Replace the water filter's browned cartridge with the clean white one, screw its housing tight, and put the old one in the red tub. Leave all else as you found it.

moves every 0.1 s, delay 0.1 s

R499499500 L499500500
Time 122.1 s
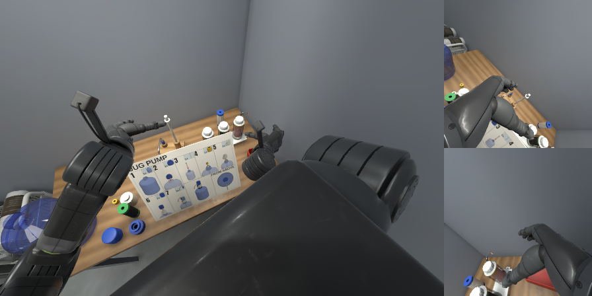C557 R539622348478554581596500527096t515488623i521606624m504606625r487607622l472604602e580620252 L446586326537548580592472474096t515512623i521394624m504394625r487393622l472396602e406606242 E463557

hold
Ri501500500r500489501l500498501
Ri502500500m501500500r500458494l502476507
Rm502500500r502436467l506446496
Rm502500500r503448447l507438468
Ri501500500r502475456l504461454
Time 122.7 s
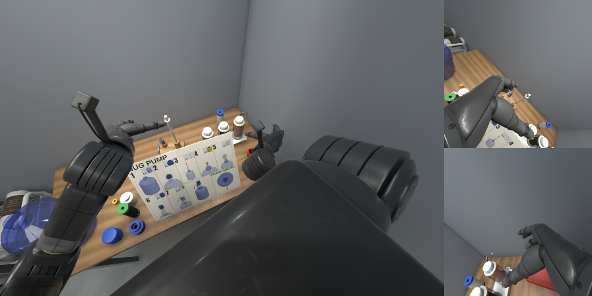C557 R539622348478554581596500527096t515488623i523605624m505606625r488564615l474578609e580620252 L446586326537548580592472474096t515512623i521394624m504394625r487393622l472396602e406606242 E463557

Rl502488462
hold
Ri500498501r500501495l501500494 Lr500501500
R493496503500498500500t500506501i500491501m500494500l500500498 L496497499t500494501i500506501m500506500r500506500l500504502
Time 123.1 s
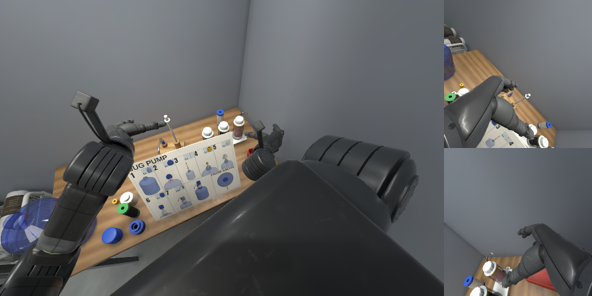C557 R539622348478554581596500527096t515488623i524605624m506606625r490539571l479539562e580620252 L446586326537548580592472474096t515512623i521394624m504394625r487393622l472396602e406606242 E463557

R484491508499495499500t500511501i500486501m500488500 L492493498500501501500t500489501i500511501m500512500r500512500l500509504
R470486514498491498500t500511501i500488500m500488500 L484491496499502503500t500489501i500512501m500512500r500512500
R457482518497486498500t500513500i500490499m500488500e481515541 L475492494498502505500t500488500i500512500m500512500r500512500
R447478520497481497500t500506500i500496500m500495500e480513549 L466492493498503507500t500495501i500502500m500501500r500506500l501505502
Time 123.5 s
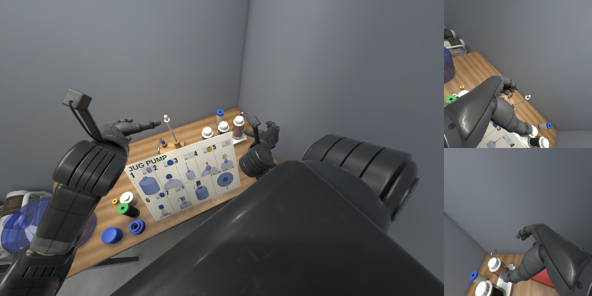C557 R533619351473556579595500533081t515497624i524592626m506596625r490540567l478539560e576623258 L443584325537549579593474473083t515502624i521405626m504404625r487404622l472403606e403605241 E463557

R442476519497476496500t500506500i500497500m500495500e479510553 L460491492497505509500t500483500i500508500m500504500r500505500l501506503
R440475516496474496500i500498500m500499500e476506554 L457490492496506510500t500497500i500502500m500504500
R439475514496472496500t500508500i500495500m500497500r500500498l501500499e474502556 L456488493495506511500t500490500i500505500m500504500
R439474511496472496500t500502500i500499500r500500499l501500500e470498555 L456486494494505511500t501480497i500512499m500509499
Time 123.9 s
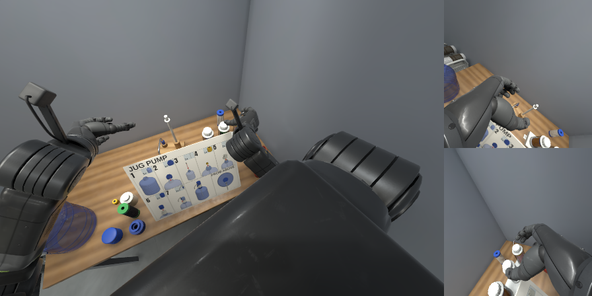C557 R511611358454561565581498559068t515505624i523587625m506589625r490540567l478539560e568627278 L429581321536556575593483468062t515489625i521413626m504410625r488411622l473409608e393599233 E463557

R439474508496472496500t500505500i500498500m500497500e467495553 L457484496493505511500t500504500i500499500m500501500
R439474504496472496500t500498500i500502500e463491550 L458482497493506510500
R439475502496473496500e459487546 L460482498494506509500
R440477498496476496500e457486539 L464483498495505507500
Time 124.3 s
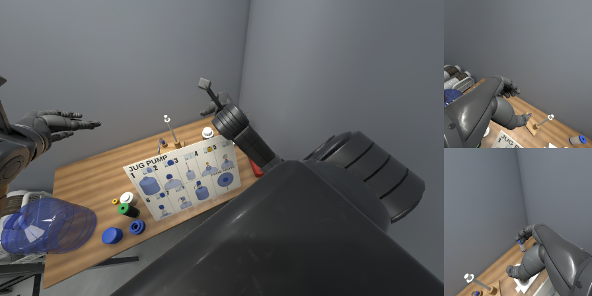C557 R485601361438567540552498585061t515510624i523585625m506587625r490540566l479539559e554626299 L411576319532568566592494462058t515487625i521415626m504414625r488412622l473410609e384589226 E463557

R441479495497479497500e456485532 L469484499496503506500
R451487493498484498500 L476489500496502504500
R465497493499489499500 L483496500497501503500
R481502495499493499500 L491500499
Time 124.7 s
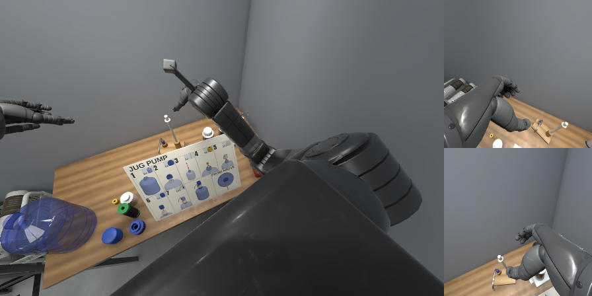C557 R463593359433572518526499597063t515508624i523586625m506586625r490540566l479539560e538620313 L398570319529575560590499457066t515494625i521412626m504413625r488412622l473410609e380582222 E463557

L498500499
R500500499
hold
hold
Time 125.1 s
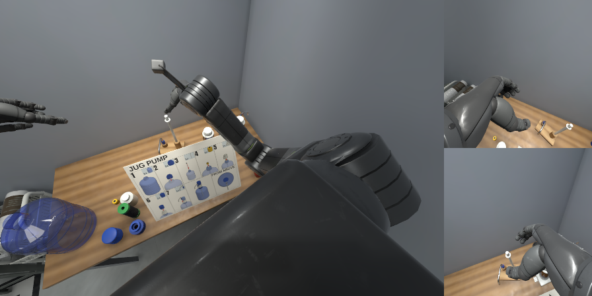C557 R457594357433573513519500598063t515508624i523586625m506586625r490540566l479539560e535619313 L396570319529576559590500457066t515494625i521412626m504413625r488412622l473410609e379581221 E463557

hold
hold
R502498499 L502498499
L503498498
R502498499
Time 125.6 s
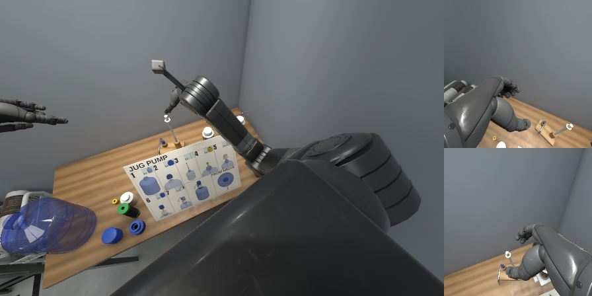C557 R457594357432573513520500598063t515508624i523586625m506586625r490540566l479539560e535620313 L396571319529576559590500457066t515494625i521412626m504413625r488412622l473410609e379581222 E463557

hold
hold
hold
R501502499e495506493 L501501500e502506502
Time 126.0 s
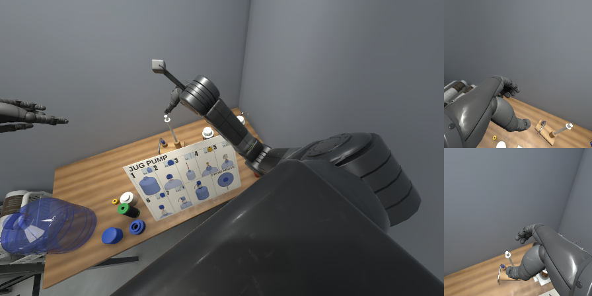C557 R457594357432572514520500598063t515508624i523586625m506586625r490540566l479539560e535619313 L396570319529576559590500457066t515494625i521412626m504413625r488412622l473410609e379581222 E463557

R501509499e484518481 L501508500e507521507
R501518499e476530471 L501518499e511536510
R501524499e475534468 L501525499e513543511
R501527499e476533468 L501527499e514544510
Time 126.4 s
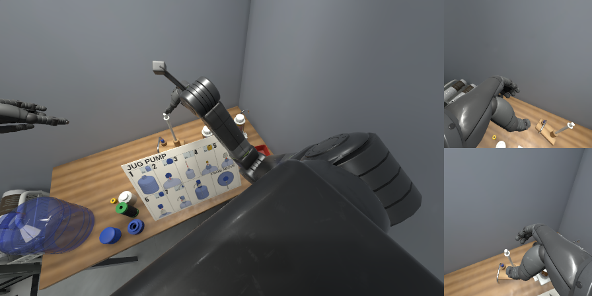C557 R458595357432573513519500598063t515508624i523586625m506586625r490540566l479539560e530621306 L396571319529576559590499457066t515494625i521412626m504413625r488412622l473410609e381584223 E463557

R501524500e477529473 L501524500e512540511
R501520500e475525477 L501519500e511536513
R501511500e471520482 L501512500e509530516
Re475510484 Le508519513
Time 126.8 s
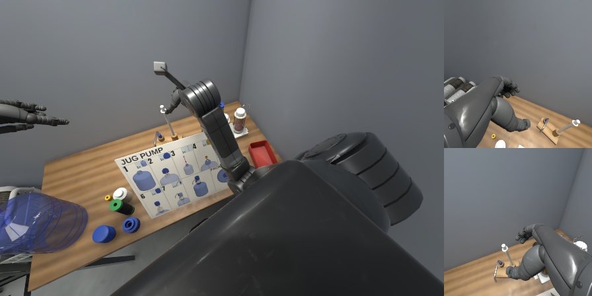C558 R458596356432573513519500598063t515508624i523586625m506586625r490540566l479539560e521624295 L397572318529576559590500457066t515494625i521412626m504413625r488412622l473410609e387591227 E463557

hold
L501497499
hold
hold
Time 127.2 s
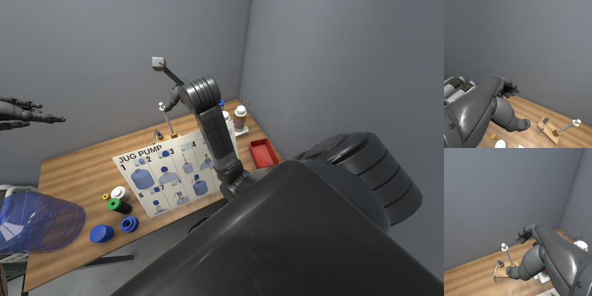C558 R459594356432573513520500598063t515508624i523586625m506586625r490540566l479539560e515624290 L397570317529576559590500457066t515494625i521412626m504413625r488412622l473410609e389594230 E463557

hold
L501499500e493494495
Le485484487
Le479476481
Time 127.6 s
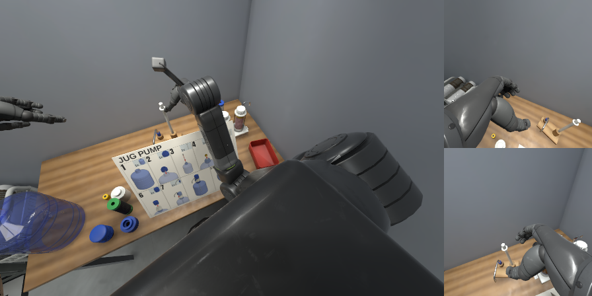C558 R459594356433573513520500598063t515508624i523586625m506586625r490540566l479539560e515624290 L397570317529576559590500457066t515494625i521412626m504413625r488412622l473410609e389593229 E463557

Le479473480
L501499499500501500500e482475483
Le489483489
hold
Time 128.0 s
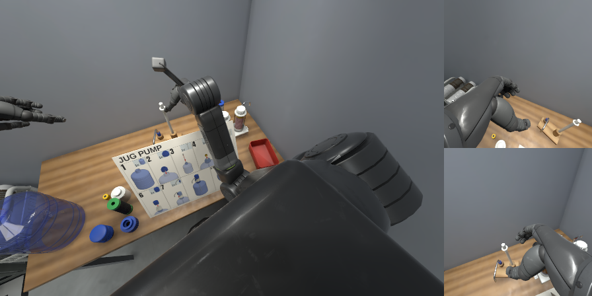C558 R459594356433573513520500598063t515508624i523586625m506586625r490540566l479539560e515624291 L397570317529576559590500456066t515494625i521412626m504413625r488412622l473410609e381584222 E463557

hold
hold
hold
B501501494
B502502484
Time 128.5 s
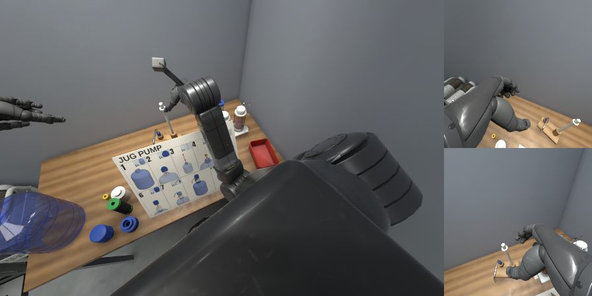C558 R459594356432573513520500598063t515508624i523586625m506586625r490540566l479539560e515624290 L397570317529576559590500456066t515494625i521412626m504413625r488412622l473410609e380582221 E463557

B504503471
B505504460
L501500501 B506506450
B508507442
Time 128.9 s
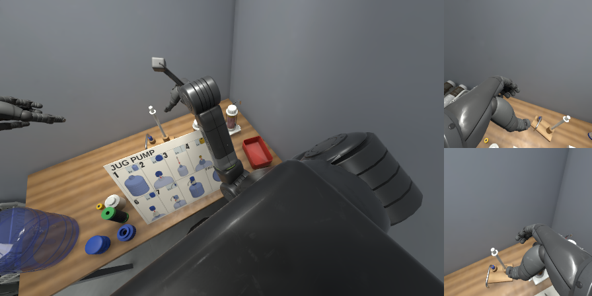C558 R459594356432573513520500598063t515508624i523586625m506586625r490540566l479539560e515624291 L397570317529576559590500456066t515494625i521412626m504413625r488412622l473410609e380582219 E463557

B509507435
B510507429
B510508424
B510508423
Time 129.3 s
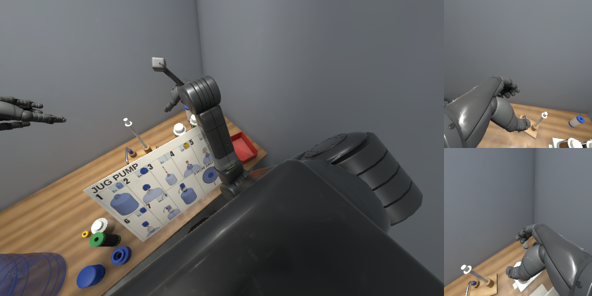C558 R459594356433573513520500598063t515508624i523586625m506586625r490540566l479539560e515624291 L397570318529576559590500456066t515494625i521412626m504413625r488412622l473410609e381582218 E463557

B510508421
B511508422
B510508426
B509508432
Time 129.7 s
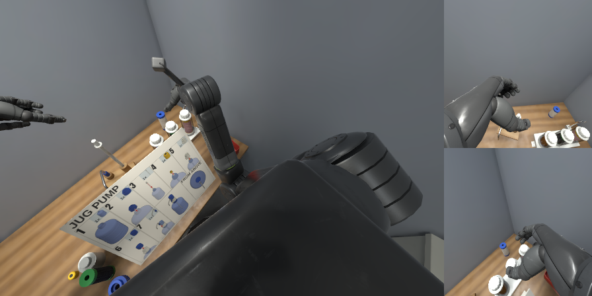C558 R459594356432573513520500598063t515508624i523586625m506586625r490540566l479539560e514624291 L397570318529576559590500456066t515494625i521412626m504413625r488412622l473410609e381582218 E463557

B508507439
B507506447
B506504456
B505503466
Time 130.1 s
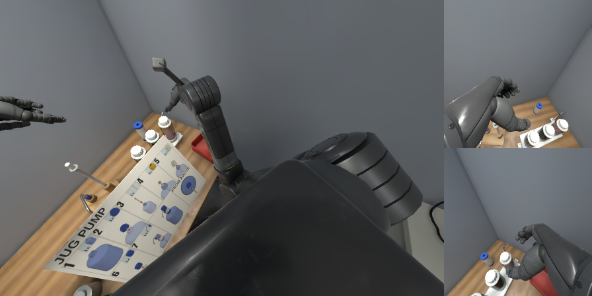C558 R459594356433573513520500598063t515508624i523586625m506586625r490540566l479539560e515624291 L397570318529576558590500456066t515494625i521412626m504413625r488412622l473410609e381582219 E463557

B503503477
B501502490
hold
hold
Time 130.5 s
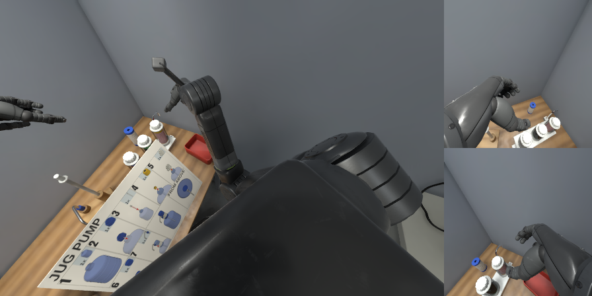C558 R459594356432573513520500598063t515508624i523586625m506586625r490540566l479539560e516624290 L397570317529576558590500456066t515494625i521412626m504413625r488412622l473410609e380582221 E463557

hold
hold
hold
hold
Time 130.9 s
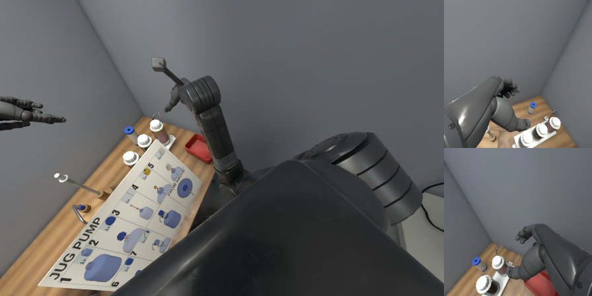C558 R459594356432573513520500598063t515508624i523586625m506586625r490540566l479539560e515624290 L397570317529576559590500456066t515494625i521412626m504413625r488412622l473410609e380582221 E463557

hold
E505499
E525496
E557491
E591486
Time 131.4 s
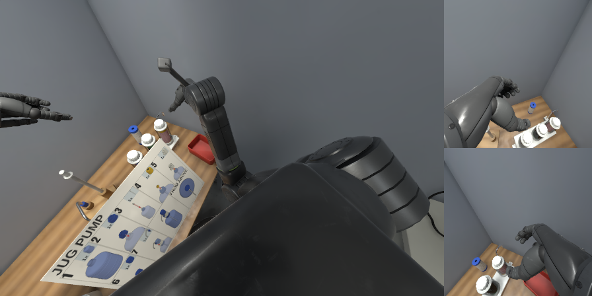C558 R465594358433573517525500597063t515508624i523586625m506586625r490540566l479539560e518625289 L402570323532576557587500451066t515494625i521412626m504413625r488412622l473410609e379582227 E466557

E616482
E626481
E618482
E594486
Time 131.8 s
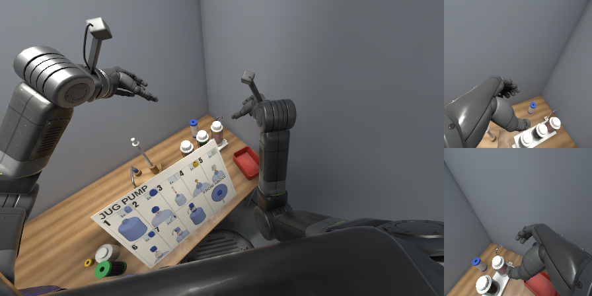C554 R526595359449573546566500575063t515508624i523586625m506586625r490540566l479539560e542626274 L454572357555576536555500417066t515494625i521412626m504413625r488412622l473410609e390583282 E494553

E558491
hold
hold
hold
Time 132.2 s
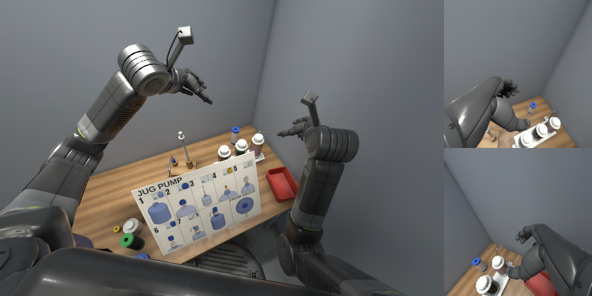C551 R558596347462573557583500555063t515508624i523586625m506586625r490540566l479539560e552626261 L488572364562576521532500405066t515494625i521412626m504413625r488412622l473410609e407584308 E509550

hold
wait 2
R493502506501500497500e507501499 L495495495500497500500
R484506513502500493500e516501498 L489492490499493500500
R472512520502500487500e526500501 L481490485498487500500
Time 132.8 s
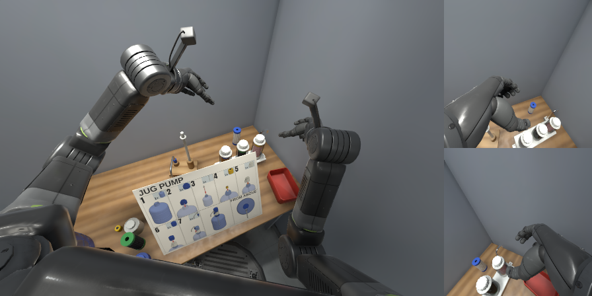C551 R558596348463573558584499555063t515508624i523586625m506586625r490540566l479539560e553627260 L488572363562576521532500405066t515494625i521412626m504413625r488412622l473410609e407584309 E509550

R462517523501499482500e530495510 L476490483497483500500
R454523523497499477500e523487523 L472492482496479501500e491482502
R450525521491499474500e502483531 L471494483496476502500e487473503
R448526517484498476500e484477538 L470497484496475503500e485466502
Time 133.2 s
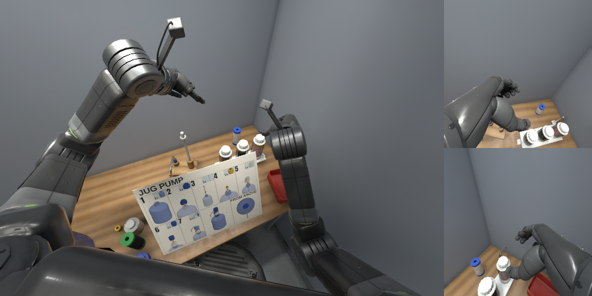C551 R544603357481580558581479555063t515508624i523586625m506586625r490540566l479539560e562624265 L478568358556577531552496415066t515494625i521412626m504413625r488412622l473410609e404580309 E509550

R446527513479498480500e478470544 L470500485497475503500e479452500
R448528507474498487500e477465545 L470504487497475504500e474438495
R450529502472498493500e473463541 L468506489498475504500e476433490
R454528496474498500500e474466531 L469509491498477504500e483444488
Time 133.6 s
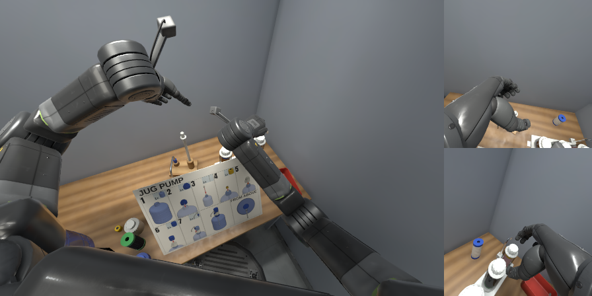C551 R524615362505594534572473564063t515508624i523586625m506586625r490540566l479539560e556613281 L466569353540580545578496438066t515494625i521412626m504413625r488412622l473410609e397562309 E509550

R460526493478499504500e479472522 L473511492499480504500e489458489
R470521492484500506500e486481514 L480511494499486503500e494475492
R479515492490500505500e491489508 L486510497500491502500e495488494
R489507494e496495503 L493506498500495501500e497496497
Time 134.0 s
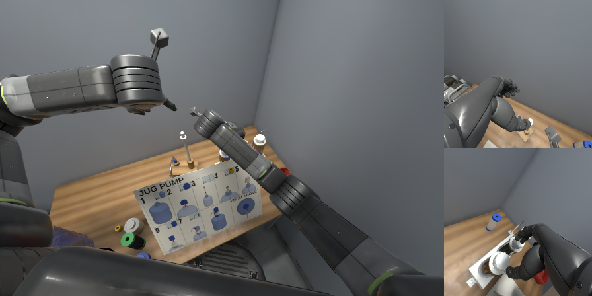C551 R508626359503600504572495569063t515508624i523586625m506586625r490540566l479539560e547602291 L454573350522582553592499462066t515494625i521412626m504413625r488412622l473410609e392544305 E509550

hold
hold
hold
hold
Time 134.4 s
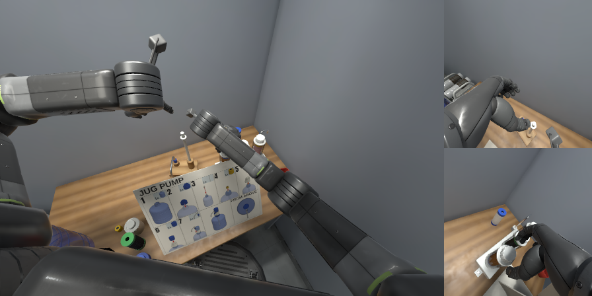C551 R505629357501600500572500570063t515508624i523586625m506586625r490540566l479539560e546601291 L452575350519582553594500466066t515494625i521412626m504413625r488412622l473410609e391543304 E509550

hold
R501505500t500503500i500497500m500497500e503499502
R501512500t500505500i500495500m500495500e506498503
R502517500t500505500i500495500e508497503
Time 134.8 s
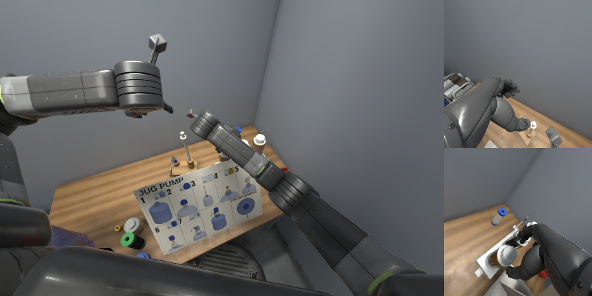C551 R505630358500600500572500570061t515509624i523585625m506585625r490540566l479539560e547601292 L452575350519582553594500466066t515494625i521412626m504413625r488412622l473410609e391543304 E509550

R501517500t500505500i500495500m500495500e507497503
R502515499t500504500i500495500m500495500e506497502
R501510499t500504500i500495500m500495500e504498502
R501504499t500504500i500495500m500495500e503497502
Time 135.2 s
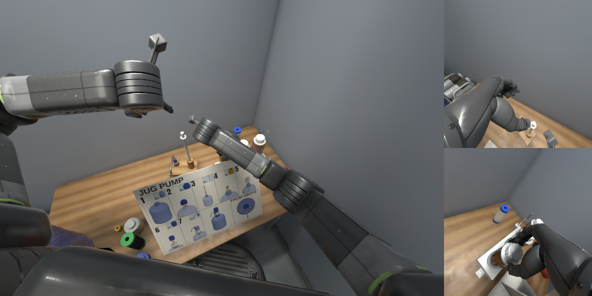C551 R505637358501600500572500570049t515514624i523578625m506579625r490540566l479539560e550600293 L452575350519582553594500466066t515494625i521412626m504413625r488412622l473410609e391543304 E509550

Rt500504500i500495500m500495500e503496503
Rt500504500i500495500m500495500
Rt500504500i500495500m500495500e503494504
Rt500504500i500498500m500495500
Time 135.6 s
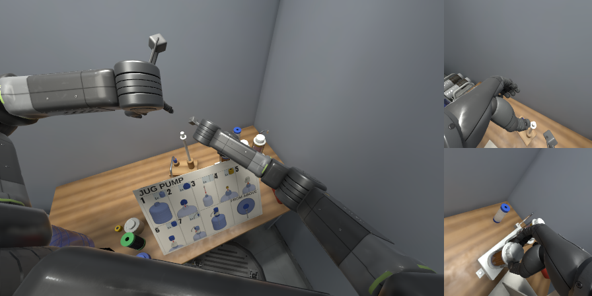C551 R505638358500600500572500570039t515519624i523573625m506573625r490540566l479539560e551599294 L452575350519582553594500466066t515494625i521412626m504413625r488412622l473410609e391543304 E509550

Rt499500500i500499500m501499500e503494504
Rt501513498i499494499m500495498r500500499l500500499
Rt502526493i499487497m500489495r500500497l500500497e503494504
Rt502527492i499486496m499487495
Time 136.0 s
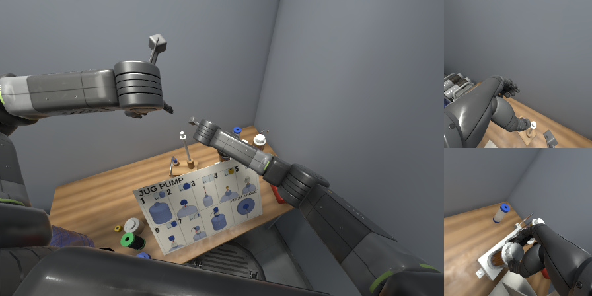C551 R505638358500600500572500570036t515520624i523572626m506571625r490540565l479539559e552597295 L452575350519582553594500466066t515494625i521412626m504413625r488412622l473410609e391543304 E509550

R500499499500498500500t502525493i499486497m500487496r500500497e505492505
R500498499500488501500r500500497l501501498e518487508
R500498499500475501500t503526493i498485497m500487496l501501498e531485508
R500499499500460500500t502529491i498483496m500485495r500500497l501501498
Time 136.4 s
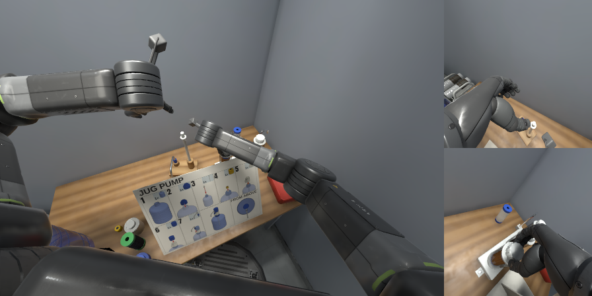C551 R505638358500600500564500576034t517522624i524572626m506569625r490540562l479540556e556593297 L452575350519582553594500466066t515494625i521412626m504413625r488412622l473410609e391543304 E509550

R499499498500450500500t498533489i498481495r500501497l500500498e549490499
R499499498499444501500t495535487i499480494m500486494l500500498
R498499498499442501500t494534488r500501497l500500498
R499499497500443501500m500485494l500501498
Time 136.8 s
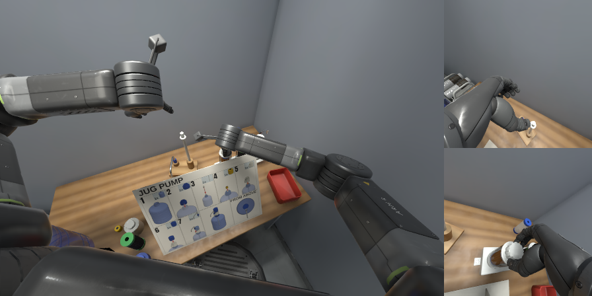C551 R505638358500600500503500600033t517522624i524572626m505569625r490541559l479540553e573589297 L451575350519582553594500466066t515494625i521412626m504413625r488412622l473410609e391543304 E509550

R500499497500445501500e532481498
R501499497500451501500t504533488m500482493r500501499e522470505
R502499497500457500500e511464510
R502499498500461500500
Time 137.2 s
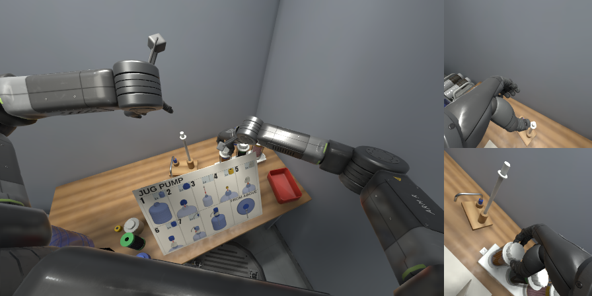C551 R505637358500600500437500577033t512523624i525571625m506571625r490542557l478541552e586581297 L451575350519582553594500466066t515494625i521412626m504413625r488412622l473410609e391543303 E509550

R502499498499463500500t506533488r499501499l500501499
R502499498499463500500
R502499498500463500500
R502499498500459500500
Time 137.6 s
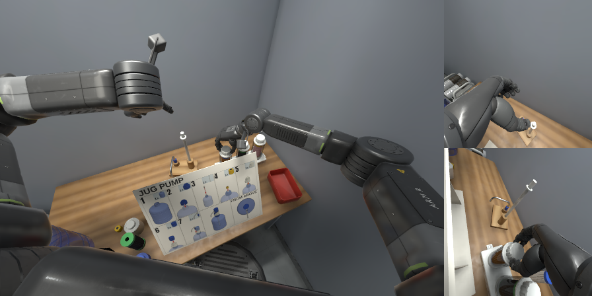C551 R505637358501600500407500536033t513523624i525571625m506570625r490542556l478542551e585575299 L452575350519582553594500466066t515494625i521412626m504413625r488412622l473410609e391543304 E509550

R501499498499455500500
R501499498499455500500
R500499497499461500500e449492512
R500499497500472500500t506533488i497480494r500501500
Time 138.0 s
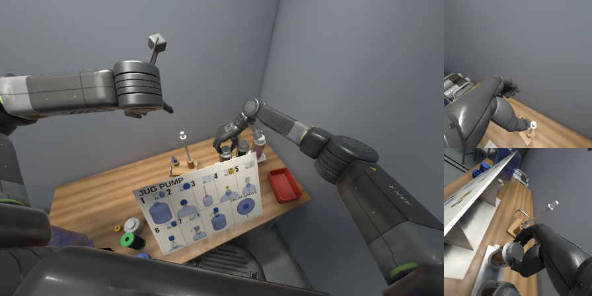C551 R505637358500600500402500479033t514523624i525571625m506570625r490542556l478542551e572578302 L452575350519582553594500466066t515494625i521412626m504413625r488412622l473410609e391543304 E509550

R501499497500486500500
hold
hold
hold
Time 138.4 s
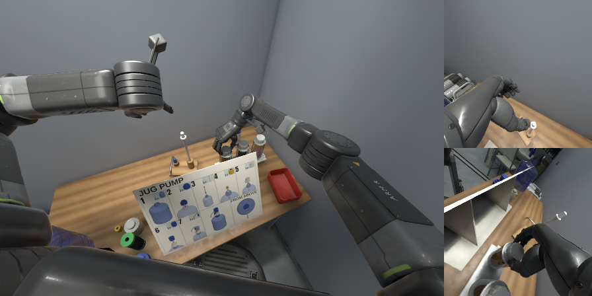C551 R505637358499600500408500461033t514522624i524571625m506570625r490543556l478542551e562576304 L452575350519582553594500466066t515494625i521412626m504413625r488412622l473410609e391543304 E509550

Rt504526492i498485496m500487495
Rt501509498i499495499m500495499
Rt500499500i500501500m500501500
Rt500499500
R502499498500503500500t500499500i500502500m500502500
R502499498500508500500t501499500i500502500m500502500
R503499499500523499500t501495500i500506500m500505500r500499501l500499501e532501496
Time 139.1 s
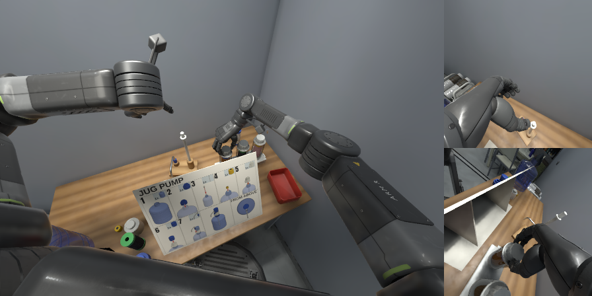C551 R505637358500600500407500462038t514519624i524573625m505572625r490543556l478542551e562576304 L452575350519582553594500466066t515494625i521412626m504413625r488412622l473410609e391543304 E509550

R503499499500538499500t501492500i500508500m501509500r500500503
R503499498500544500500t501494500i500505500r500498506l501498505
R501499497500542501500t500498500m501504500r500499504l501499503e538493491
R500499498500540501500r500498506l501499506
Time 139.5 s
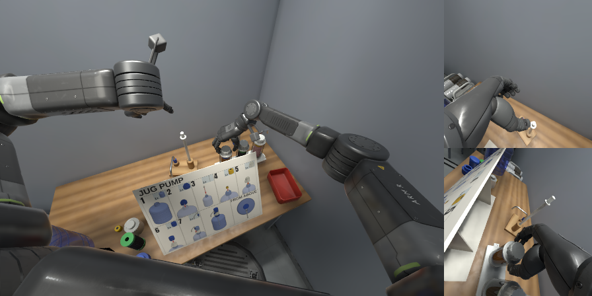C551 R505637358501600500400501504052t515513624i524580625m506580626r490542559l478541552e577576302 L452575350519582553594500466066t515494625i521412626m504413625r488412622l473410609e391543304 E509550

R500498498500538501500t500501500m500499500r500499505
R500499498500537501500r500498503l500499504e514489498
R500499498500536501500r500500502l500500502
R500499498500536500500
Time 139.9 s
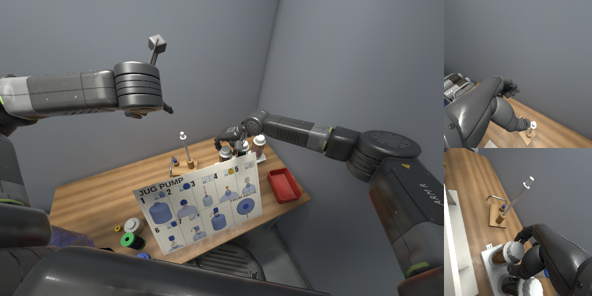C551 R505638358501600500416501554052t515514624i524580625m506580626r490540565l479539558e586571300 L451576350519582553594500466066t515494625i521412626m504413625r488412622l473410609e391543304 E509550

R500498498500539500500l501500501
R499498499500541500500
R499498499501546500500
R499499500501553500500
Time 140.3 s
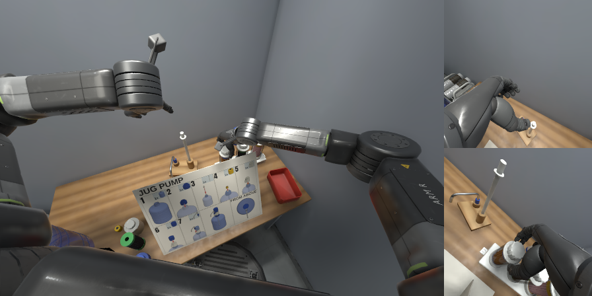C551 R505637357500600499454501589051t515514624i524580625m506580626r490540566l479539560e585572300 L451575350519582553594500466066t515494625i521412626m504413625r488412622l473410609e391543304 E509550

R499499500500558500500e458515507
R500499500500560500500
R501498500500554499500
R501499499500544499500e457507503
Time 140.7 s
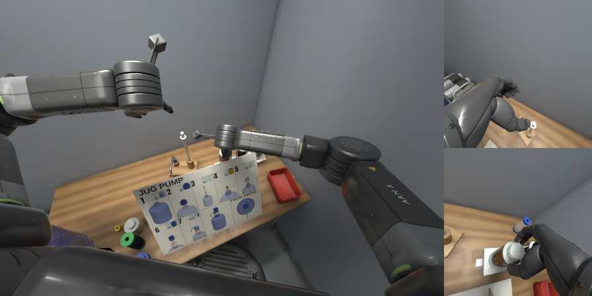C551 R504637358499600500528500596051t515514624i524580625m506580626r490540566l479539560e571579302 L451575350519582553594500466066t515494625i521412626m504413625r488412622l473410609e391543304 E509550

R501499499500528499500
R501499499500513499500
hold
hold
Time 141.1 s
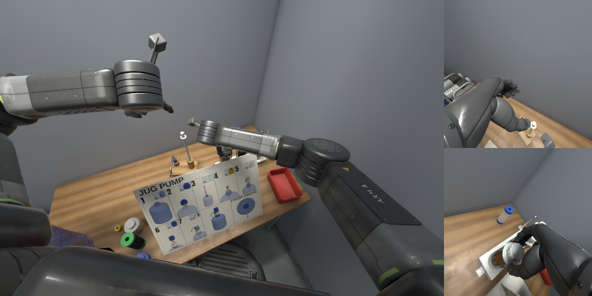C551 R505637358500600500566500575051t515514624i524580625m506580626r490540566l479539560e559580303 L452575350519582553594500466066t515494625i521412626m504413625r488412622l473410609e391543304 E509550

hold
Rt500503500i500496500m500496500
Rt500505500i500495500m500495500
R501499498i500495500m500495500
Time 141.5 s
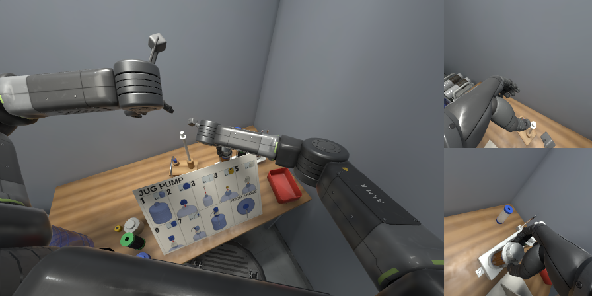C551 R505637358500600500566500575048t515515624i524578626m506578626r490540566l479539560e559580303 L452575350519582553594500466066t515494625i521412626m504413625r488412622l473410609e391543304 E509550

Rt500504500i500495500m500495500
Rt500504500i500494500m500495500
Rt500504500i500494500m500495500
Rt500504500i499500500m500499500
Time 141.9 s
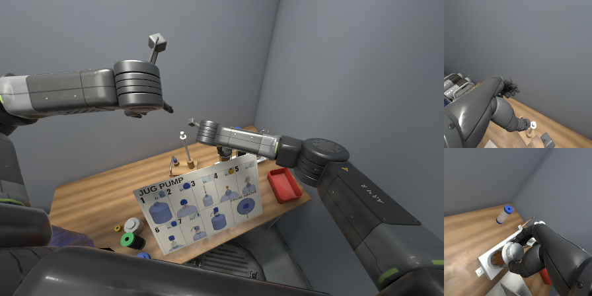C551 R505637358500600500566499575038t515520624i524573626m506573626r490540566l479539560e559580303 L452575350519582553594500466066t515494625i521412626m504413625r488412622l473410609e391543304 E509550

R500499499500498501500i499497499m500498499
R500499498500489501500t501511498i499493499m500494498r500500498l500500498
R501499498500477500500t502519495i499488497m500489496r500500497
R501499498500462500500t502520495i499487497m500489496l501500497e535492499
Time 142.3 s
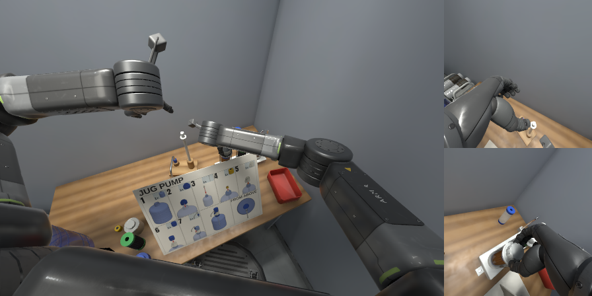C551 R505637358500600500558500581036t515522624i524573626m506572625r490540565l479539559e561580303 L452575350519582553594500466066t515494625i521412626m504413625r488412622l473410609e391543304 E509550

R501499498500451500500t501520495i498486497m500488497r500500497
R501499498500446501500r500500497l501500497
R501499498500445501500e541486493
R501499498499446500500t500520495i499486497r500500497l500500498
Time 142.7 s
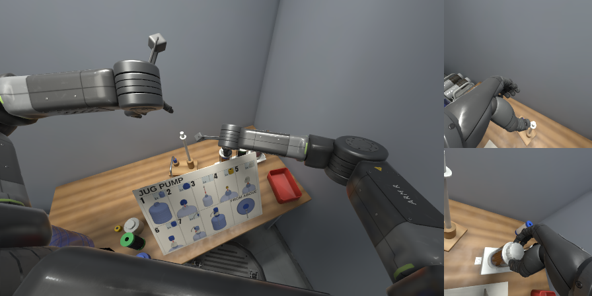C551 R505637358500600500497500600034t516522624i524572626m506571625r490540562l479539556e576577302 L452575350519582553594500466066t515494625i521412626m504413625r488412622l473410609e391543304 E509550

R501499497499448500500l500500498e523478498
R501499497500454501500
R501499498500461501500m500488496r500501497l500501498
R501499498500466501500
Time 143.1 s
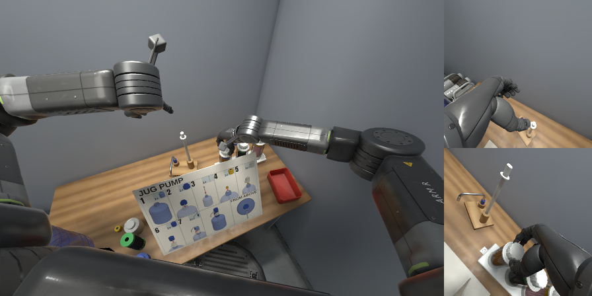C551 R505637358500600500434500576034t515523624i525572626m506572626r490540559l479539553e586570300 L451575350519582553594500466066t515494625i521412626m504413625r488412622l473410609e391543303 E509550

R501499499499467500500
R501499499499467500500r500501499l500501499
R501499499499466500500
R501499498499463500500e478511505
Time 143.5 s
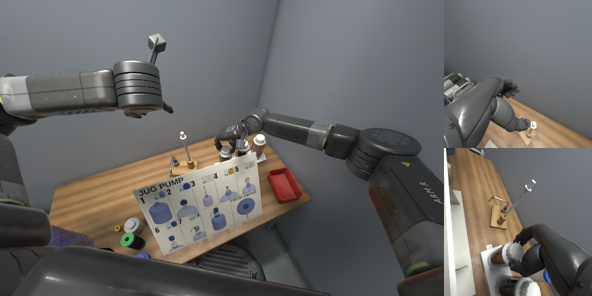C551 R505637358500600501408500539034t515522624i525572626m507571626r490541557l478541552e585570301 L452575350519582553594500466066t515494625i521412626m504413625r488412622l473410609e391543304 E509550

R501499499499457500500t502520495m499488496r499501499l500501499
R501499499500454500500
R500499499500458500500
R500499498500468500500
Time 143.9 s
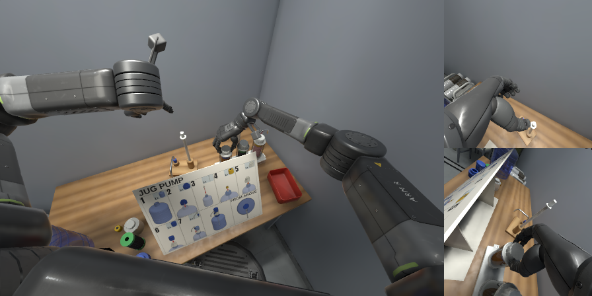C551 R505637358500600500402500482034t515522624i525572626m506571625r490542556l478542551e573574303 L452575350519582553594500466066t515494625i521412626m504413625r488412622l473410609e391543304 E509550

R500499498500483500500
hold
R501499498500499500500
hold
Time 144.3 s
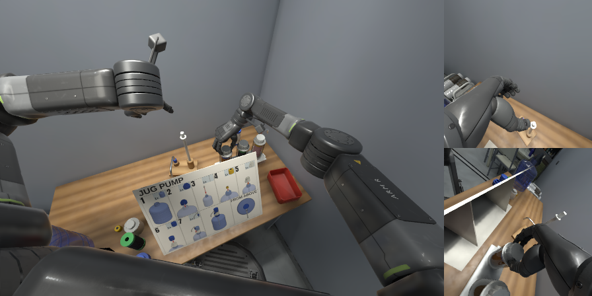C551 R504637358500600500408500462034t516522624i524571626m506570625r490542556l478542551e562574305 L452575350519582553594500466066t515494625i521412626m504413625r488412622l473410609e391543304 E509550

Rt500519495i498489497m500491497r500501500
Rt500509498i499495499m500496499
Rt501500500i500501500m500501500r500499500
R501499499500502500500t500499500r500499500
R502499499500505500500t500499500i500502500m500502500
R502499499500518500500t500498500i500502500m500502500e527499497
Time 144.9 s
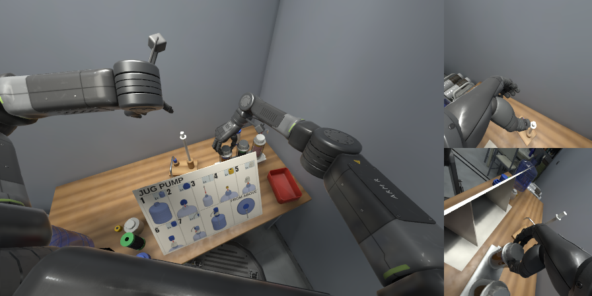C551 R504637358500600500407500462037t515520624i524573626m506572625r490542556l478542551e562574305 L452575350519582553594500466066t515494625i521412626m504413625r488412622l473410609e391543304 E509550

R503499499500534500500t501497500i500504500m500504500
R503498498500542500500t500494500i500507500m500508500r500500503l500498504e550491492
R502498498501542500500t500496500i500505500r500499503l500499503
R501499498501540500500m501504500r500499507l501498506e528479496
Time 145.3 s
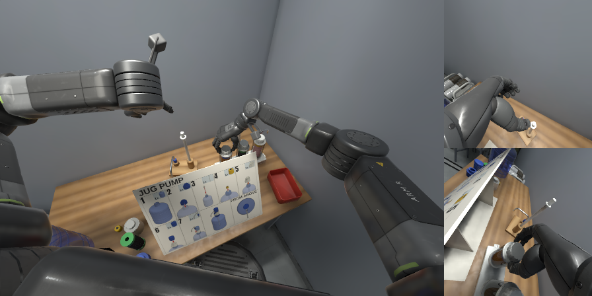C551 R505637358501600500400501500045t516516624i524577626m506576625r490542557l478542551e576573303 L452575350519582553594500466066t515494625i521412626m504413625r488412622l473410609e391543304 E509550

R500499498500537501500l501500503
R500498498500534501500l500500503
R500499497500532501500r500500502l500500502
R500499497500531501500r500500502e503493500
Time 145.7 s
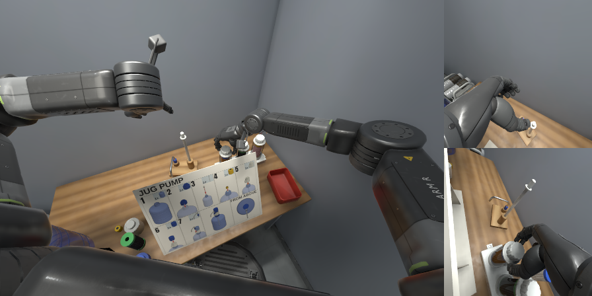C551 R505637358501600500413501549051t515514624i524580626m506580626r490541563l478540557e585565302 L451576350519582553594500466066t515494625i521412626m504413625r488412622l473410609e391543304 E509550

R500499497499534501500r500500502e503518496
R500499499500541500500r500500502l501500501e499538493
R501498500501546500500
R500498500501552500500
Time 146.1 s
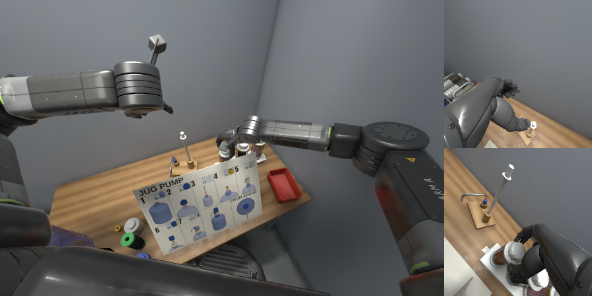C551 R505637357500600499444501583051t515514624i524580626m507580626r490541565l478540558e586569301 L452576350519582553594500466066t515494625i521412626m504413625r488412622l473410609e391543304 E509550

R499498500501557500500l500499501
R498499500500559499500
R500499500500559499500e448513507
R501499500500550499500
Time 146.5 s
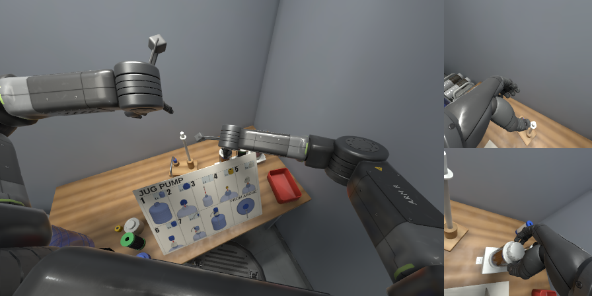C551 R504637358499600500516500599051t515514624i524580626m507580626r490540566l479539559e574578302 L451576350519582553594500466066t515494625i521412626m504413625r488412622l473410609e391543304 E509550

R501499499500539499500e461501504
R501499499500522499500
hold
hold
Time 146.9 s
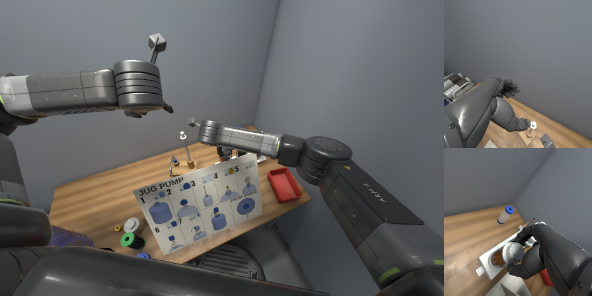C551 R505637358500600500565500576051t515514624i524580626m507580626r490540566l478539560e559579303 L452575350519582553594500466066t515494625i521412626m504413625r488412622l473410609e391543304 E509550

hold
hold
R500498499t500505500i500495500m500495500
hold
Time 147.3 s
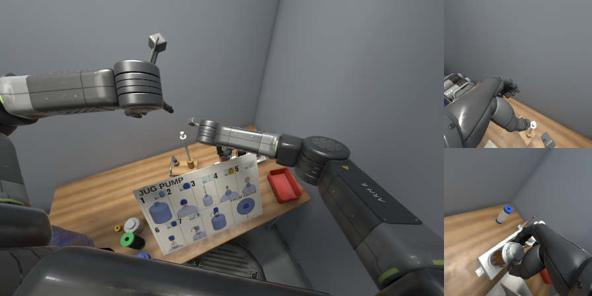C551 R505637358500600500566500575051t515514624i524580626m507580626r490540566l478539560e559579304 L452575350519582553594500466066t515494625i521412626m504413625r488412622l473410609e391543304 E509550

Rt500505500i500495500m500495500
Rt500504500i500494500m500494500
Rt500504500i500494500m500495500
Rt500504500i499499500m500494500
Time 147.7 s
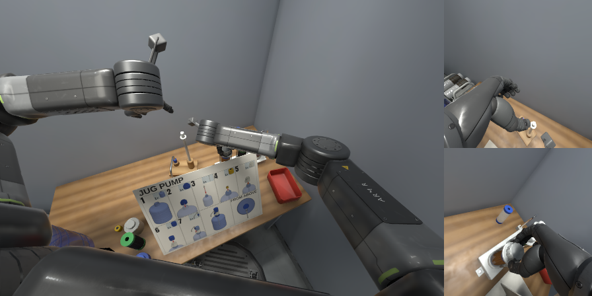C551 R505637358500600500566500575038t515520624i524573626m507573626r490540566l478539560e559579304 L452575350519582553594500466066t515494625i521412626m504413625r488412622l473410609e391543304 E509550

Rt499500500i499498500m500499500
R500499499500498500500t500508498i499494498m500496498r500500499l501500499
R500499498500489500500t501516497i499490498m499492497r500500497l501500497
R501499498500477501500t501515497
R501498498500462501500r500500497e536490499
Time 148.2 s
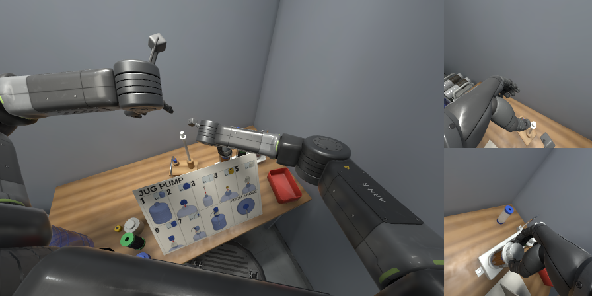C551 R505637358501600500562500578035t515521624i524572625m506572625r490540565l479539559e560579304 L452575350519582553594500466066t515494625i521412626m504413625r488412622l473410609e391543304 E509550

R501498498500451500500i499490498r500500497l501501497
R501498498500446500500
R501499498500446501500t500516496i499489497m500491497r500500497e540487494
R501499498500447501500t500518496i499488498m500490497r500500497l500500498
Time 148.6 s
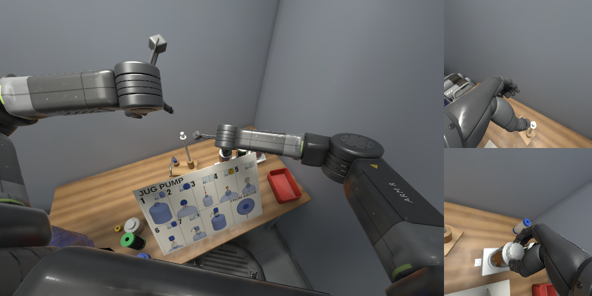C551 R505637358501600500506500600035t516522624i524572626m506571625r490540561l479540555e576576302 L452576350519582553594500466066t515494625i521412626m504413625r488412622l473410609e391543304 E509550

R501499497499448500500t501520495i499487497m500489497l500500498e524478497
R502499498500454500500r500501497l500500498
R502499499500461501500t501519495m500488496l500501498
R502499499500466501500
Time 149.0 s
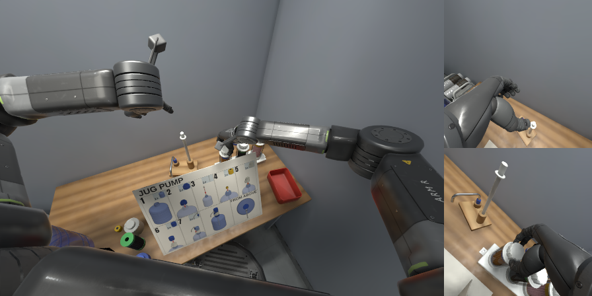C551 R505637358501600500440501580034t515523624i524572626m506572626r490540558l479540553e586568301 L451575350519582553594500466066t515494625i521412626m504413625r488412622l473410609e391543304 E509550

R502499499499466500500
R501499499499466500500r500501499l500501499
R501499499499466500500e486513502
R501498499500463501500
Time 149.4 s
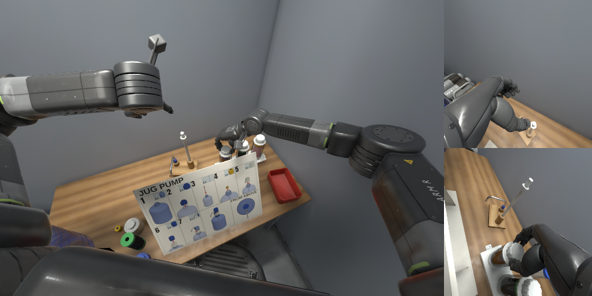C551 R505637358501600500410501544034t515523624i524572625m506571625r490541557l478541551e585569301 L452575350519582553594500466066t515494625i521412626m504413625r488412622l473410609e391543304 E509550

R501498500500457500500i498487497r499501499
R500498500500454500500
R500498499500459500500
R500498499500468500500
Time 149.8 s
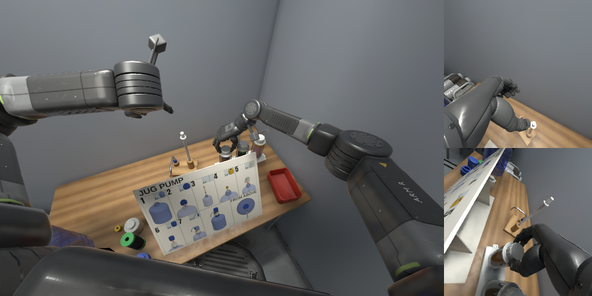C551 R505637358500600500401500490034t516522624i524572625m506571625r490542556l478542551e573574303 L452575350519582553594500466066t515494625i521412626m504413625r488412622l473410609e391543304 E509550

R500498499500482500500
hold
Rm500491497r500501500
hold
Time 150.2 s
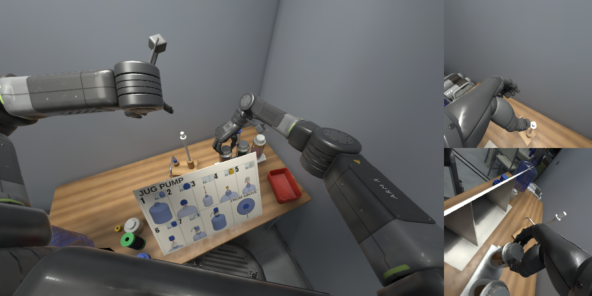C551 R505637358500600500408500461034t516522624i524571625m506571625r490542556l478542551e562574305 L452575350519582553594500466066t515494625i521412626m504413625r488412622l473410609e391543304 E509550

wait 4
Rt499520495
hold
hold
Rt499514497i499492498m500494498
R501497499t500503500i500498500m500498500
R501497499500502500500t500499500i500501500m500501500e504496501
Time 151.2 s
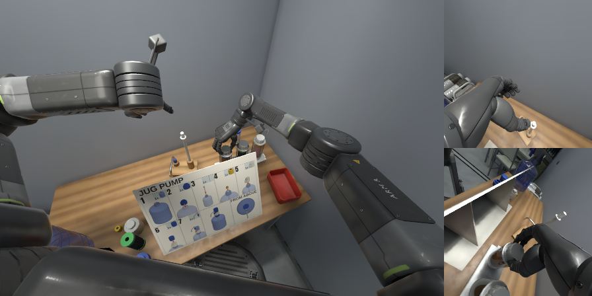C551 R504637358500600500408500462034t516522624i524572625m506571625r490543556l478542551e561574305 L452575350519582553594500466066t515494625i521412626m504413625r488412622l473410609e391543304 E509550

R501498499500508500500t500499500i500501500m500501500e513497500
R502498499500523500500t500499500i500502500m500502500
R503499499500537500500t500498500i500502500m500503500
R504499498500543500500t500494500i500507500m500507500r500499502l500499501e548490492
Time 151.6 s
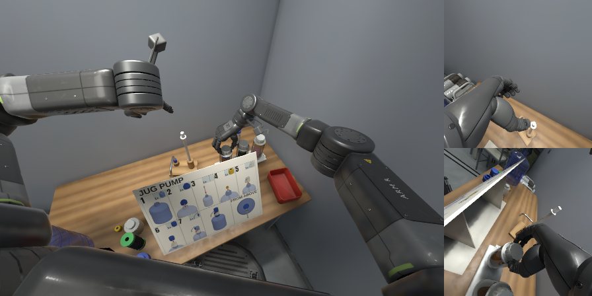C551 R505636359501600500402501481039t516519625i524574626m506573626r490543556l478542551e568573305 L452575350520582553594500466066t515494625i521412626m504413625r488412622l473410609e391543304 E509550

R502499497500541501500i499507500r500500504l501498505e537482494
R501499497500539501500i499506500r500499504l500499504
R499499497500536501500t500499500i499501500r500497504l501498504
R500499498500533501500i500499500m501501500r500498504l500499504
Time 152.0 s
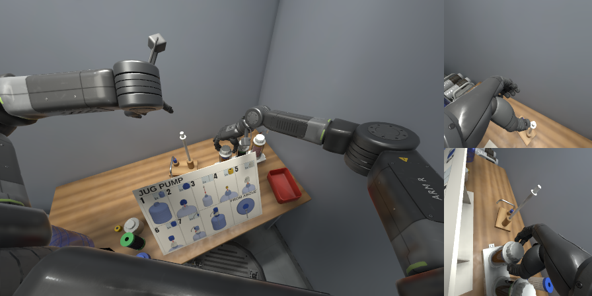C551 R505636358501600500407501536051t515514625i524581626m506579626r490542560l478540554e583567302 L451575350519582553594500466066t515494625i521412626m504413625r488412622l473410609e391543304 E509550

R500499498500531501500r500499504l501499504e502479502
R501499498500530500500r500500504l500501503e503496499
R500499497500534500500r500500502l501500502e503520496
R500499498500540500500r500500502l500500501e500536494
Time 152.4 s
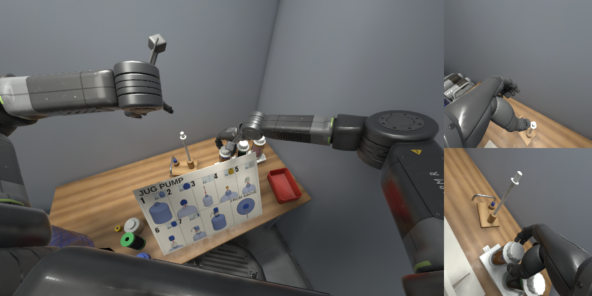C551 R505636358501600500430501571051t515514625i524580626m507580626r490540565l478539559e585560303 L452575350519582553594500466066t515494625i521412626m504413625r488412622l473410609e391543304 E509550

R500498500501545500500
R500498501501552500500
R499498500501557500500
R499499500500560500500e453515508
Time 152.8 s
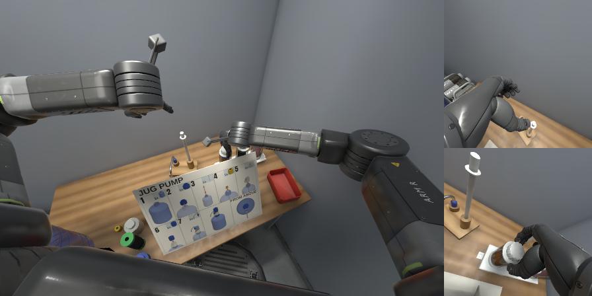C551 R505636358500600500487500599051t515514625i524580626m507580626r490540566l478539560e582572302 L451575350519582553594500466066t515494625i521412626m504413625r488412622l473410609e391543304 E509550

R500499500500558499500
R501498500500549499500
R501499499500536499500
R501499499500521499500
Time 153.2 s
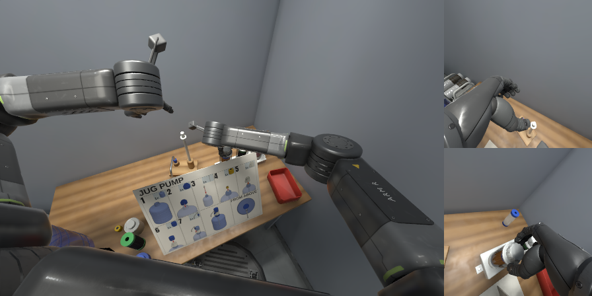C551 R505636358499600500557500582051t515514625i524580626m507580626r490540566l478539560e565578304 L452575350519582553594500466066t515494625i521412626m504413625r488412622l473410609e391543304 E509550

hold
hold
hold
hold
Rt500503500i500496500m500496500
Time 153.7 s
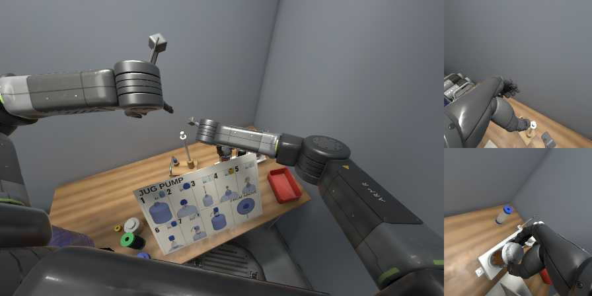C551 R505636358500600500566500575051t515514625i524580626m507580626r490540566l478539560e559579304 L452575350519582553594500466066t515494625i521412626m504413625r488412622l473410609e391543304 E509550

R501500499t500505500i500495500m500495500
Ri500495500m500495500
Rt500505500i500494500m500494500
Rt500504500i500494500m500494500
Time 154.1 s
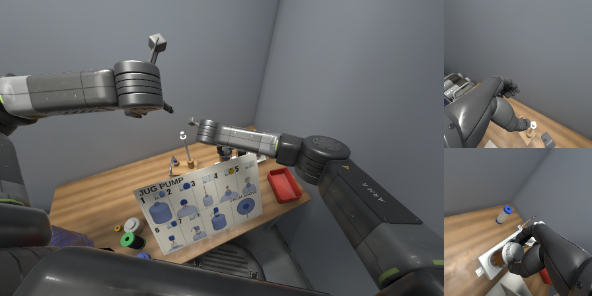C551 R505636358500600500566500575042t515518625i524575626m507575626r490540566l478539560e559579304 L452575350519582553594500466066t515494625i521412626m504413625r488412622l473410609e391543304 E509550

Rt500504500i500494500m500494500
Rt500503499i500497499m500498499
R500498499500498501500t500511498i499494499m499495498r500500498l501500498
R500499498500488501500t501520495i499490497m499492496r500500497e511495501
R500498498500476500500t501522494i499489497m499490496l501501497
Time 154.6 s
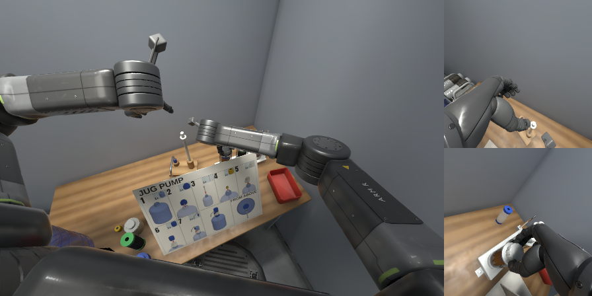C551 R505636358500600500566500576036t516520624i524572626m506572625r490540566l478539559e559579304 L452575350519582553594500466066t515494625i521412626m504413625r488412622l473410609e391543304 E509550

R500498498500462500500t501522495i499487497m500489497r500500497
R501498498500452500500t501521495r500500497l501500497e543490497
R501498498500447501500l500500498
R501498498500446501500r500500497l500500498e541486493
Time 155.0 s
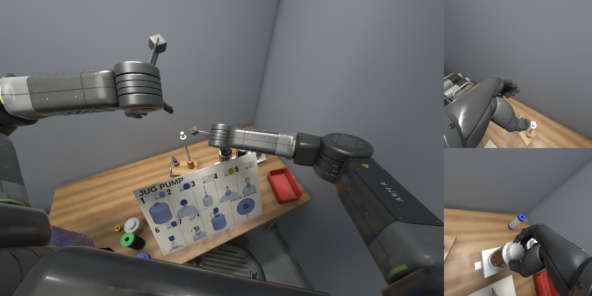C551 R505636358500600500524500597034t515522624i524572625m506571625r490540562l479540556e572576303 L452575350519582553594500466066t515494625i521412626m504413625r488412622l473410609e391543304 E509550

R501498498500446501500m500488496l500500498
R501499498500448500500e523479497
R501499498500454500500i498486497r500501497l500501498
R501498498499462501500
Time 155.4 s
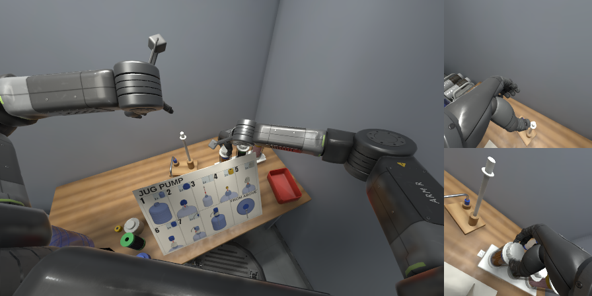C551 R505636358501600500452500588034t515523624i524572626m506572625r490540559l479540553e585570301 L451575350519582553594500466066t515494625i521412626m504413625r488412622l473410609e391543304 E509550

R502498499499466501500
R502498499499467500500
R501498499500466500500t502520495r500501499l500501499
R501499499500466500500e486513502
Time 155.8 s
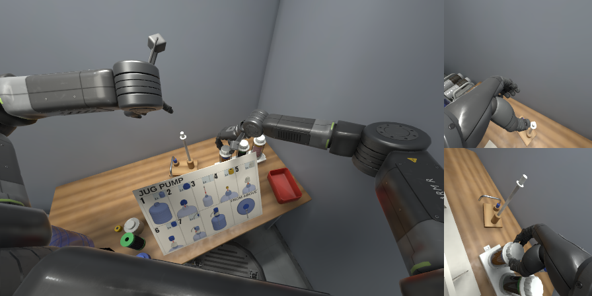C551 R505636358501600500416500554034t515522624i524572626m506571625r490541557l478541552e586567301 L451575350519582553594500466066t515494625i521412626m504413625r488412622l473410609e391543303 E509550

R501498499499463501500
R501498499499457500500r499501499
R500498499499455500500
R500498499500459500500
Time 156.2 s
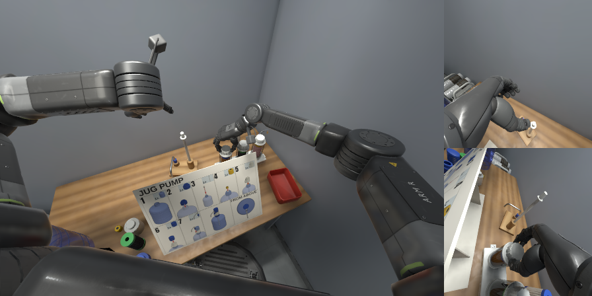C551 R505636358500600500400500506034t516522624i524572626m506571625r490542556l478542551e578573302 L452575350519582553594500466066t515494625i521412626m504413625r488412622l473410609e391543304 E509550

R500498498500469500500
R500498498500482500500
hold
hold
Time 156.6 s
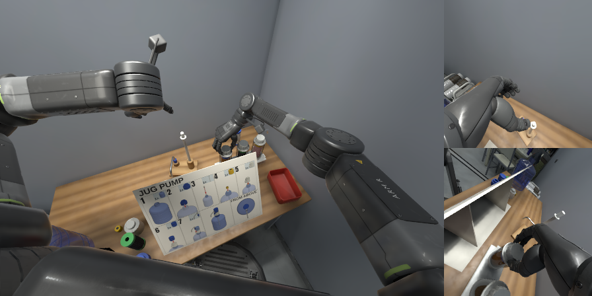C551 R504636358500600500407500462034t516521624i524571626m506570625r489543556l478542551e562574305 L452576350519582553594500466066t515494625i521412626m504413625r488412622l473410609e391543304 E509550

Rt500519495i498489497m500491497
Rt500509498i499495499m500496499
R501498499500503500500t500499500i501500500m500501500
R501498499500508500500i500501500e512497500
R503499499501523500500t500499500i500502500m500502500
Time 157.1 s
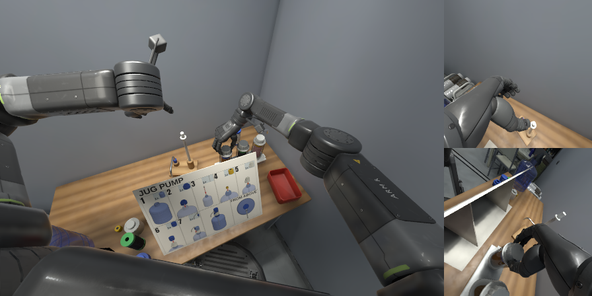C551 R504636358500600500407500463036t516520624i524572626m506571625r489543556l478542551e562574305 L452575350519582553594500466066t515494625i521412626m504413625r488412622l473410609e391543304 E509550

R503499499501538500500t501499500i499503500m500502500
R503499498500544501500t501497500i500504500m500504500e549490492
R502499498500542501500t500494500i500508500m500507500r500500503l501498502
R502499498500539500500t499495500i500505500r500499504l501498505
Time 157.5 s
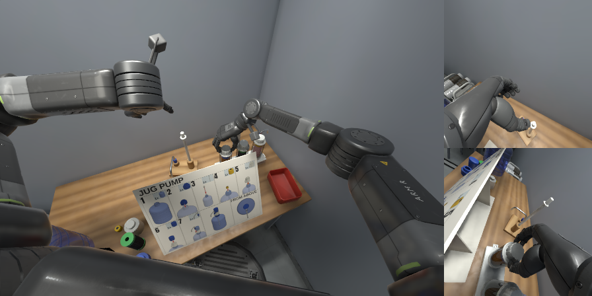C551 R505636358501600500400501504041t516518624i524575626m506574626r489543556l478542551e578572303 L452575350519582553594500466066t515494625i521412626m504413625r488412622l473410609e391543304 E509550

R500499498500535501500r500498507l500499504
R500498498500532501500m500501500r500500504l500499503
R500499497500531501500r500500503l500500502e502480502
R500499497500531500500r500500502e501496500
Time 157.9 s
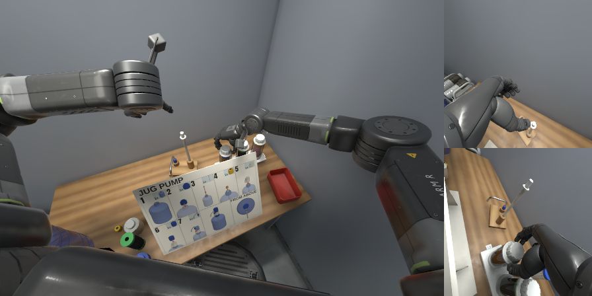C551 R505636358501600500414500551051t515514624i524580626m506580626r490541562l478540555e585562302 L451575350519582553594500466066t515494625i521412626m504413625r488412622l473410609e391543304 E509550

R500499497500534500500r500500502l501500502e501520497
R500499499500540500500r500500502e499536494
R501498500501546500500r500500502l500500502
R500498500501552500500l500500502
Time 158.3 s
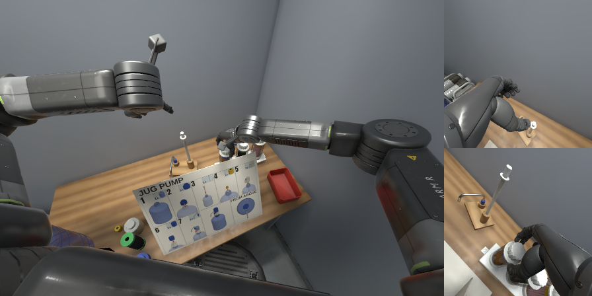C551 R505636357501600499447501585052t515513624i524580626m506580626r490541564l479539558e585567301 L451575350519582553594500466066t515494625i521412626m504413625r488412622l473410609e391543304 E509550

R499498500501558500500r500499501
R499499500500559500500e453514508
R500499500500556499500
R501498500500547499500
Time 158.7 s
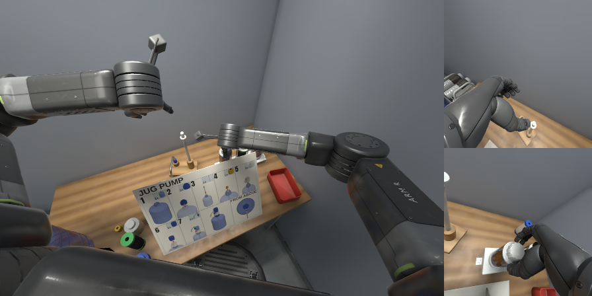C551 R504636358499600500519500598052t515513624i524580626m506580626r490540566l478539560e573576303 L451575350519582553594500466066t515494625i521412626m504413625r488412622l473410609e391543304 E509550

R501499499500536499500
R501499499500519499500
R501500498500507499500
R501499499500501500500
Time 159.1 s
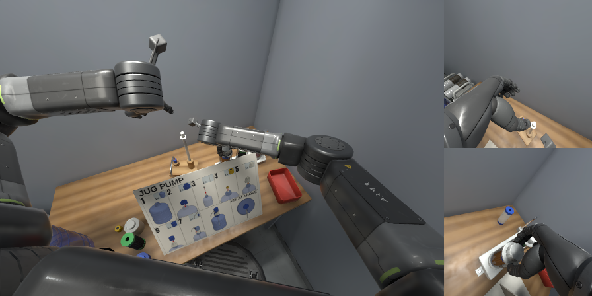C551 R505636358500600500564500577052t515513624i524580626m506580626r490540566l478539560e560579304 L452576350519582553594500466066t515494625i521412626m504413625r488412622l473410609e391543304 E509550

R501499499
Rt500501500i500498500m500498500
Rt500505500i500494500m500494500
hold
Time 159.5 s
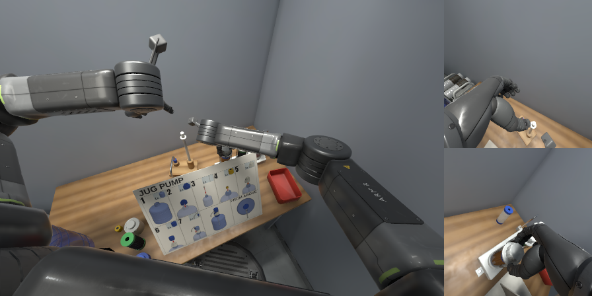C551 R505636358500600500565500576051t515514624i524580626m506580626r490540566l478539560e559579304 L452575350519582553594500466066t515494625i521412626m504413625r488412622l473410609e391543304 E509550

Rt500505500i500494500m500494500
Rt500504500i500493500m500494500
Rt500504500i500493500m500494500
Rt500504500i500498500m500499500
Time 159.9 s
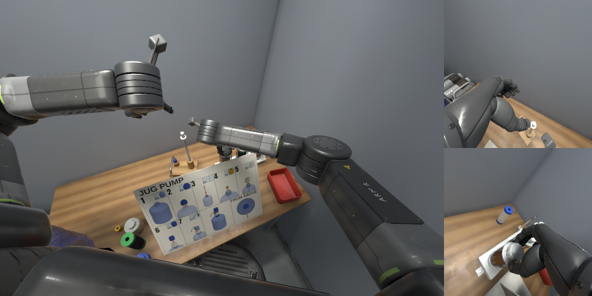C551 R505636358500600500565500576039t515519625i524573626m506573626r490540566l478539560e559579304 L452575350519582553594500466066t515494625i521412626m504413625r488412622l473410609e391543304 E509550

Rt500506499i499495499m500497499
Rt501514497i499492498m500493497r500500497l501500498
R500499498500492500500t501521495i498487497m500489496
R500499498500480500500r500500497l501501497e518494501
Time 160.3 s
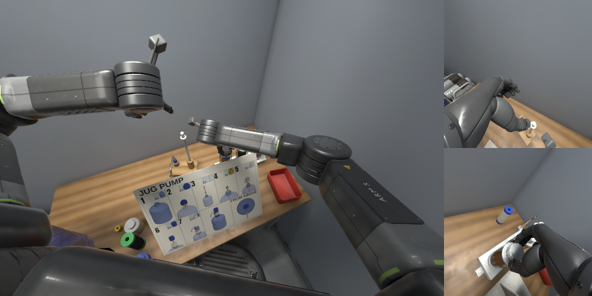C551 R505636358500600500564500576035t515521624i524572626m506572625r490540565l479539559e559579304 L452575350519582553594500466066t515494625i521412626m504413625r488412622l473410609e391543304 E509550

R500499498500466500500t501520495r500500497l501500497
R501499498500454500500l501500498
R501499498500447501500r500500497l500500498e545487495
R501499498500446501500i499487496r500500497l500500498
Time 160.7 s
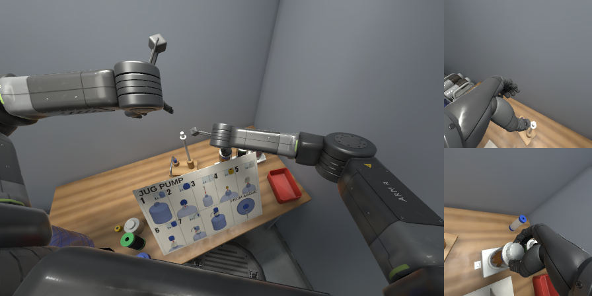C551 R505636358501600500520500598035t515522624i524572626m506571625r490540561l479540555e570576303 L452575350519582553594500466066t515494625i521412626m504413625r488412622l473410609e391543304 E509550

R501499498500447501500
R501499498499450500500r500501497l500501498e525482496
R501499498499454500500e516479499
R501499498500460501500
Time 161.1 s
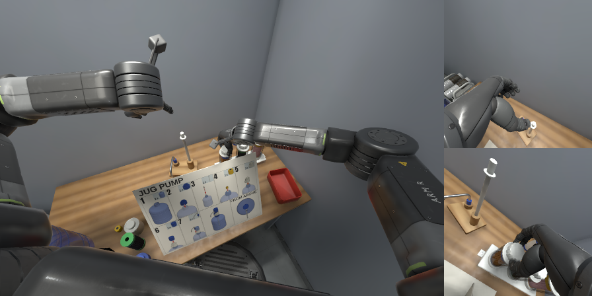C551 R505636358501600500451501587035t515522624i524572625m506572625r490541558l478540553e584570301 L451576350519582553594500466066t515494625i521412626m504413625r488412622l473410609e391543304 E509550

R502499498500465501500m500489496r500501499l500501498
R502498499500467501500
R502498499500467500500
R501498499500466500500t502519495r500501499
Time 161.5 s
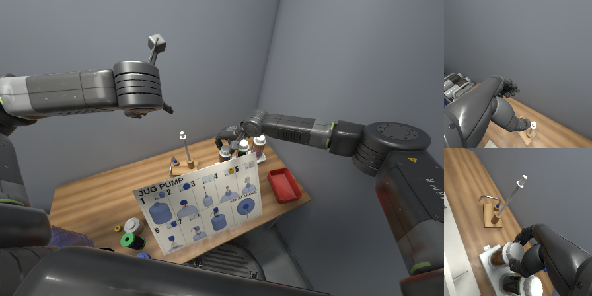C551 R505636358500600500416500554034t515522624i524572625m506572625r490542557l478541551e586566301 L452575350519582553594500466066t515494625i521412626m504413625r488412622l473410609e391543304 E509550

R501498499499465500500e483524500
R501498499499460501500
R501498499499455501500t501518496m500490497r499501499
R500498499500456500500i498487497
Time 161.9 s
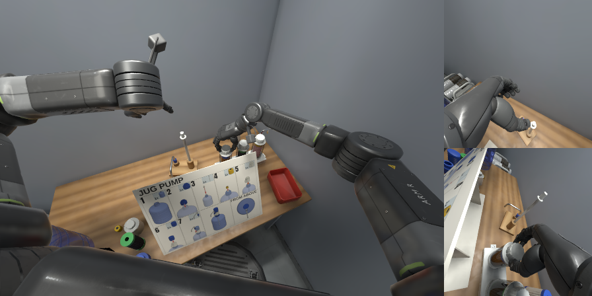C551 R505636358500600500400500505034t515522624i524572625m506572625r490542556l478542551e580574301 L452575350519582553594500466066t515494625i521412626m504413625r488412622l473410609e391543304 E509550

R500498499500463500500t502519495m500489497
R500498499500476500500
R500498498500489500500t501515497i499489498m500492498
R501498498t500513497i499490498m500493498
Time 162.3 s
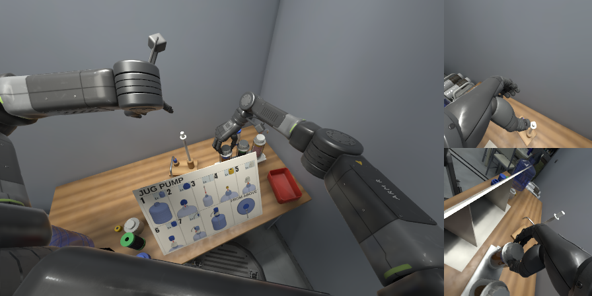C551 R505636358500600500407500462035t516521624i524571625m506571625r489543556l478542551e563575305 L452575350519582553594500466066t515494625i521412626m504413625r488412622l473410609e391543304 E509550

Ri499491498m500494498
Rt500516497i499490498m500493498
Rt500511498i499493499m500495499
Rt500503500i500498500m500499500
Rt500499500i500501500m500501500
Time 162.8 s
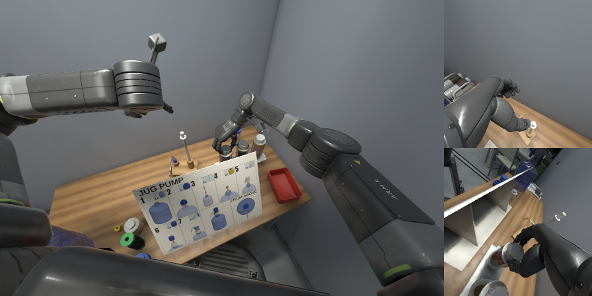C551 R504636358500600500408500461036t516520624i524572626m506571626r489543556l478542551e561574305 L452575350519582553594500466066t515494625i521412626m504413625r488412622l473410609e391543304 E509550

R501499499500503501500t500499500i500502500m500501500
R502499499500511500500t500498500i500502500m500502500
R503499499501527500500t500498500i500502500m500502500e539502495
R503499499501540500500t500494500i500507500m500507500r500499502l500499501
R503499498500544500500t500495500r501497503l501497503e547491491
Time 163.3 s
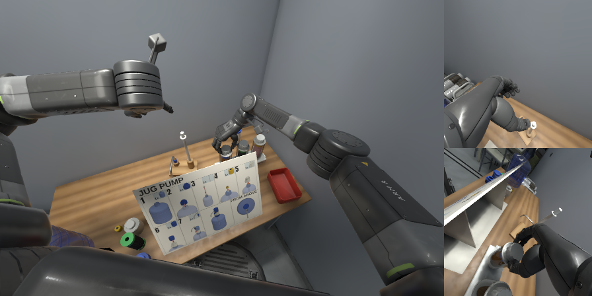C551 R505636358501600500403501477041t516518624i524574626m506574626r489543556l478542551e569575304 L452575350520582553594500466066t515494625i521412626m504413625r488412622l473410609e391543304 E509550

R501499498500542501500t500497500r500498506l501498505
R500498498500539501500r500499504
R500499497500537501500i499500500r500500503
R500498497500535501500r500500502l500501503e510489499
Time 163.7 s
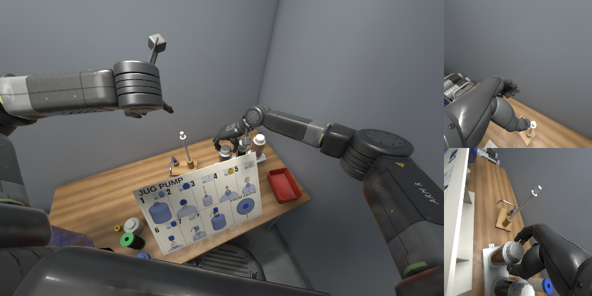C551 R505636358501600500406501535051t515514624i524580626m506580626r490541561l478539555e584571301 L451575350519582553594500466066t515494625i521412626m504413625r488412622l473410609e390543304 E509550

R500499497500535501500r500500502e507504496
R500499498500537500500r500500502l500500503e501514496
R501499499500540500500r500500502
R500498500500543500500r500500502
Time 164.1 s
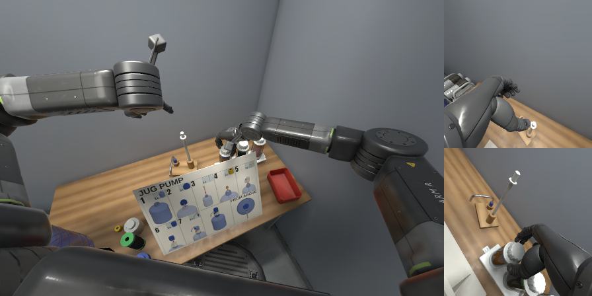C551 R505636357500600500433501574051t516514624i523580626m506580626r490541563l478540558e587570300 L451575350519582553594500466066t515494625i521412626m504413625r488412622l473410609e391543304 E509550

R499498500500549500500r500500502
R499499500501555500500e465514507
R499499500501559500500
R500499500500558499500
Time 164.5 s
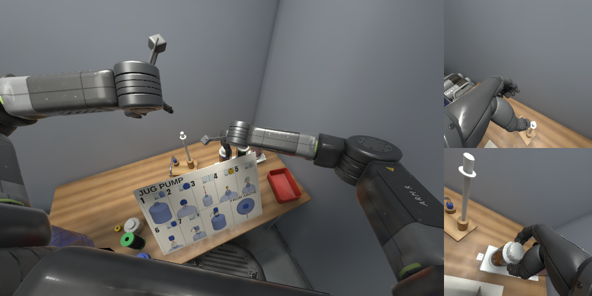C551 R504636358499600499493501600051t516514624i523580626m506580626r490540566l478539559e579576301 L451575350519582553594500466066t515494625i521412626m504413625r488412622l473410609e391543304 E509550

R501499499500549499500e453508505
R501499499500537499500
R502499499500522499500
hold
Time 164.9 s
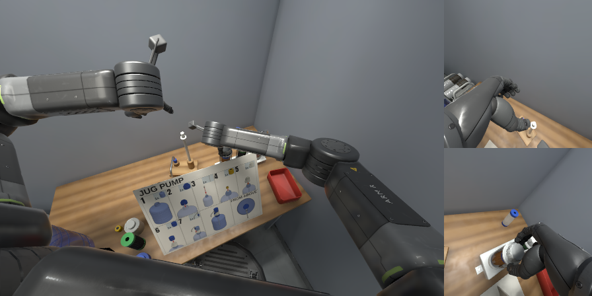C551 R505636358500600501557500582051t516514624i523580626m506580626r490540566l478539559e563580303 L452576350519582553594500466066t515494625i521412626m504413625r488412622l473410609e391543304 E509550

hold
hold
hold
hold
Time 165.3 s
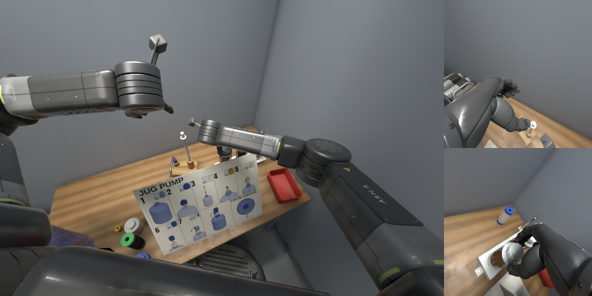C551 R505636358500600500563500578051t516514624i523580626m506580626r490540566l478539559e560581303 L452576350519582553594500466066t515494625i521412626m504413625r488412622l473410609e391543304 E509550

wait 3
Rt499505500i500495500m500494500
hold
Rt500505500i500495500m500494500
Rt500504500i500494500m500494500
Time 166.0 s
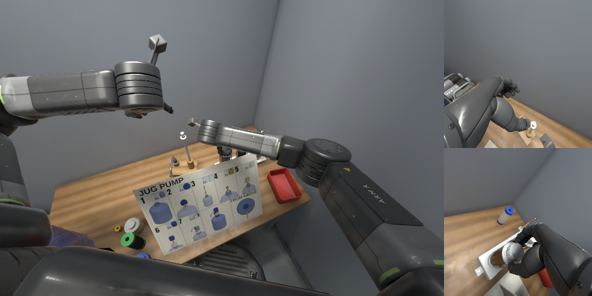C551 R505636358500600500563500578043t515518624i523576626m506575626r490540566l478539559e560581303 L452576350519582553594500466066t515494625i521412626m504413625r488412622l473410609e391543304 E509550

Rt500504500i500494500m500494500
Rt500504500i500494500m500497500
Rt500503499i500497499m500497499
R500500498500498500500t501512497i499493498m500494497r500500498l501500499
R500500498500489500500t502520495i499490497m500490496r500500497l501500497
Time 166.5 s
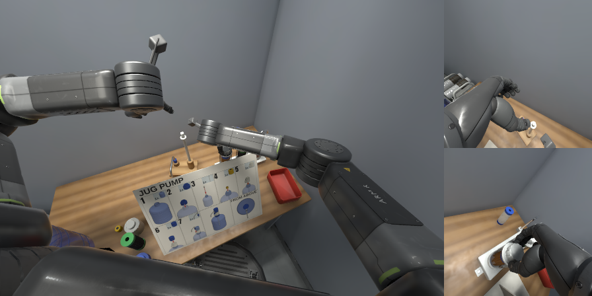C551 R505636358500600500563500578037t515520625i524572626m506571626r490540566l478539559e560581303 L452576350519582553594500466066t515494625i521412626m504413625r488412622l473410609e391543304 E509550

R500499498500477501500t502521495i499488497m500489496
R500498498500462501500t501521495r500500497e536492499
R500499498500452500500i499488497r500500497l501501498
R500499498500447500500l501501498
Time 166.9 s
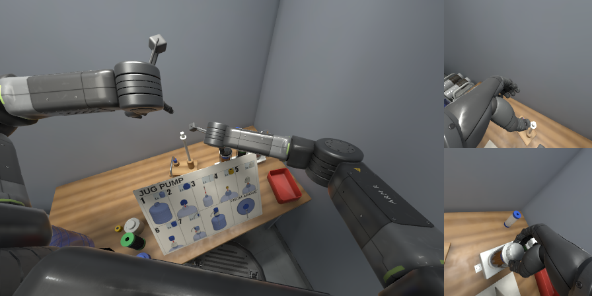C551 R505636358500600500538500592034t516522624i524572625m506571625r490540563l479540556e568579303 L452575350519582553594500466066t515494625i521412626m504413625r488412622l473410609e391543304 E509550

R501499498500446501500r500500497l500501498e540487493
R501499498500447501500
R501499497499448501500t501520495m499488496r500501497l500500498e523479498
R501499498499455500500
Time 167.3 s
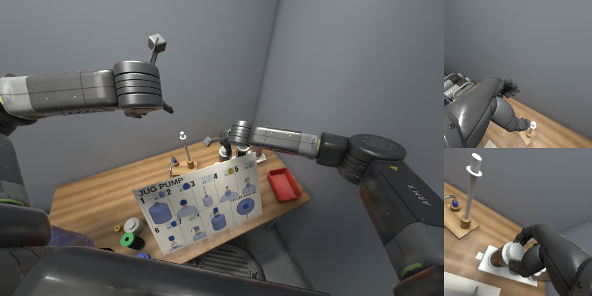C551 R505636358500600500466500594034t515522624i524572625m507571625r490540559l479541554e583574300 L451575350519582553594500466066t515494625i521412626m504413625r488412622l473410609e391543304 E509550

R501499498500461501500i498487497r500501498l500501498
R501498498500466501500
R501499499500467501500
R501499499500466500500r499501499l500500499
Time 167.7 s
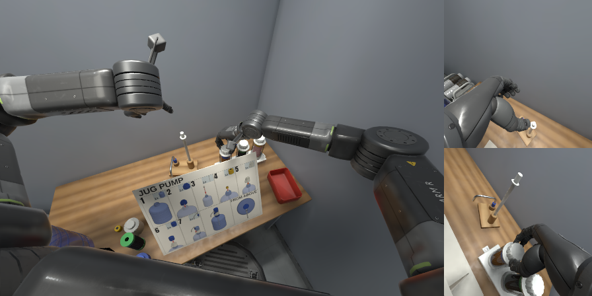C551 R505636358500600500421500561034t515522624i524572625m506571625r490541557l478541552e587569300 L451575350519582553594500466066t515494625i521412626m504413625r488412622l473410609e391543303 E509550

R501498499500465500500
R501499499500461500500
R501499500500456500500
R500499499500456500500
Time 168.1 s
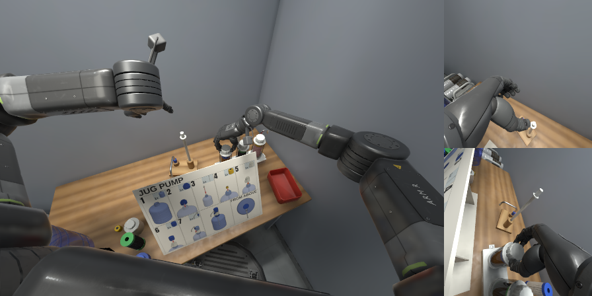C551 R505636358500600500401500517034t515522624i524572625m506571625r490542556l478541551e581574301 L452575350519582553594500466066t515494625i521412626m504413625r488412622l473410609e391543304 E509550

R500499499500461500500
R500497499500471500500
R500496499
R501495499500495500500m500490497r500501499
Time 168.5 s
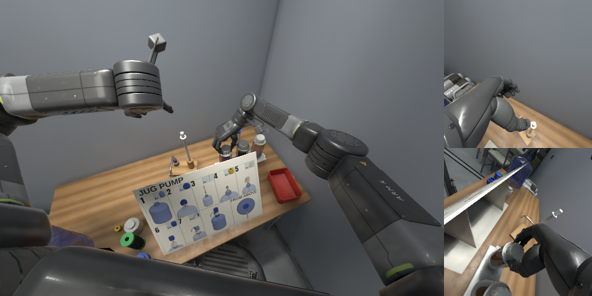C551 R504635358500600500406500465034t516522624i524571625m506570625r490542556l478541551e563575305 L452575350519582553594500466066t515494625i521412626m504413625r488412622l473410609e391543304 E509550

hold
hold
hold
hold
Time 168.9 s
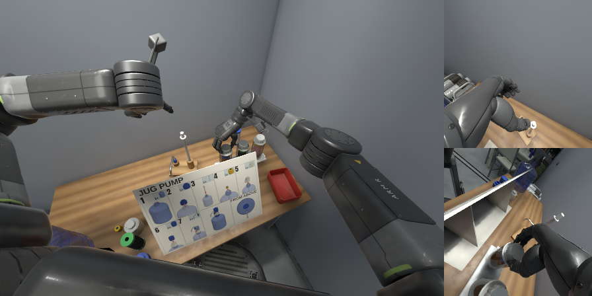C551 R504635358500600499408500461034t516522624i524571625m506570625r490543556l478541551e561574305 L452575350519582553594500466066t515494625i521412626m504413625r488412622l473410609e391543304 E509550

R500490499501502500500 L508506496500504500500
R500480498501504500500 L517514492500508500500
R502466499500508500500 L530524490500515501500
R502455499500512500500e525478501 L539531490499520501500
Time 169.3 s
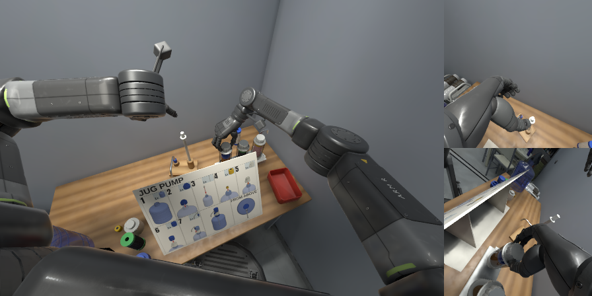C551 R504630358500600500407500464034t515522624i524571625m506570625r490543556l478541551e564573305 L456579348523582552591500459066t515494625i521412626m504413625r488412622l473410609e392544305 E509550

R502444499500519500500e532471500 L546535493499526501500
R503438498500522500500e534467498 L549536497500530501500
R512442500500513501500 L549535503500533501500e506514505
R524449501500499501500 L547534509499533501500e506513504
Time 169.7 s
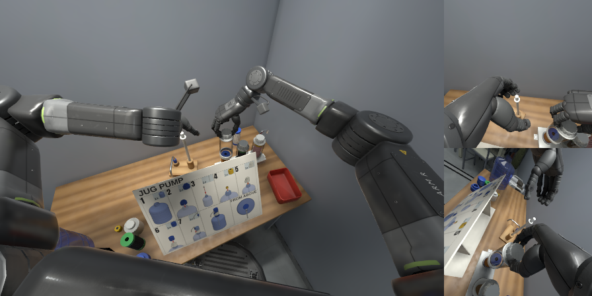C551 R505608358500600501401500489034t515522624i524571625m506570625r490543556l478541551e576563305 L475594346539583539570501429066t515494625i521412626m504413625r488412622l473410609e396550309 E509550

R539455502499488500500t500521495 L545535516499534501500e505512503
R549457502499481500500 L543538521500534501500
R553460500500479500500 L537542523500533500500
R550465498500481500500 L530548522500531500500
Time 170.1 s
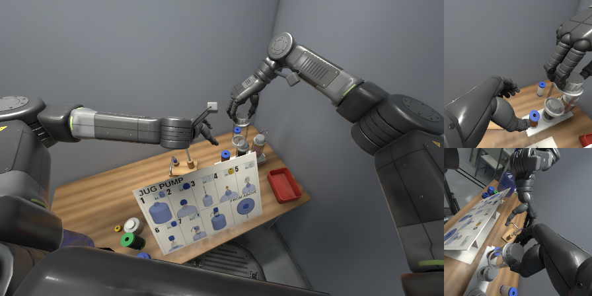C551 R521590359500600500404500472034t515521624i524571625m506570625r490543556l478541551e581553304 L493609352551585517531501405066t515494625i521412626m504413625r488412622l473410609e399556311 E509550

R540477497500486500500 L521552518500528500500e509516504
R527490497499491500500 L513550514500524500500
R515498497499495499500 L506541509500517500500
L502530504500511500500
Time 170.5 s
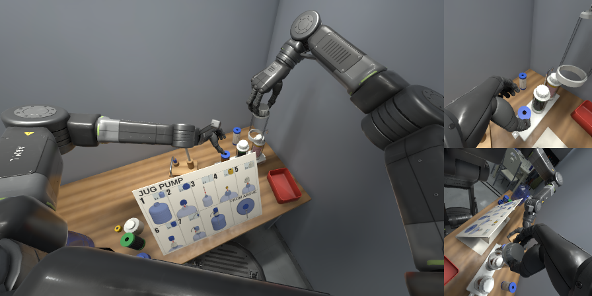C551 R534583359499600500410499456034t514521624i524571625m506570625r490543556l478541551e583549303 L501629358553585497494500400066t515494625i521412626m504413625r488412622l473410609e402562312 E509550

L500516501
L499504500501502500500
hold
hold
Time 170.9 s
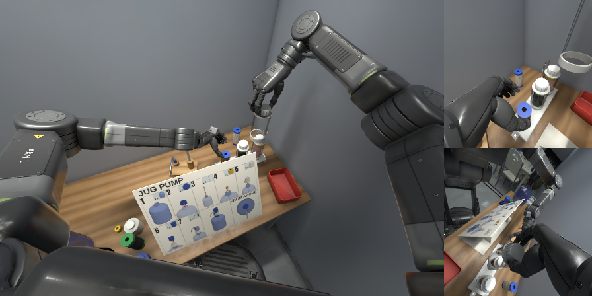C551 R535583359500600500411500455034t514521624i524571625m506570625r490543556l478541551e583548303 L501635359552585493487500401066t515494625i521412626m504413625r488412622l473410609e404566313 E509550

hold
hold
hold
L501499500
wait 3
L501508498t500497500i500504500m500505500r500505500l500504500
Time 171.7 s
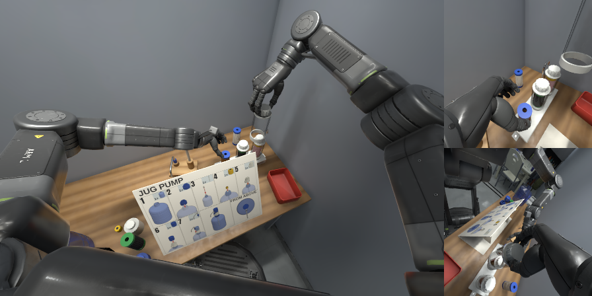C551 R535583359500600500411500455034t514521624i524571625m506570625r490543556l478541551e583548304 L501635359552585493487500401066t515494625i521412626m504413625r488412622l473410609e404566313 E509550

L503518498
L504525498i500504500m500505500r500505500l499504500
L505525498t500497500i500504500m500505500r500505500l499504500e509516501
L504521498i500504500m500505500r500505500l500505500
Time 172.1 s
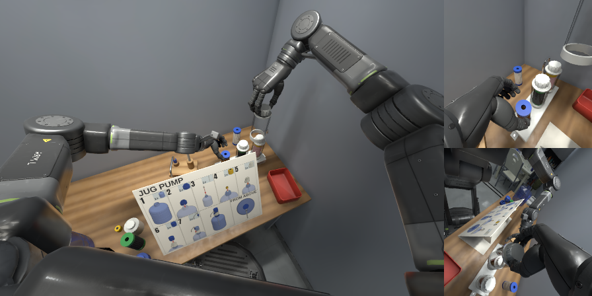C551 R535583359500600500411500455034t514521624i524571625m506570625r490543556l478541551e583548304 L502642359552585493487500401059t515491625i521416626m504418625r488417622l473415609e405570312 E509550

L503515498t500497500i500505500m500505500r500505500l500505500
L501507499t500497500i500505500m500505500r500505500l500504500
Lt500496500i500505500m500505500r500505500l500505500
Lt500496500i500506500m500505500r500505500l500505500
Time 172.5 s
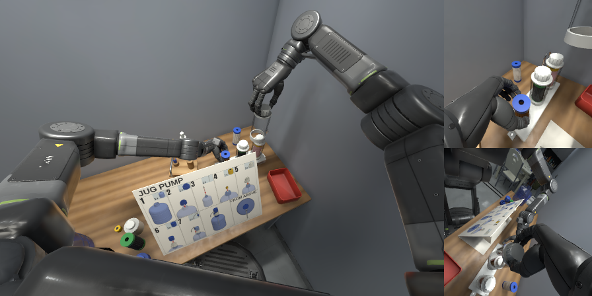C551 R535583359500600500411500455034t514521624i524571625m506570625r490543556l478541551e583548303 L503649359552585493487500401051t515488625i521422626m504423625r488422622l472421609e407575312 E509550

Lt500496500i500506500m500505500r500505500l500505500
Lt500495500i500506500m500505500r500505500l500505500
Lt500495500i500506500m500505500r500505500l500505500
Lt500494500i500503500m500505500r500505500l500505500
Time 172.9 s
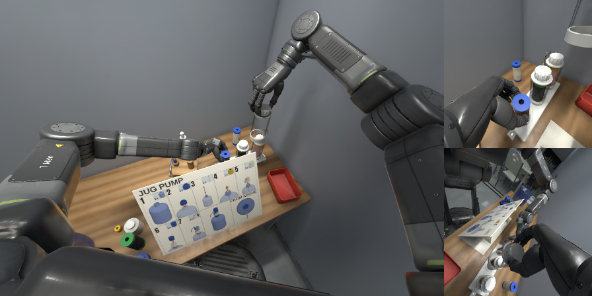C551 R535583359500600500411500455034t514521624i524571625m506570625r490543556l478541551e583548304 L503649359552585493487500401040t515483625i521428626m504430625r488429622l472427609e407575312 E509550

Lt500498500m500501500r500506500l500505500
Lt500492499i500504499m500501499r500505500l500505500
Lt501487497i500507498m500502498
Rt502521495m501490497 Lt501483496i500509497m500504498
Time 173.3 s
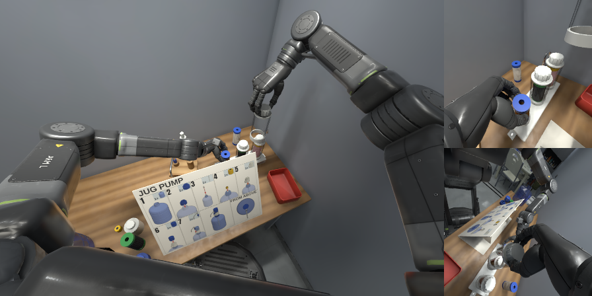C551 R535583359500600500411500455034t514521624i524571625m506570625r490543556l478541551e583548304 L503649359552585493487500401037t515483625i521430626m504431626r488435622l472433609e407575312 E509550

L501495499
L501487499i499511498m500506499r500501500l500501500
L500479501500498500500
L499473503500496500500
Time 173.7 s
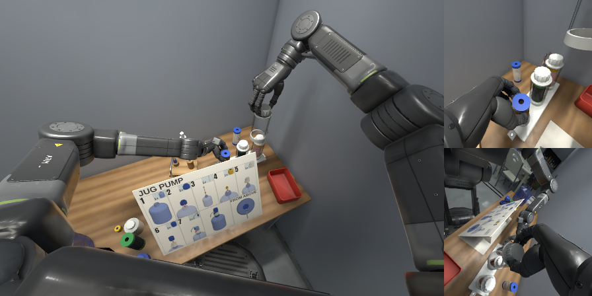C551 R535583359500600500411500455034t515521624i524571625m507570625r490543556l478541551e583548303 L503647358552585493487500401035t515480624i521430625m504431625r488437622l472435609e407574313 E509550

L496476509500491500500
L492489519500483500500e505500503
L490502527500476500500
L489510530500471500500
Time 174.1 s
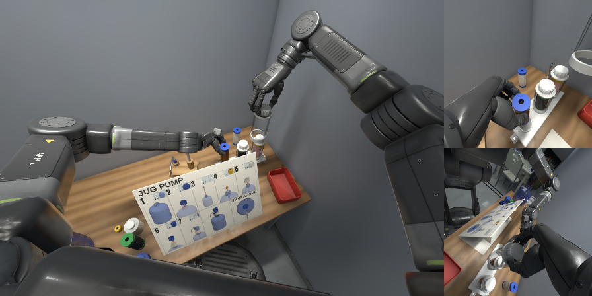C551 R535583359500600500411500455034t515521624i524571625m507570625r490543556l478541551e583548304 L501639363553585500500500400035t515481624i521430626m504432625r488438622l472436609e406570313 E509550

L489513530500469500500
Rt503521495 L489515529500467500500e528520506
L489517527500468500500e532518507
L490519526501470501500e534518506
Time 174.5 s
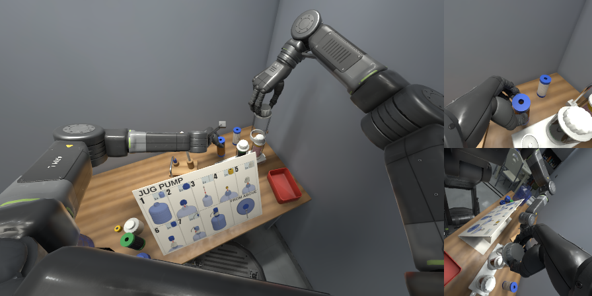C551 R535583359500600500411500455034t515521624i524571625m507570625r490543556l478541551e583548303 L496644376549585521540499408035t515481624i521430626m504432625r488438622l472436609e414578314 E509550

L492521521501476501500e532519503
L496519513500483500500e526515501
L497517505500490500500
L499512501
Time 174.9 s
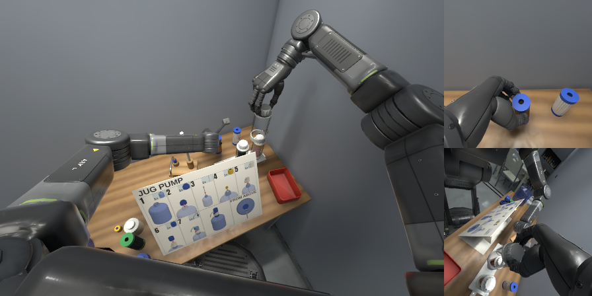C551 R535583359500600500411500455034t516521624i524571625m507570625r490543556l478541551e582548303 L493653385538585536569500427035t515481624i521430626m504432625r488438622l472436609e426585316 E509550

L499507499
hold
hold
hold
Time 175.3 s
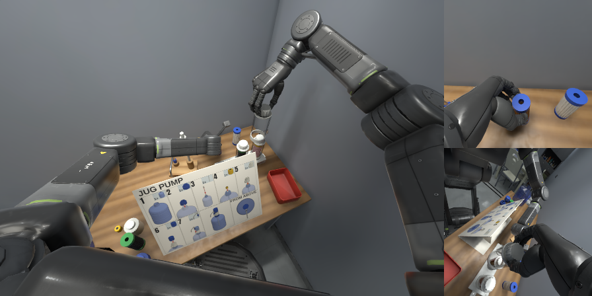C551 R535583359500600500411500455034t516521624i524571625m507570625r490543556l478541551e583548303 L492656386537585538571500430035t515481624i521430626m504432625r488438622l472436609e428587315 E509550

L501499499t500492499i500505499m500503499
Lt499500500i500501500m500501500
Lt500501500i500499500m500499500r500499500l500499500
Lt500501500i500498500m500498500r500498500l500498500
Lt500501500i500497500m500497500r500497500l500497500
L500498499500499500500t500502500i500497500m500497500r500496500l500496500
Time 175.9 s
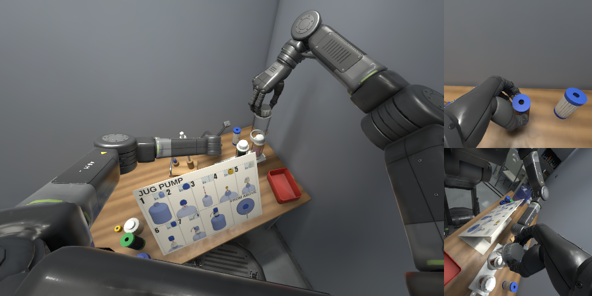C551 R535583359500600500411500455034t516521624i524571625m507570625r490543556l478541551e583548303 L492657386537585538571500430038t515483624i521429626m504431626r488437622l472435609e428587315 E509550

L500492499t500507500i500491500m500489500r500487500l500488500
L500485499500500500500t500511500i500487500m500485500r500479500l500479500
L500476501500501500500t500510500i500487500m500486500l500483500
L502471503500503500500t500505500r500488500l501490499e493484506
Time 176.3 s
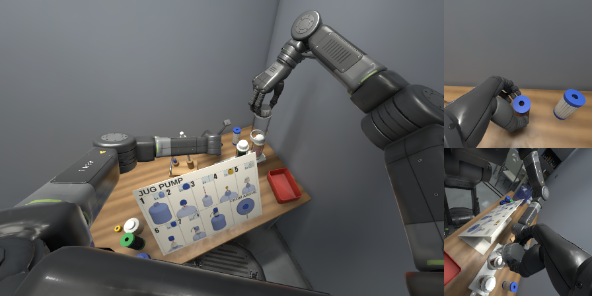C551 R535583359500600500411500455034t516521624i524571625m507570625r490543556l478541551e582548303 L492654386537585538571500430054t515489624i521420626m504421626r488424622l472422610e428586316 E509550

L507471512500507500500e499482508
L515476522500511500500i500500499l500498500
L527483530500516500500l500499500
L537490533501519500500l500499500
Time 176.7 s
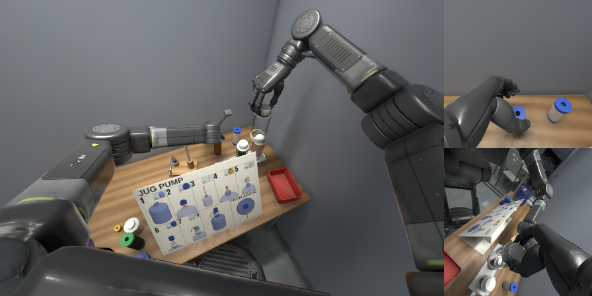C551 R535583359500600500411500455034t516521624i524571625m507570625r490543556l478541551e583548304 L495644391540585534565500424067t515494624i521412626m504413626r488412622l473412609e427580318 E509550

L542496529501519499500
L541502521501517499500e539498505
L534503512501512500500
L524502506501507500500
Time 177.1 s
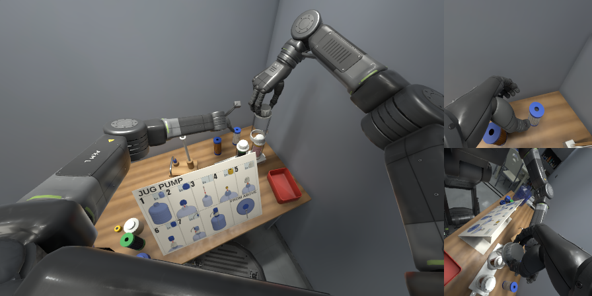C551 R535583358500600500411500455034t516521624i524571625m507570625r490543556l478541551e582548303 L511642402548585523544500410066t515494624i521413625m504413626r488412622l473410609e440579321 E509550

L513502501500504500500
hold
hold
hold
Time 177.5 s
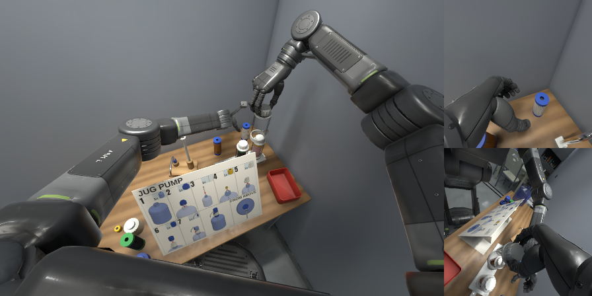C551 R535583358500600500411500455034t516521624i524571625m507570625r490543556l478541551e582548303 L517644404549585520537500407066t515494624i521413625m504413626r488412622l473410609e446579321 E509550

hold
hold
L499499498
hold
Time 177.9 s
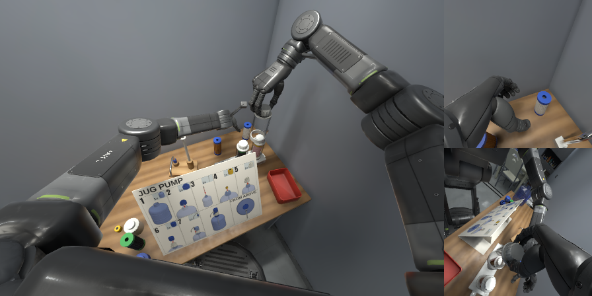C551 R535583358500600500411500455034t516521624i524571625m507570625r490543556l478541551e582548303 L518644404549585520538500407066t515494624i521413625m504413626r488412622l473410609e446579321 E509550

hold
hold
R499499498 B500500499
R497499497500499500500 B502501496
R495499496500498500500 B504503492
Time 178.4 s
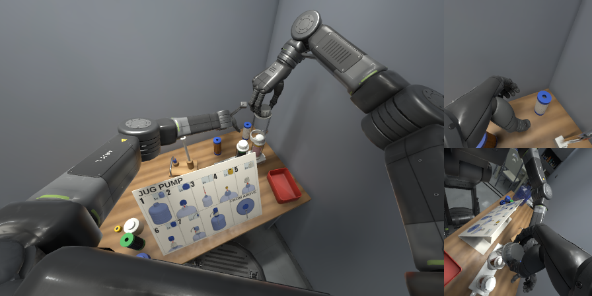C551 R535583358500600500411500455034t516521624i524571625m507570625r490543556l478541551e582548303 L517644403549585520538500407066t515494624i521413625m504413626r488412622l473410609e446579321 E509550

R492499496500497500500 B506505487
R489499495500496500500 B508506483
R487499493500496500500 B509507481
R487498492500496500500 B509507480
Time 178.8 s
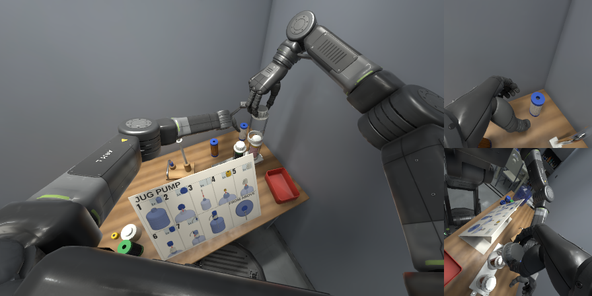C551 R532583357500600500413500451034t516521624i524571625m507570625r490543556l478541551e581549304 L517644404549585520538500407066t515494624i521413625m504413626r488412622l473410609e446579320 E509550

R487499492500496500500 B509507480
R488498491500496501500 B509507481
R490499492500496501500 B508507482
R491498494500497500500 B507505485
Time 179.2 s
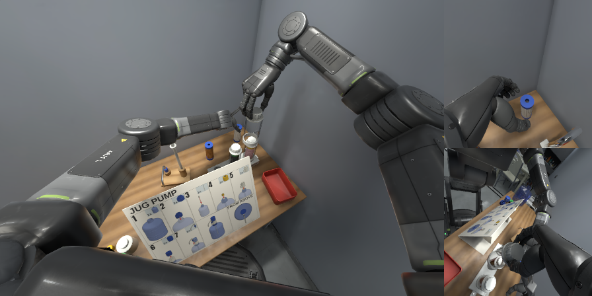C551 R527583354500600500416499446034t516521624i524571625m507570625r490543556l478541551e580549304 L517644403549585520538500407066t515494624i521413625m504413626r488412622l473410609e446579320 E509550

R493498495500498500500e497495500 B505504488
R496498495501498500500e498496501 B503503493
B502501496
hold
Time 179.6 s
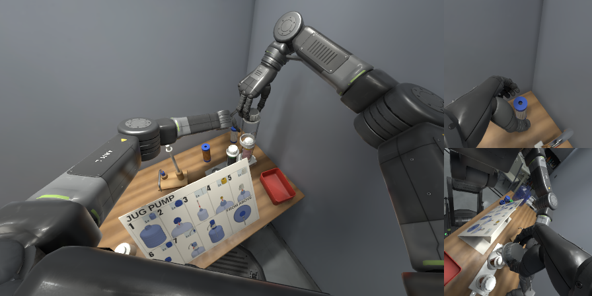C551 R524583353500600500418500443034t516521624i524571625m507570625r490543556l478541551e579548304 L517644403549585520538500407066t515494624i521413625m504413626r488412622l473410609e446579320 E509550

hold
hold
hold
hold
L496499502502496496500
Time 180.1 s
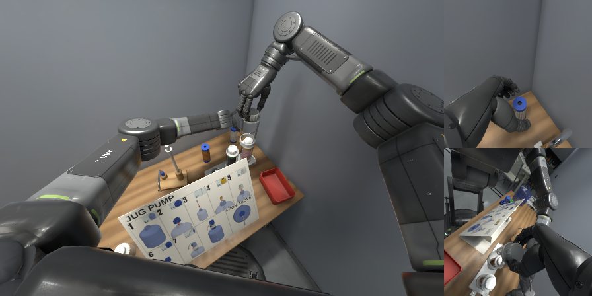C551 R524583353500600500418500443034t516521624i524571625m507570625r490543556l478541551e579548304 L517644403549585520538500407066t515494624i521413625m504413626r488412622l473410609e446579321 E509550

L492499504504491492500
L489500506505489490500
L491500505505490490500
L495500503
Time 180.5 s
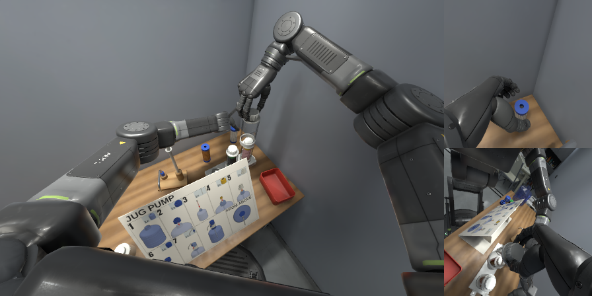C551 R524583353500600500418500443034t516521624i524571625m507570625r490543556l478541551e579549304 L515644406554579528546500411066t515494624i521413625m504413626r488412622l473410609e444582320 E509550

hold
hold
hold
hold
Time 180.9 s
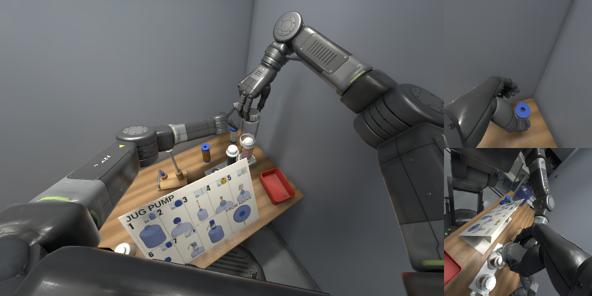C551 R524583353500600500418500443034t516521624i524571625m507570625r490543556l478541551e579549304 L514644407557576533550500414066t515494624i521413625m504413626r488412622l473410609e443584319 E509550

L501507500t500497500i500504500m500503500r500502500l500502500
L503517501t500495500i500506500m500505500r500505500l500504500
L504525501l500504500
L504525501t500496500i500505500m500505500r500505500l500504500
L504520501t500496500i500505500m500505500r500505500l500505500
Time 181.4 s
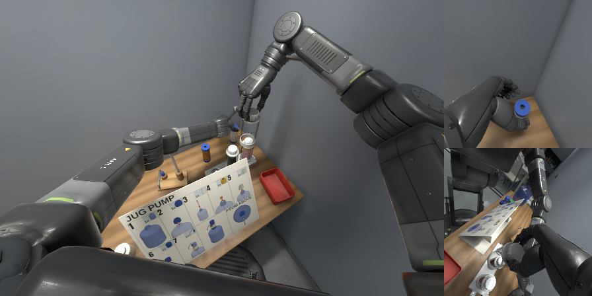C551 R524583353500600500418500443034t516521624i524571625m507570625r490543556l478541551e579549304 L515650407557576533550500414058t515490624i521418625m504417626r488416622l473415609e448587318 E509550

Rt501522494 L503514500t500496500i500505500m500506500r500505500
L501507499501499500500t500496500i500505500m500506499r500505500l500504500
Lt500496500i500504500m500506499r500505500l500504500
Lt500496500i500504500m500506500r500505500l500504500
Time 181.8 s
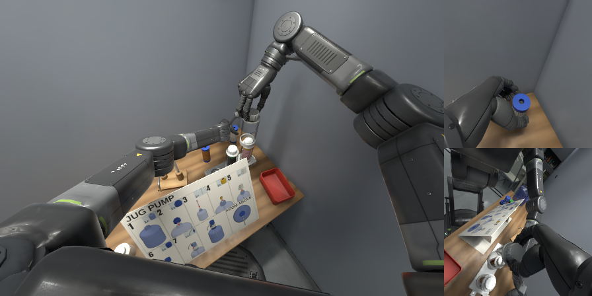C551 R524583353500600500418500443034t516521624i524571625m507570625r490543556l478541551e579549304 L516657408556576533551500414048t515486624i521424625m504423626r488422622l473420609e454590315 E509550

L500498499t500496500i500504500r500506500l500504500
Lt500495500i500504500m500504500r500506500l500504500
Lt500495500i500504500m500505500r500506500l500504500
Lt500500499i500499500m500505500r500506500l500504500
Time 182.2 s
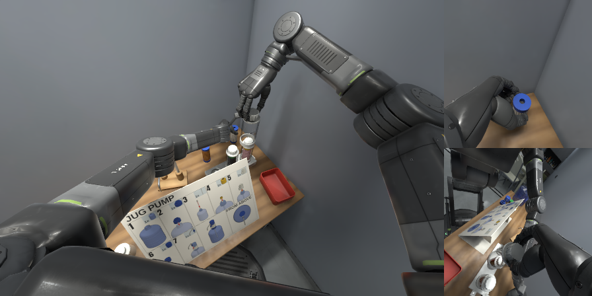C551 R524583353500600500418500443034t515521624i524571625m507570625r490543556l478541551e579549304 L516657408556575534551500414038t515482625i521428625m504429625r488429622l473425609e454591315 E509550

Lt500497500i500501500m500501500l500506500
Lt501490498i500504499m500501499
L500493499t501484497i500507498m501502498
L499483498500501499500t501484497m501504498e489490507
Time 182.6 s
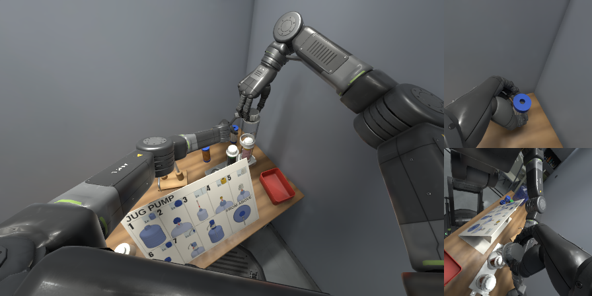C551 R524583353500600500418500443034t515521624i524571625m507570625r490543556l478541551e579549304 L516657408556575534551500414037t515481624i521429625m504430626r488435622l473431609e454591315 E509550

L495471494500502499500i500509498m500506498r500501500l500502500
L486461485500505500500
L478457473500508500500
L472459462500510500500e431477499
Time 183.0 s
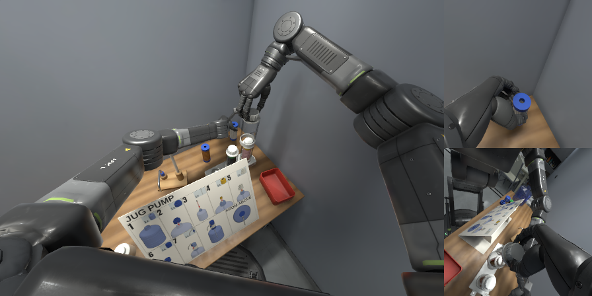C551 R524583353500600500418500443034t515521624i524571625m507570625r490543556l478541551e579549304 L514647406558575532548500412035t515479624i521429625m504430625r488435622l473433609e443586318 E509550

L469465452500512500500e431477492
L469470446499513500500e434479486
L471476442499514500500e439483480
L475482440500514500500e446486476
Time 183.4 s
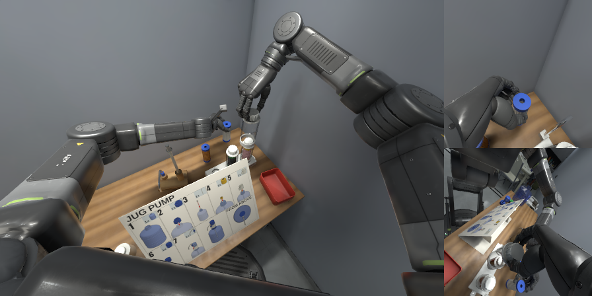C551 R524583353500600500418500443034t515521624i524571625m507570625r490543556l478541551e580549304 L503633388562575524535501406035t515479624i521429625m503430625r488436622l473434609e416577316 E509550

L479489437500514500500e453489474
L483497435499514500500e459494472
L488508440499512500500e468501474
L492520450500510500500e478508478
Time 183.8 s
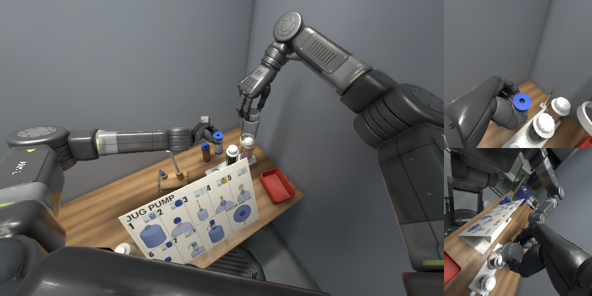C551 R525583353500600500418500443034t515521624i524571625m507570625r490543556l478541551e580549305 L494628364565575512518500402035t515479624i521429625m503430625r488436622l473434609e396573306 E509550

L496528464500508500500
L499528481500505500500
L501520492500503500500
L501510497
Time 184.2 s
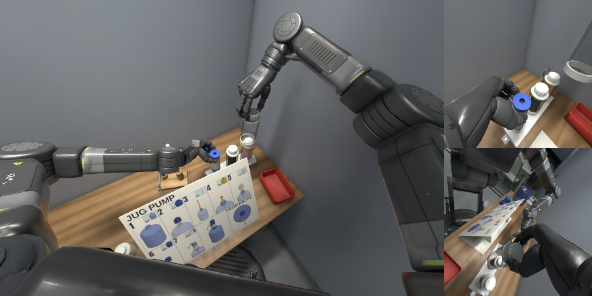C551 R525583353500600500418500443034t515521624i524571625m507570625r490543556l478541551e580549305 L491638349566575505507500400035t515479624i521429625m503430625r488436622l473434609e391577299 E509550

hold
hold
hold
hold
L501499499
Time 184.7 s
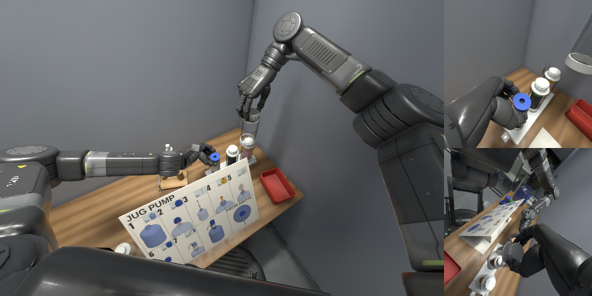C551 R525583353500600500418500443034t515521624i524571625m507570625r490543556l478541551e579549305 L491641348566575504505500400035t515479624i521429625m503430625r488436622l473434609e391579298 E509550

L502499499
L503499499
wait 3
L500500499
L499501499
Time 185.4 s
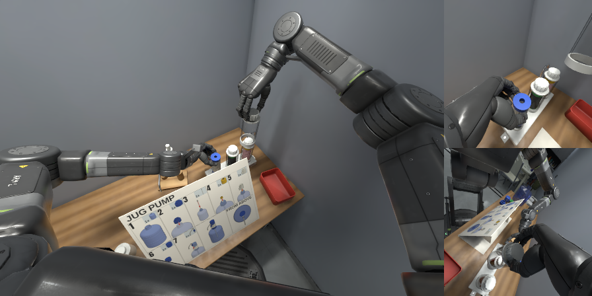C551 R525583353500600500418500443034t515521624i524571625m507570625r490543556l478541551e579549305 L492641348566575504506500400035t515479624i521429625m503430625r488436622l473434609e391579299 E509550

L499502499
L500503499
L501504499
L501504499
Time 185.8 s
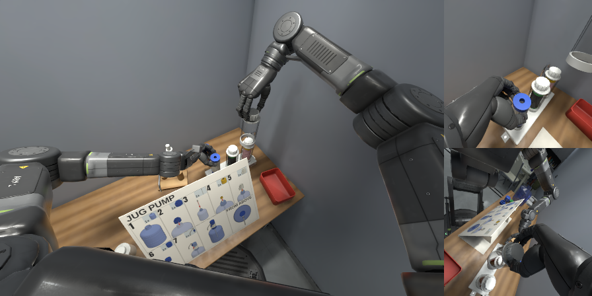C551 R525583353500600500418500443034t515521624i524571625m507570625r490543556l478541551e579549305 L492642348566575504506500400035t515479624i521429625m503430625r488436622l473434609e391580298 E509550

L500504499
L500504499
hold
hold
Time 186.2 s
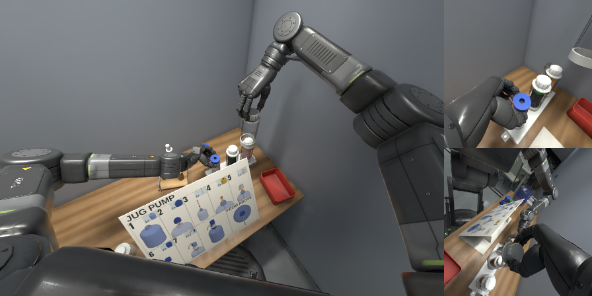C551 R525583353500600500418500443034t515521624i524571625m507570625r490543556l478541551e579549305 L491644348566575504506500400035t515479624i521429625m503430625r488436622l473434609e392581298 E509550

L501499499
hold
hold
L501502498
L501505498
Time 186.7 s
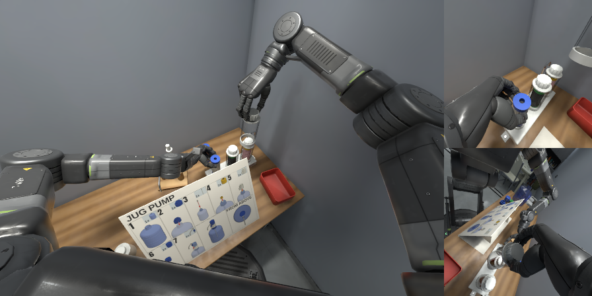C551 R525583353500600500418500443034t515521624i524571625m507570625r490543556l478541551e579549305 L492645348566575504506500400035t515479624i521429625m503430625r488436622l473434609e392581298 E509550

L501508499
L501508499
L501506499
L501504499501500501500
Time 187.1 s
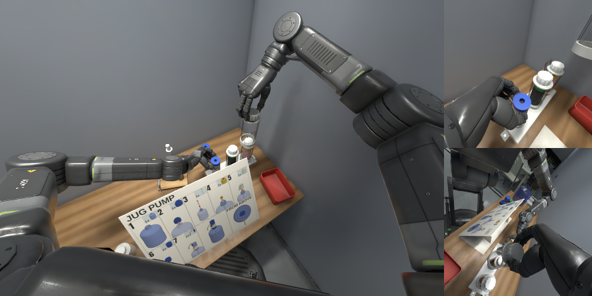C551 R525583353500600500418500443034t515521624i524571625m507570625r490543556l478541551e579549305 L492648348566575504505500400035t515479624i521429625m503430625r488436622l473434609e392583297 E509550

hold
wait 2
Lt500493499i500504499m501503499
Lt501500500i500501500m500501500
L501499499t500501500i500499500m500499500r500499500l500499500
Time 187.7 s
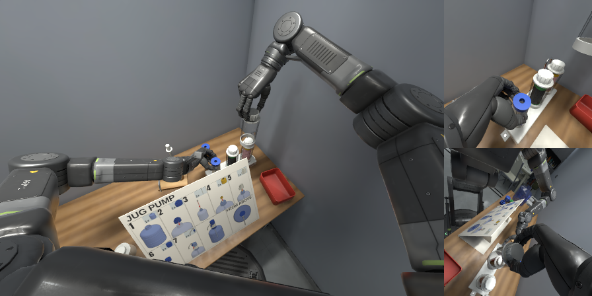C551 R525583353500600500418500443034t515521624i524571625m507570625r490543556l478541551e579549305 L492649348565576504505501400036t515480624i521429625m504430625r488436622l473434609e393584297 E509550

Lt500501500i500498500m500498500r500498500l500498500
Lt500501500i500497500m500497500r500497500l500497500
L501498499t500502500i500497500m500497500r500496500l500496500e500496503
L501491499t500508500i500492500m500490500r500489500l500488500
L501481499500500500500t500512500i500487500m500485500r500482500l499480500
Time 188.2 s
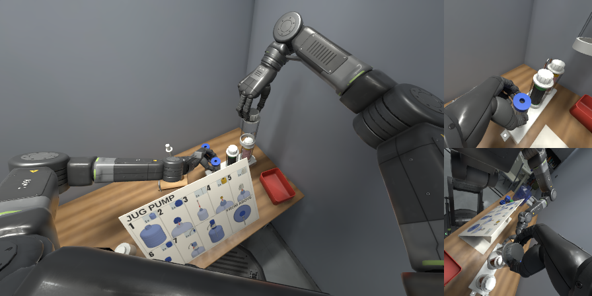C551 R525583353500600500418500443034t515521624i524571625m507570625r490543556l478541551e579549305 L492649348565576504505501400042t515483624i521425625m504427625r488432622l473430609e393584298 E509550

L500469499r500485500l500483499
L498457500r500488499
L495445501500501501500l501498499e488464503
R500499498 L490439503500501502500r500497500e486457501
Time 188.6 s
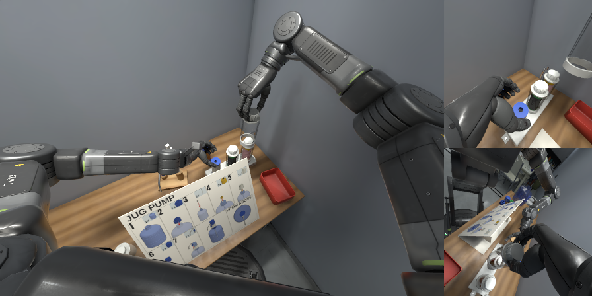C551 R524583353500600500418500443034t515521624i524571625m507570625r490543556l478541551e579548305 L491635349565576504506501400066t515494624i521413625m504413625r488414622l473413610e391578299 E509550

R493503498500502500500 L480440506500502503500
R484508497500505500500 L469445508499502503500
R471514495500509500500 L456455510499502503500
R463519494500513500500 L447465510500502502500
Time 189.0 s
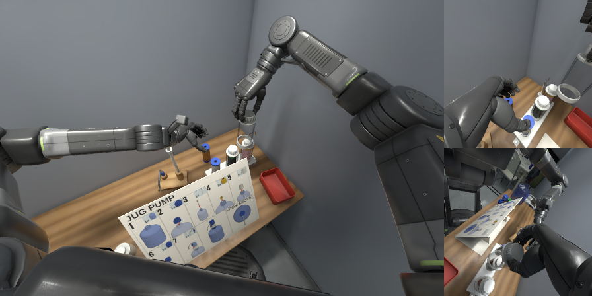C551 R520585353500600500415500447034t515521624i524571625m507570625r490543556l478541551e579550305 L481613351562578503503501400067t515494624i521413625m504413625r488412622l473414610e383561296 E509550

R457524493500517500500 L441474508500502502500
R456527492500520500500e497514500 L439477506500502502500
R459528491501519501500e498512500 L442478502499502502500
R465527491501516501500 L447480499500502502500
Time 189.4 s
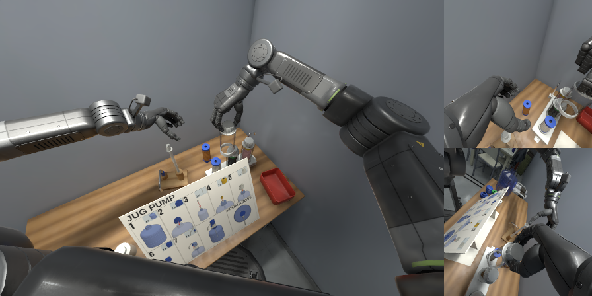C551 R503595350501600500405501468034t515521624i524571625m507570625r490543556l478541551e577555306 L458602355560580501501501400067t515494624i521413625m504412625r488412622l473414610e373552280 E509550

R476523493500511501500 L459485497500501502500
R486519495500507500500t503522494i498489498 L471491496
R494510498 L486495497
hold
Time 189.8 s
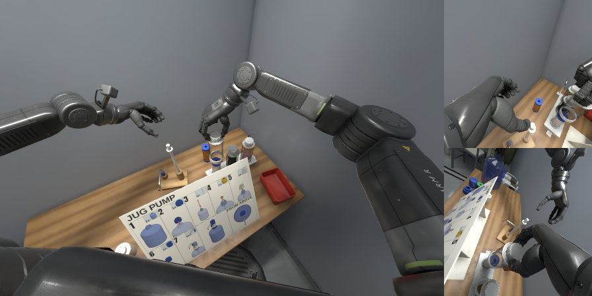C551 R494605348501600500402500482034t516522624i524572625m507570625r490543556l478541551e576560306 L442598354559581500500500400067t515494624i521413625m504412625r488412622l473414610e368552267 E509550

R501499499
L501499499
hold
hold
R501501499500499501500t500521494i498487497m499490497
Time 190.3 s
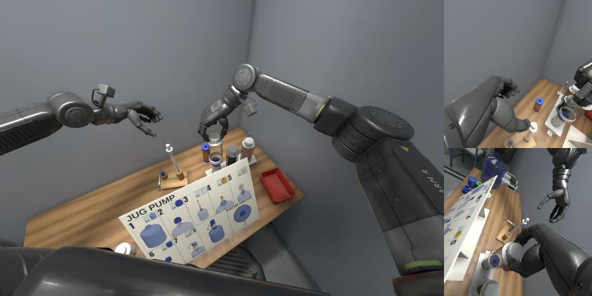C551 R494605348500600500402500482034t517522624i524572626m507570625r490543556l478541551e575560306 L442597354559581500500500400067t515494624i521413625m504412625r488412622l473414610e367552266 E509550

R502505500500497501500
R502509500500495501500
R501511499500493500500
R500514498500492500500
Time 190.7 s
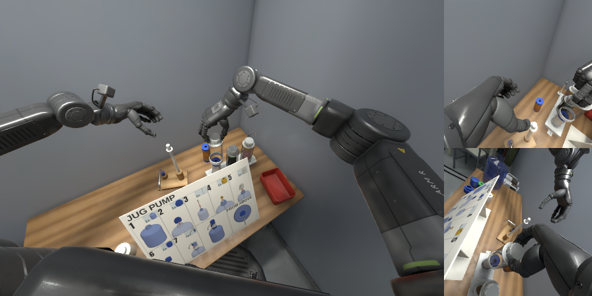C551 R494607349499600500402499479034t516522624i523572626m506571626r490543556l478541551e575562306 L442597354559581500500500400067t515494624i521413625m504412625r488412622l473414610e367552266 E509550

R500518498500491500500
R501524499501489500500
R501531499500487500500
R501533499500488500500e481513500
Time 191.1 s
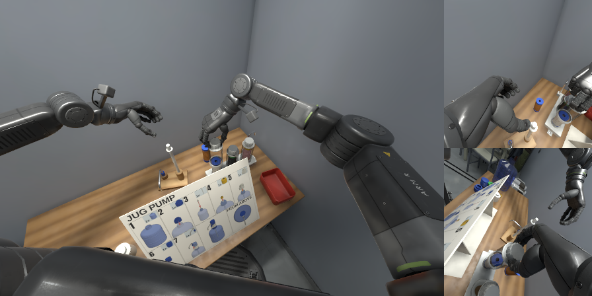C551 R494615348500600500406499466034t516522624i523572626m506571626r490543556l478541551e571567306 L442597354559581500500500400067t515494624i521413625m504412625r488412622l473414610e367552266 E509550

R500532499500489500500
R500526499501492500500
R501521498500494500500
R501513499
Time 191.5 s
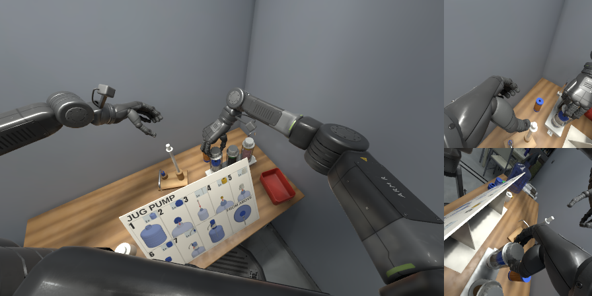C551 R494628348500600499412499452034t516522624i523572626m506571626r490543556l478541551e563572305 L442598354559581500500500400067t515494624i521413625m504412625r488412622l473414610e367552266 E509550

R501508499500498500500t500521494i499488497
hold
hold
R501499499
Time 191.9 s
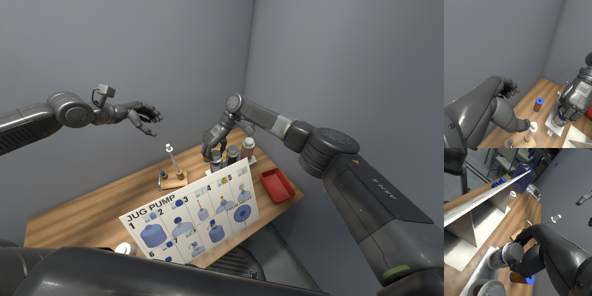C551 R494632348500600499414499449034t515522624i523572625m506571626r490543556l478541551e561574305 L442597354559581500500500400067t515494624i521413625m504412625r488412622l473414610e367552266 E509550

hold
hold
R501500498
R501501498500500501500
R501504498
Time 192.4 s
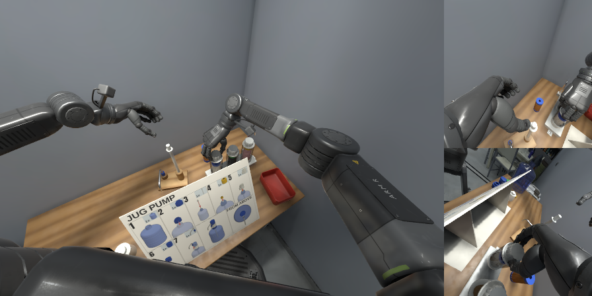C551 R494633348500600499414499449034t515522624i524571625m506571626r490543556l478541551e561574305 L442597354559581500500500400067t515494624i521413625m504412625r488412622l473414610e367552266 E509550

R501505499
R501506499
R501505499
hold
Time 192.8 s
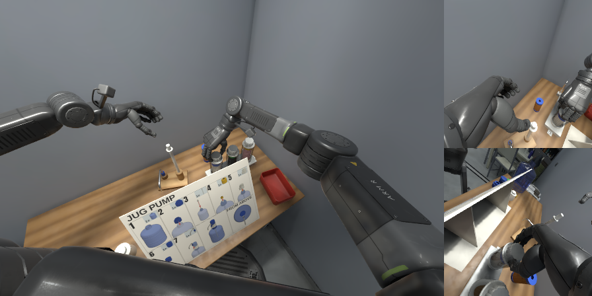C551 R494635348499600499414499449034t515522624i524571625m506571626r490543556l478541551e561576305 L442597354559581500500500400067t515494624i521413625m504412625r488412622l473414610e367552266 E509550

hold
hold
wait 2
R502499499500512500500
R502499499500525500500e531502496
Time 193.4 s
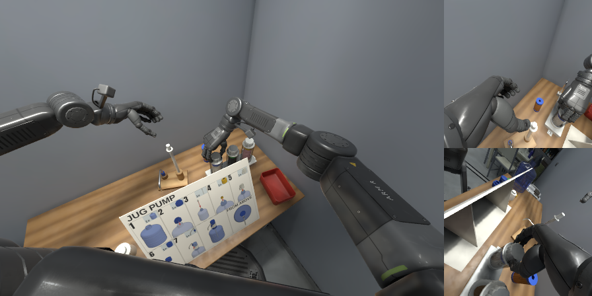C551 R494636348499600499414499450034t514522624i524571625m506571626r490543556l478541551e561576305 L442597354559581500500500400067t515494624i521413625m504412625r488412622l473414610e368552266 E509550

R503499499500537500500
R503499499500544500500
R503499499500545500500e538490494
R503499498500542500500
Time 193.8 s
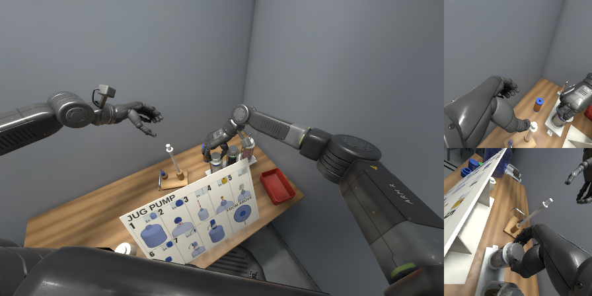C551 R494636349499600500400499491034t514522623i524572625m506571626r490543556l478541551e575577302 L442598354559581500500500400067t515494624i521413625m504412625r488412622l473414610e368552266 E509550

R503499498500538500500
R502500497499537500500e512499496
R502500497499537499500t504520495i498487497m500488496e505520492
R502499497500539499500e499528491
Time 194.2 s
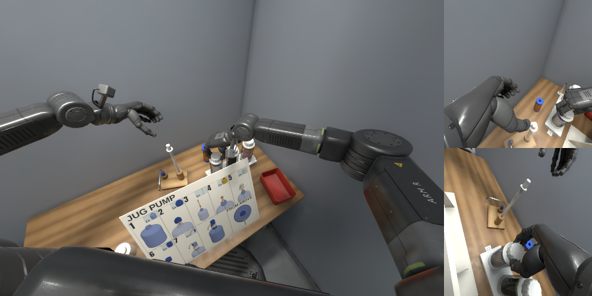C551 R494636348499600500410499544034t513523623i524572625m506572626r490543556l478541551e584572301 L442598354559581500500500400067t515494624i521413625m504412625r488412622l473414610e368552266 E509550

R502499497500544499500
R501499497500549499500
R501499497500554499500
R500499497500556499500
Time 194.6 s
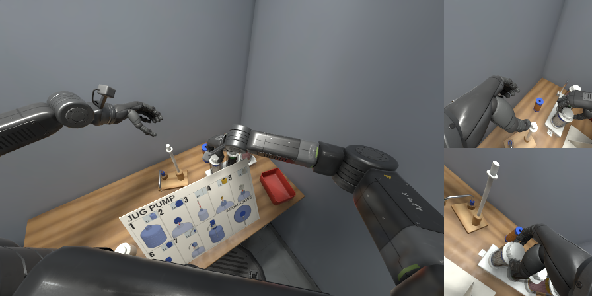C551 R494636348499600500450500587034t515523624i524573626m506572626r490543556l478541551e581582298 L442598354559581500500500400067t515494624i521413625m504412625r488412622l473414610e367552266 E509550

R500499498500556500500e453515504
R500499498500557499500e448505506
R500499498500551499500e451494508
R500499499500541499500e459487508
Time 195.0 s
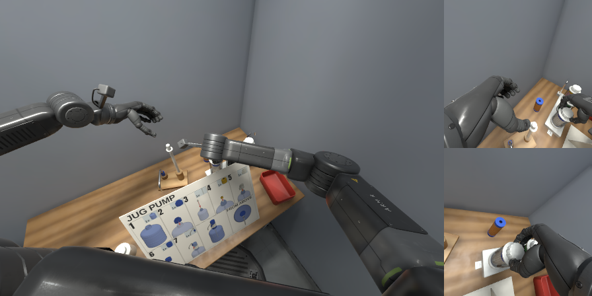C551 R494636348499600500524500597034t515523624i524573625m506571625r490543556l478541551e565588299 L442597354559581500500500400067t515494624i521413625m504412625r488412622l473414610e367552266 E509550

R501499499500527499500
R501498499499513499500
hold
hold
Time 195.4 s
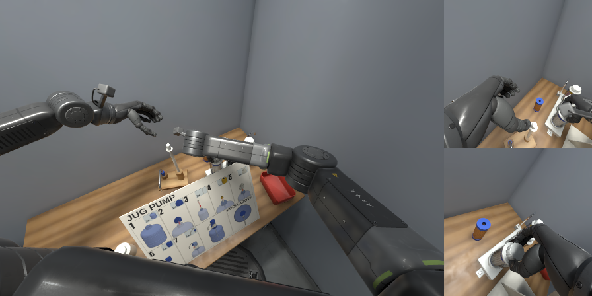C551 R494636348500600500561500580034t515522624i523572625m506571625r490543556l478541551e554585301 L442597354559581500500500400067t515494624i521413625m504412625r488412622l473414610e368552266 E509550

hold
Rt501515497i499491498m500492498
Rt500504500i500497500m500498500
R501499498500497500500t500499500i500501500m500501500
R501499498500491501500t500499500i500502500m500501500
R501499498500476501500t500498500i500502500m500502500e523494502
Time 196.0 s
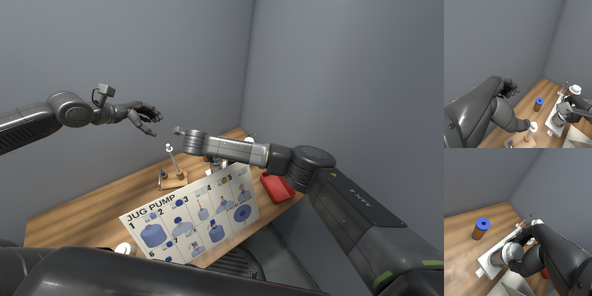C551 R494636348501600500560500580036t515521624i524573626m506572626r490543556l478541551e554585301 L442597354559581500500500400067t515494624i521413625m504412625r488412622l473414610e368552266 E509550

R501499498500459500500t500498500i500502500m500502500
R501499498500447500500t500494500i500505500m500507500r500499502l500499501e547486501
R501499498500441501500i500505500m500508499r500499504l500499504
R502499499500440501500r500498507l500499503e546481497
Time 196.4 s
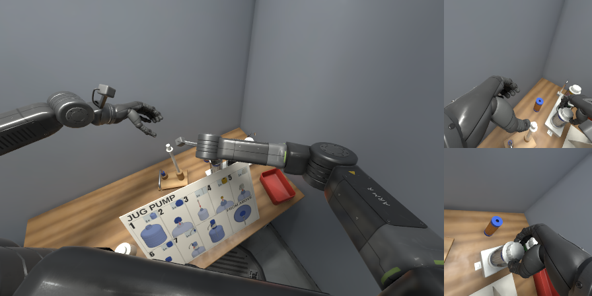C551 R494636348501600500515500599043t516518624i524577626m506575626r490543556l478541551e567582302 L442598354559581500500500400067t515494624i521413625m504412625r488412622l473414610e368552266 E509550

R502499500500441501500m500502499l501499505
R502498501500448501500m500499500r500500503l501500503e524472501
R501498501500457501500r500500502l500500503
R501498501500462501500t499500500r500499503l500500502
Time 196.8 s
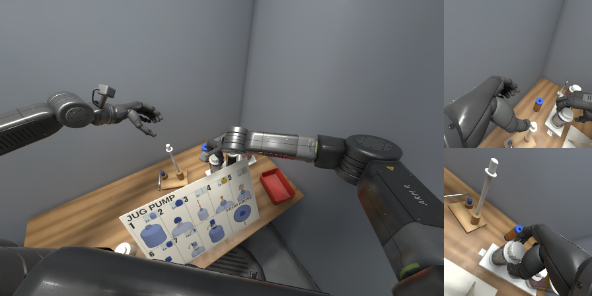C551 R494637348501600500440501580051t516514624i524580626m506581625r490541563l478540556e582574301 L442598355559581500500500400067t515494624i521413625m504412625r488412622l473414610e367552266 E509550

R501499501500464501500
R501498502500464501500r500500502l501500501
R501498501500465501500l501500501
R500499499500463501500e485511502
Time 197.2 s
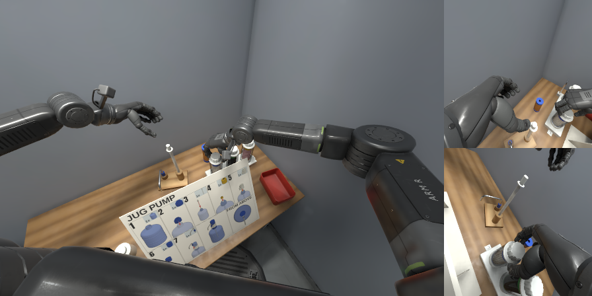C551 R494636348501600500409501541051t515514624i524580626m506580625r490540565l478540558e583569302 L442598355559581500500500400067t515494624i521413625m504412625r488412622l473414610e367552266 E509550

R500499499500459500500
R499498500501455500500l500499501
R498498499500456501500
R498499498500461501500
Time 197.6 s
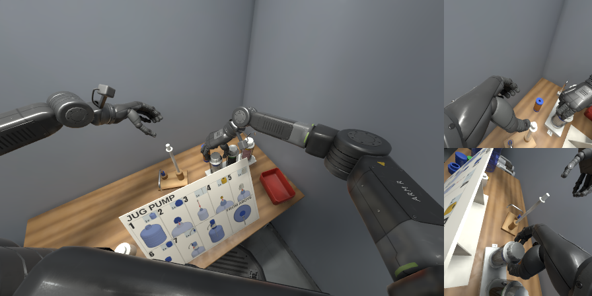C551 R494636349501600500401501487051t515514624i524580626m506580625r490540566l479540559e573574304 L442597354559581500500500400067t515494624i521413625m504412625r488412622l473414610e367552266 E509550

R499499498500472500500
R501499498
hold
R502499499501500500500
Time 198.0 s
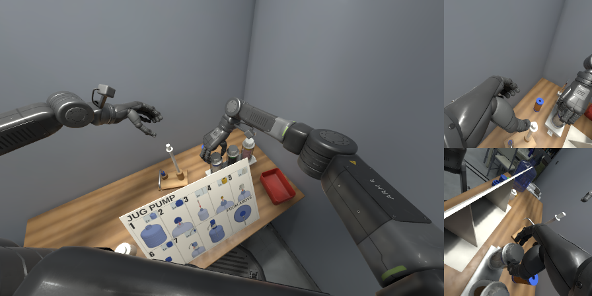C551 R494636348500600499414500450051t515514624i524580626m506580625r490540566l478539560e560575305 L442598354559581500500500400067t515494624i521413625m504412625r488412622l473414610e368552266 E509550

hold
hold
Rt500503500i500496499m500497500
R501499500t500505500i500495499m500495500
Ri500495500
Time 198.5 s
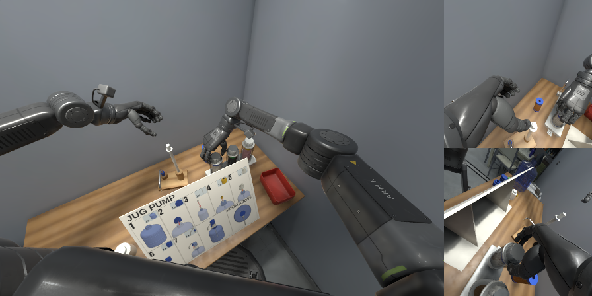C551 R494636348500600500414500449050t515515624i524580626m506580625r490540566l478539560e560575305 L442597354559581500500500400067t515494624i521413625m504412625r488412622l473414610e367552266 E509550

Rt500504500i500496500m500495500
Rt500504500i500496500m500495500
Ri500495500m500495500
Rt500504500i500499500m500495500
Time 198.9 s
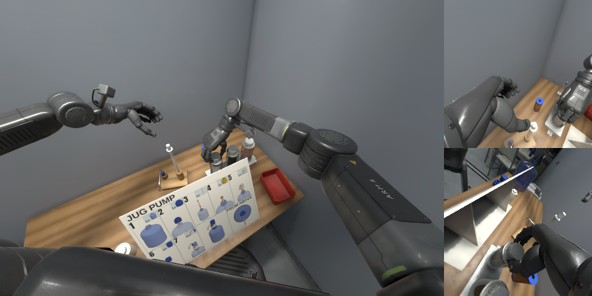C551 R494636349500600500414500449039t515520624i524574625m506573625r490540566l478539560e560575305 L442597354559581500500500400067t515494624i521413625m504412625r488412622l473414610e367552266 E509550

R501499499500502500500i499499500m500498500
R502499499500512500500t501512498i499495499m500495498r500500498l501501498e515498500
R502499499500524500500t502520495i499491498m500492497r500500497
R503499499500538500500t502521495i499490498m499491497l501500497
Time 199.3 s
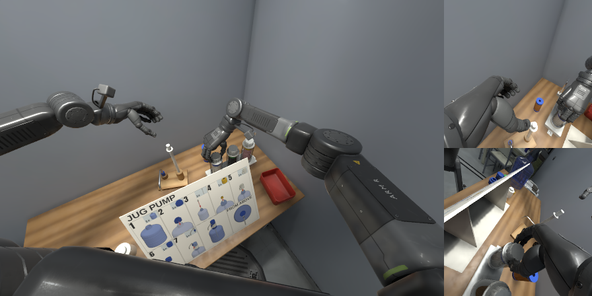C551 R494636349500600500409500459036t514521624i524573625m506572625r490540565l479539559e563575305 L442598354559581500500500400067t515494624i521413625m504412625r488412622l473414610e368552266 E509550

R503499499500546500500t503521495i499488498m499488497r500500497l501500497e543489495
R503499499501545500500r500500497
R502499498501540500500m500488496l500500498e523474500
R502499498500535500500r500500497l500500498
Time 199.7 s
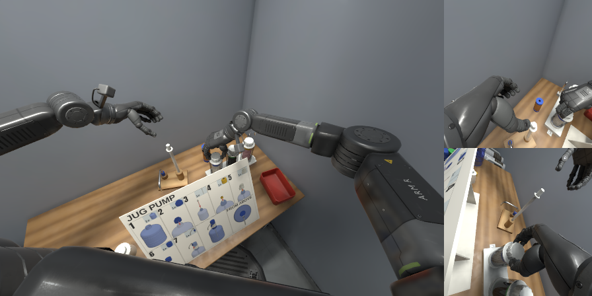C551 R494636349501600500401501515034t515523624i524573626m506572626r490540561l479540555e578571303 L442597354559581500500500400067t515494624i521413625m504412625r488412622l473414610e367552266 E509550

R502500498500533500500e508486500
R502500497500533500500i498488497r500501497l500501498e506504497
R502500497500534500500
R502500497500537500500
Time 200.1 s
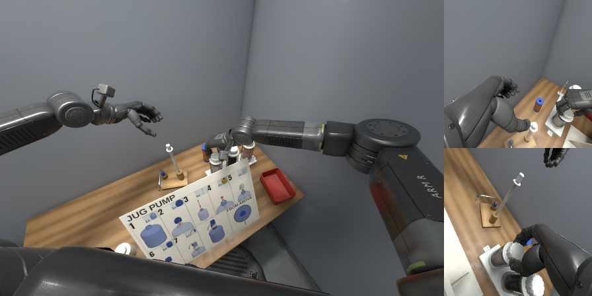C551 R494636348500600500418500557034t514523624i524573625m506572625r490541558l479540553e583566303 L442597354559581500500500400067t515494624i521413625m504412625r488412622l473414610e368552266 E509550

R501500498500542500500r500501498l500501498
R501499498500549499500
R501499498500553499500
R500499498501556499500r499501499
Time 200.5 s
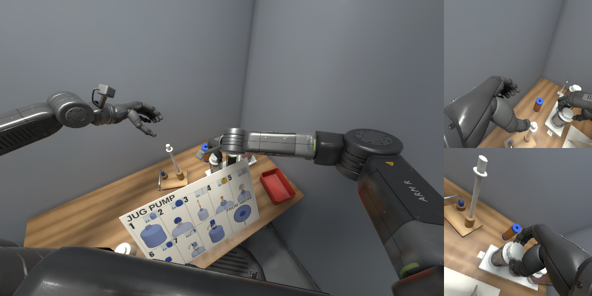C551 R494636348499600499465501594034t515523624i524573625m506572625r490542556l478541551e580572302 L442598354559581500500500400067t515494624i521413625m504412625r488412622l473414610e367552266 E509550

R500499499501556499500e452517504
R500499499500555499500
R501499499500547499500
R501499499500537499500e462507498
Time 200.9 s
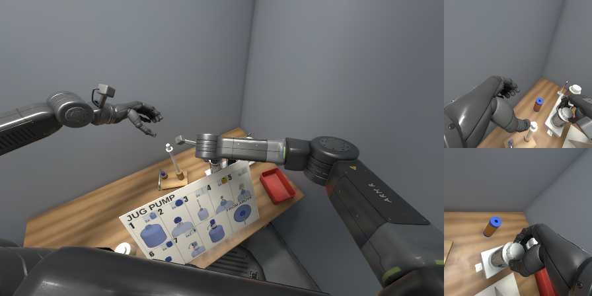C551 R494636348499600500537500593034t515523624i524572625m506572625r489542556l478541551e564579303 L442597354559581500500500400067t515494624i521413625m504412625r488412622l473414610e367552266 E509550

R501499499500521499500
R501499499500509499500
hold
hold
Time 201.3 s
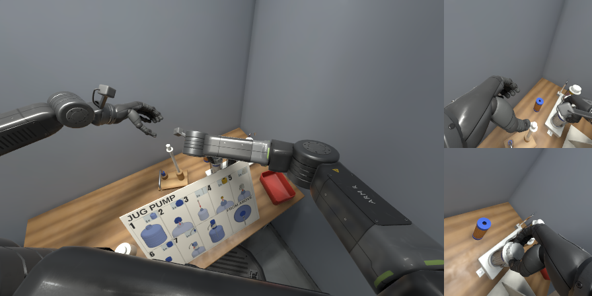C551 R494637348500600500560500580034t515523624i524572625m506571625r489542556l478541551e555582303 L442598355559581500500500400067t515494624i521413625m504412625r488412622l473414610e368552266 E509550

hold
Rt501510498i499494499m500494499
R501499500500499500500t499500500i500499500m500499500
R501499499500497500500t500499500i500501500m500501500
R501499499500492500500t500499500i500502500m500502500
R501499499500476500500t500499500i500503500m500503500
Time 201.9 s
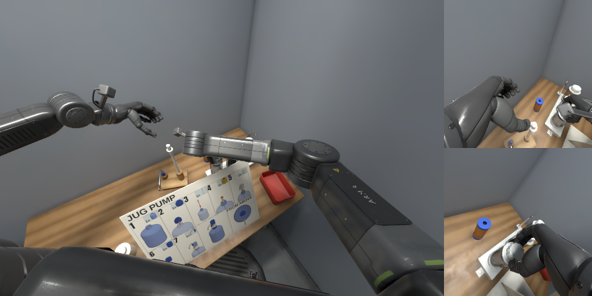C551 R494637348500600500558500582038t515520625i524574625m506573625r489542556l478541551e555581303 L442598354559581500500500400067t515494624i521413625m504412625r488412622l473414610e368552266 E509550

R501499498500459500500t500498500i500503500m500503500e537490502
R502499498500447501500t500492500i500506500m500507500r500500503l500500502
R502499498500442501500t500493500i500504500m500505500r500499504l500499503e548483499
R502499499500440501500t500496500r500498507l501498506
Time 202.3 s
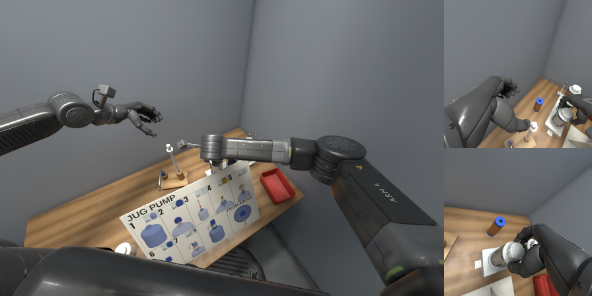C551 R494637348500600500505500600047t515516625i524579625m506578626r490542557l478541552e567578303 L442598354559581500500500400067t515494624i521413625m504412625r488412622l473414610e368552266 E509550

R502498499500442500500e535478497
R501498500500449501500r500500504l500500503e522474500
R501498501500459501500r500500502l500500502
R501499501500464501500r500500502
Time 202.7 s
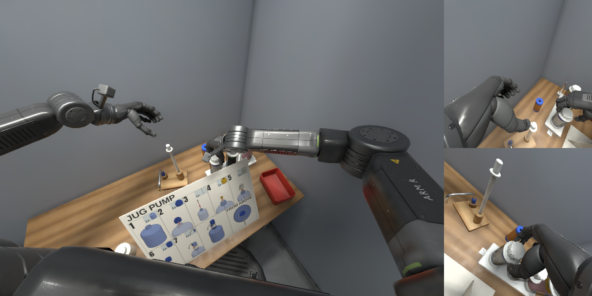C551 R494637348501600500436501576051t515514625i524580625m506580626r490541563l478540557e581570303 L442598355559581500500500400067t515494624i521413625m504412625r488412622l473414610e367552266 E509550

R501498500500466501500l501499502
R501498501500467501500r500500502
R501498501500468501500
R500499500500467500500e490524498
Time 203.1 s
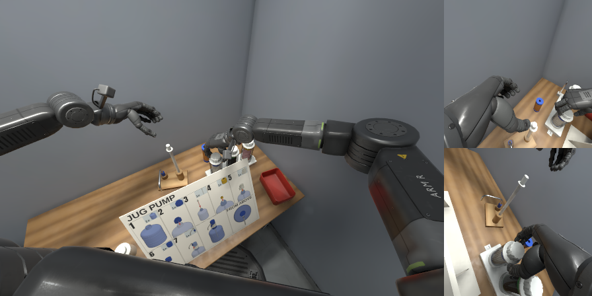C551 R495637349501600500408501540051t515514625i524580625m506580626r490540566l479539559e582565303 L442598354559581500500500400067t515494624i521413625m504412625r488412622l473414610e367552266 E509550

R500499499500462500500
R500499499500457500500
R499498499500455501500
R498499499500459501500
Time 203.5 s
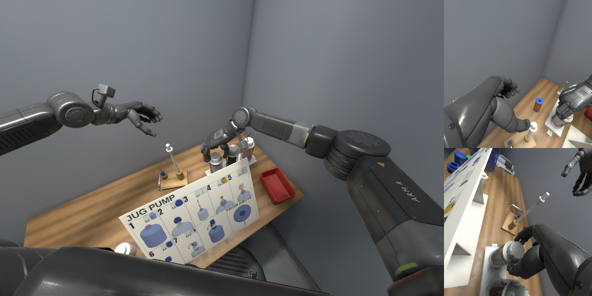C551 R494636349501600500401501488051t515514625i524580625m506580626r490540566l479539559e575574303 L442597354559581500500500400067t515494624i521413625m504412625r488412622l473414610e367552266 E509550

R498499498501466501500
R500499498501480500500
hold
R502499499500498499500
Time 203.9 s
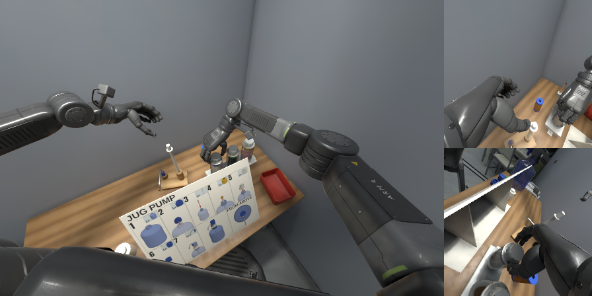C551 R494636348500600500413500451051t515514625i524580625m506580626r490540566l479539559e562575305 L442598354559581500500500400067t515494624i521413625m504412625r488412622l473414610e368552266 E509550

hold
R501499499500500500500
hold
Rt500501500i500499500m500499500
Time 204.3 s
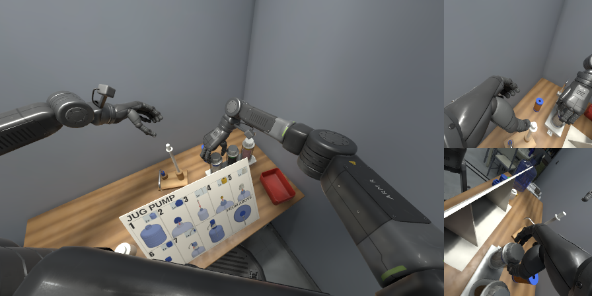C551 R494636348500600500413500450051t515514625i524580625m506580626r490540566l479539559e560575305 L442597354559581500500500400067t515494624i521413625m504412625r488412622l473414610e367552266 E509550

Rt500505500i500495500m500495500
hold
Rt500505500i500495500m500495500
Rt500504500i500495500m500495500
Rt500504500i500495500m500495500
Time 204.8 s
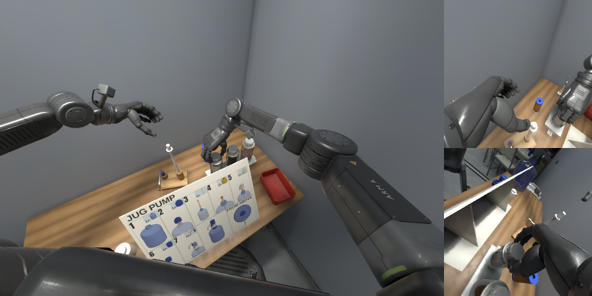C551 R494636348500600500413500450041t515518625i524575625m506575626r490540566l479539559e561575305 L442597354559581500500500400067t515494624i521413625m504412625r488412622l473414610e367552266 E509550

Rt500504500i500495500m500494500
Rt500504499i499498499m500498499
Rt501513498i499494499m500495498r500500498l500501498
R502499500500507500500t501521495i499491498m500491497r500500497l501500497
R502499500500519500500t502521495i499489498m500490497l501500497
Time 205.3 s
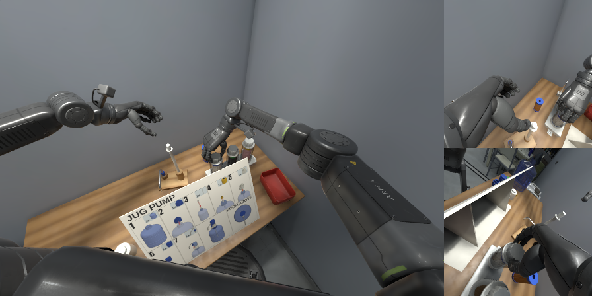C551 R494636348500600500413500450036t515521625i524572625m506572626r490540566l479539559e561575305 L442597354559581500500500400067t515494624i521413625m504412625r488412622l473414610e367552266 E509550

R502499500501532500500t502522494i498487497m500488496r500500497l501501497e538498496
R503499499501542500500r500500497l501500498
R503499499500544500500l500500498
R503499499500541500500r500500497l500500498
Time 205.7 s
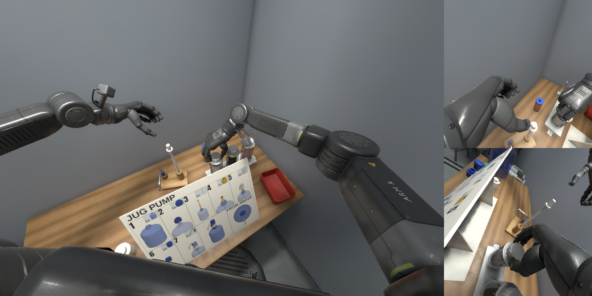C551 R494637349501600500401501487034t515523624i524572625m506572625r490540562l479540555e573575303 L442597354559581500500500400067t515494624i521413625m504412625r488412622l473414610e367552266 E509550

R502499499500537500500e518479500
R502499498500536500500r500501497l500501498e513486499
R502499498500536500500e509504496
R502500498500536500500e504525492
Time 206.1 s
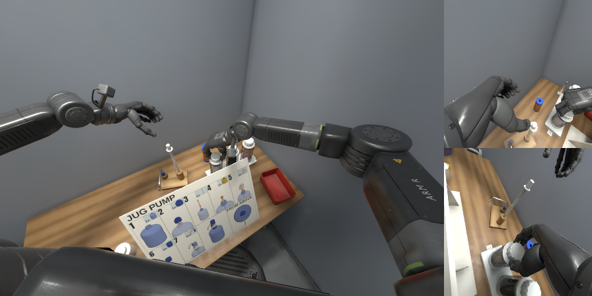C551 R494637348500600500408500539034t515523624i524572625m506572625r490540559l479540553e582569302 L442597354559581500500500400067t515494624i521413625m504412625r488412622l473414610e368552266 E509550

R502499498500539500500r500501498l500501499e498536490
R502499498500545499500
R501499498500550499500
R501499498501554499500
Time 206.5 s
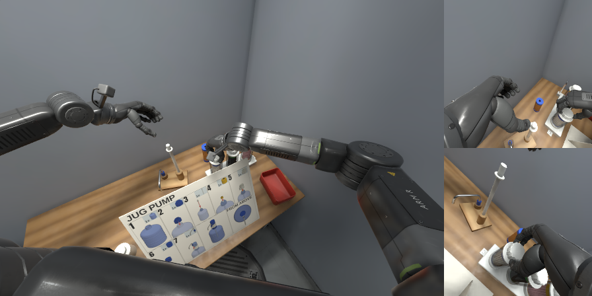C551 R494636348499600499441500581034t515523624i524572625m506572625r490542557l478541552e582580299 L442597354559581500500500400067t515494624i521413625m504412625r488412622l473414610e367552266 E509550

R501499498501556499500t503520495m499487496r500502499l500501499
R501499499500557499500
R501499499499556499500e447505504
R501499499499548499500e453493507
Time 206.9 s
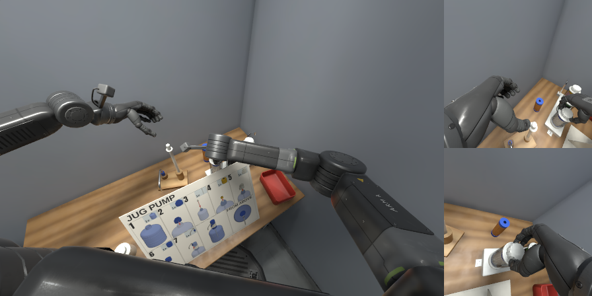C551 R494637348499600500511500599034t516522624i524572625m506571625r490543556l478542551e568588299 L442597354559581500500500400067t515494624i521413625m504412625r488412622l473414610e367552266 E509550

R501499499500536498500e464485508
R501499499500521499500
hold
hold
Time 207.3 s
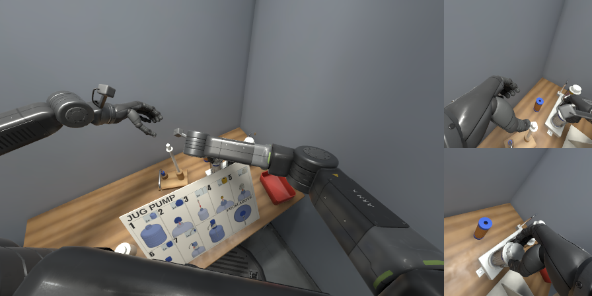C551 R494637348500600500559500581034t516522624i524572625m505571625r490544556l478542551e555585301 L442597354559581500500500400067t515494624i521413625m504412625r488412622l473414610e368552266 E509550

Rt501522494
hold
Rt500511498i499494499m500494499
Rt501500500i500499500m500499500
R501499499500499500500t500499500i500501500m500501500
R501499499500496500500t500499500i500502500m500502500
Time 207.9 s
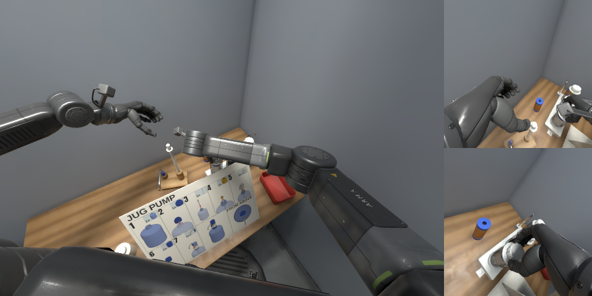C551 R494637348500600500560500580036t517520625i524572626m505571626r490544556l478542551e554585301 L442597354559581500500500400067t515494624i521413625m504412625r488412622l473414610e368552266 E509550

R501499499500485500500t500499500i500502500m500502500e513494502
R501499498500468500500t500498500i500503500m500503500
R501499498500453500500t499493500i500506500m500507500r500498504l501498503
R502499498500445500500t499494500l500499503e549486500
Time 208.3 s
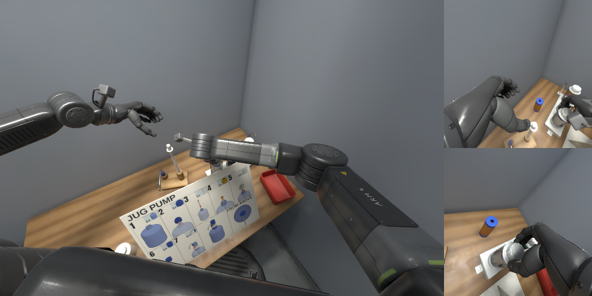C551 R494637348500600500534500594041t517519625i524575626m505574626r490543556l478542551e560584302 L442598355559581500500500400067t515494624i521413625m504412625r488412622l473414610e368552266 E509550

R502499499500441501500m501505500r500498507l501497504
R502499500500440501500t499499500r500500504l501499505e543479497
R501498500500444501500r500500504l500500503e530473500
R501498500500452501500l500500503
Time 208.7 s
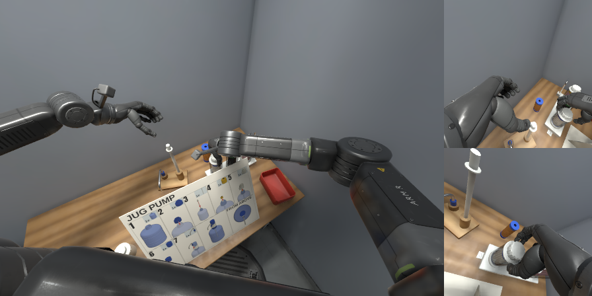C551 R494637348501600500456501590051t515513625i524580626m506580626r490541562l479539556e578578301 L442597354559581500500500400067t515494624i521413625m504412625r488412622l473414610e367552266 E509550

R501498501500459501500r500500502
R501498501500463501500
R501498502500465501500r500499501l500500501
R501498501500466501500r500499501l500500501
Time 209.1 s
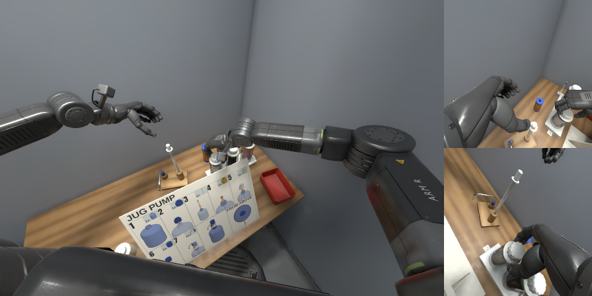C551 R495637348501600500414501552051t515514625i524580626m506580626r490541564l478539558e583569302 L442597354559581500500500400067t515494624i521413625m504412625r488412622l473414610e367552266 E509550

R500499500500465500500
R500499499500463500500r500500501l501500501e481511503
R499499499500459500500r500500501
R499498500500458501500
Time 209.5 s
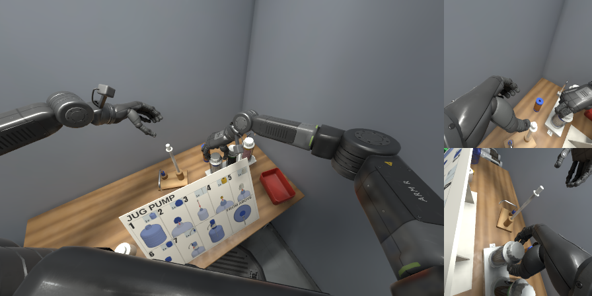C551 R494637349501600500400501506051t515514625i524580626m506580626r490541566l479539559e579572303 L442597354559581500500500400067t515494624i521413625m504412625r488412622l473414610e367552266 E509550

R498498499500460501500
R499498498500466501500
R500499498500478500500
hold
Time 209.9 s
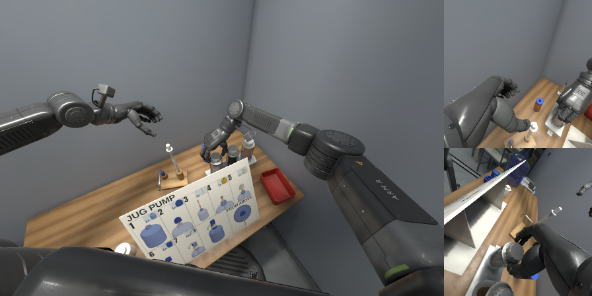C551 R494637349500600499410499456051t515514625i524580626m506580626r490540566l479539560e564575305 L442597354559581500500500400067t515494624i521413625m504412625r488412622l473414610e367552266 E509550

hold
hold
hold
Rt500503500i500497500m500497500
R500499498t500505500i500495500m500494500
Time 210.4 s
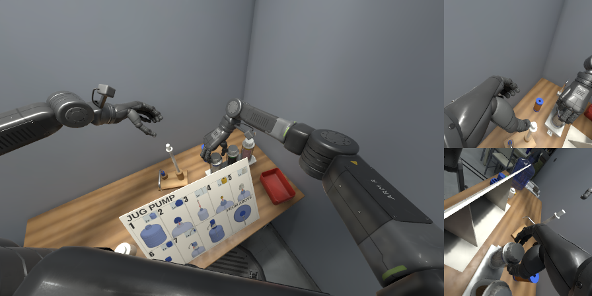C551 R494637349500600499412500453051t515514625i524580626m506580626r490540566l479539560e561575305 L442597354559581500500500400067t515494624i521413625m504412625r488412622l473414610e367552266 E509550

Rt500505500i500495500
Rt500505500i500494500m500494500
Rt500504500i500494500m500494500
Rt500505500i500494500m500494500
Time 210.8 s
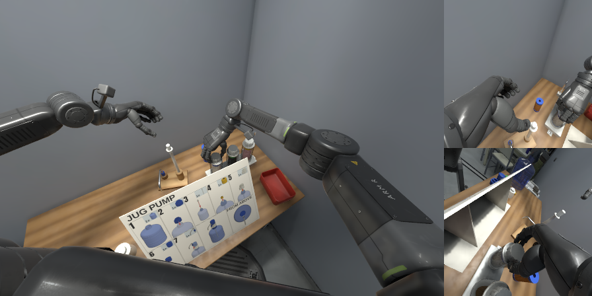C551 R494637348500600500412500453040t515519625i524574626m506574626r490540566l479539560e561575305 L442597354559581500500500400067t515494624i521413625m504412625r488412622l473414610e367552266 E509550

Rt500501499i500498499m500499499
R501499499501502500500t500509498i499496499m500496498r500500499l500500499e502496501
R502499500501512500500t501518496i499492498m500492497r500500497l500500497e515497500
R502498500500524500500t502523495i499489498m500490497
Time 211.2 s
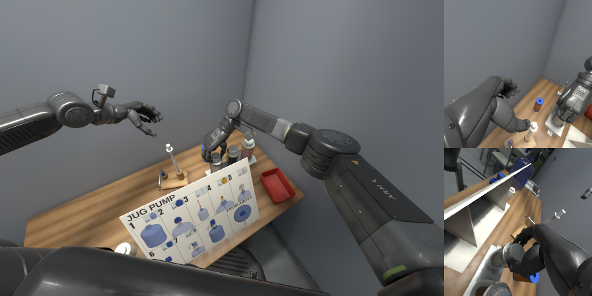C551 R494637348500600500411500455036t515520624i524572625m506571625r490540566l479539559e562575305 L442598354559581500500500400067t515494624i521413625m504412625r488412622l473414610e368552266 E509550

R503498500500535500500t502521495r500500497
R503498499501543500500t502521495i498488498m499489497r500500497l501501498e540486496
R503499499501543500500i498488497m499488496l501501498
R502499498500538501500r500500497l501501498e521473500
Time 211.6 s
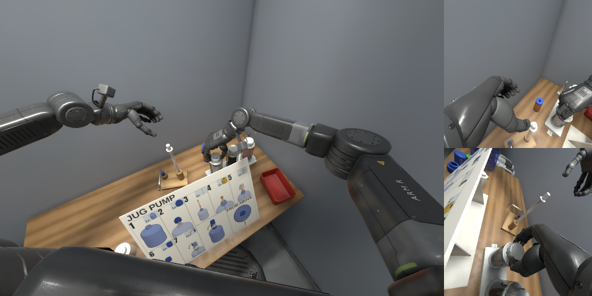C551 R494637348501600500400501503034t515522624i524572626m506572625r490540562l479540556e575573303 L442597354559581500500500400067t515494624i521413625m504412625r488412622l473414610e367552266 E509550

R502499499500533501500i498487497r500500497l500500498
R502499498500531500500e507481501
R502499498500532500500t503520495r500501497l500500498e506500498
R502499497500533500500e505520495
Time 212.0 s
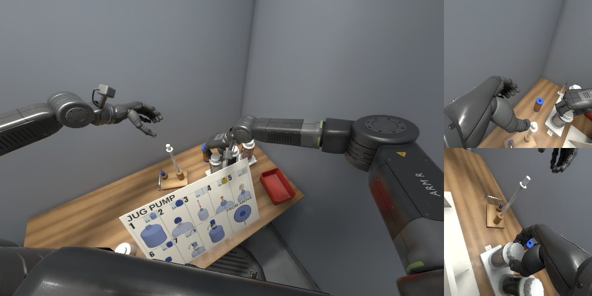C551 R494637348500600500412500547034t514522624i524572626m506572625r491540559l479540553e582564303 L442598354559581500500500400067t515494624i521413625m504412625r488412622l473414610e368552266 E509550

R502499498500533499500e502533492
R502499498500539499500t504520495r499501499l500501499
R501499498500547499500
R501499498501553499500
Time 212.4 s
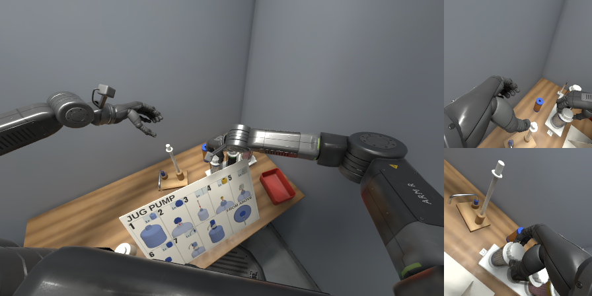C551 R494637348500600499445500583034t515523624i524572626m506572625r490542557l479541552e582573301 L442598354559581500500500400067t515494624i521413625m504412625r488412622l473414610e367552266 E509550

R500499498501555499500t502520495r500501499l500501499
R500499498500556499500
R500499498500556499500e449514502
R501499498500550499500e452504503
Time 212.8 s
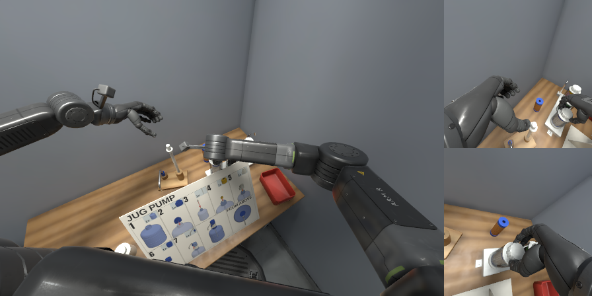C551 R494637348499600500516500599034t516522624i524572626m506571625r490543556l478542551e570582301 L442598354559581500500500400067t515494624i521413625m504412625r488412622l473414610e367552266 E509550

R501498499500540499500
R501498499500525499500
R501498499500511499500
hold
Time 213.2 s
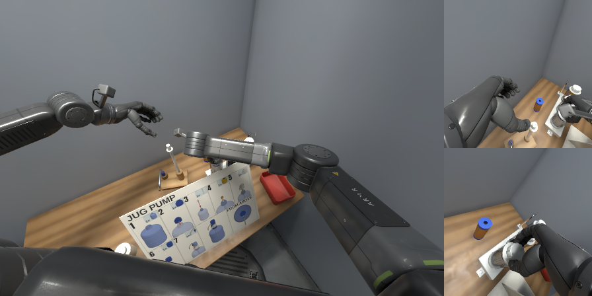C551 R494637348500600500559500581034t515522624i524572626m506571625r490543556l478542551e555584302 L442598354559581500500500400067t515494624i521413625m504412625r488412622l473414610e368552266 E509550

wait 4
R502498499
hold
hold
Rt501514497i499492498m500493498
Rt500503500i500498500m500498500
R501498499500497500500t500499500i500501500m500501500
R501498498500492500500t500499500i500502500m500502500
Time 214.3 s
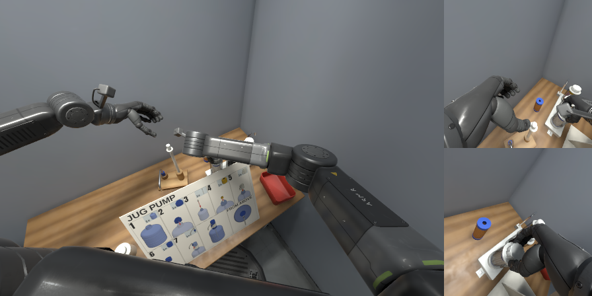C551 R494637348500600500560500580035t516521625i524572626m506571625r490543556l478542551e554584302 L442598354559581500500500400067t515494624i521413625m504412625r488412622l473414610e368552266 E509550

R501498498500477500500t500499500i500502500m500502500e521493503
R501498498500460500500t500498500i500502500m500503500
R502499498500448500500t499494500i500506500m500506500r500499502l500499501
R502500498500443501500m500506500r500497503l501498505e548484498
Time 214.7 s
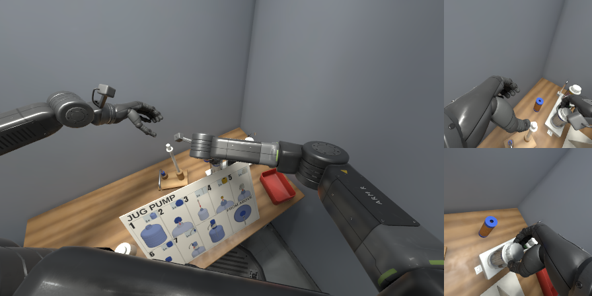C551 R494637348501600500534500594040t516519625i524574626m506574626r490543556l478542551e563582303 L442597354559581500500500400067t515494624i521413625m504412625r488412622l473414610e368552266 E509550

R501499499499441501500r500498506l500498503
R501499500499442501500i499501500r500499504l501498506e535477498
R501499500500448501500e524474501
R501498500500457501500r500500502l501499504
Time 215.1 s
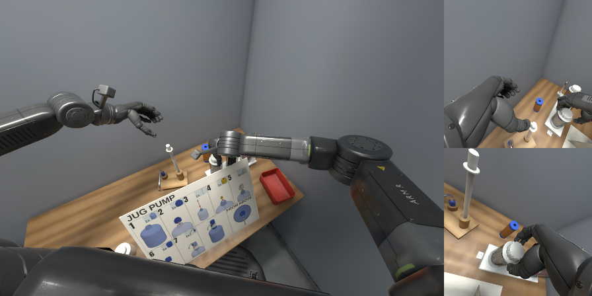C551 R494637348501600499457501590050t515514625i524580626m506580626r490540561l478540555e579575302 L442598355559581500500500400067t515494624i521413625m504412625r488412622l473414610e367552266 E509550

R500498500500462501500r500500502l500500502
R501498501500464501500r500500502
R501499501500465501500r500500502l500500501
R501499501500466501500r500500502
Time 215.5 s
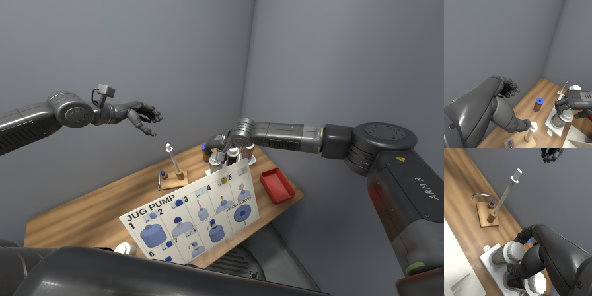C551 R495637348501600500415501553051t515514625i523580626m506580626r490540563l479539559e583567303 L442597354559581500500500400067t515494624i521413625m504412625r488412622l473414610e367552266 E509550

R500499500500464501500r500500502e486525498
R499499499500460500500e476529499
R499499499500456500500e464526501
R499499499501458501500
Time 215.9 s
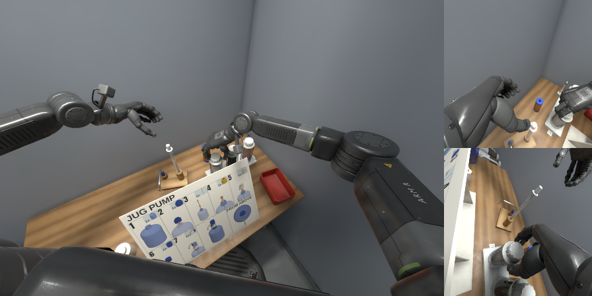C551 R494637349501600500400501506051t515514625i523580626m506580626r490540566l479539560e577575302 L442597354559581500500500400067t515494624i521413625m504412625r488412622l473414610e367552266 E509550

R499498498500462501500
R500498498500474500500
R500498499500488500500
hold
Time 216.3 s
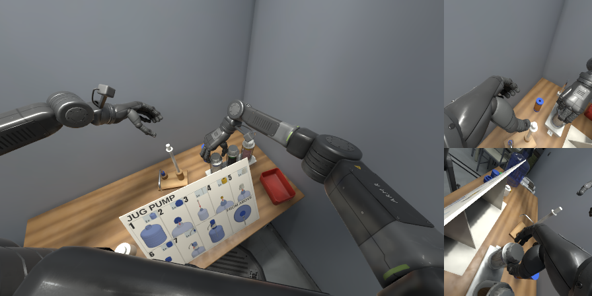C551 R494637348500600499409499458051t515514625i523580626m506580626r490540566l479539560e563578304 L442598354559581500500500400067t515494624i521413625m504412625r488412622l473414610e368552266 E509550

R502499499501500500500
hold
hold
R500500499t500504500i500496500m500496500
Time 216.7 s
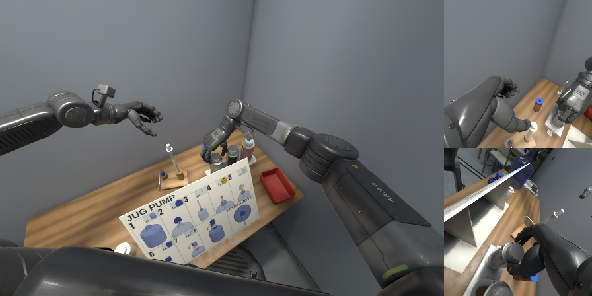C551 R494637348500600500411500455051t515514625i523580626m506580626r490540566l479539560e562578304 L442597354559581500500500400067t515494624i521413625m504412625r488412622l473414610e367552266 E509550

Rt500505500i500495500m500495500
Rt500505500i500495500m500495500
Rt500505500i500494500m501494500
Rt500505500i500494500m501494500
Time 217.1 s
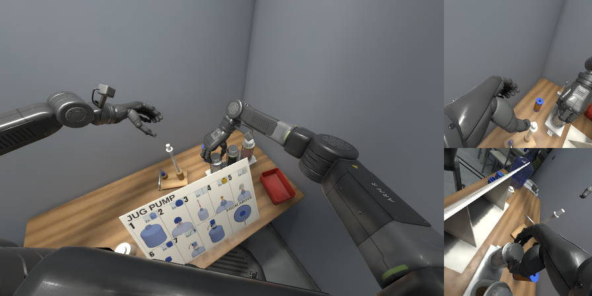C551 R494637348500600500411500455042t515518625i523575626m506575626r490540566l479539560e562578304 L442597354559581500500500400067t515494624i521413625m504412625r488412622l473414610e367552266 E509550

Rt500505500i500494500m500494500
Rt500504499i500497499m500498499
R502499499500502500500t501512497i499493498m499494497r500500498l500500498
R502500499500512500500t502521495i499490497m500491496r500500497l501500497
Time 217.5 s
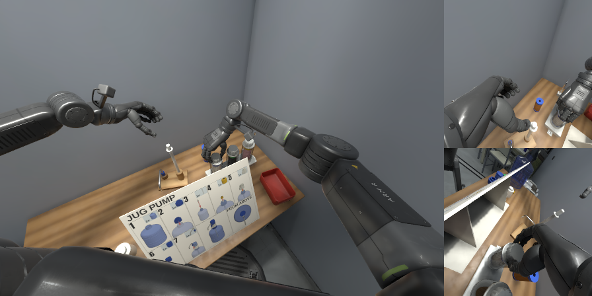C551 R494637348500600500410500455037t515520625i524572626m506571626r490540566l479539560e562578304 L442597354559581500500500400067t515494624i521413625m504412625r488412622l473414610e368552266 E509550

R502499499500523500500t502522494i499488497m500490496
R503499499500535500500t502522495m500489497r500500497l501501497
R503499499500543500500r500500497
R503499498500545500500t503521495i498488497l500500498
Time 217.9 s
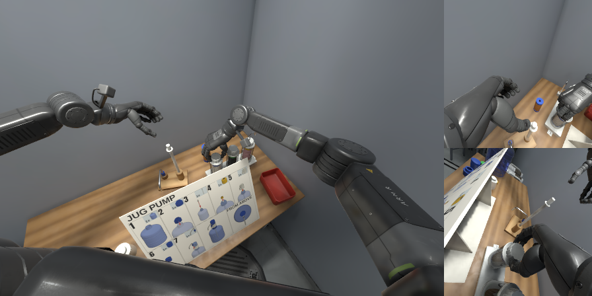C551 R494637349500600500401500490034t514522624i524571625m507571625r490540562l479540556e571580302 L442597354559581500500500400067t515494624i521413625m504412625r488412622l473414610e368552266 E509550

R502499498500543500500i498487497r500500497l500500498
R502499497500541500500e517505493
R502499497500541500500t504520495m499488496r500501497l500501498
R502500497500542500500e501515493
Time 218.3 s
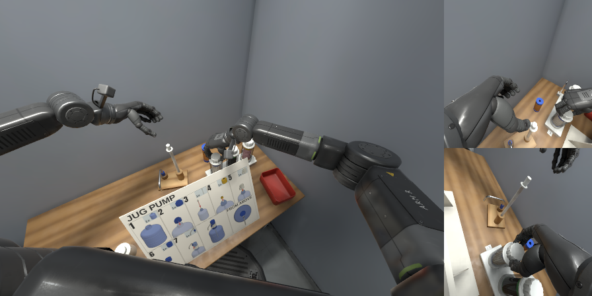C551 R494637348500600500411500546034t514522624i524572625m507572625r490540559l479540554e583579299 L442597354559581500500500400067t515494624i521413625m504412625r488412622l473414610e368552266 E509550

R501500497500545500500
R501499497500549499500t504520495r499501499l500501498
R501499497500553499500
R500499497500555499500
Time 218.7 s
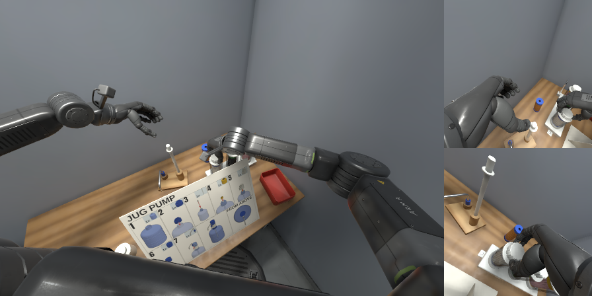C551 R494638348500600499456500590034t515522624i524572626m506572625r490541557l478541552e581586297 L442598354559581500500500400067t515494624i521413625m504412625r488412622l473414610e367552266 E509550

R500499497501556499500r500501499e454516502
R500499498500555499500e449508504
R500499498500551499500e452494508
R500499498500542499500e460485510
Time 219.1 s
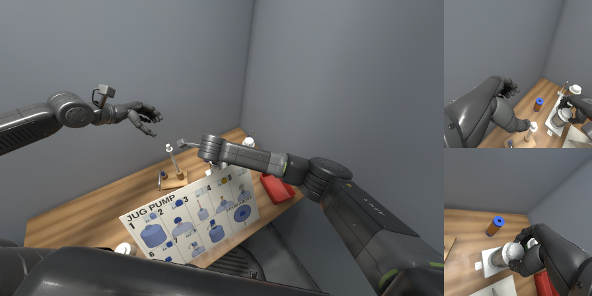C551 R494638348499600500529500596034t516522624i524572625m506571625r490542556l478541551e565592297 L442598354559581500500500400067t515494624i521413625m504412625r488412622l473414610e367552266 E509550

R500499499500529499500e472484509
R501499499500515500500
R501499499500505500500
Rt502515497i499490498m500492498r500501499l500501500
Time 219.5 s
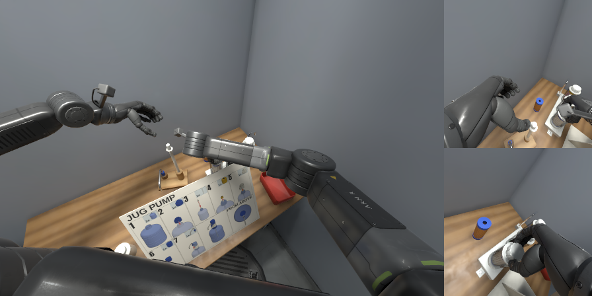C551 R494637348500600500560500580034t516522624i524572625m506571625r490542556l478541551e555587300 L442597354559581500500500400067t515494624i521413625m504412625r488412622l473414610e368552266 E509550

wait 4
R500500499
hold
hold
Rt501508499i499494499m500496499e498496501
Rt500501500i500499500m500499500
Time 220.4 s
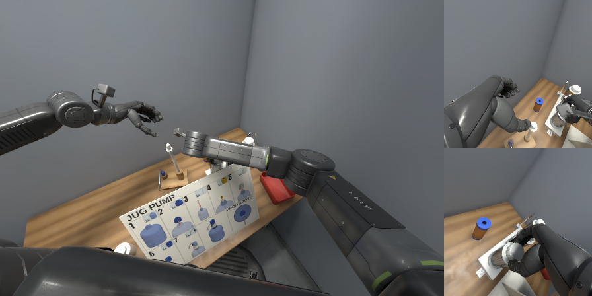C551 R494637348500600500560500580035t516521624i524572625m506571625r490543556l478542551e554587300 L442597354559581500500500400067t515494624i521413625m504412625r488412622l473414610e367552266 E509550

R500500499500497500500t500499500i500501500m500501500
R500500498500492500500t500499500i500502500m500502500
R500500498500477500500t500498500i500502500m500502500e521493503
R501500499500461500500t500497500i500502500m500502500
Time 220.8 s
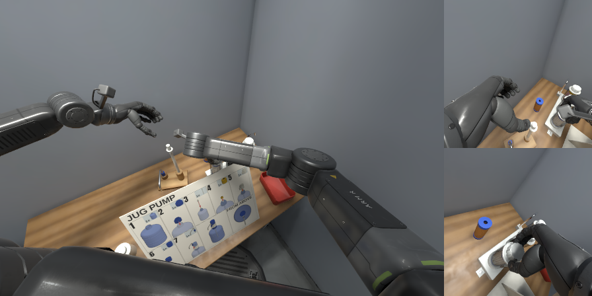C551 R494638348500600500556500583038t515520625i524574626m506573625r490543556l478542551e555586301 L442598355559581500500500400067t515494624i521413625m504412625r488412622l473414610e367552266 E509550

R501499499499449500500t500494500i500506500m500508500r500499502l500499501
R502499499499444500500m501508500r500498506l501497503e549485499
R502499499500441501500i500504500m501509500r500499504l501498506
R502499500500442501500i500501500m501504500r500499503l500499504e539479498
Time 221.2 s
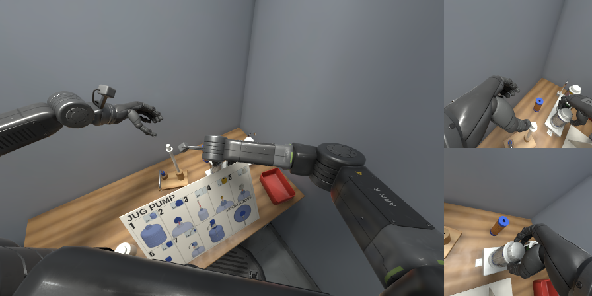C551 R494638348501600500497500600049t515515625i524579626m506579625r490542558l478541552e571582302 L442598355559581500500500400067t515494624i521413625m504412625r488412622l473414610e367552266 E509550

R502499500500449501500m500499500r500499505l500500502
R502498501500456501500i500499500l500500502
R501498501500460501500r500500505
R501498502500462501500m500499500r500500502
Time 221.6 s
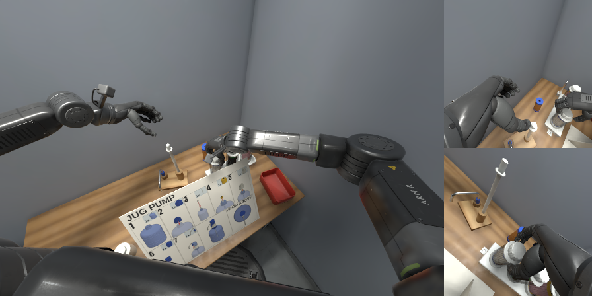C551 R494638348501600500431501573052t515514625i524580626m506581625r490540564l478540556e583574301 L442597354559581500500500400067t515494624i521413625m504412625r488412622l473414610e367552266 E509550

R502498502500464501500l500500502
R501499501500464500500
R500499500500462500500
R499498499500459501500e473522501
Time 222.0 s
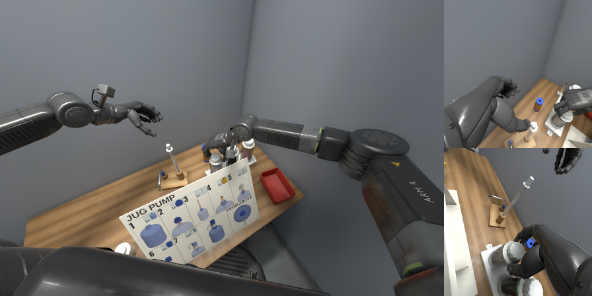C551 R494638349501600500405501530051t515514625i524580626m506580625r490540566l478540559e581572302 L442597354559581500500500400067t515494624i521413625m504412625r488412622l473414610e367552266 E509550

R499498499500457501500l501499501
R499499498500460501500
R499499498501468500500
R500499498501481500500
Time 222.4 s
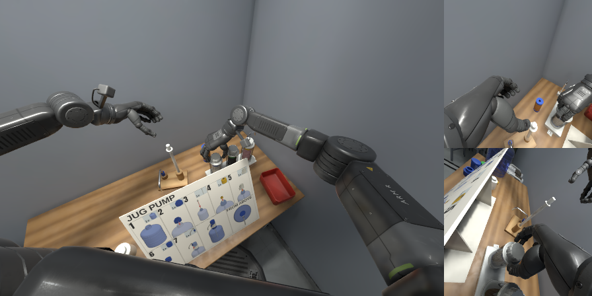C551 R494638349500600500403500475051t515514625i524580626m506580625r490540566l479539560e569578303 L442597354559581500500500400067t515494624i521413625m504412625r488412622l473414610e367552266 E509550

hold
R502498499500499500500
hold
Rt500501500i500499500
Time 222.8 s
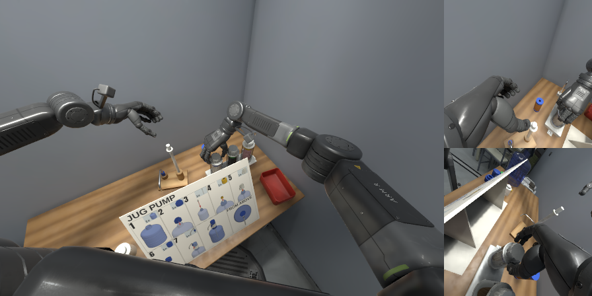C551 R494638348500600500409500459051t515514625i524580626m506580625r490540566l479539560e564578304 L442598354559581500500500400067t515494624i521413625m504412625r488412622l473414610e367552266 E509550

Rt500505500i500494500m500495500
hold
Rt500505500i500494500m500495500
Rt500504500i500493500m500495500
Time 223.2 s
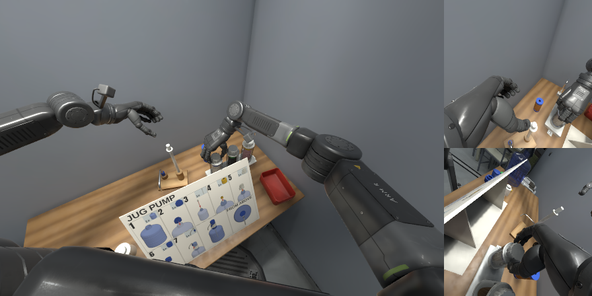C551 R494638348500600500409500460042t515518625i524574626m506576625r490540566l479539560e564578304 L442598354559581500500500400067t515494624i521413625m504412625r488412622l473414610e367552266 E509550

Rt500504500i500494500m500495500
Rt500501500i500498500m500495500
R501499500t500499499m500495500
Rt500509498i499493498m500497499l500500499
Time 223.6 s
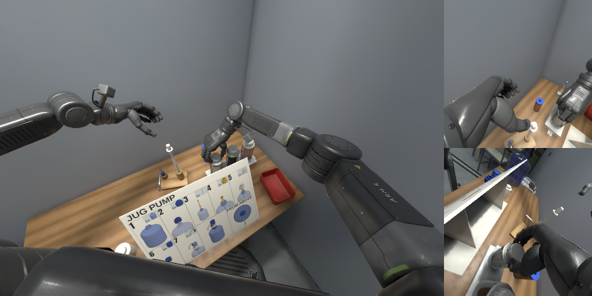C551 R494638348500600500409500460037t515519625i524572626m506571625r490540566l479539560e564578304 L442597354559581500500500400067t515494624i521413625m504412625r488412622l473414610e367552266 E509550

R502499500500507500500t501523495i498486497m499491497r500500497l500500498
R502499499500518500500t503535489i497480494m499486494l501500497
R503499500500531500500t504536488i497479494m499485494r500500497
R503499499500540500500i497478494m500484494r500500497l501501497
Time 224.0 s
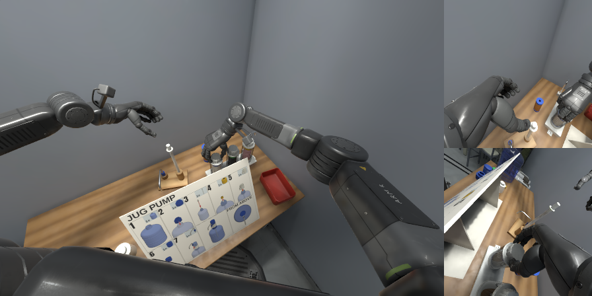C551 R494638348500600500403500474034t515521624i524571626m506570625r490540563l479539557e568579303 L442598354559581500500500400067t515494624i521413625m504412625r488412622l473414610e368552266 E509550

R503499499501544500500i497478493r500500497
R502499499501543500500m500483494r500500497l500500498
R502500498500540500500r500500497l500500498e518499495
R502500498500540500500e509511493
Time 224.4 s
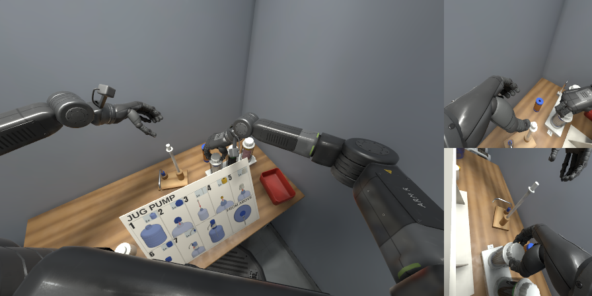C551 R494638349500600500405500531033t515522624i524571626m506571625r491540560l479539555e581578300 L442597354559581500500500400067t515494624i521413625m504412625r488412622l473414610e367552266 E509550

R502500497500541499500r500501497l500501498
R502499498500543499500
R501500497500547499500
R501500497500552500500m499483493r499501499l500501499
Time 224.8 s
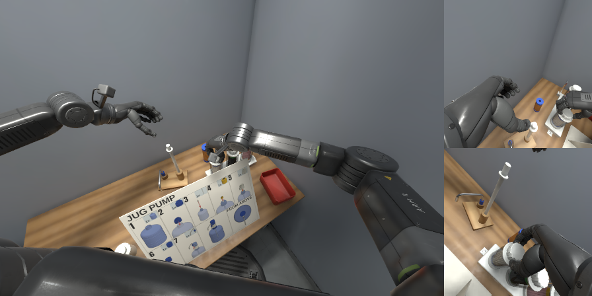C551 R494638348500600500437500578033t514522624i524571626m506571625r491541557l479540552e583582298 L442598354559581500500500400067t515494624i521413625m504412625r488412622l473414610e367552266 E509550

R501500498500555500500
R501499498500556499500
R501499498500549499500t505534488r500502499l500501499e455511503
R501499498500540499500
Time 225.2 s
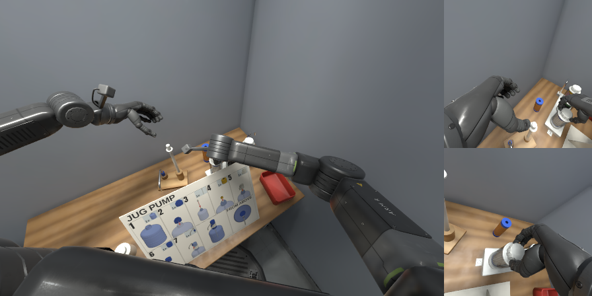C551 R494638348499600500505500600033t513522624i524571626m506571625r490541557l478541552e571591297 L442597354559581500500500400067t515494624i521413625m504412625r488412622l473414610e367552266 E509550

R502499498499531499500e469499503
R502499498499523499500t510534488m499482493e477493505
R503499498500514499500
hold
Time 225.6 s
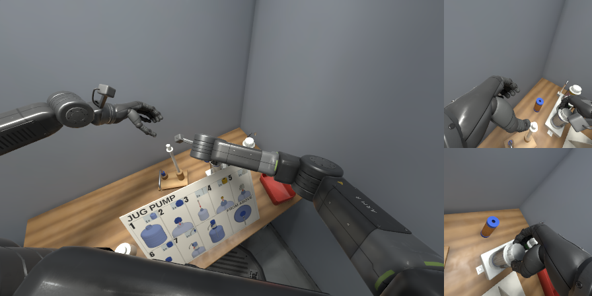C551 R494638348499600501542500591033t510523624i525570626m506572625r490543556l478542551e560591298 L442598354559581500500500400067t515494624i521413625m504412625r488412622l473414610e368552266 E509550

Rt513534488
R502499498
hold
R502499498499503499500e495496502
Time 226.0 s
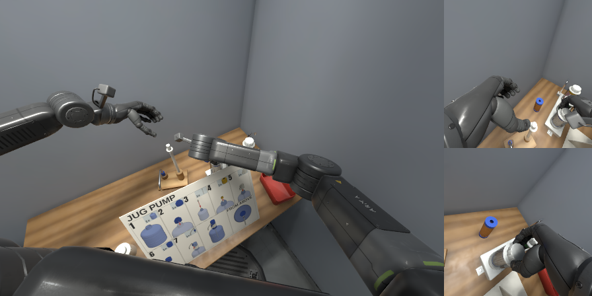C551 R494638348499600501544500590033t511522624i525570626m506572625r490543556l478542551e559590299 L442597354559581500500500400067t515494624i521413625m504412625r488412622l473414610e368552266 E509550

R502499498499507499500t514535488e492491504
R502499498499511499500e488490505
R502499498500514500500
R502499498500513500500e487494503
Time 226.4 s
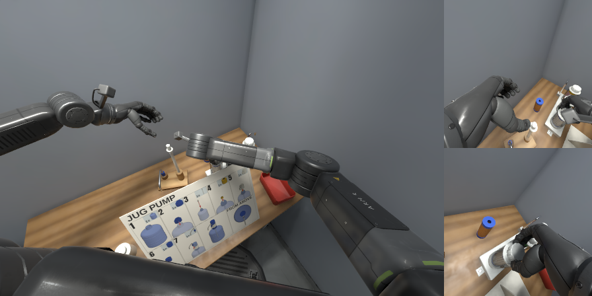C551 R494638348500600500552500585033t510523624i526570626m506571625r490543556l478542551e557588300 L442598354559581500500500400067t515494624i521413625m504412625r488412622l473414610e368552266 E509550

Rt517535487i495478493
hold
Rt520535487
hold
Rt517531490i496482494m500484494
Rt508513498i498492498m500493498
Rt499500500i500501500m499500500
Rt500499500m499501500
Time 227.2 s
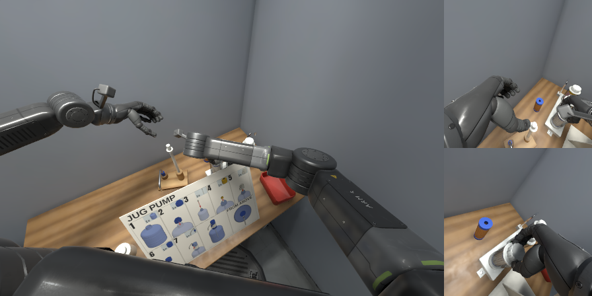C551 R494638348499600501558500581033t508522624i527569625m507572625r490543556l478542551e555586301 L442598354559581500500500400067t515494624i521413625m504412625r488412622l473414610e368552266 E509550

Rt500499500i499502500m500502500
Rt501498500i499502500m500503500
Rt501495500i499504500m500504500
R501493499t504491500i499510499m500509500r500499502l500500503
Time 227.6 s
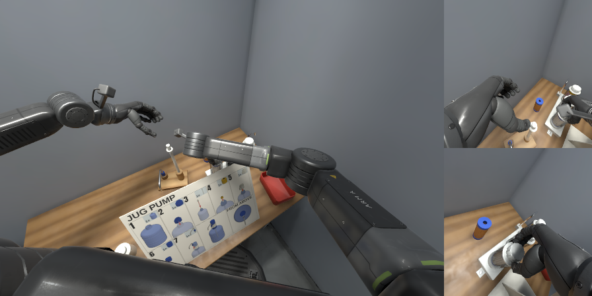C551 R494638348500600500559500580038t508520624i526572626m506574625r490543556l478542551e554586301 L442597354559581500500500400067t515494624i521413625m504412625r488412622l473414610e368552266 E509550

R501485500t505488500i498515499m500514500r500498506l501498505e499489505
R503476504500501501500t505489500r500498504l501497505e502478509
R506470509499501502500t503493500i499506500m500506500r500497504l501498505e506472511 L502499499
R515468520499503505500t502497500m500501500r500499505l500500503e514468511 L509499504499498501500
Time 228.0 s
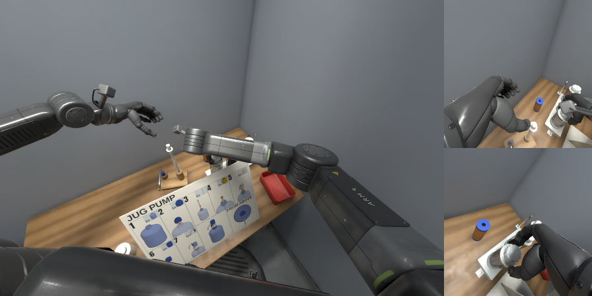C551 R494633349499600500560500580062t513509624i524586625m506587625r490541560l479540555e555582303 L442598354559581500500500400067t515494624i521413625m504412625r488412622l473414610e368552266 E509550

R524466532499505509500l500500502e522464510 L520499510499496503500
R531463539500507513500l500500502e528468507 L535499519498491505500
R533459539502507515500e530476503 L547501525497487507500e525490555
R533456534505508515500r500500501e530482500 L554508527497482508500e536490566
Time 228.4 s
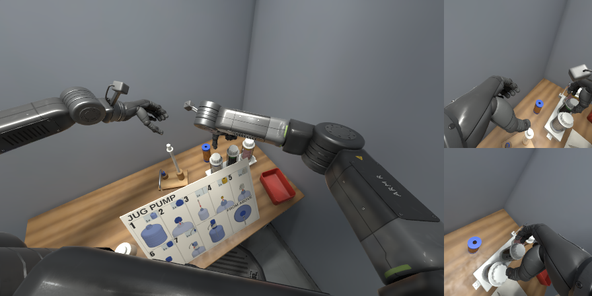C551 R502620360488599500564508576067t515506624i524587625m506588625r490540565l479540559e564569306 L449598359556583502506498400067t515494624i521413625m504412625r488412622l473414610e371551275 E509550

R532452531508509515500 L555515527497479509500e547492569
R530450526511509513500 L549529522497477510500e555501566
R529448523513509511500 L541542517496476510500e561511559
R528447520515509508500 L530555511496476510500e560520548
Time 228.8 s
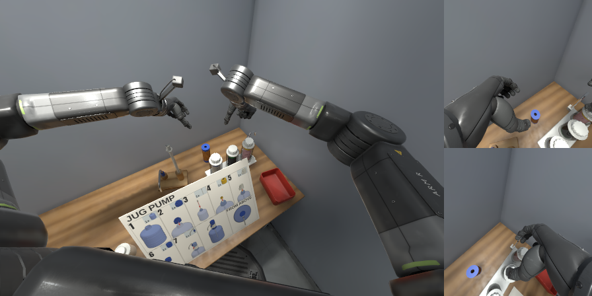C551 R513601373469594512571514569067t515506624i524587625m506588625r490540566l479539559e575562305 L468604369543590511532496405067t515494624i521413625m504412625r488412622l473414610e388548301 E509550

R527444519516509505500 L522559507496476510500e560525539
R524448516514507502500 L514562503496479510500e552529528
R522450514512506500500 L509557501497482508500e545531519
R519458511510505499500 L505546500498487506500e534526511
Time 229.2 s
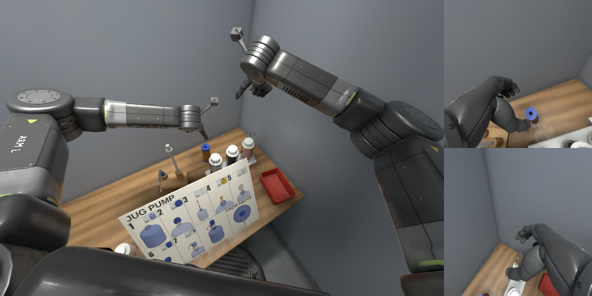C551 R523580382465587534577507563067t515506624i524587625m506588625r490540566l479539560e583555303 L477628373526595516561497421067t515494624i521413625m504412625r488412622l473414610e410557317 E509550

R514470508507504499500 L502535499499491504500e524521506
R508484504 L501518499500495502500
L500507499
R501497499
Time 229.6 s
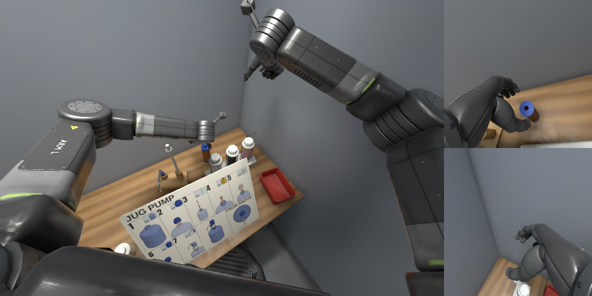C551 R530567387467584544581500559067t515506624i524587625m506588625r490540566l479539560e584550303 L478643374517597518572500430067t515494624i521413625m504412625r488412622l473414610e421566320 E509550

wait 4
L500498499
hold
hold
hold
L500508499t500495500i500506500m500505500r500504500l499500499
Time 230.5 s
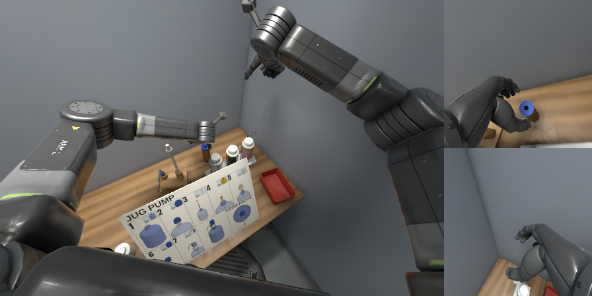C551 R530567387468584544581500559067t515506624i524587625m506588625r490540566l479539560e584549303 L478643374517597518572500430067t515494624i521413625m504412625r488412622l473414610e421566320 E509550

L500518500t500494500r500505500l499500499
L501525500i500506500m500505500l499500499
L502525500t500495500i500506500m500505500r500505500l499498499
L502521500t500496500m500505500r500505500l499497498e509510500
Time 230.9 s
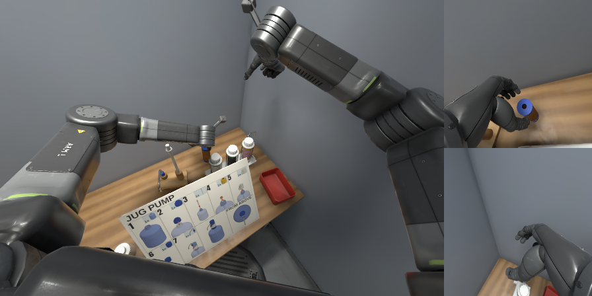C551 R530567387468584544581500559067t515506624i524587625m506588625r490540566l479539560e584550303 L478649374517597518572500430057t515489624i521418625m504417625r488416622l473417611e422570320 E509550

L501514499t499496500i500505500m500505500r500505500l499497498
L501506500t499496500i500505500m500505500r500505500l499492498
L500502499t500496500m500505500r500505500
Lt500496500i500504500m500505500r500505500
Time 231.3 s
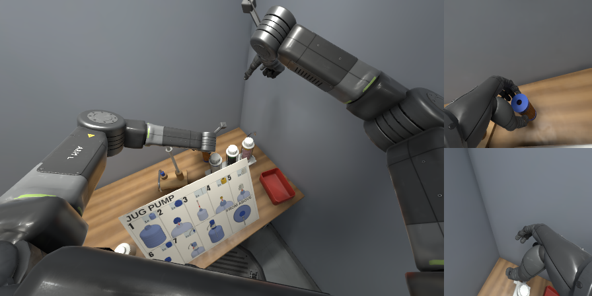C551 R530567387468584544581500559067t515506624i524587625m506588625r490540566l479539560e584550303 L478656374517597518572500430046t515485624i521424625m504423625r488422622l473417611e425573320 E509550

L500499499t500496500i500504500m500505500r500505500
Lt500496500i500504500m500505500r500506500
Lt500501500i500501500m500505500r500506500
Li500499500m500505500r500506500
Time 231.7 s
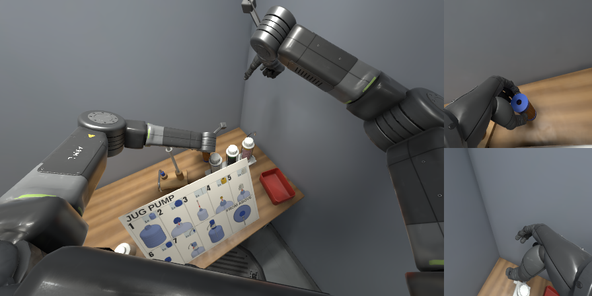C551 R530567387468584544581500559067t515506624i524587625m506588625r490540566l479539560e584550303 L478656375517597518572500430038t515481624i521428625m504429625r488429622l472410609e425573320 E509550

Lm500505500r500506500
Lt500498500i499500500m500501500r500503500
L500493499t500492499i500503500
L500484499500501500500t500491499i500504500m500500499
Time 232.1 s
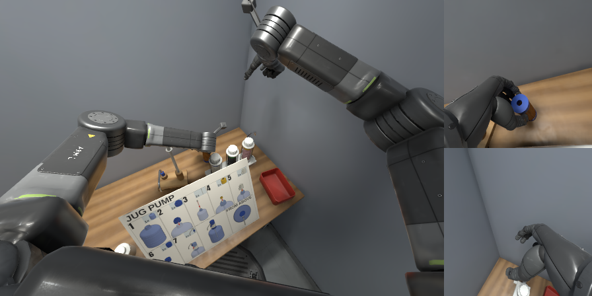C551 R530567387468584544581500559067t515506624i524587625m506588625r490540566l479539560e584550303 L478656375517597518572500430038t515483625i521428625m504433626r488436622l472410609e425573320 E509550

L501469498500502500500m500502499r500501500
L502454497500504500500t501492499i500505499m501504498e488474502
R500499498 L505443496500507500500t501491499i500506499m501505499e485467501
L509437493500510500500t501490498e486465500
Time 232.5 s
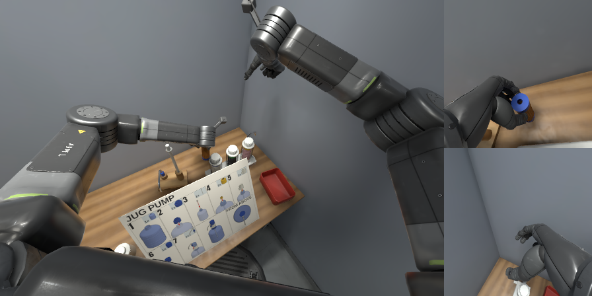C551 R530567387468584544581500559067t515506624i524587625m506588625r490540566l479539560e584550303 L479646374518597517570500428035t515480624i521429626m504432626r488436622l472410609e421567320 E509550

L514436489500511500500t501488498i499507499m500505499e488466499
L520437485500512500500t501487497i499507498m500505498e495467500
L528442481500513500500t501486497i499508498e502470501
L536449477500513500500
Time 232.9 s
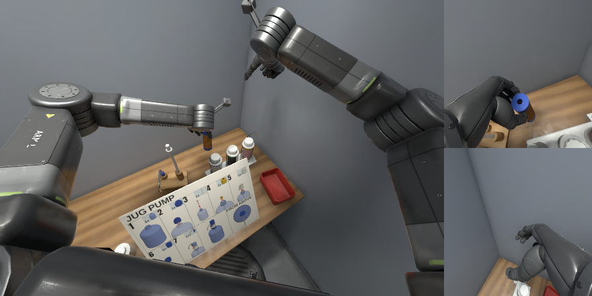C551 R530567387468584544581500559067t515506624i524587625m506588625r490540566l479539560e585550303 L484621370520597515559500419034t515480624i521429626m504432626r488436622l472410609e417553320 E509550

L544460473500514500500
L551472470499514501500e528485508
L556485469500514500500e537490509
L558497469500514500500
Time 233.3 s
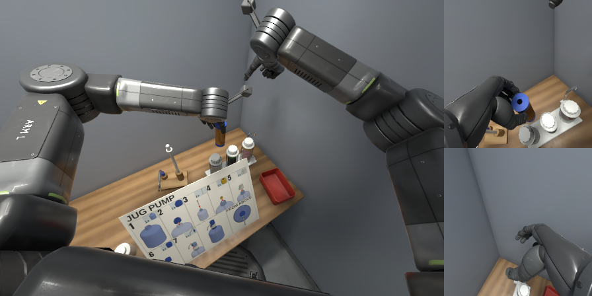C551 R530568387468584544581500559067t515506624i524587625m506588625r490540566l479539560e585550303 L501605360522597510542500409034t515480624i521429625m504432625r488436622l472410609e423545322 E509550

L559509470500515500500
L558517473500514500500e546512506
L556525475500514500500e547516503
L554530478500514500500e544520501
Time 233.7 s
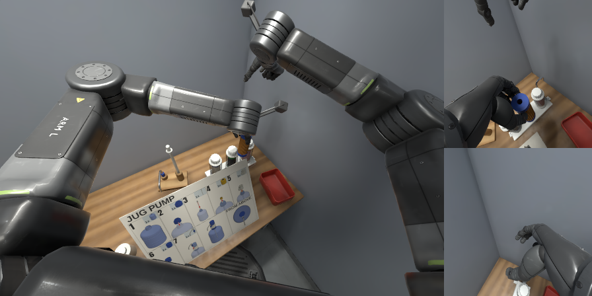C551 R530568387468584544581500559067t515506624i524587625m506588625r490540566l479539560e584550303 L524608349523597506523500403034t515480624i521429625m504432625r488436622l472410609e441547325 E509550

L552533480500513499500e542523498
L550540482500512499500e542526495
L547541484500511499500e541530491
L541543487500509500500e533543488
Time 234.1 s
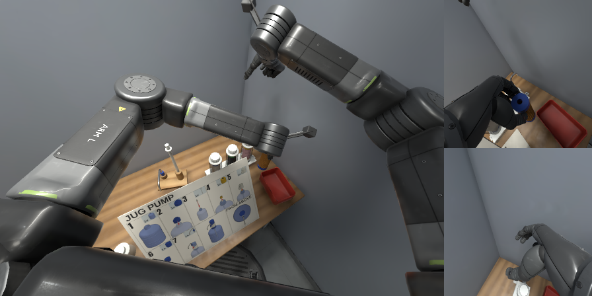C551 R530566387467584544581500559067t515506624i524587625m506588625r490540566l479539560e584549303 L545620340524597501505500400034t515480624i521429625m504432625r488436622l472410609e459554324 E509550

L533540490500507499500e523550486
L522532494501505499500e513545487
L511520497501503499500e506529491
Le501514496
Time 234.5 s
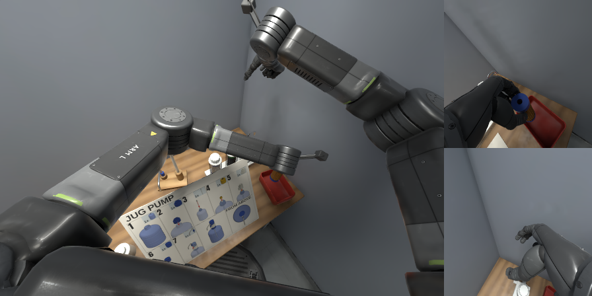C551 R530567387467584544581500559067t515506624i524587625m506588625r490540566l479539560e584550303 L559637336524597498494500400034t515480624i521429625m504432625r488437622l472410609e469572320 E509550

hold
hold
hold
hold
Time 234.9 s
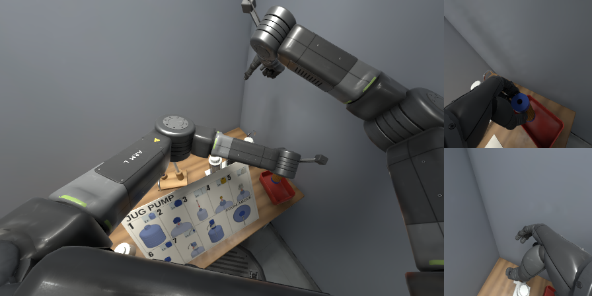C551 R530567387467584544581500559067t515506624i524587625m506588625r490540566l479539560e584550303 L560639336524597498493500400034t515480624i521429625m504432625r488437622l472410609e470575319 E509550

hold
L498499500
hold
L498499499
hold
L499499499
hold
L499500499
L500508499e499511496
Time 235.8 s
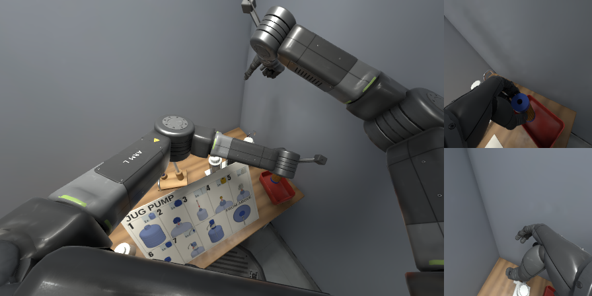C551 R530567387467584544581500559067t515506624i524587625m506588625r490540566l479539560e584550303 L560639336524597499494500400034t515480624i521429625m504432625r488437622l472410609e469575319 E509550

L500517500e499523492
L500526500e498534487
L499530499t500487498e498537484
L499527499e499530485
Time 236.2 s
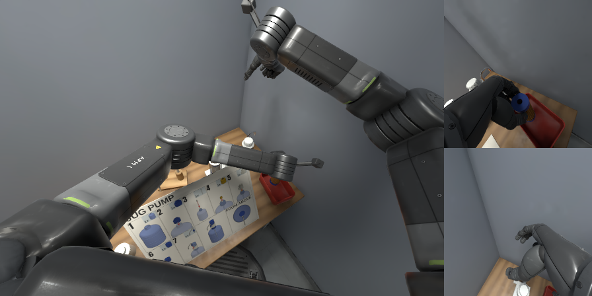C551 R530567387467584544581500559067t515506624i524587625m506588625r490540566l479539560e584550303 L560645336524597498493500400034t515480624i521429625m504432625r488437622l472410609e469583316 E509550

L499519499e499521489
L499511499e500514492
L499508499e500511494
Le500506496
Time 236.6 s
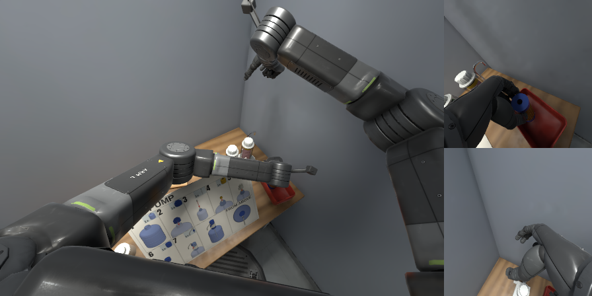C551 R530567387467584544581500559067t515506624i524587625m506588625r490540566l479539560e584550303 L560655336524597498493500400034t515480624i521429625m504432625r488437622l472410609e469593311 E509550

hold
hold
hold
Lt500493499i500504499m500503499
L499501499t500499500i500500501m500501500e500506496
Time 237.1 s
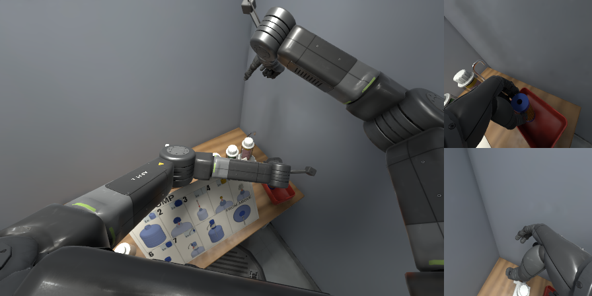C551 R530567387467584544581500559067t515506624i524587625m506588625r490540566l479539560e584550303 L560655336525597499493500400034t515480624i521429625m504432625r488437622l472410609e469594310 E509550

Lt500501500i500499500m500499500r500499500l500499500e499509495
Lt500501500i500498500m500498500r500498500l500498499
Lt500502500i500498500m500497500r500497500l500497499
L500498499t500503500i500497500m500497500r500496500l500496499
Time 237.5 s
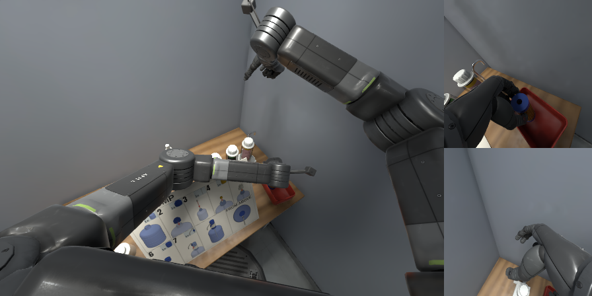C551 R530567387467584544581500559067t515506624i524587625m506588625r490540566l479539560e584550303 L560656336524597498493500400037t515482624i521428625m504431625r488436622l472410609e468596309 E509550

L500492499t500508500i500492500m500488500r500490500l500493497
L499485499t500512500i500487500m500484500r500484500l500492497
L498475500m500486500
L498467500t500505500i500493500r500487500l499493497
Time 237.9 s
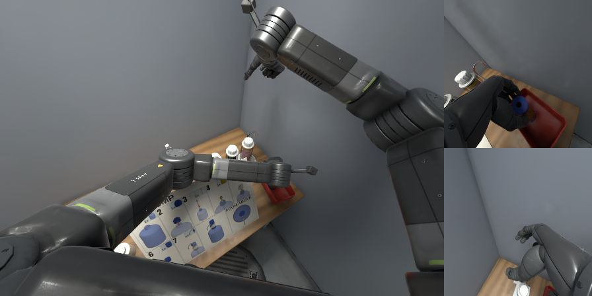C551 R530567387467584544581500559067t515506624i524587625m506588625r490540566l479539560e584550303 L560653336525597499494500400054t515489625i521420626m504420626r488426622l473405607e468596309 E509550

L495456500l500497499e495479514
L492450499l500499500e492475516
L489447500l500502501e490475516
L489451500l500503502e491479512
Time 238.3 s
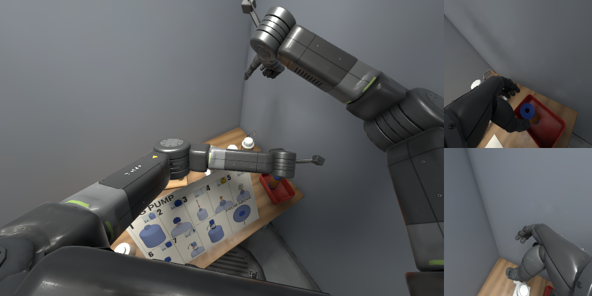C551 R530567387467584544581500559067t515506624i524587625m506588625r490540566l479539560e584550303 L559638336525597499494500400066t515494625i521413626m504413626r488413622l472399604e465589314 E509550

L490462500l500503501e493483509
L493474499l500503501
L495486499l500503501
hold
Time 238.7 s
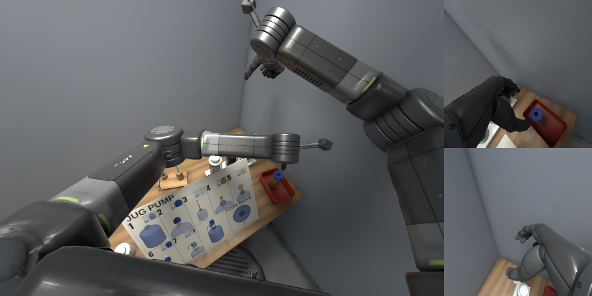C551 R530567387467584544581500559067t515506624i524587625m506588625r490540566l479539560e584550303 L555622337525597499494500400066t515494625i521413626m504413626r488413622l472404606e463582318 E509550

Ll500502501
Ll500502501
Ll500504502
hold
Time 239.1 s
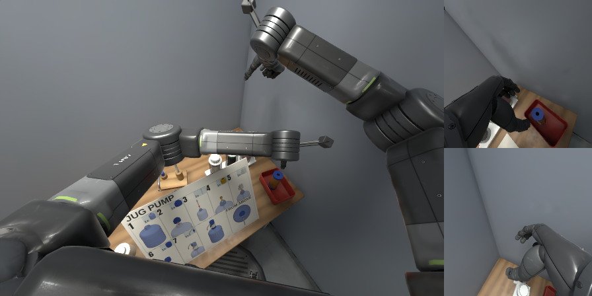C551 R530567387467584544581500559067t515506624i524587625m506588625r490540566l479539560e584550303 L555621336524597499493500400066t515494625i521413626m504413626r488413622l472407608e462581318 E509550

hold
hold
hold
hold
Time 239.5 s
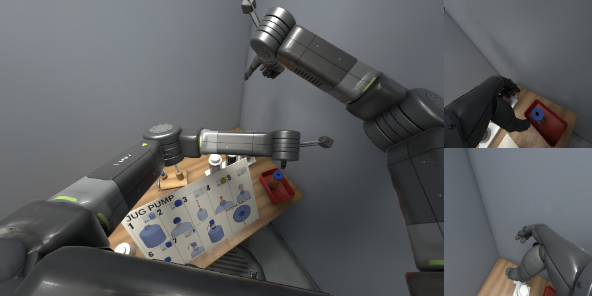C551 R530567387467584544581500559067t515506624i524587625m506588625r490540566l479539560e584550303 L555621336524597499494500400066t515494625i521413626m504413626r488413622l472410609e462581318 E509550

hold
hold
hold
hold
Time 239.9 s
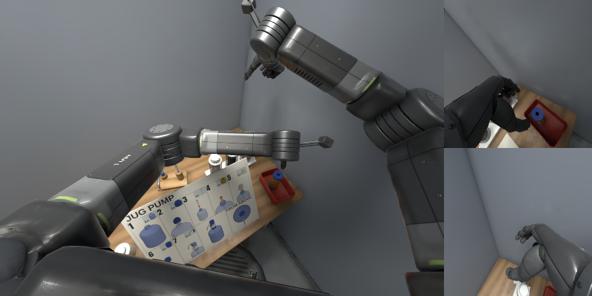C551 R530567387467584544581500559067t515506624i524587625m506588625r490540566l479539560e584550303 L555621336524597498493500400066t515494625i521413626m504413626r488413622l472410609e462581318 E509550

hold
hold
hold
hold
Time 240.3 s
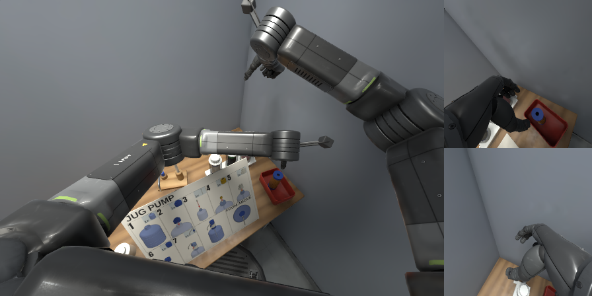C551 R530567387467584544581500559067t515506624i524587625m506588625r490540566l479539560e584550303 L555621336524597498493500400066t515494625i521413626m504413626r488413622l472410609e462581318 E509550

done
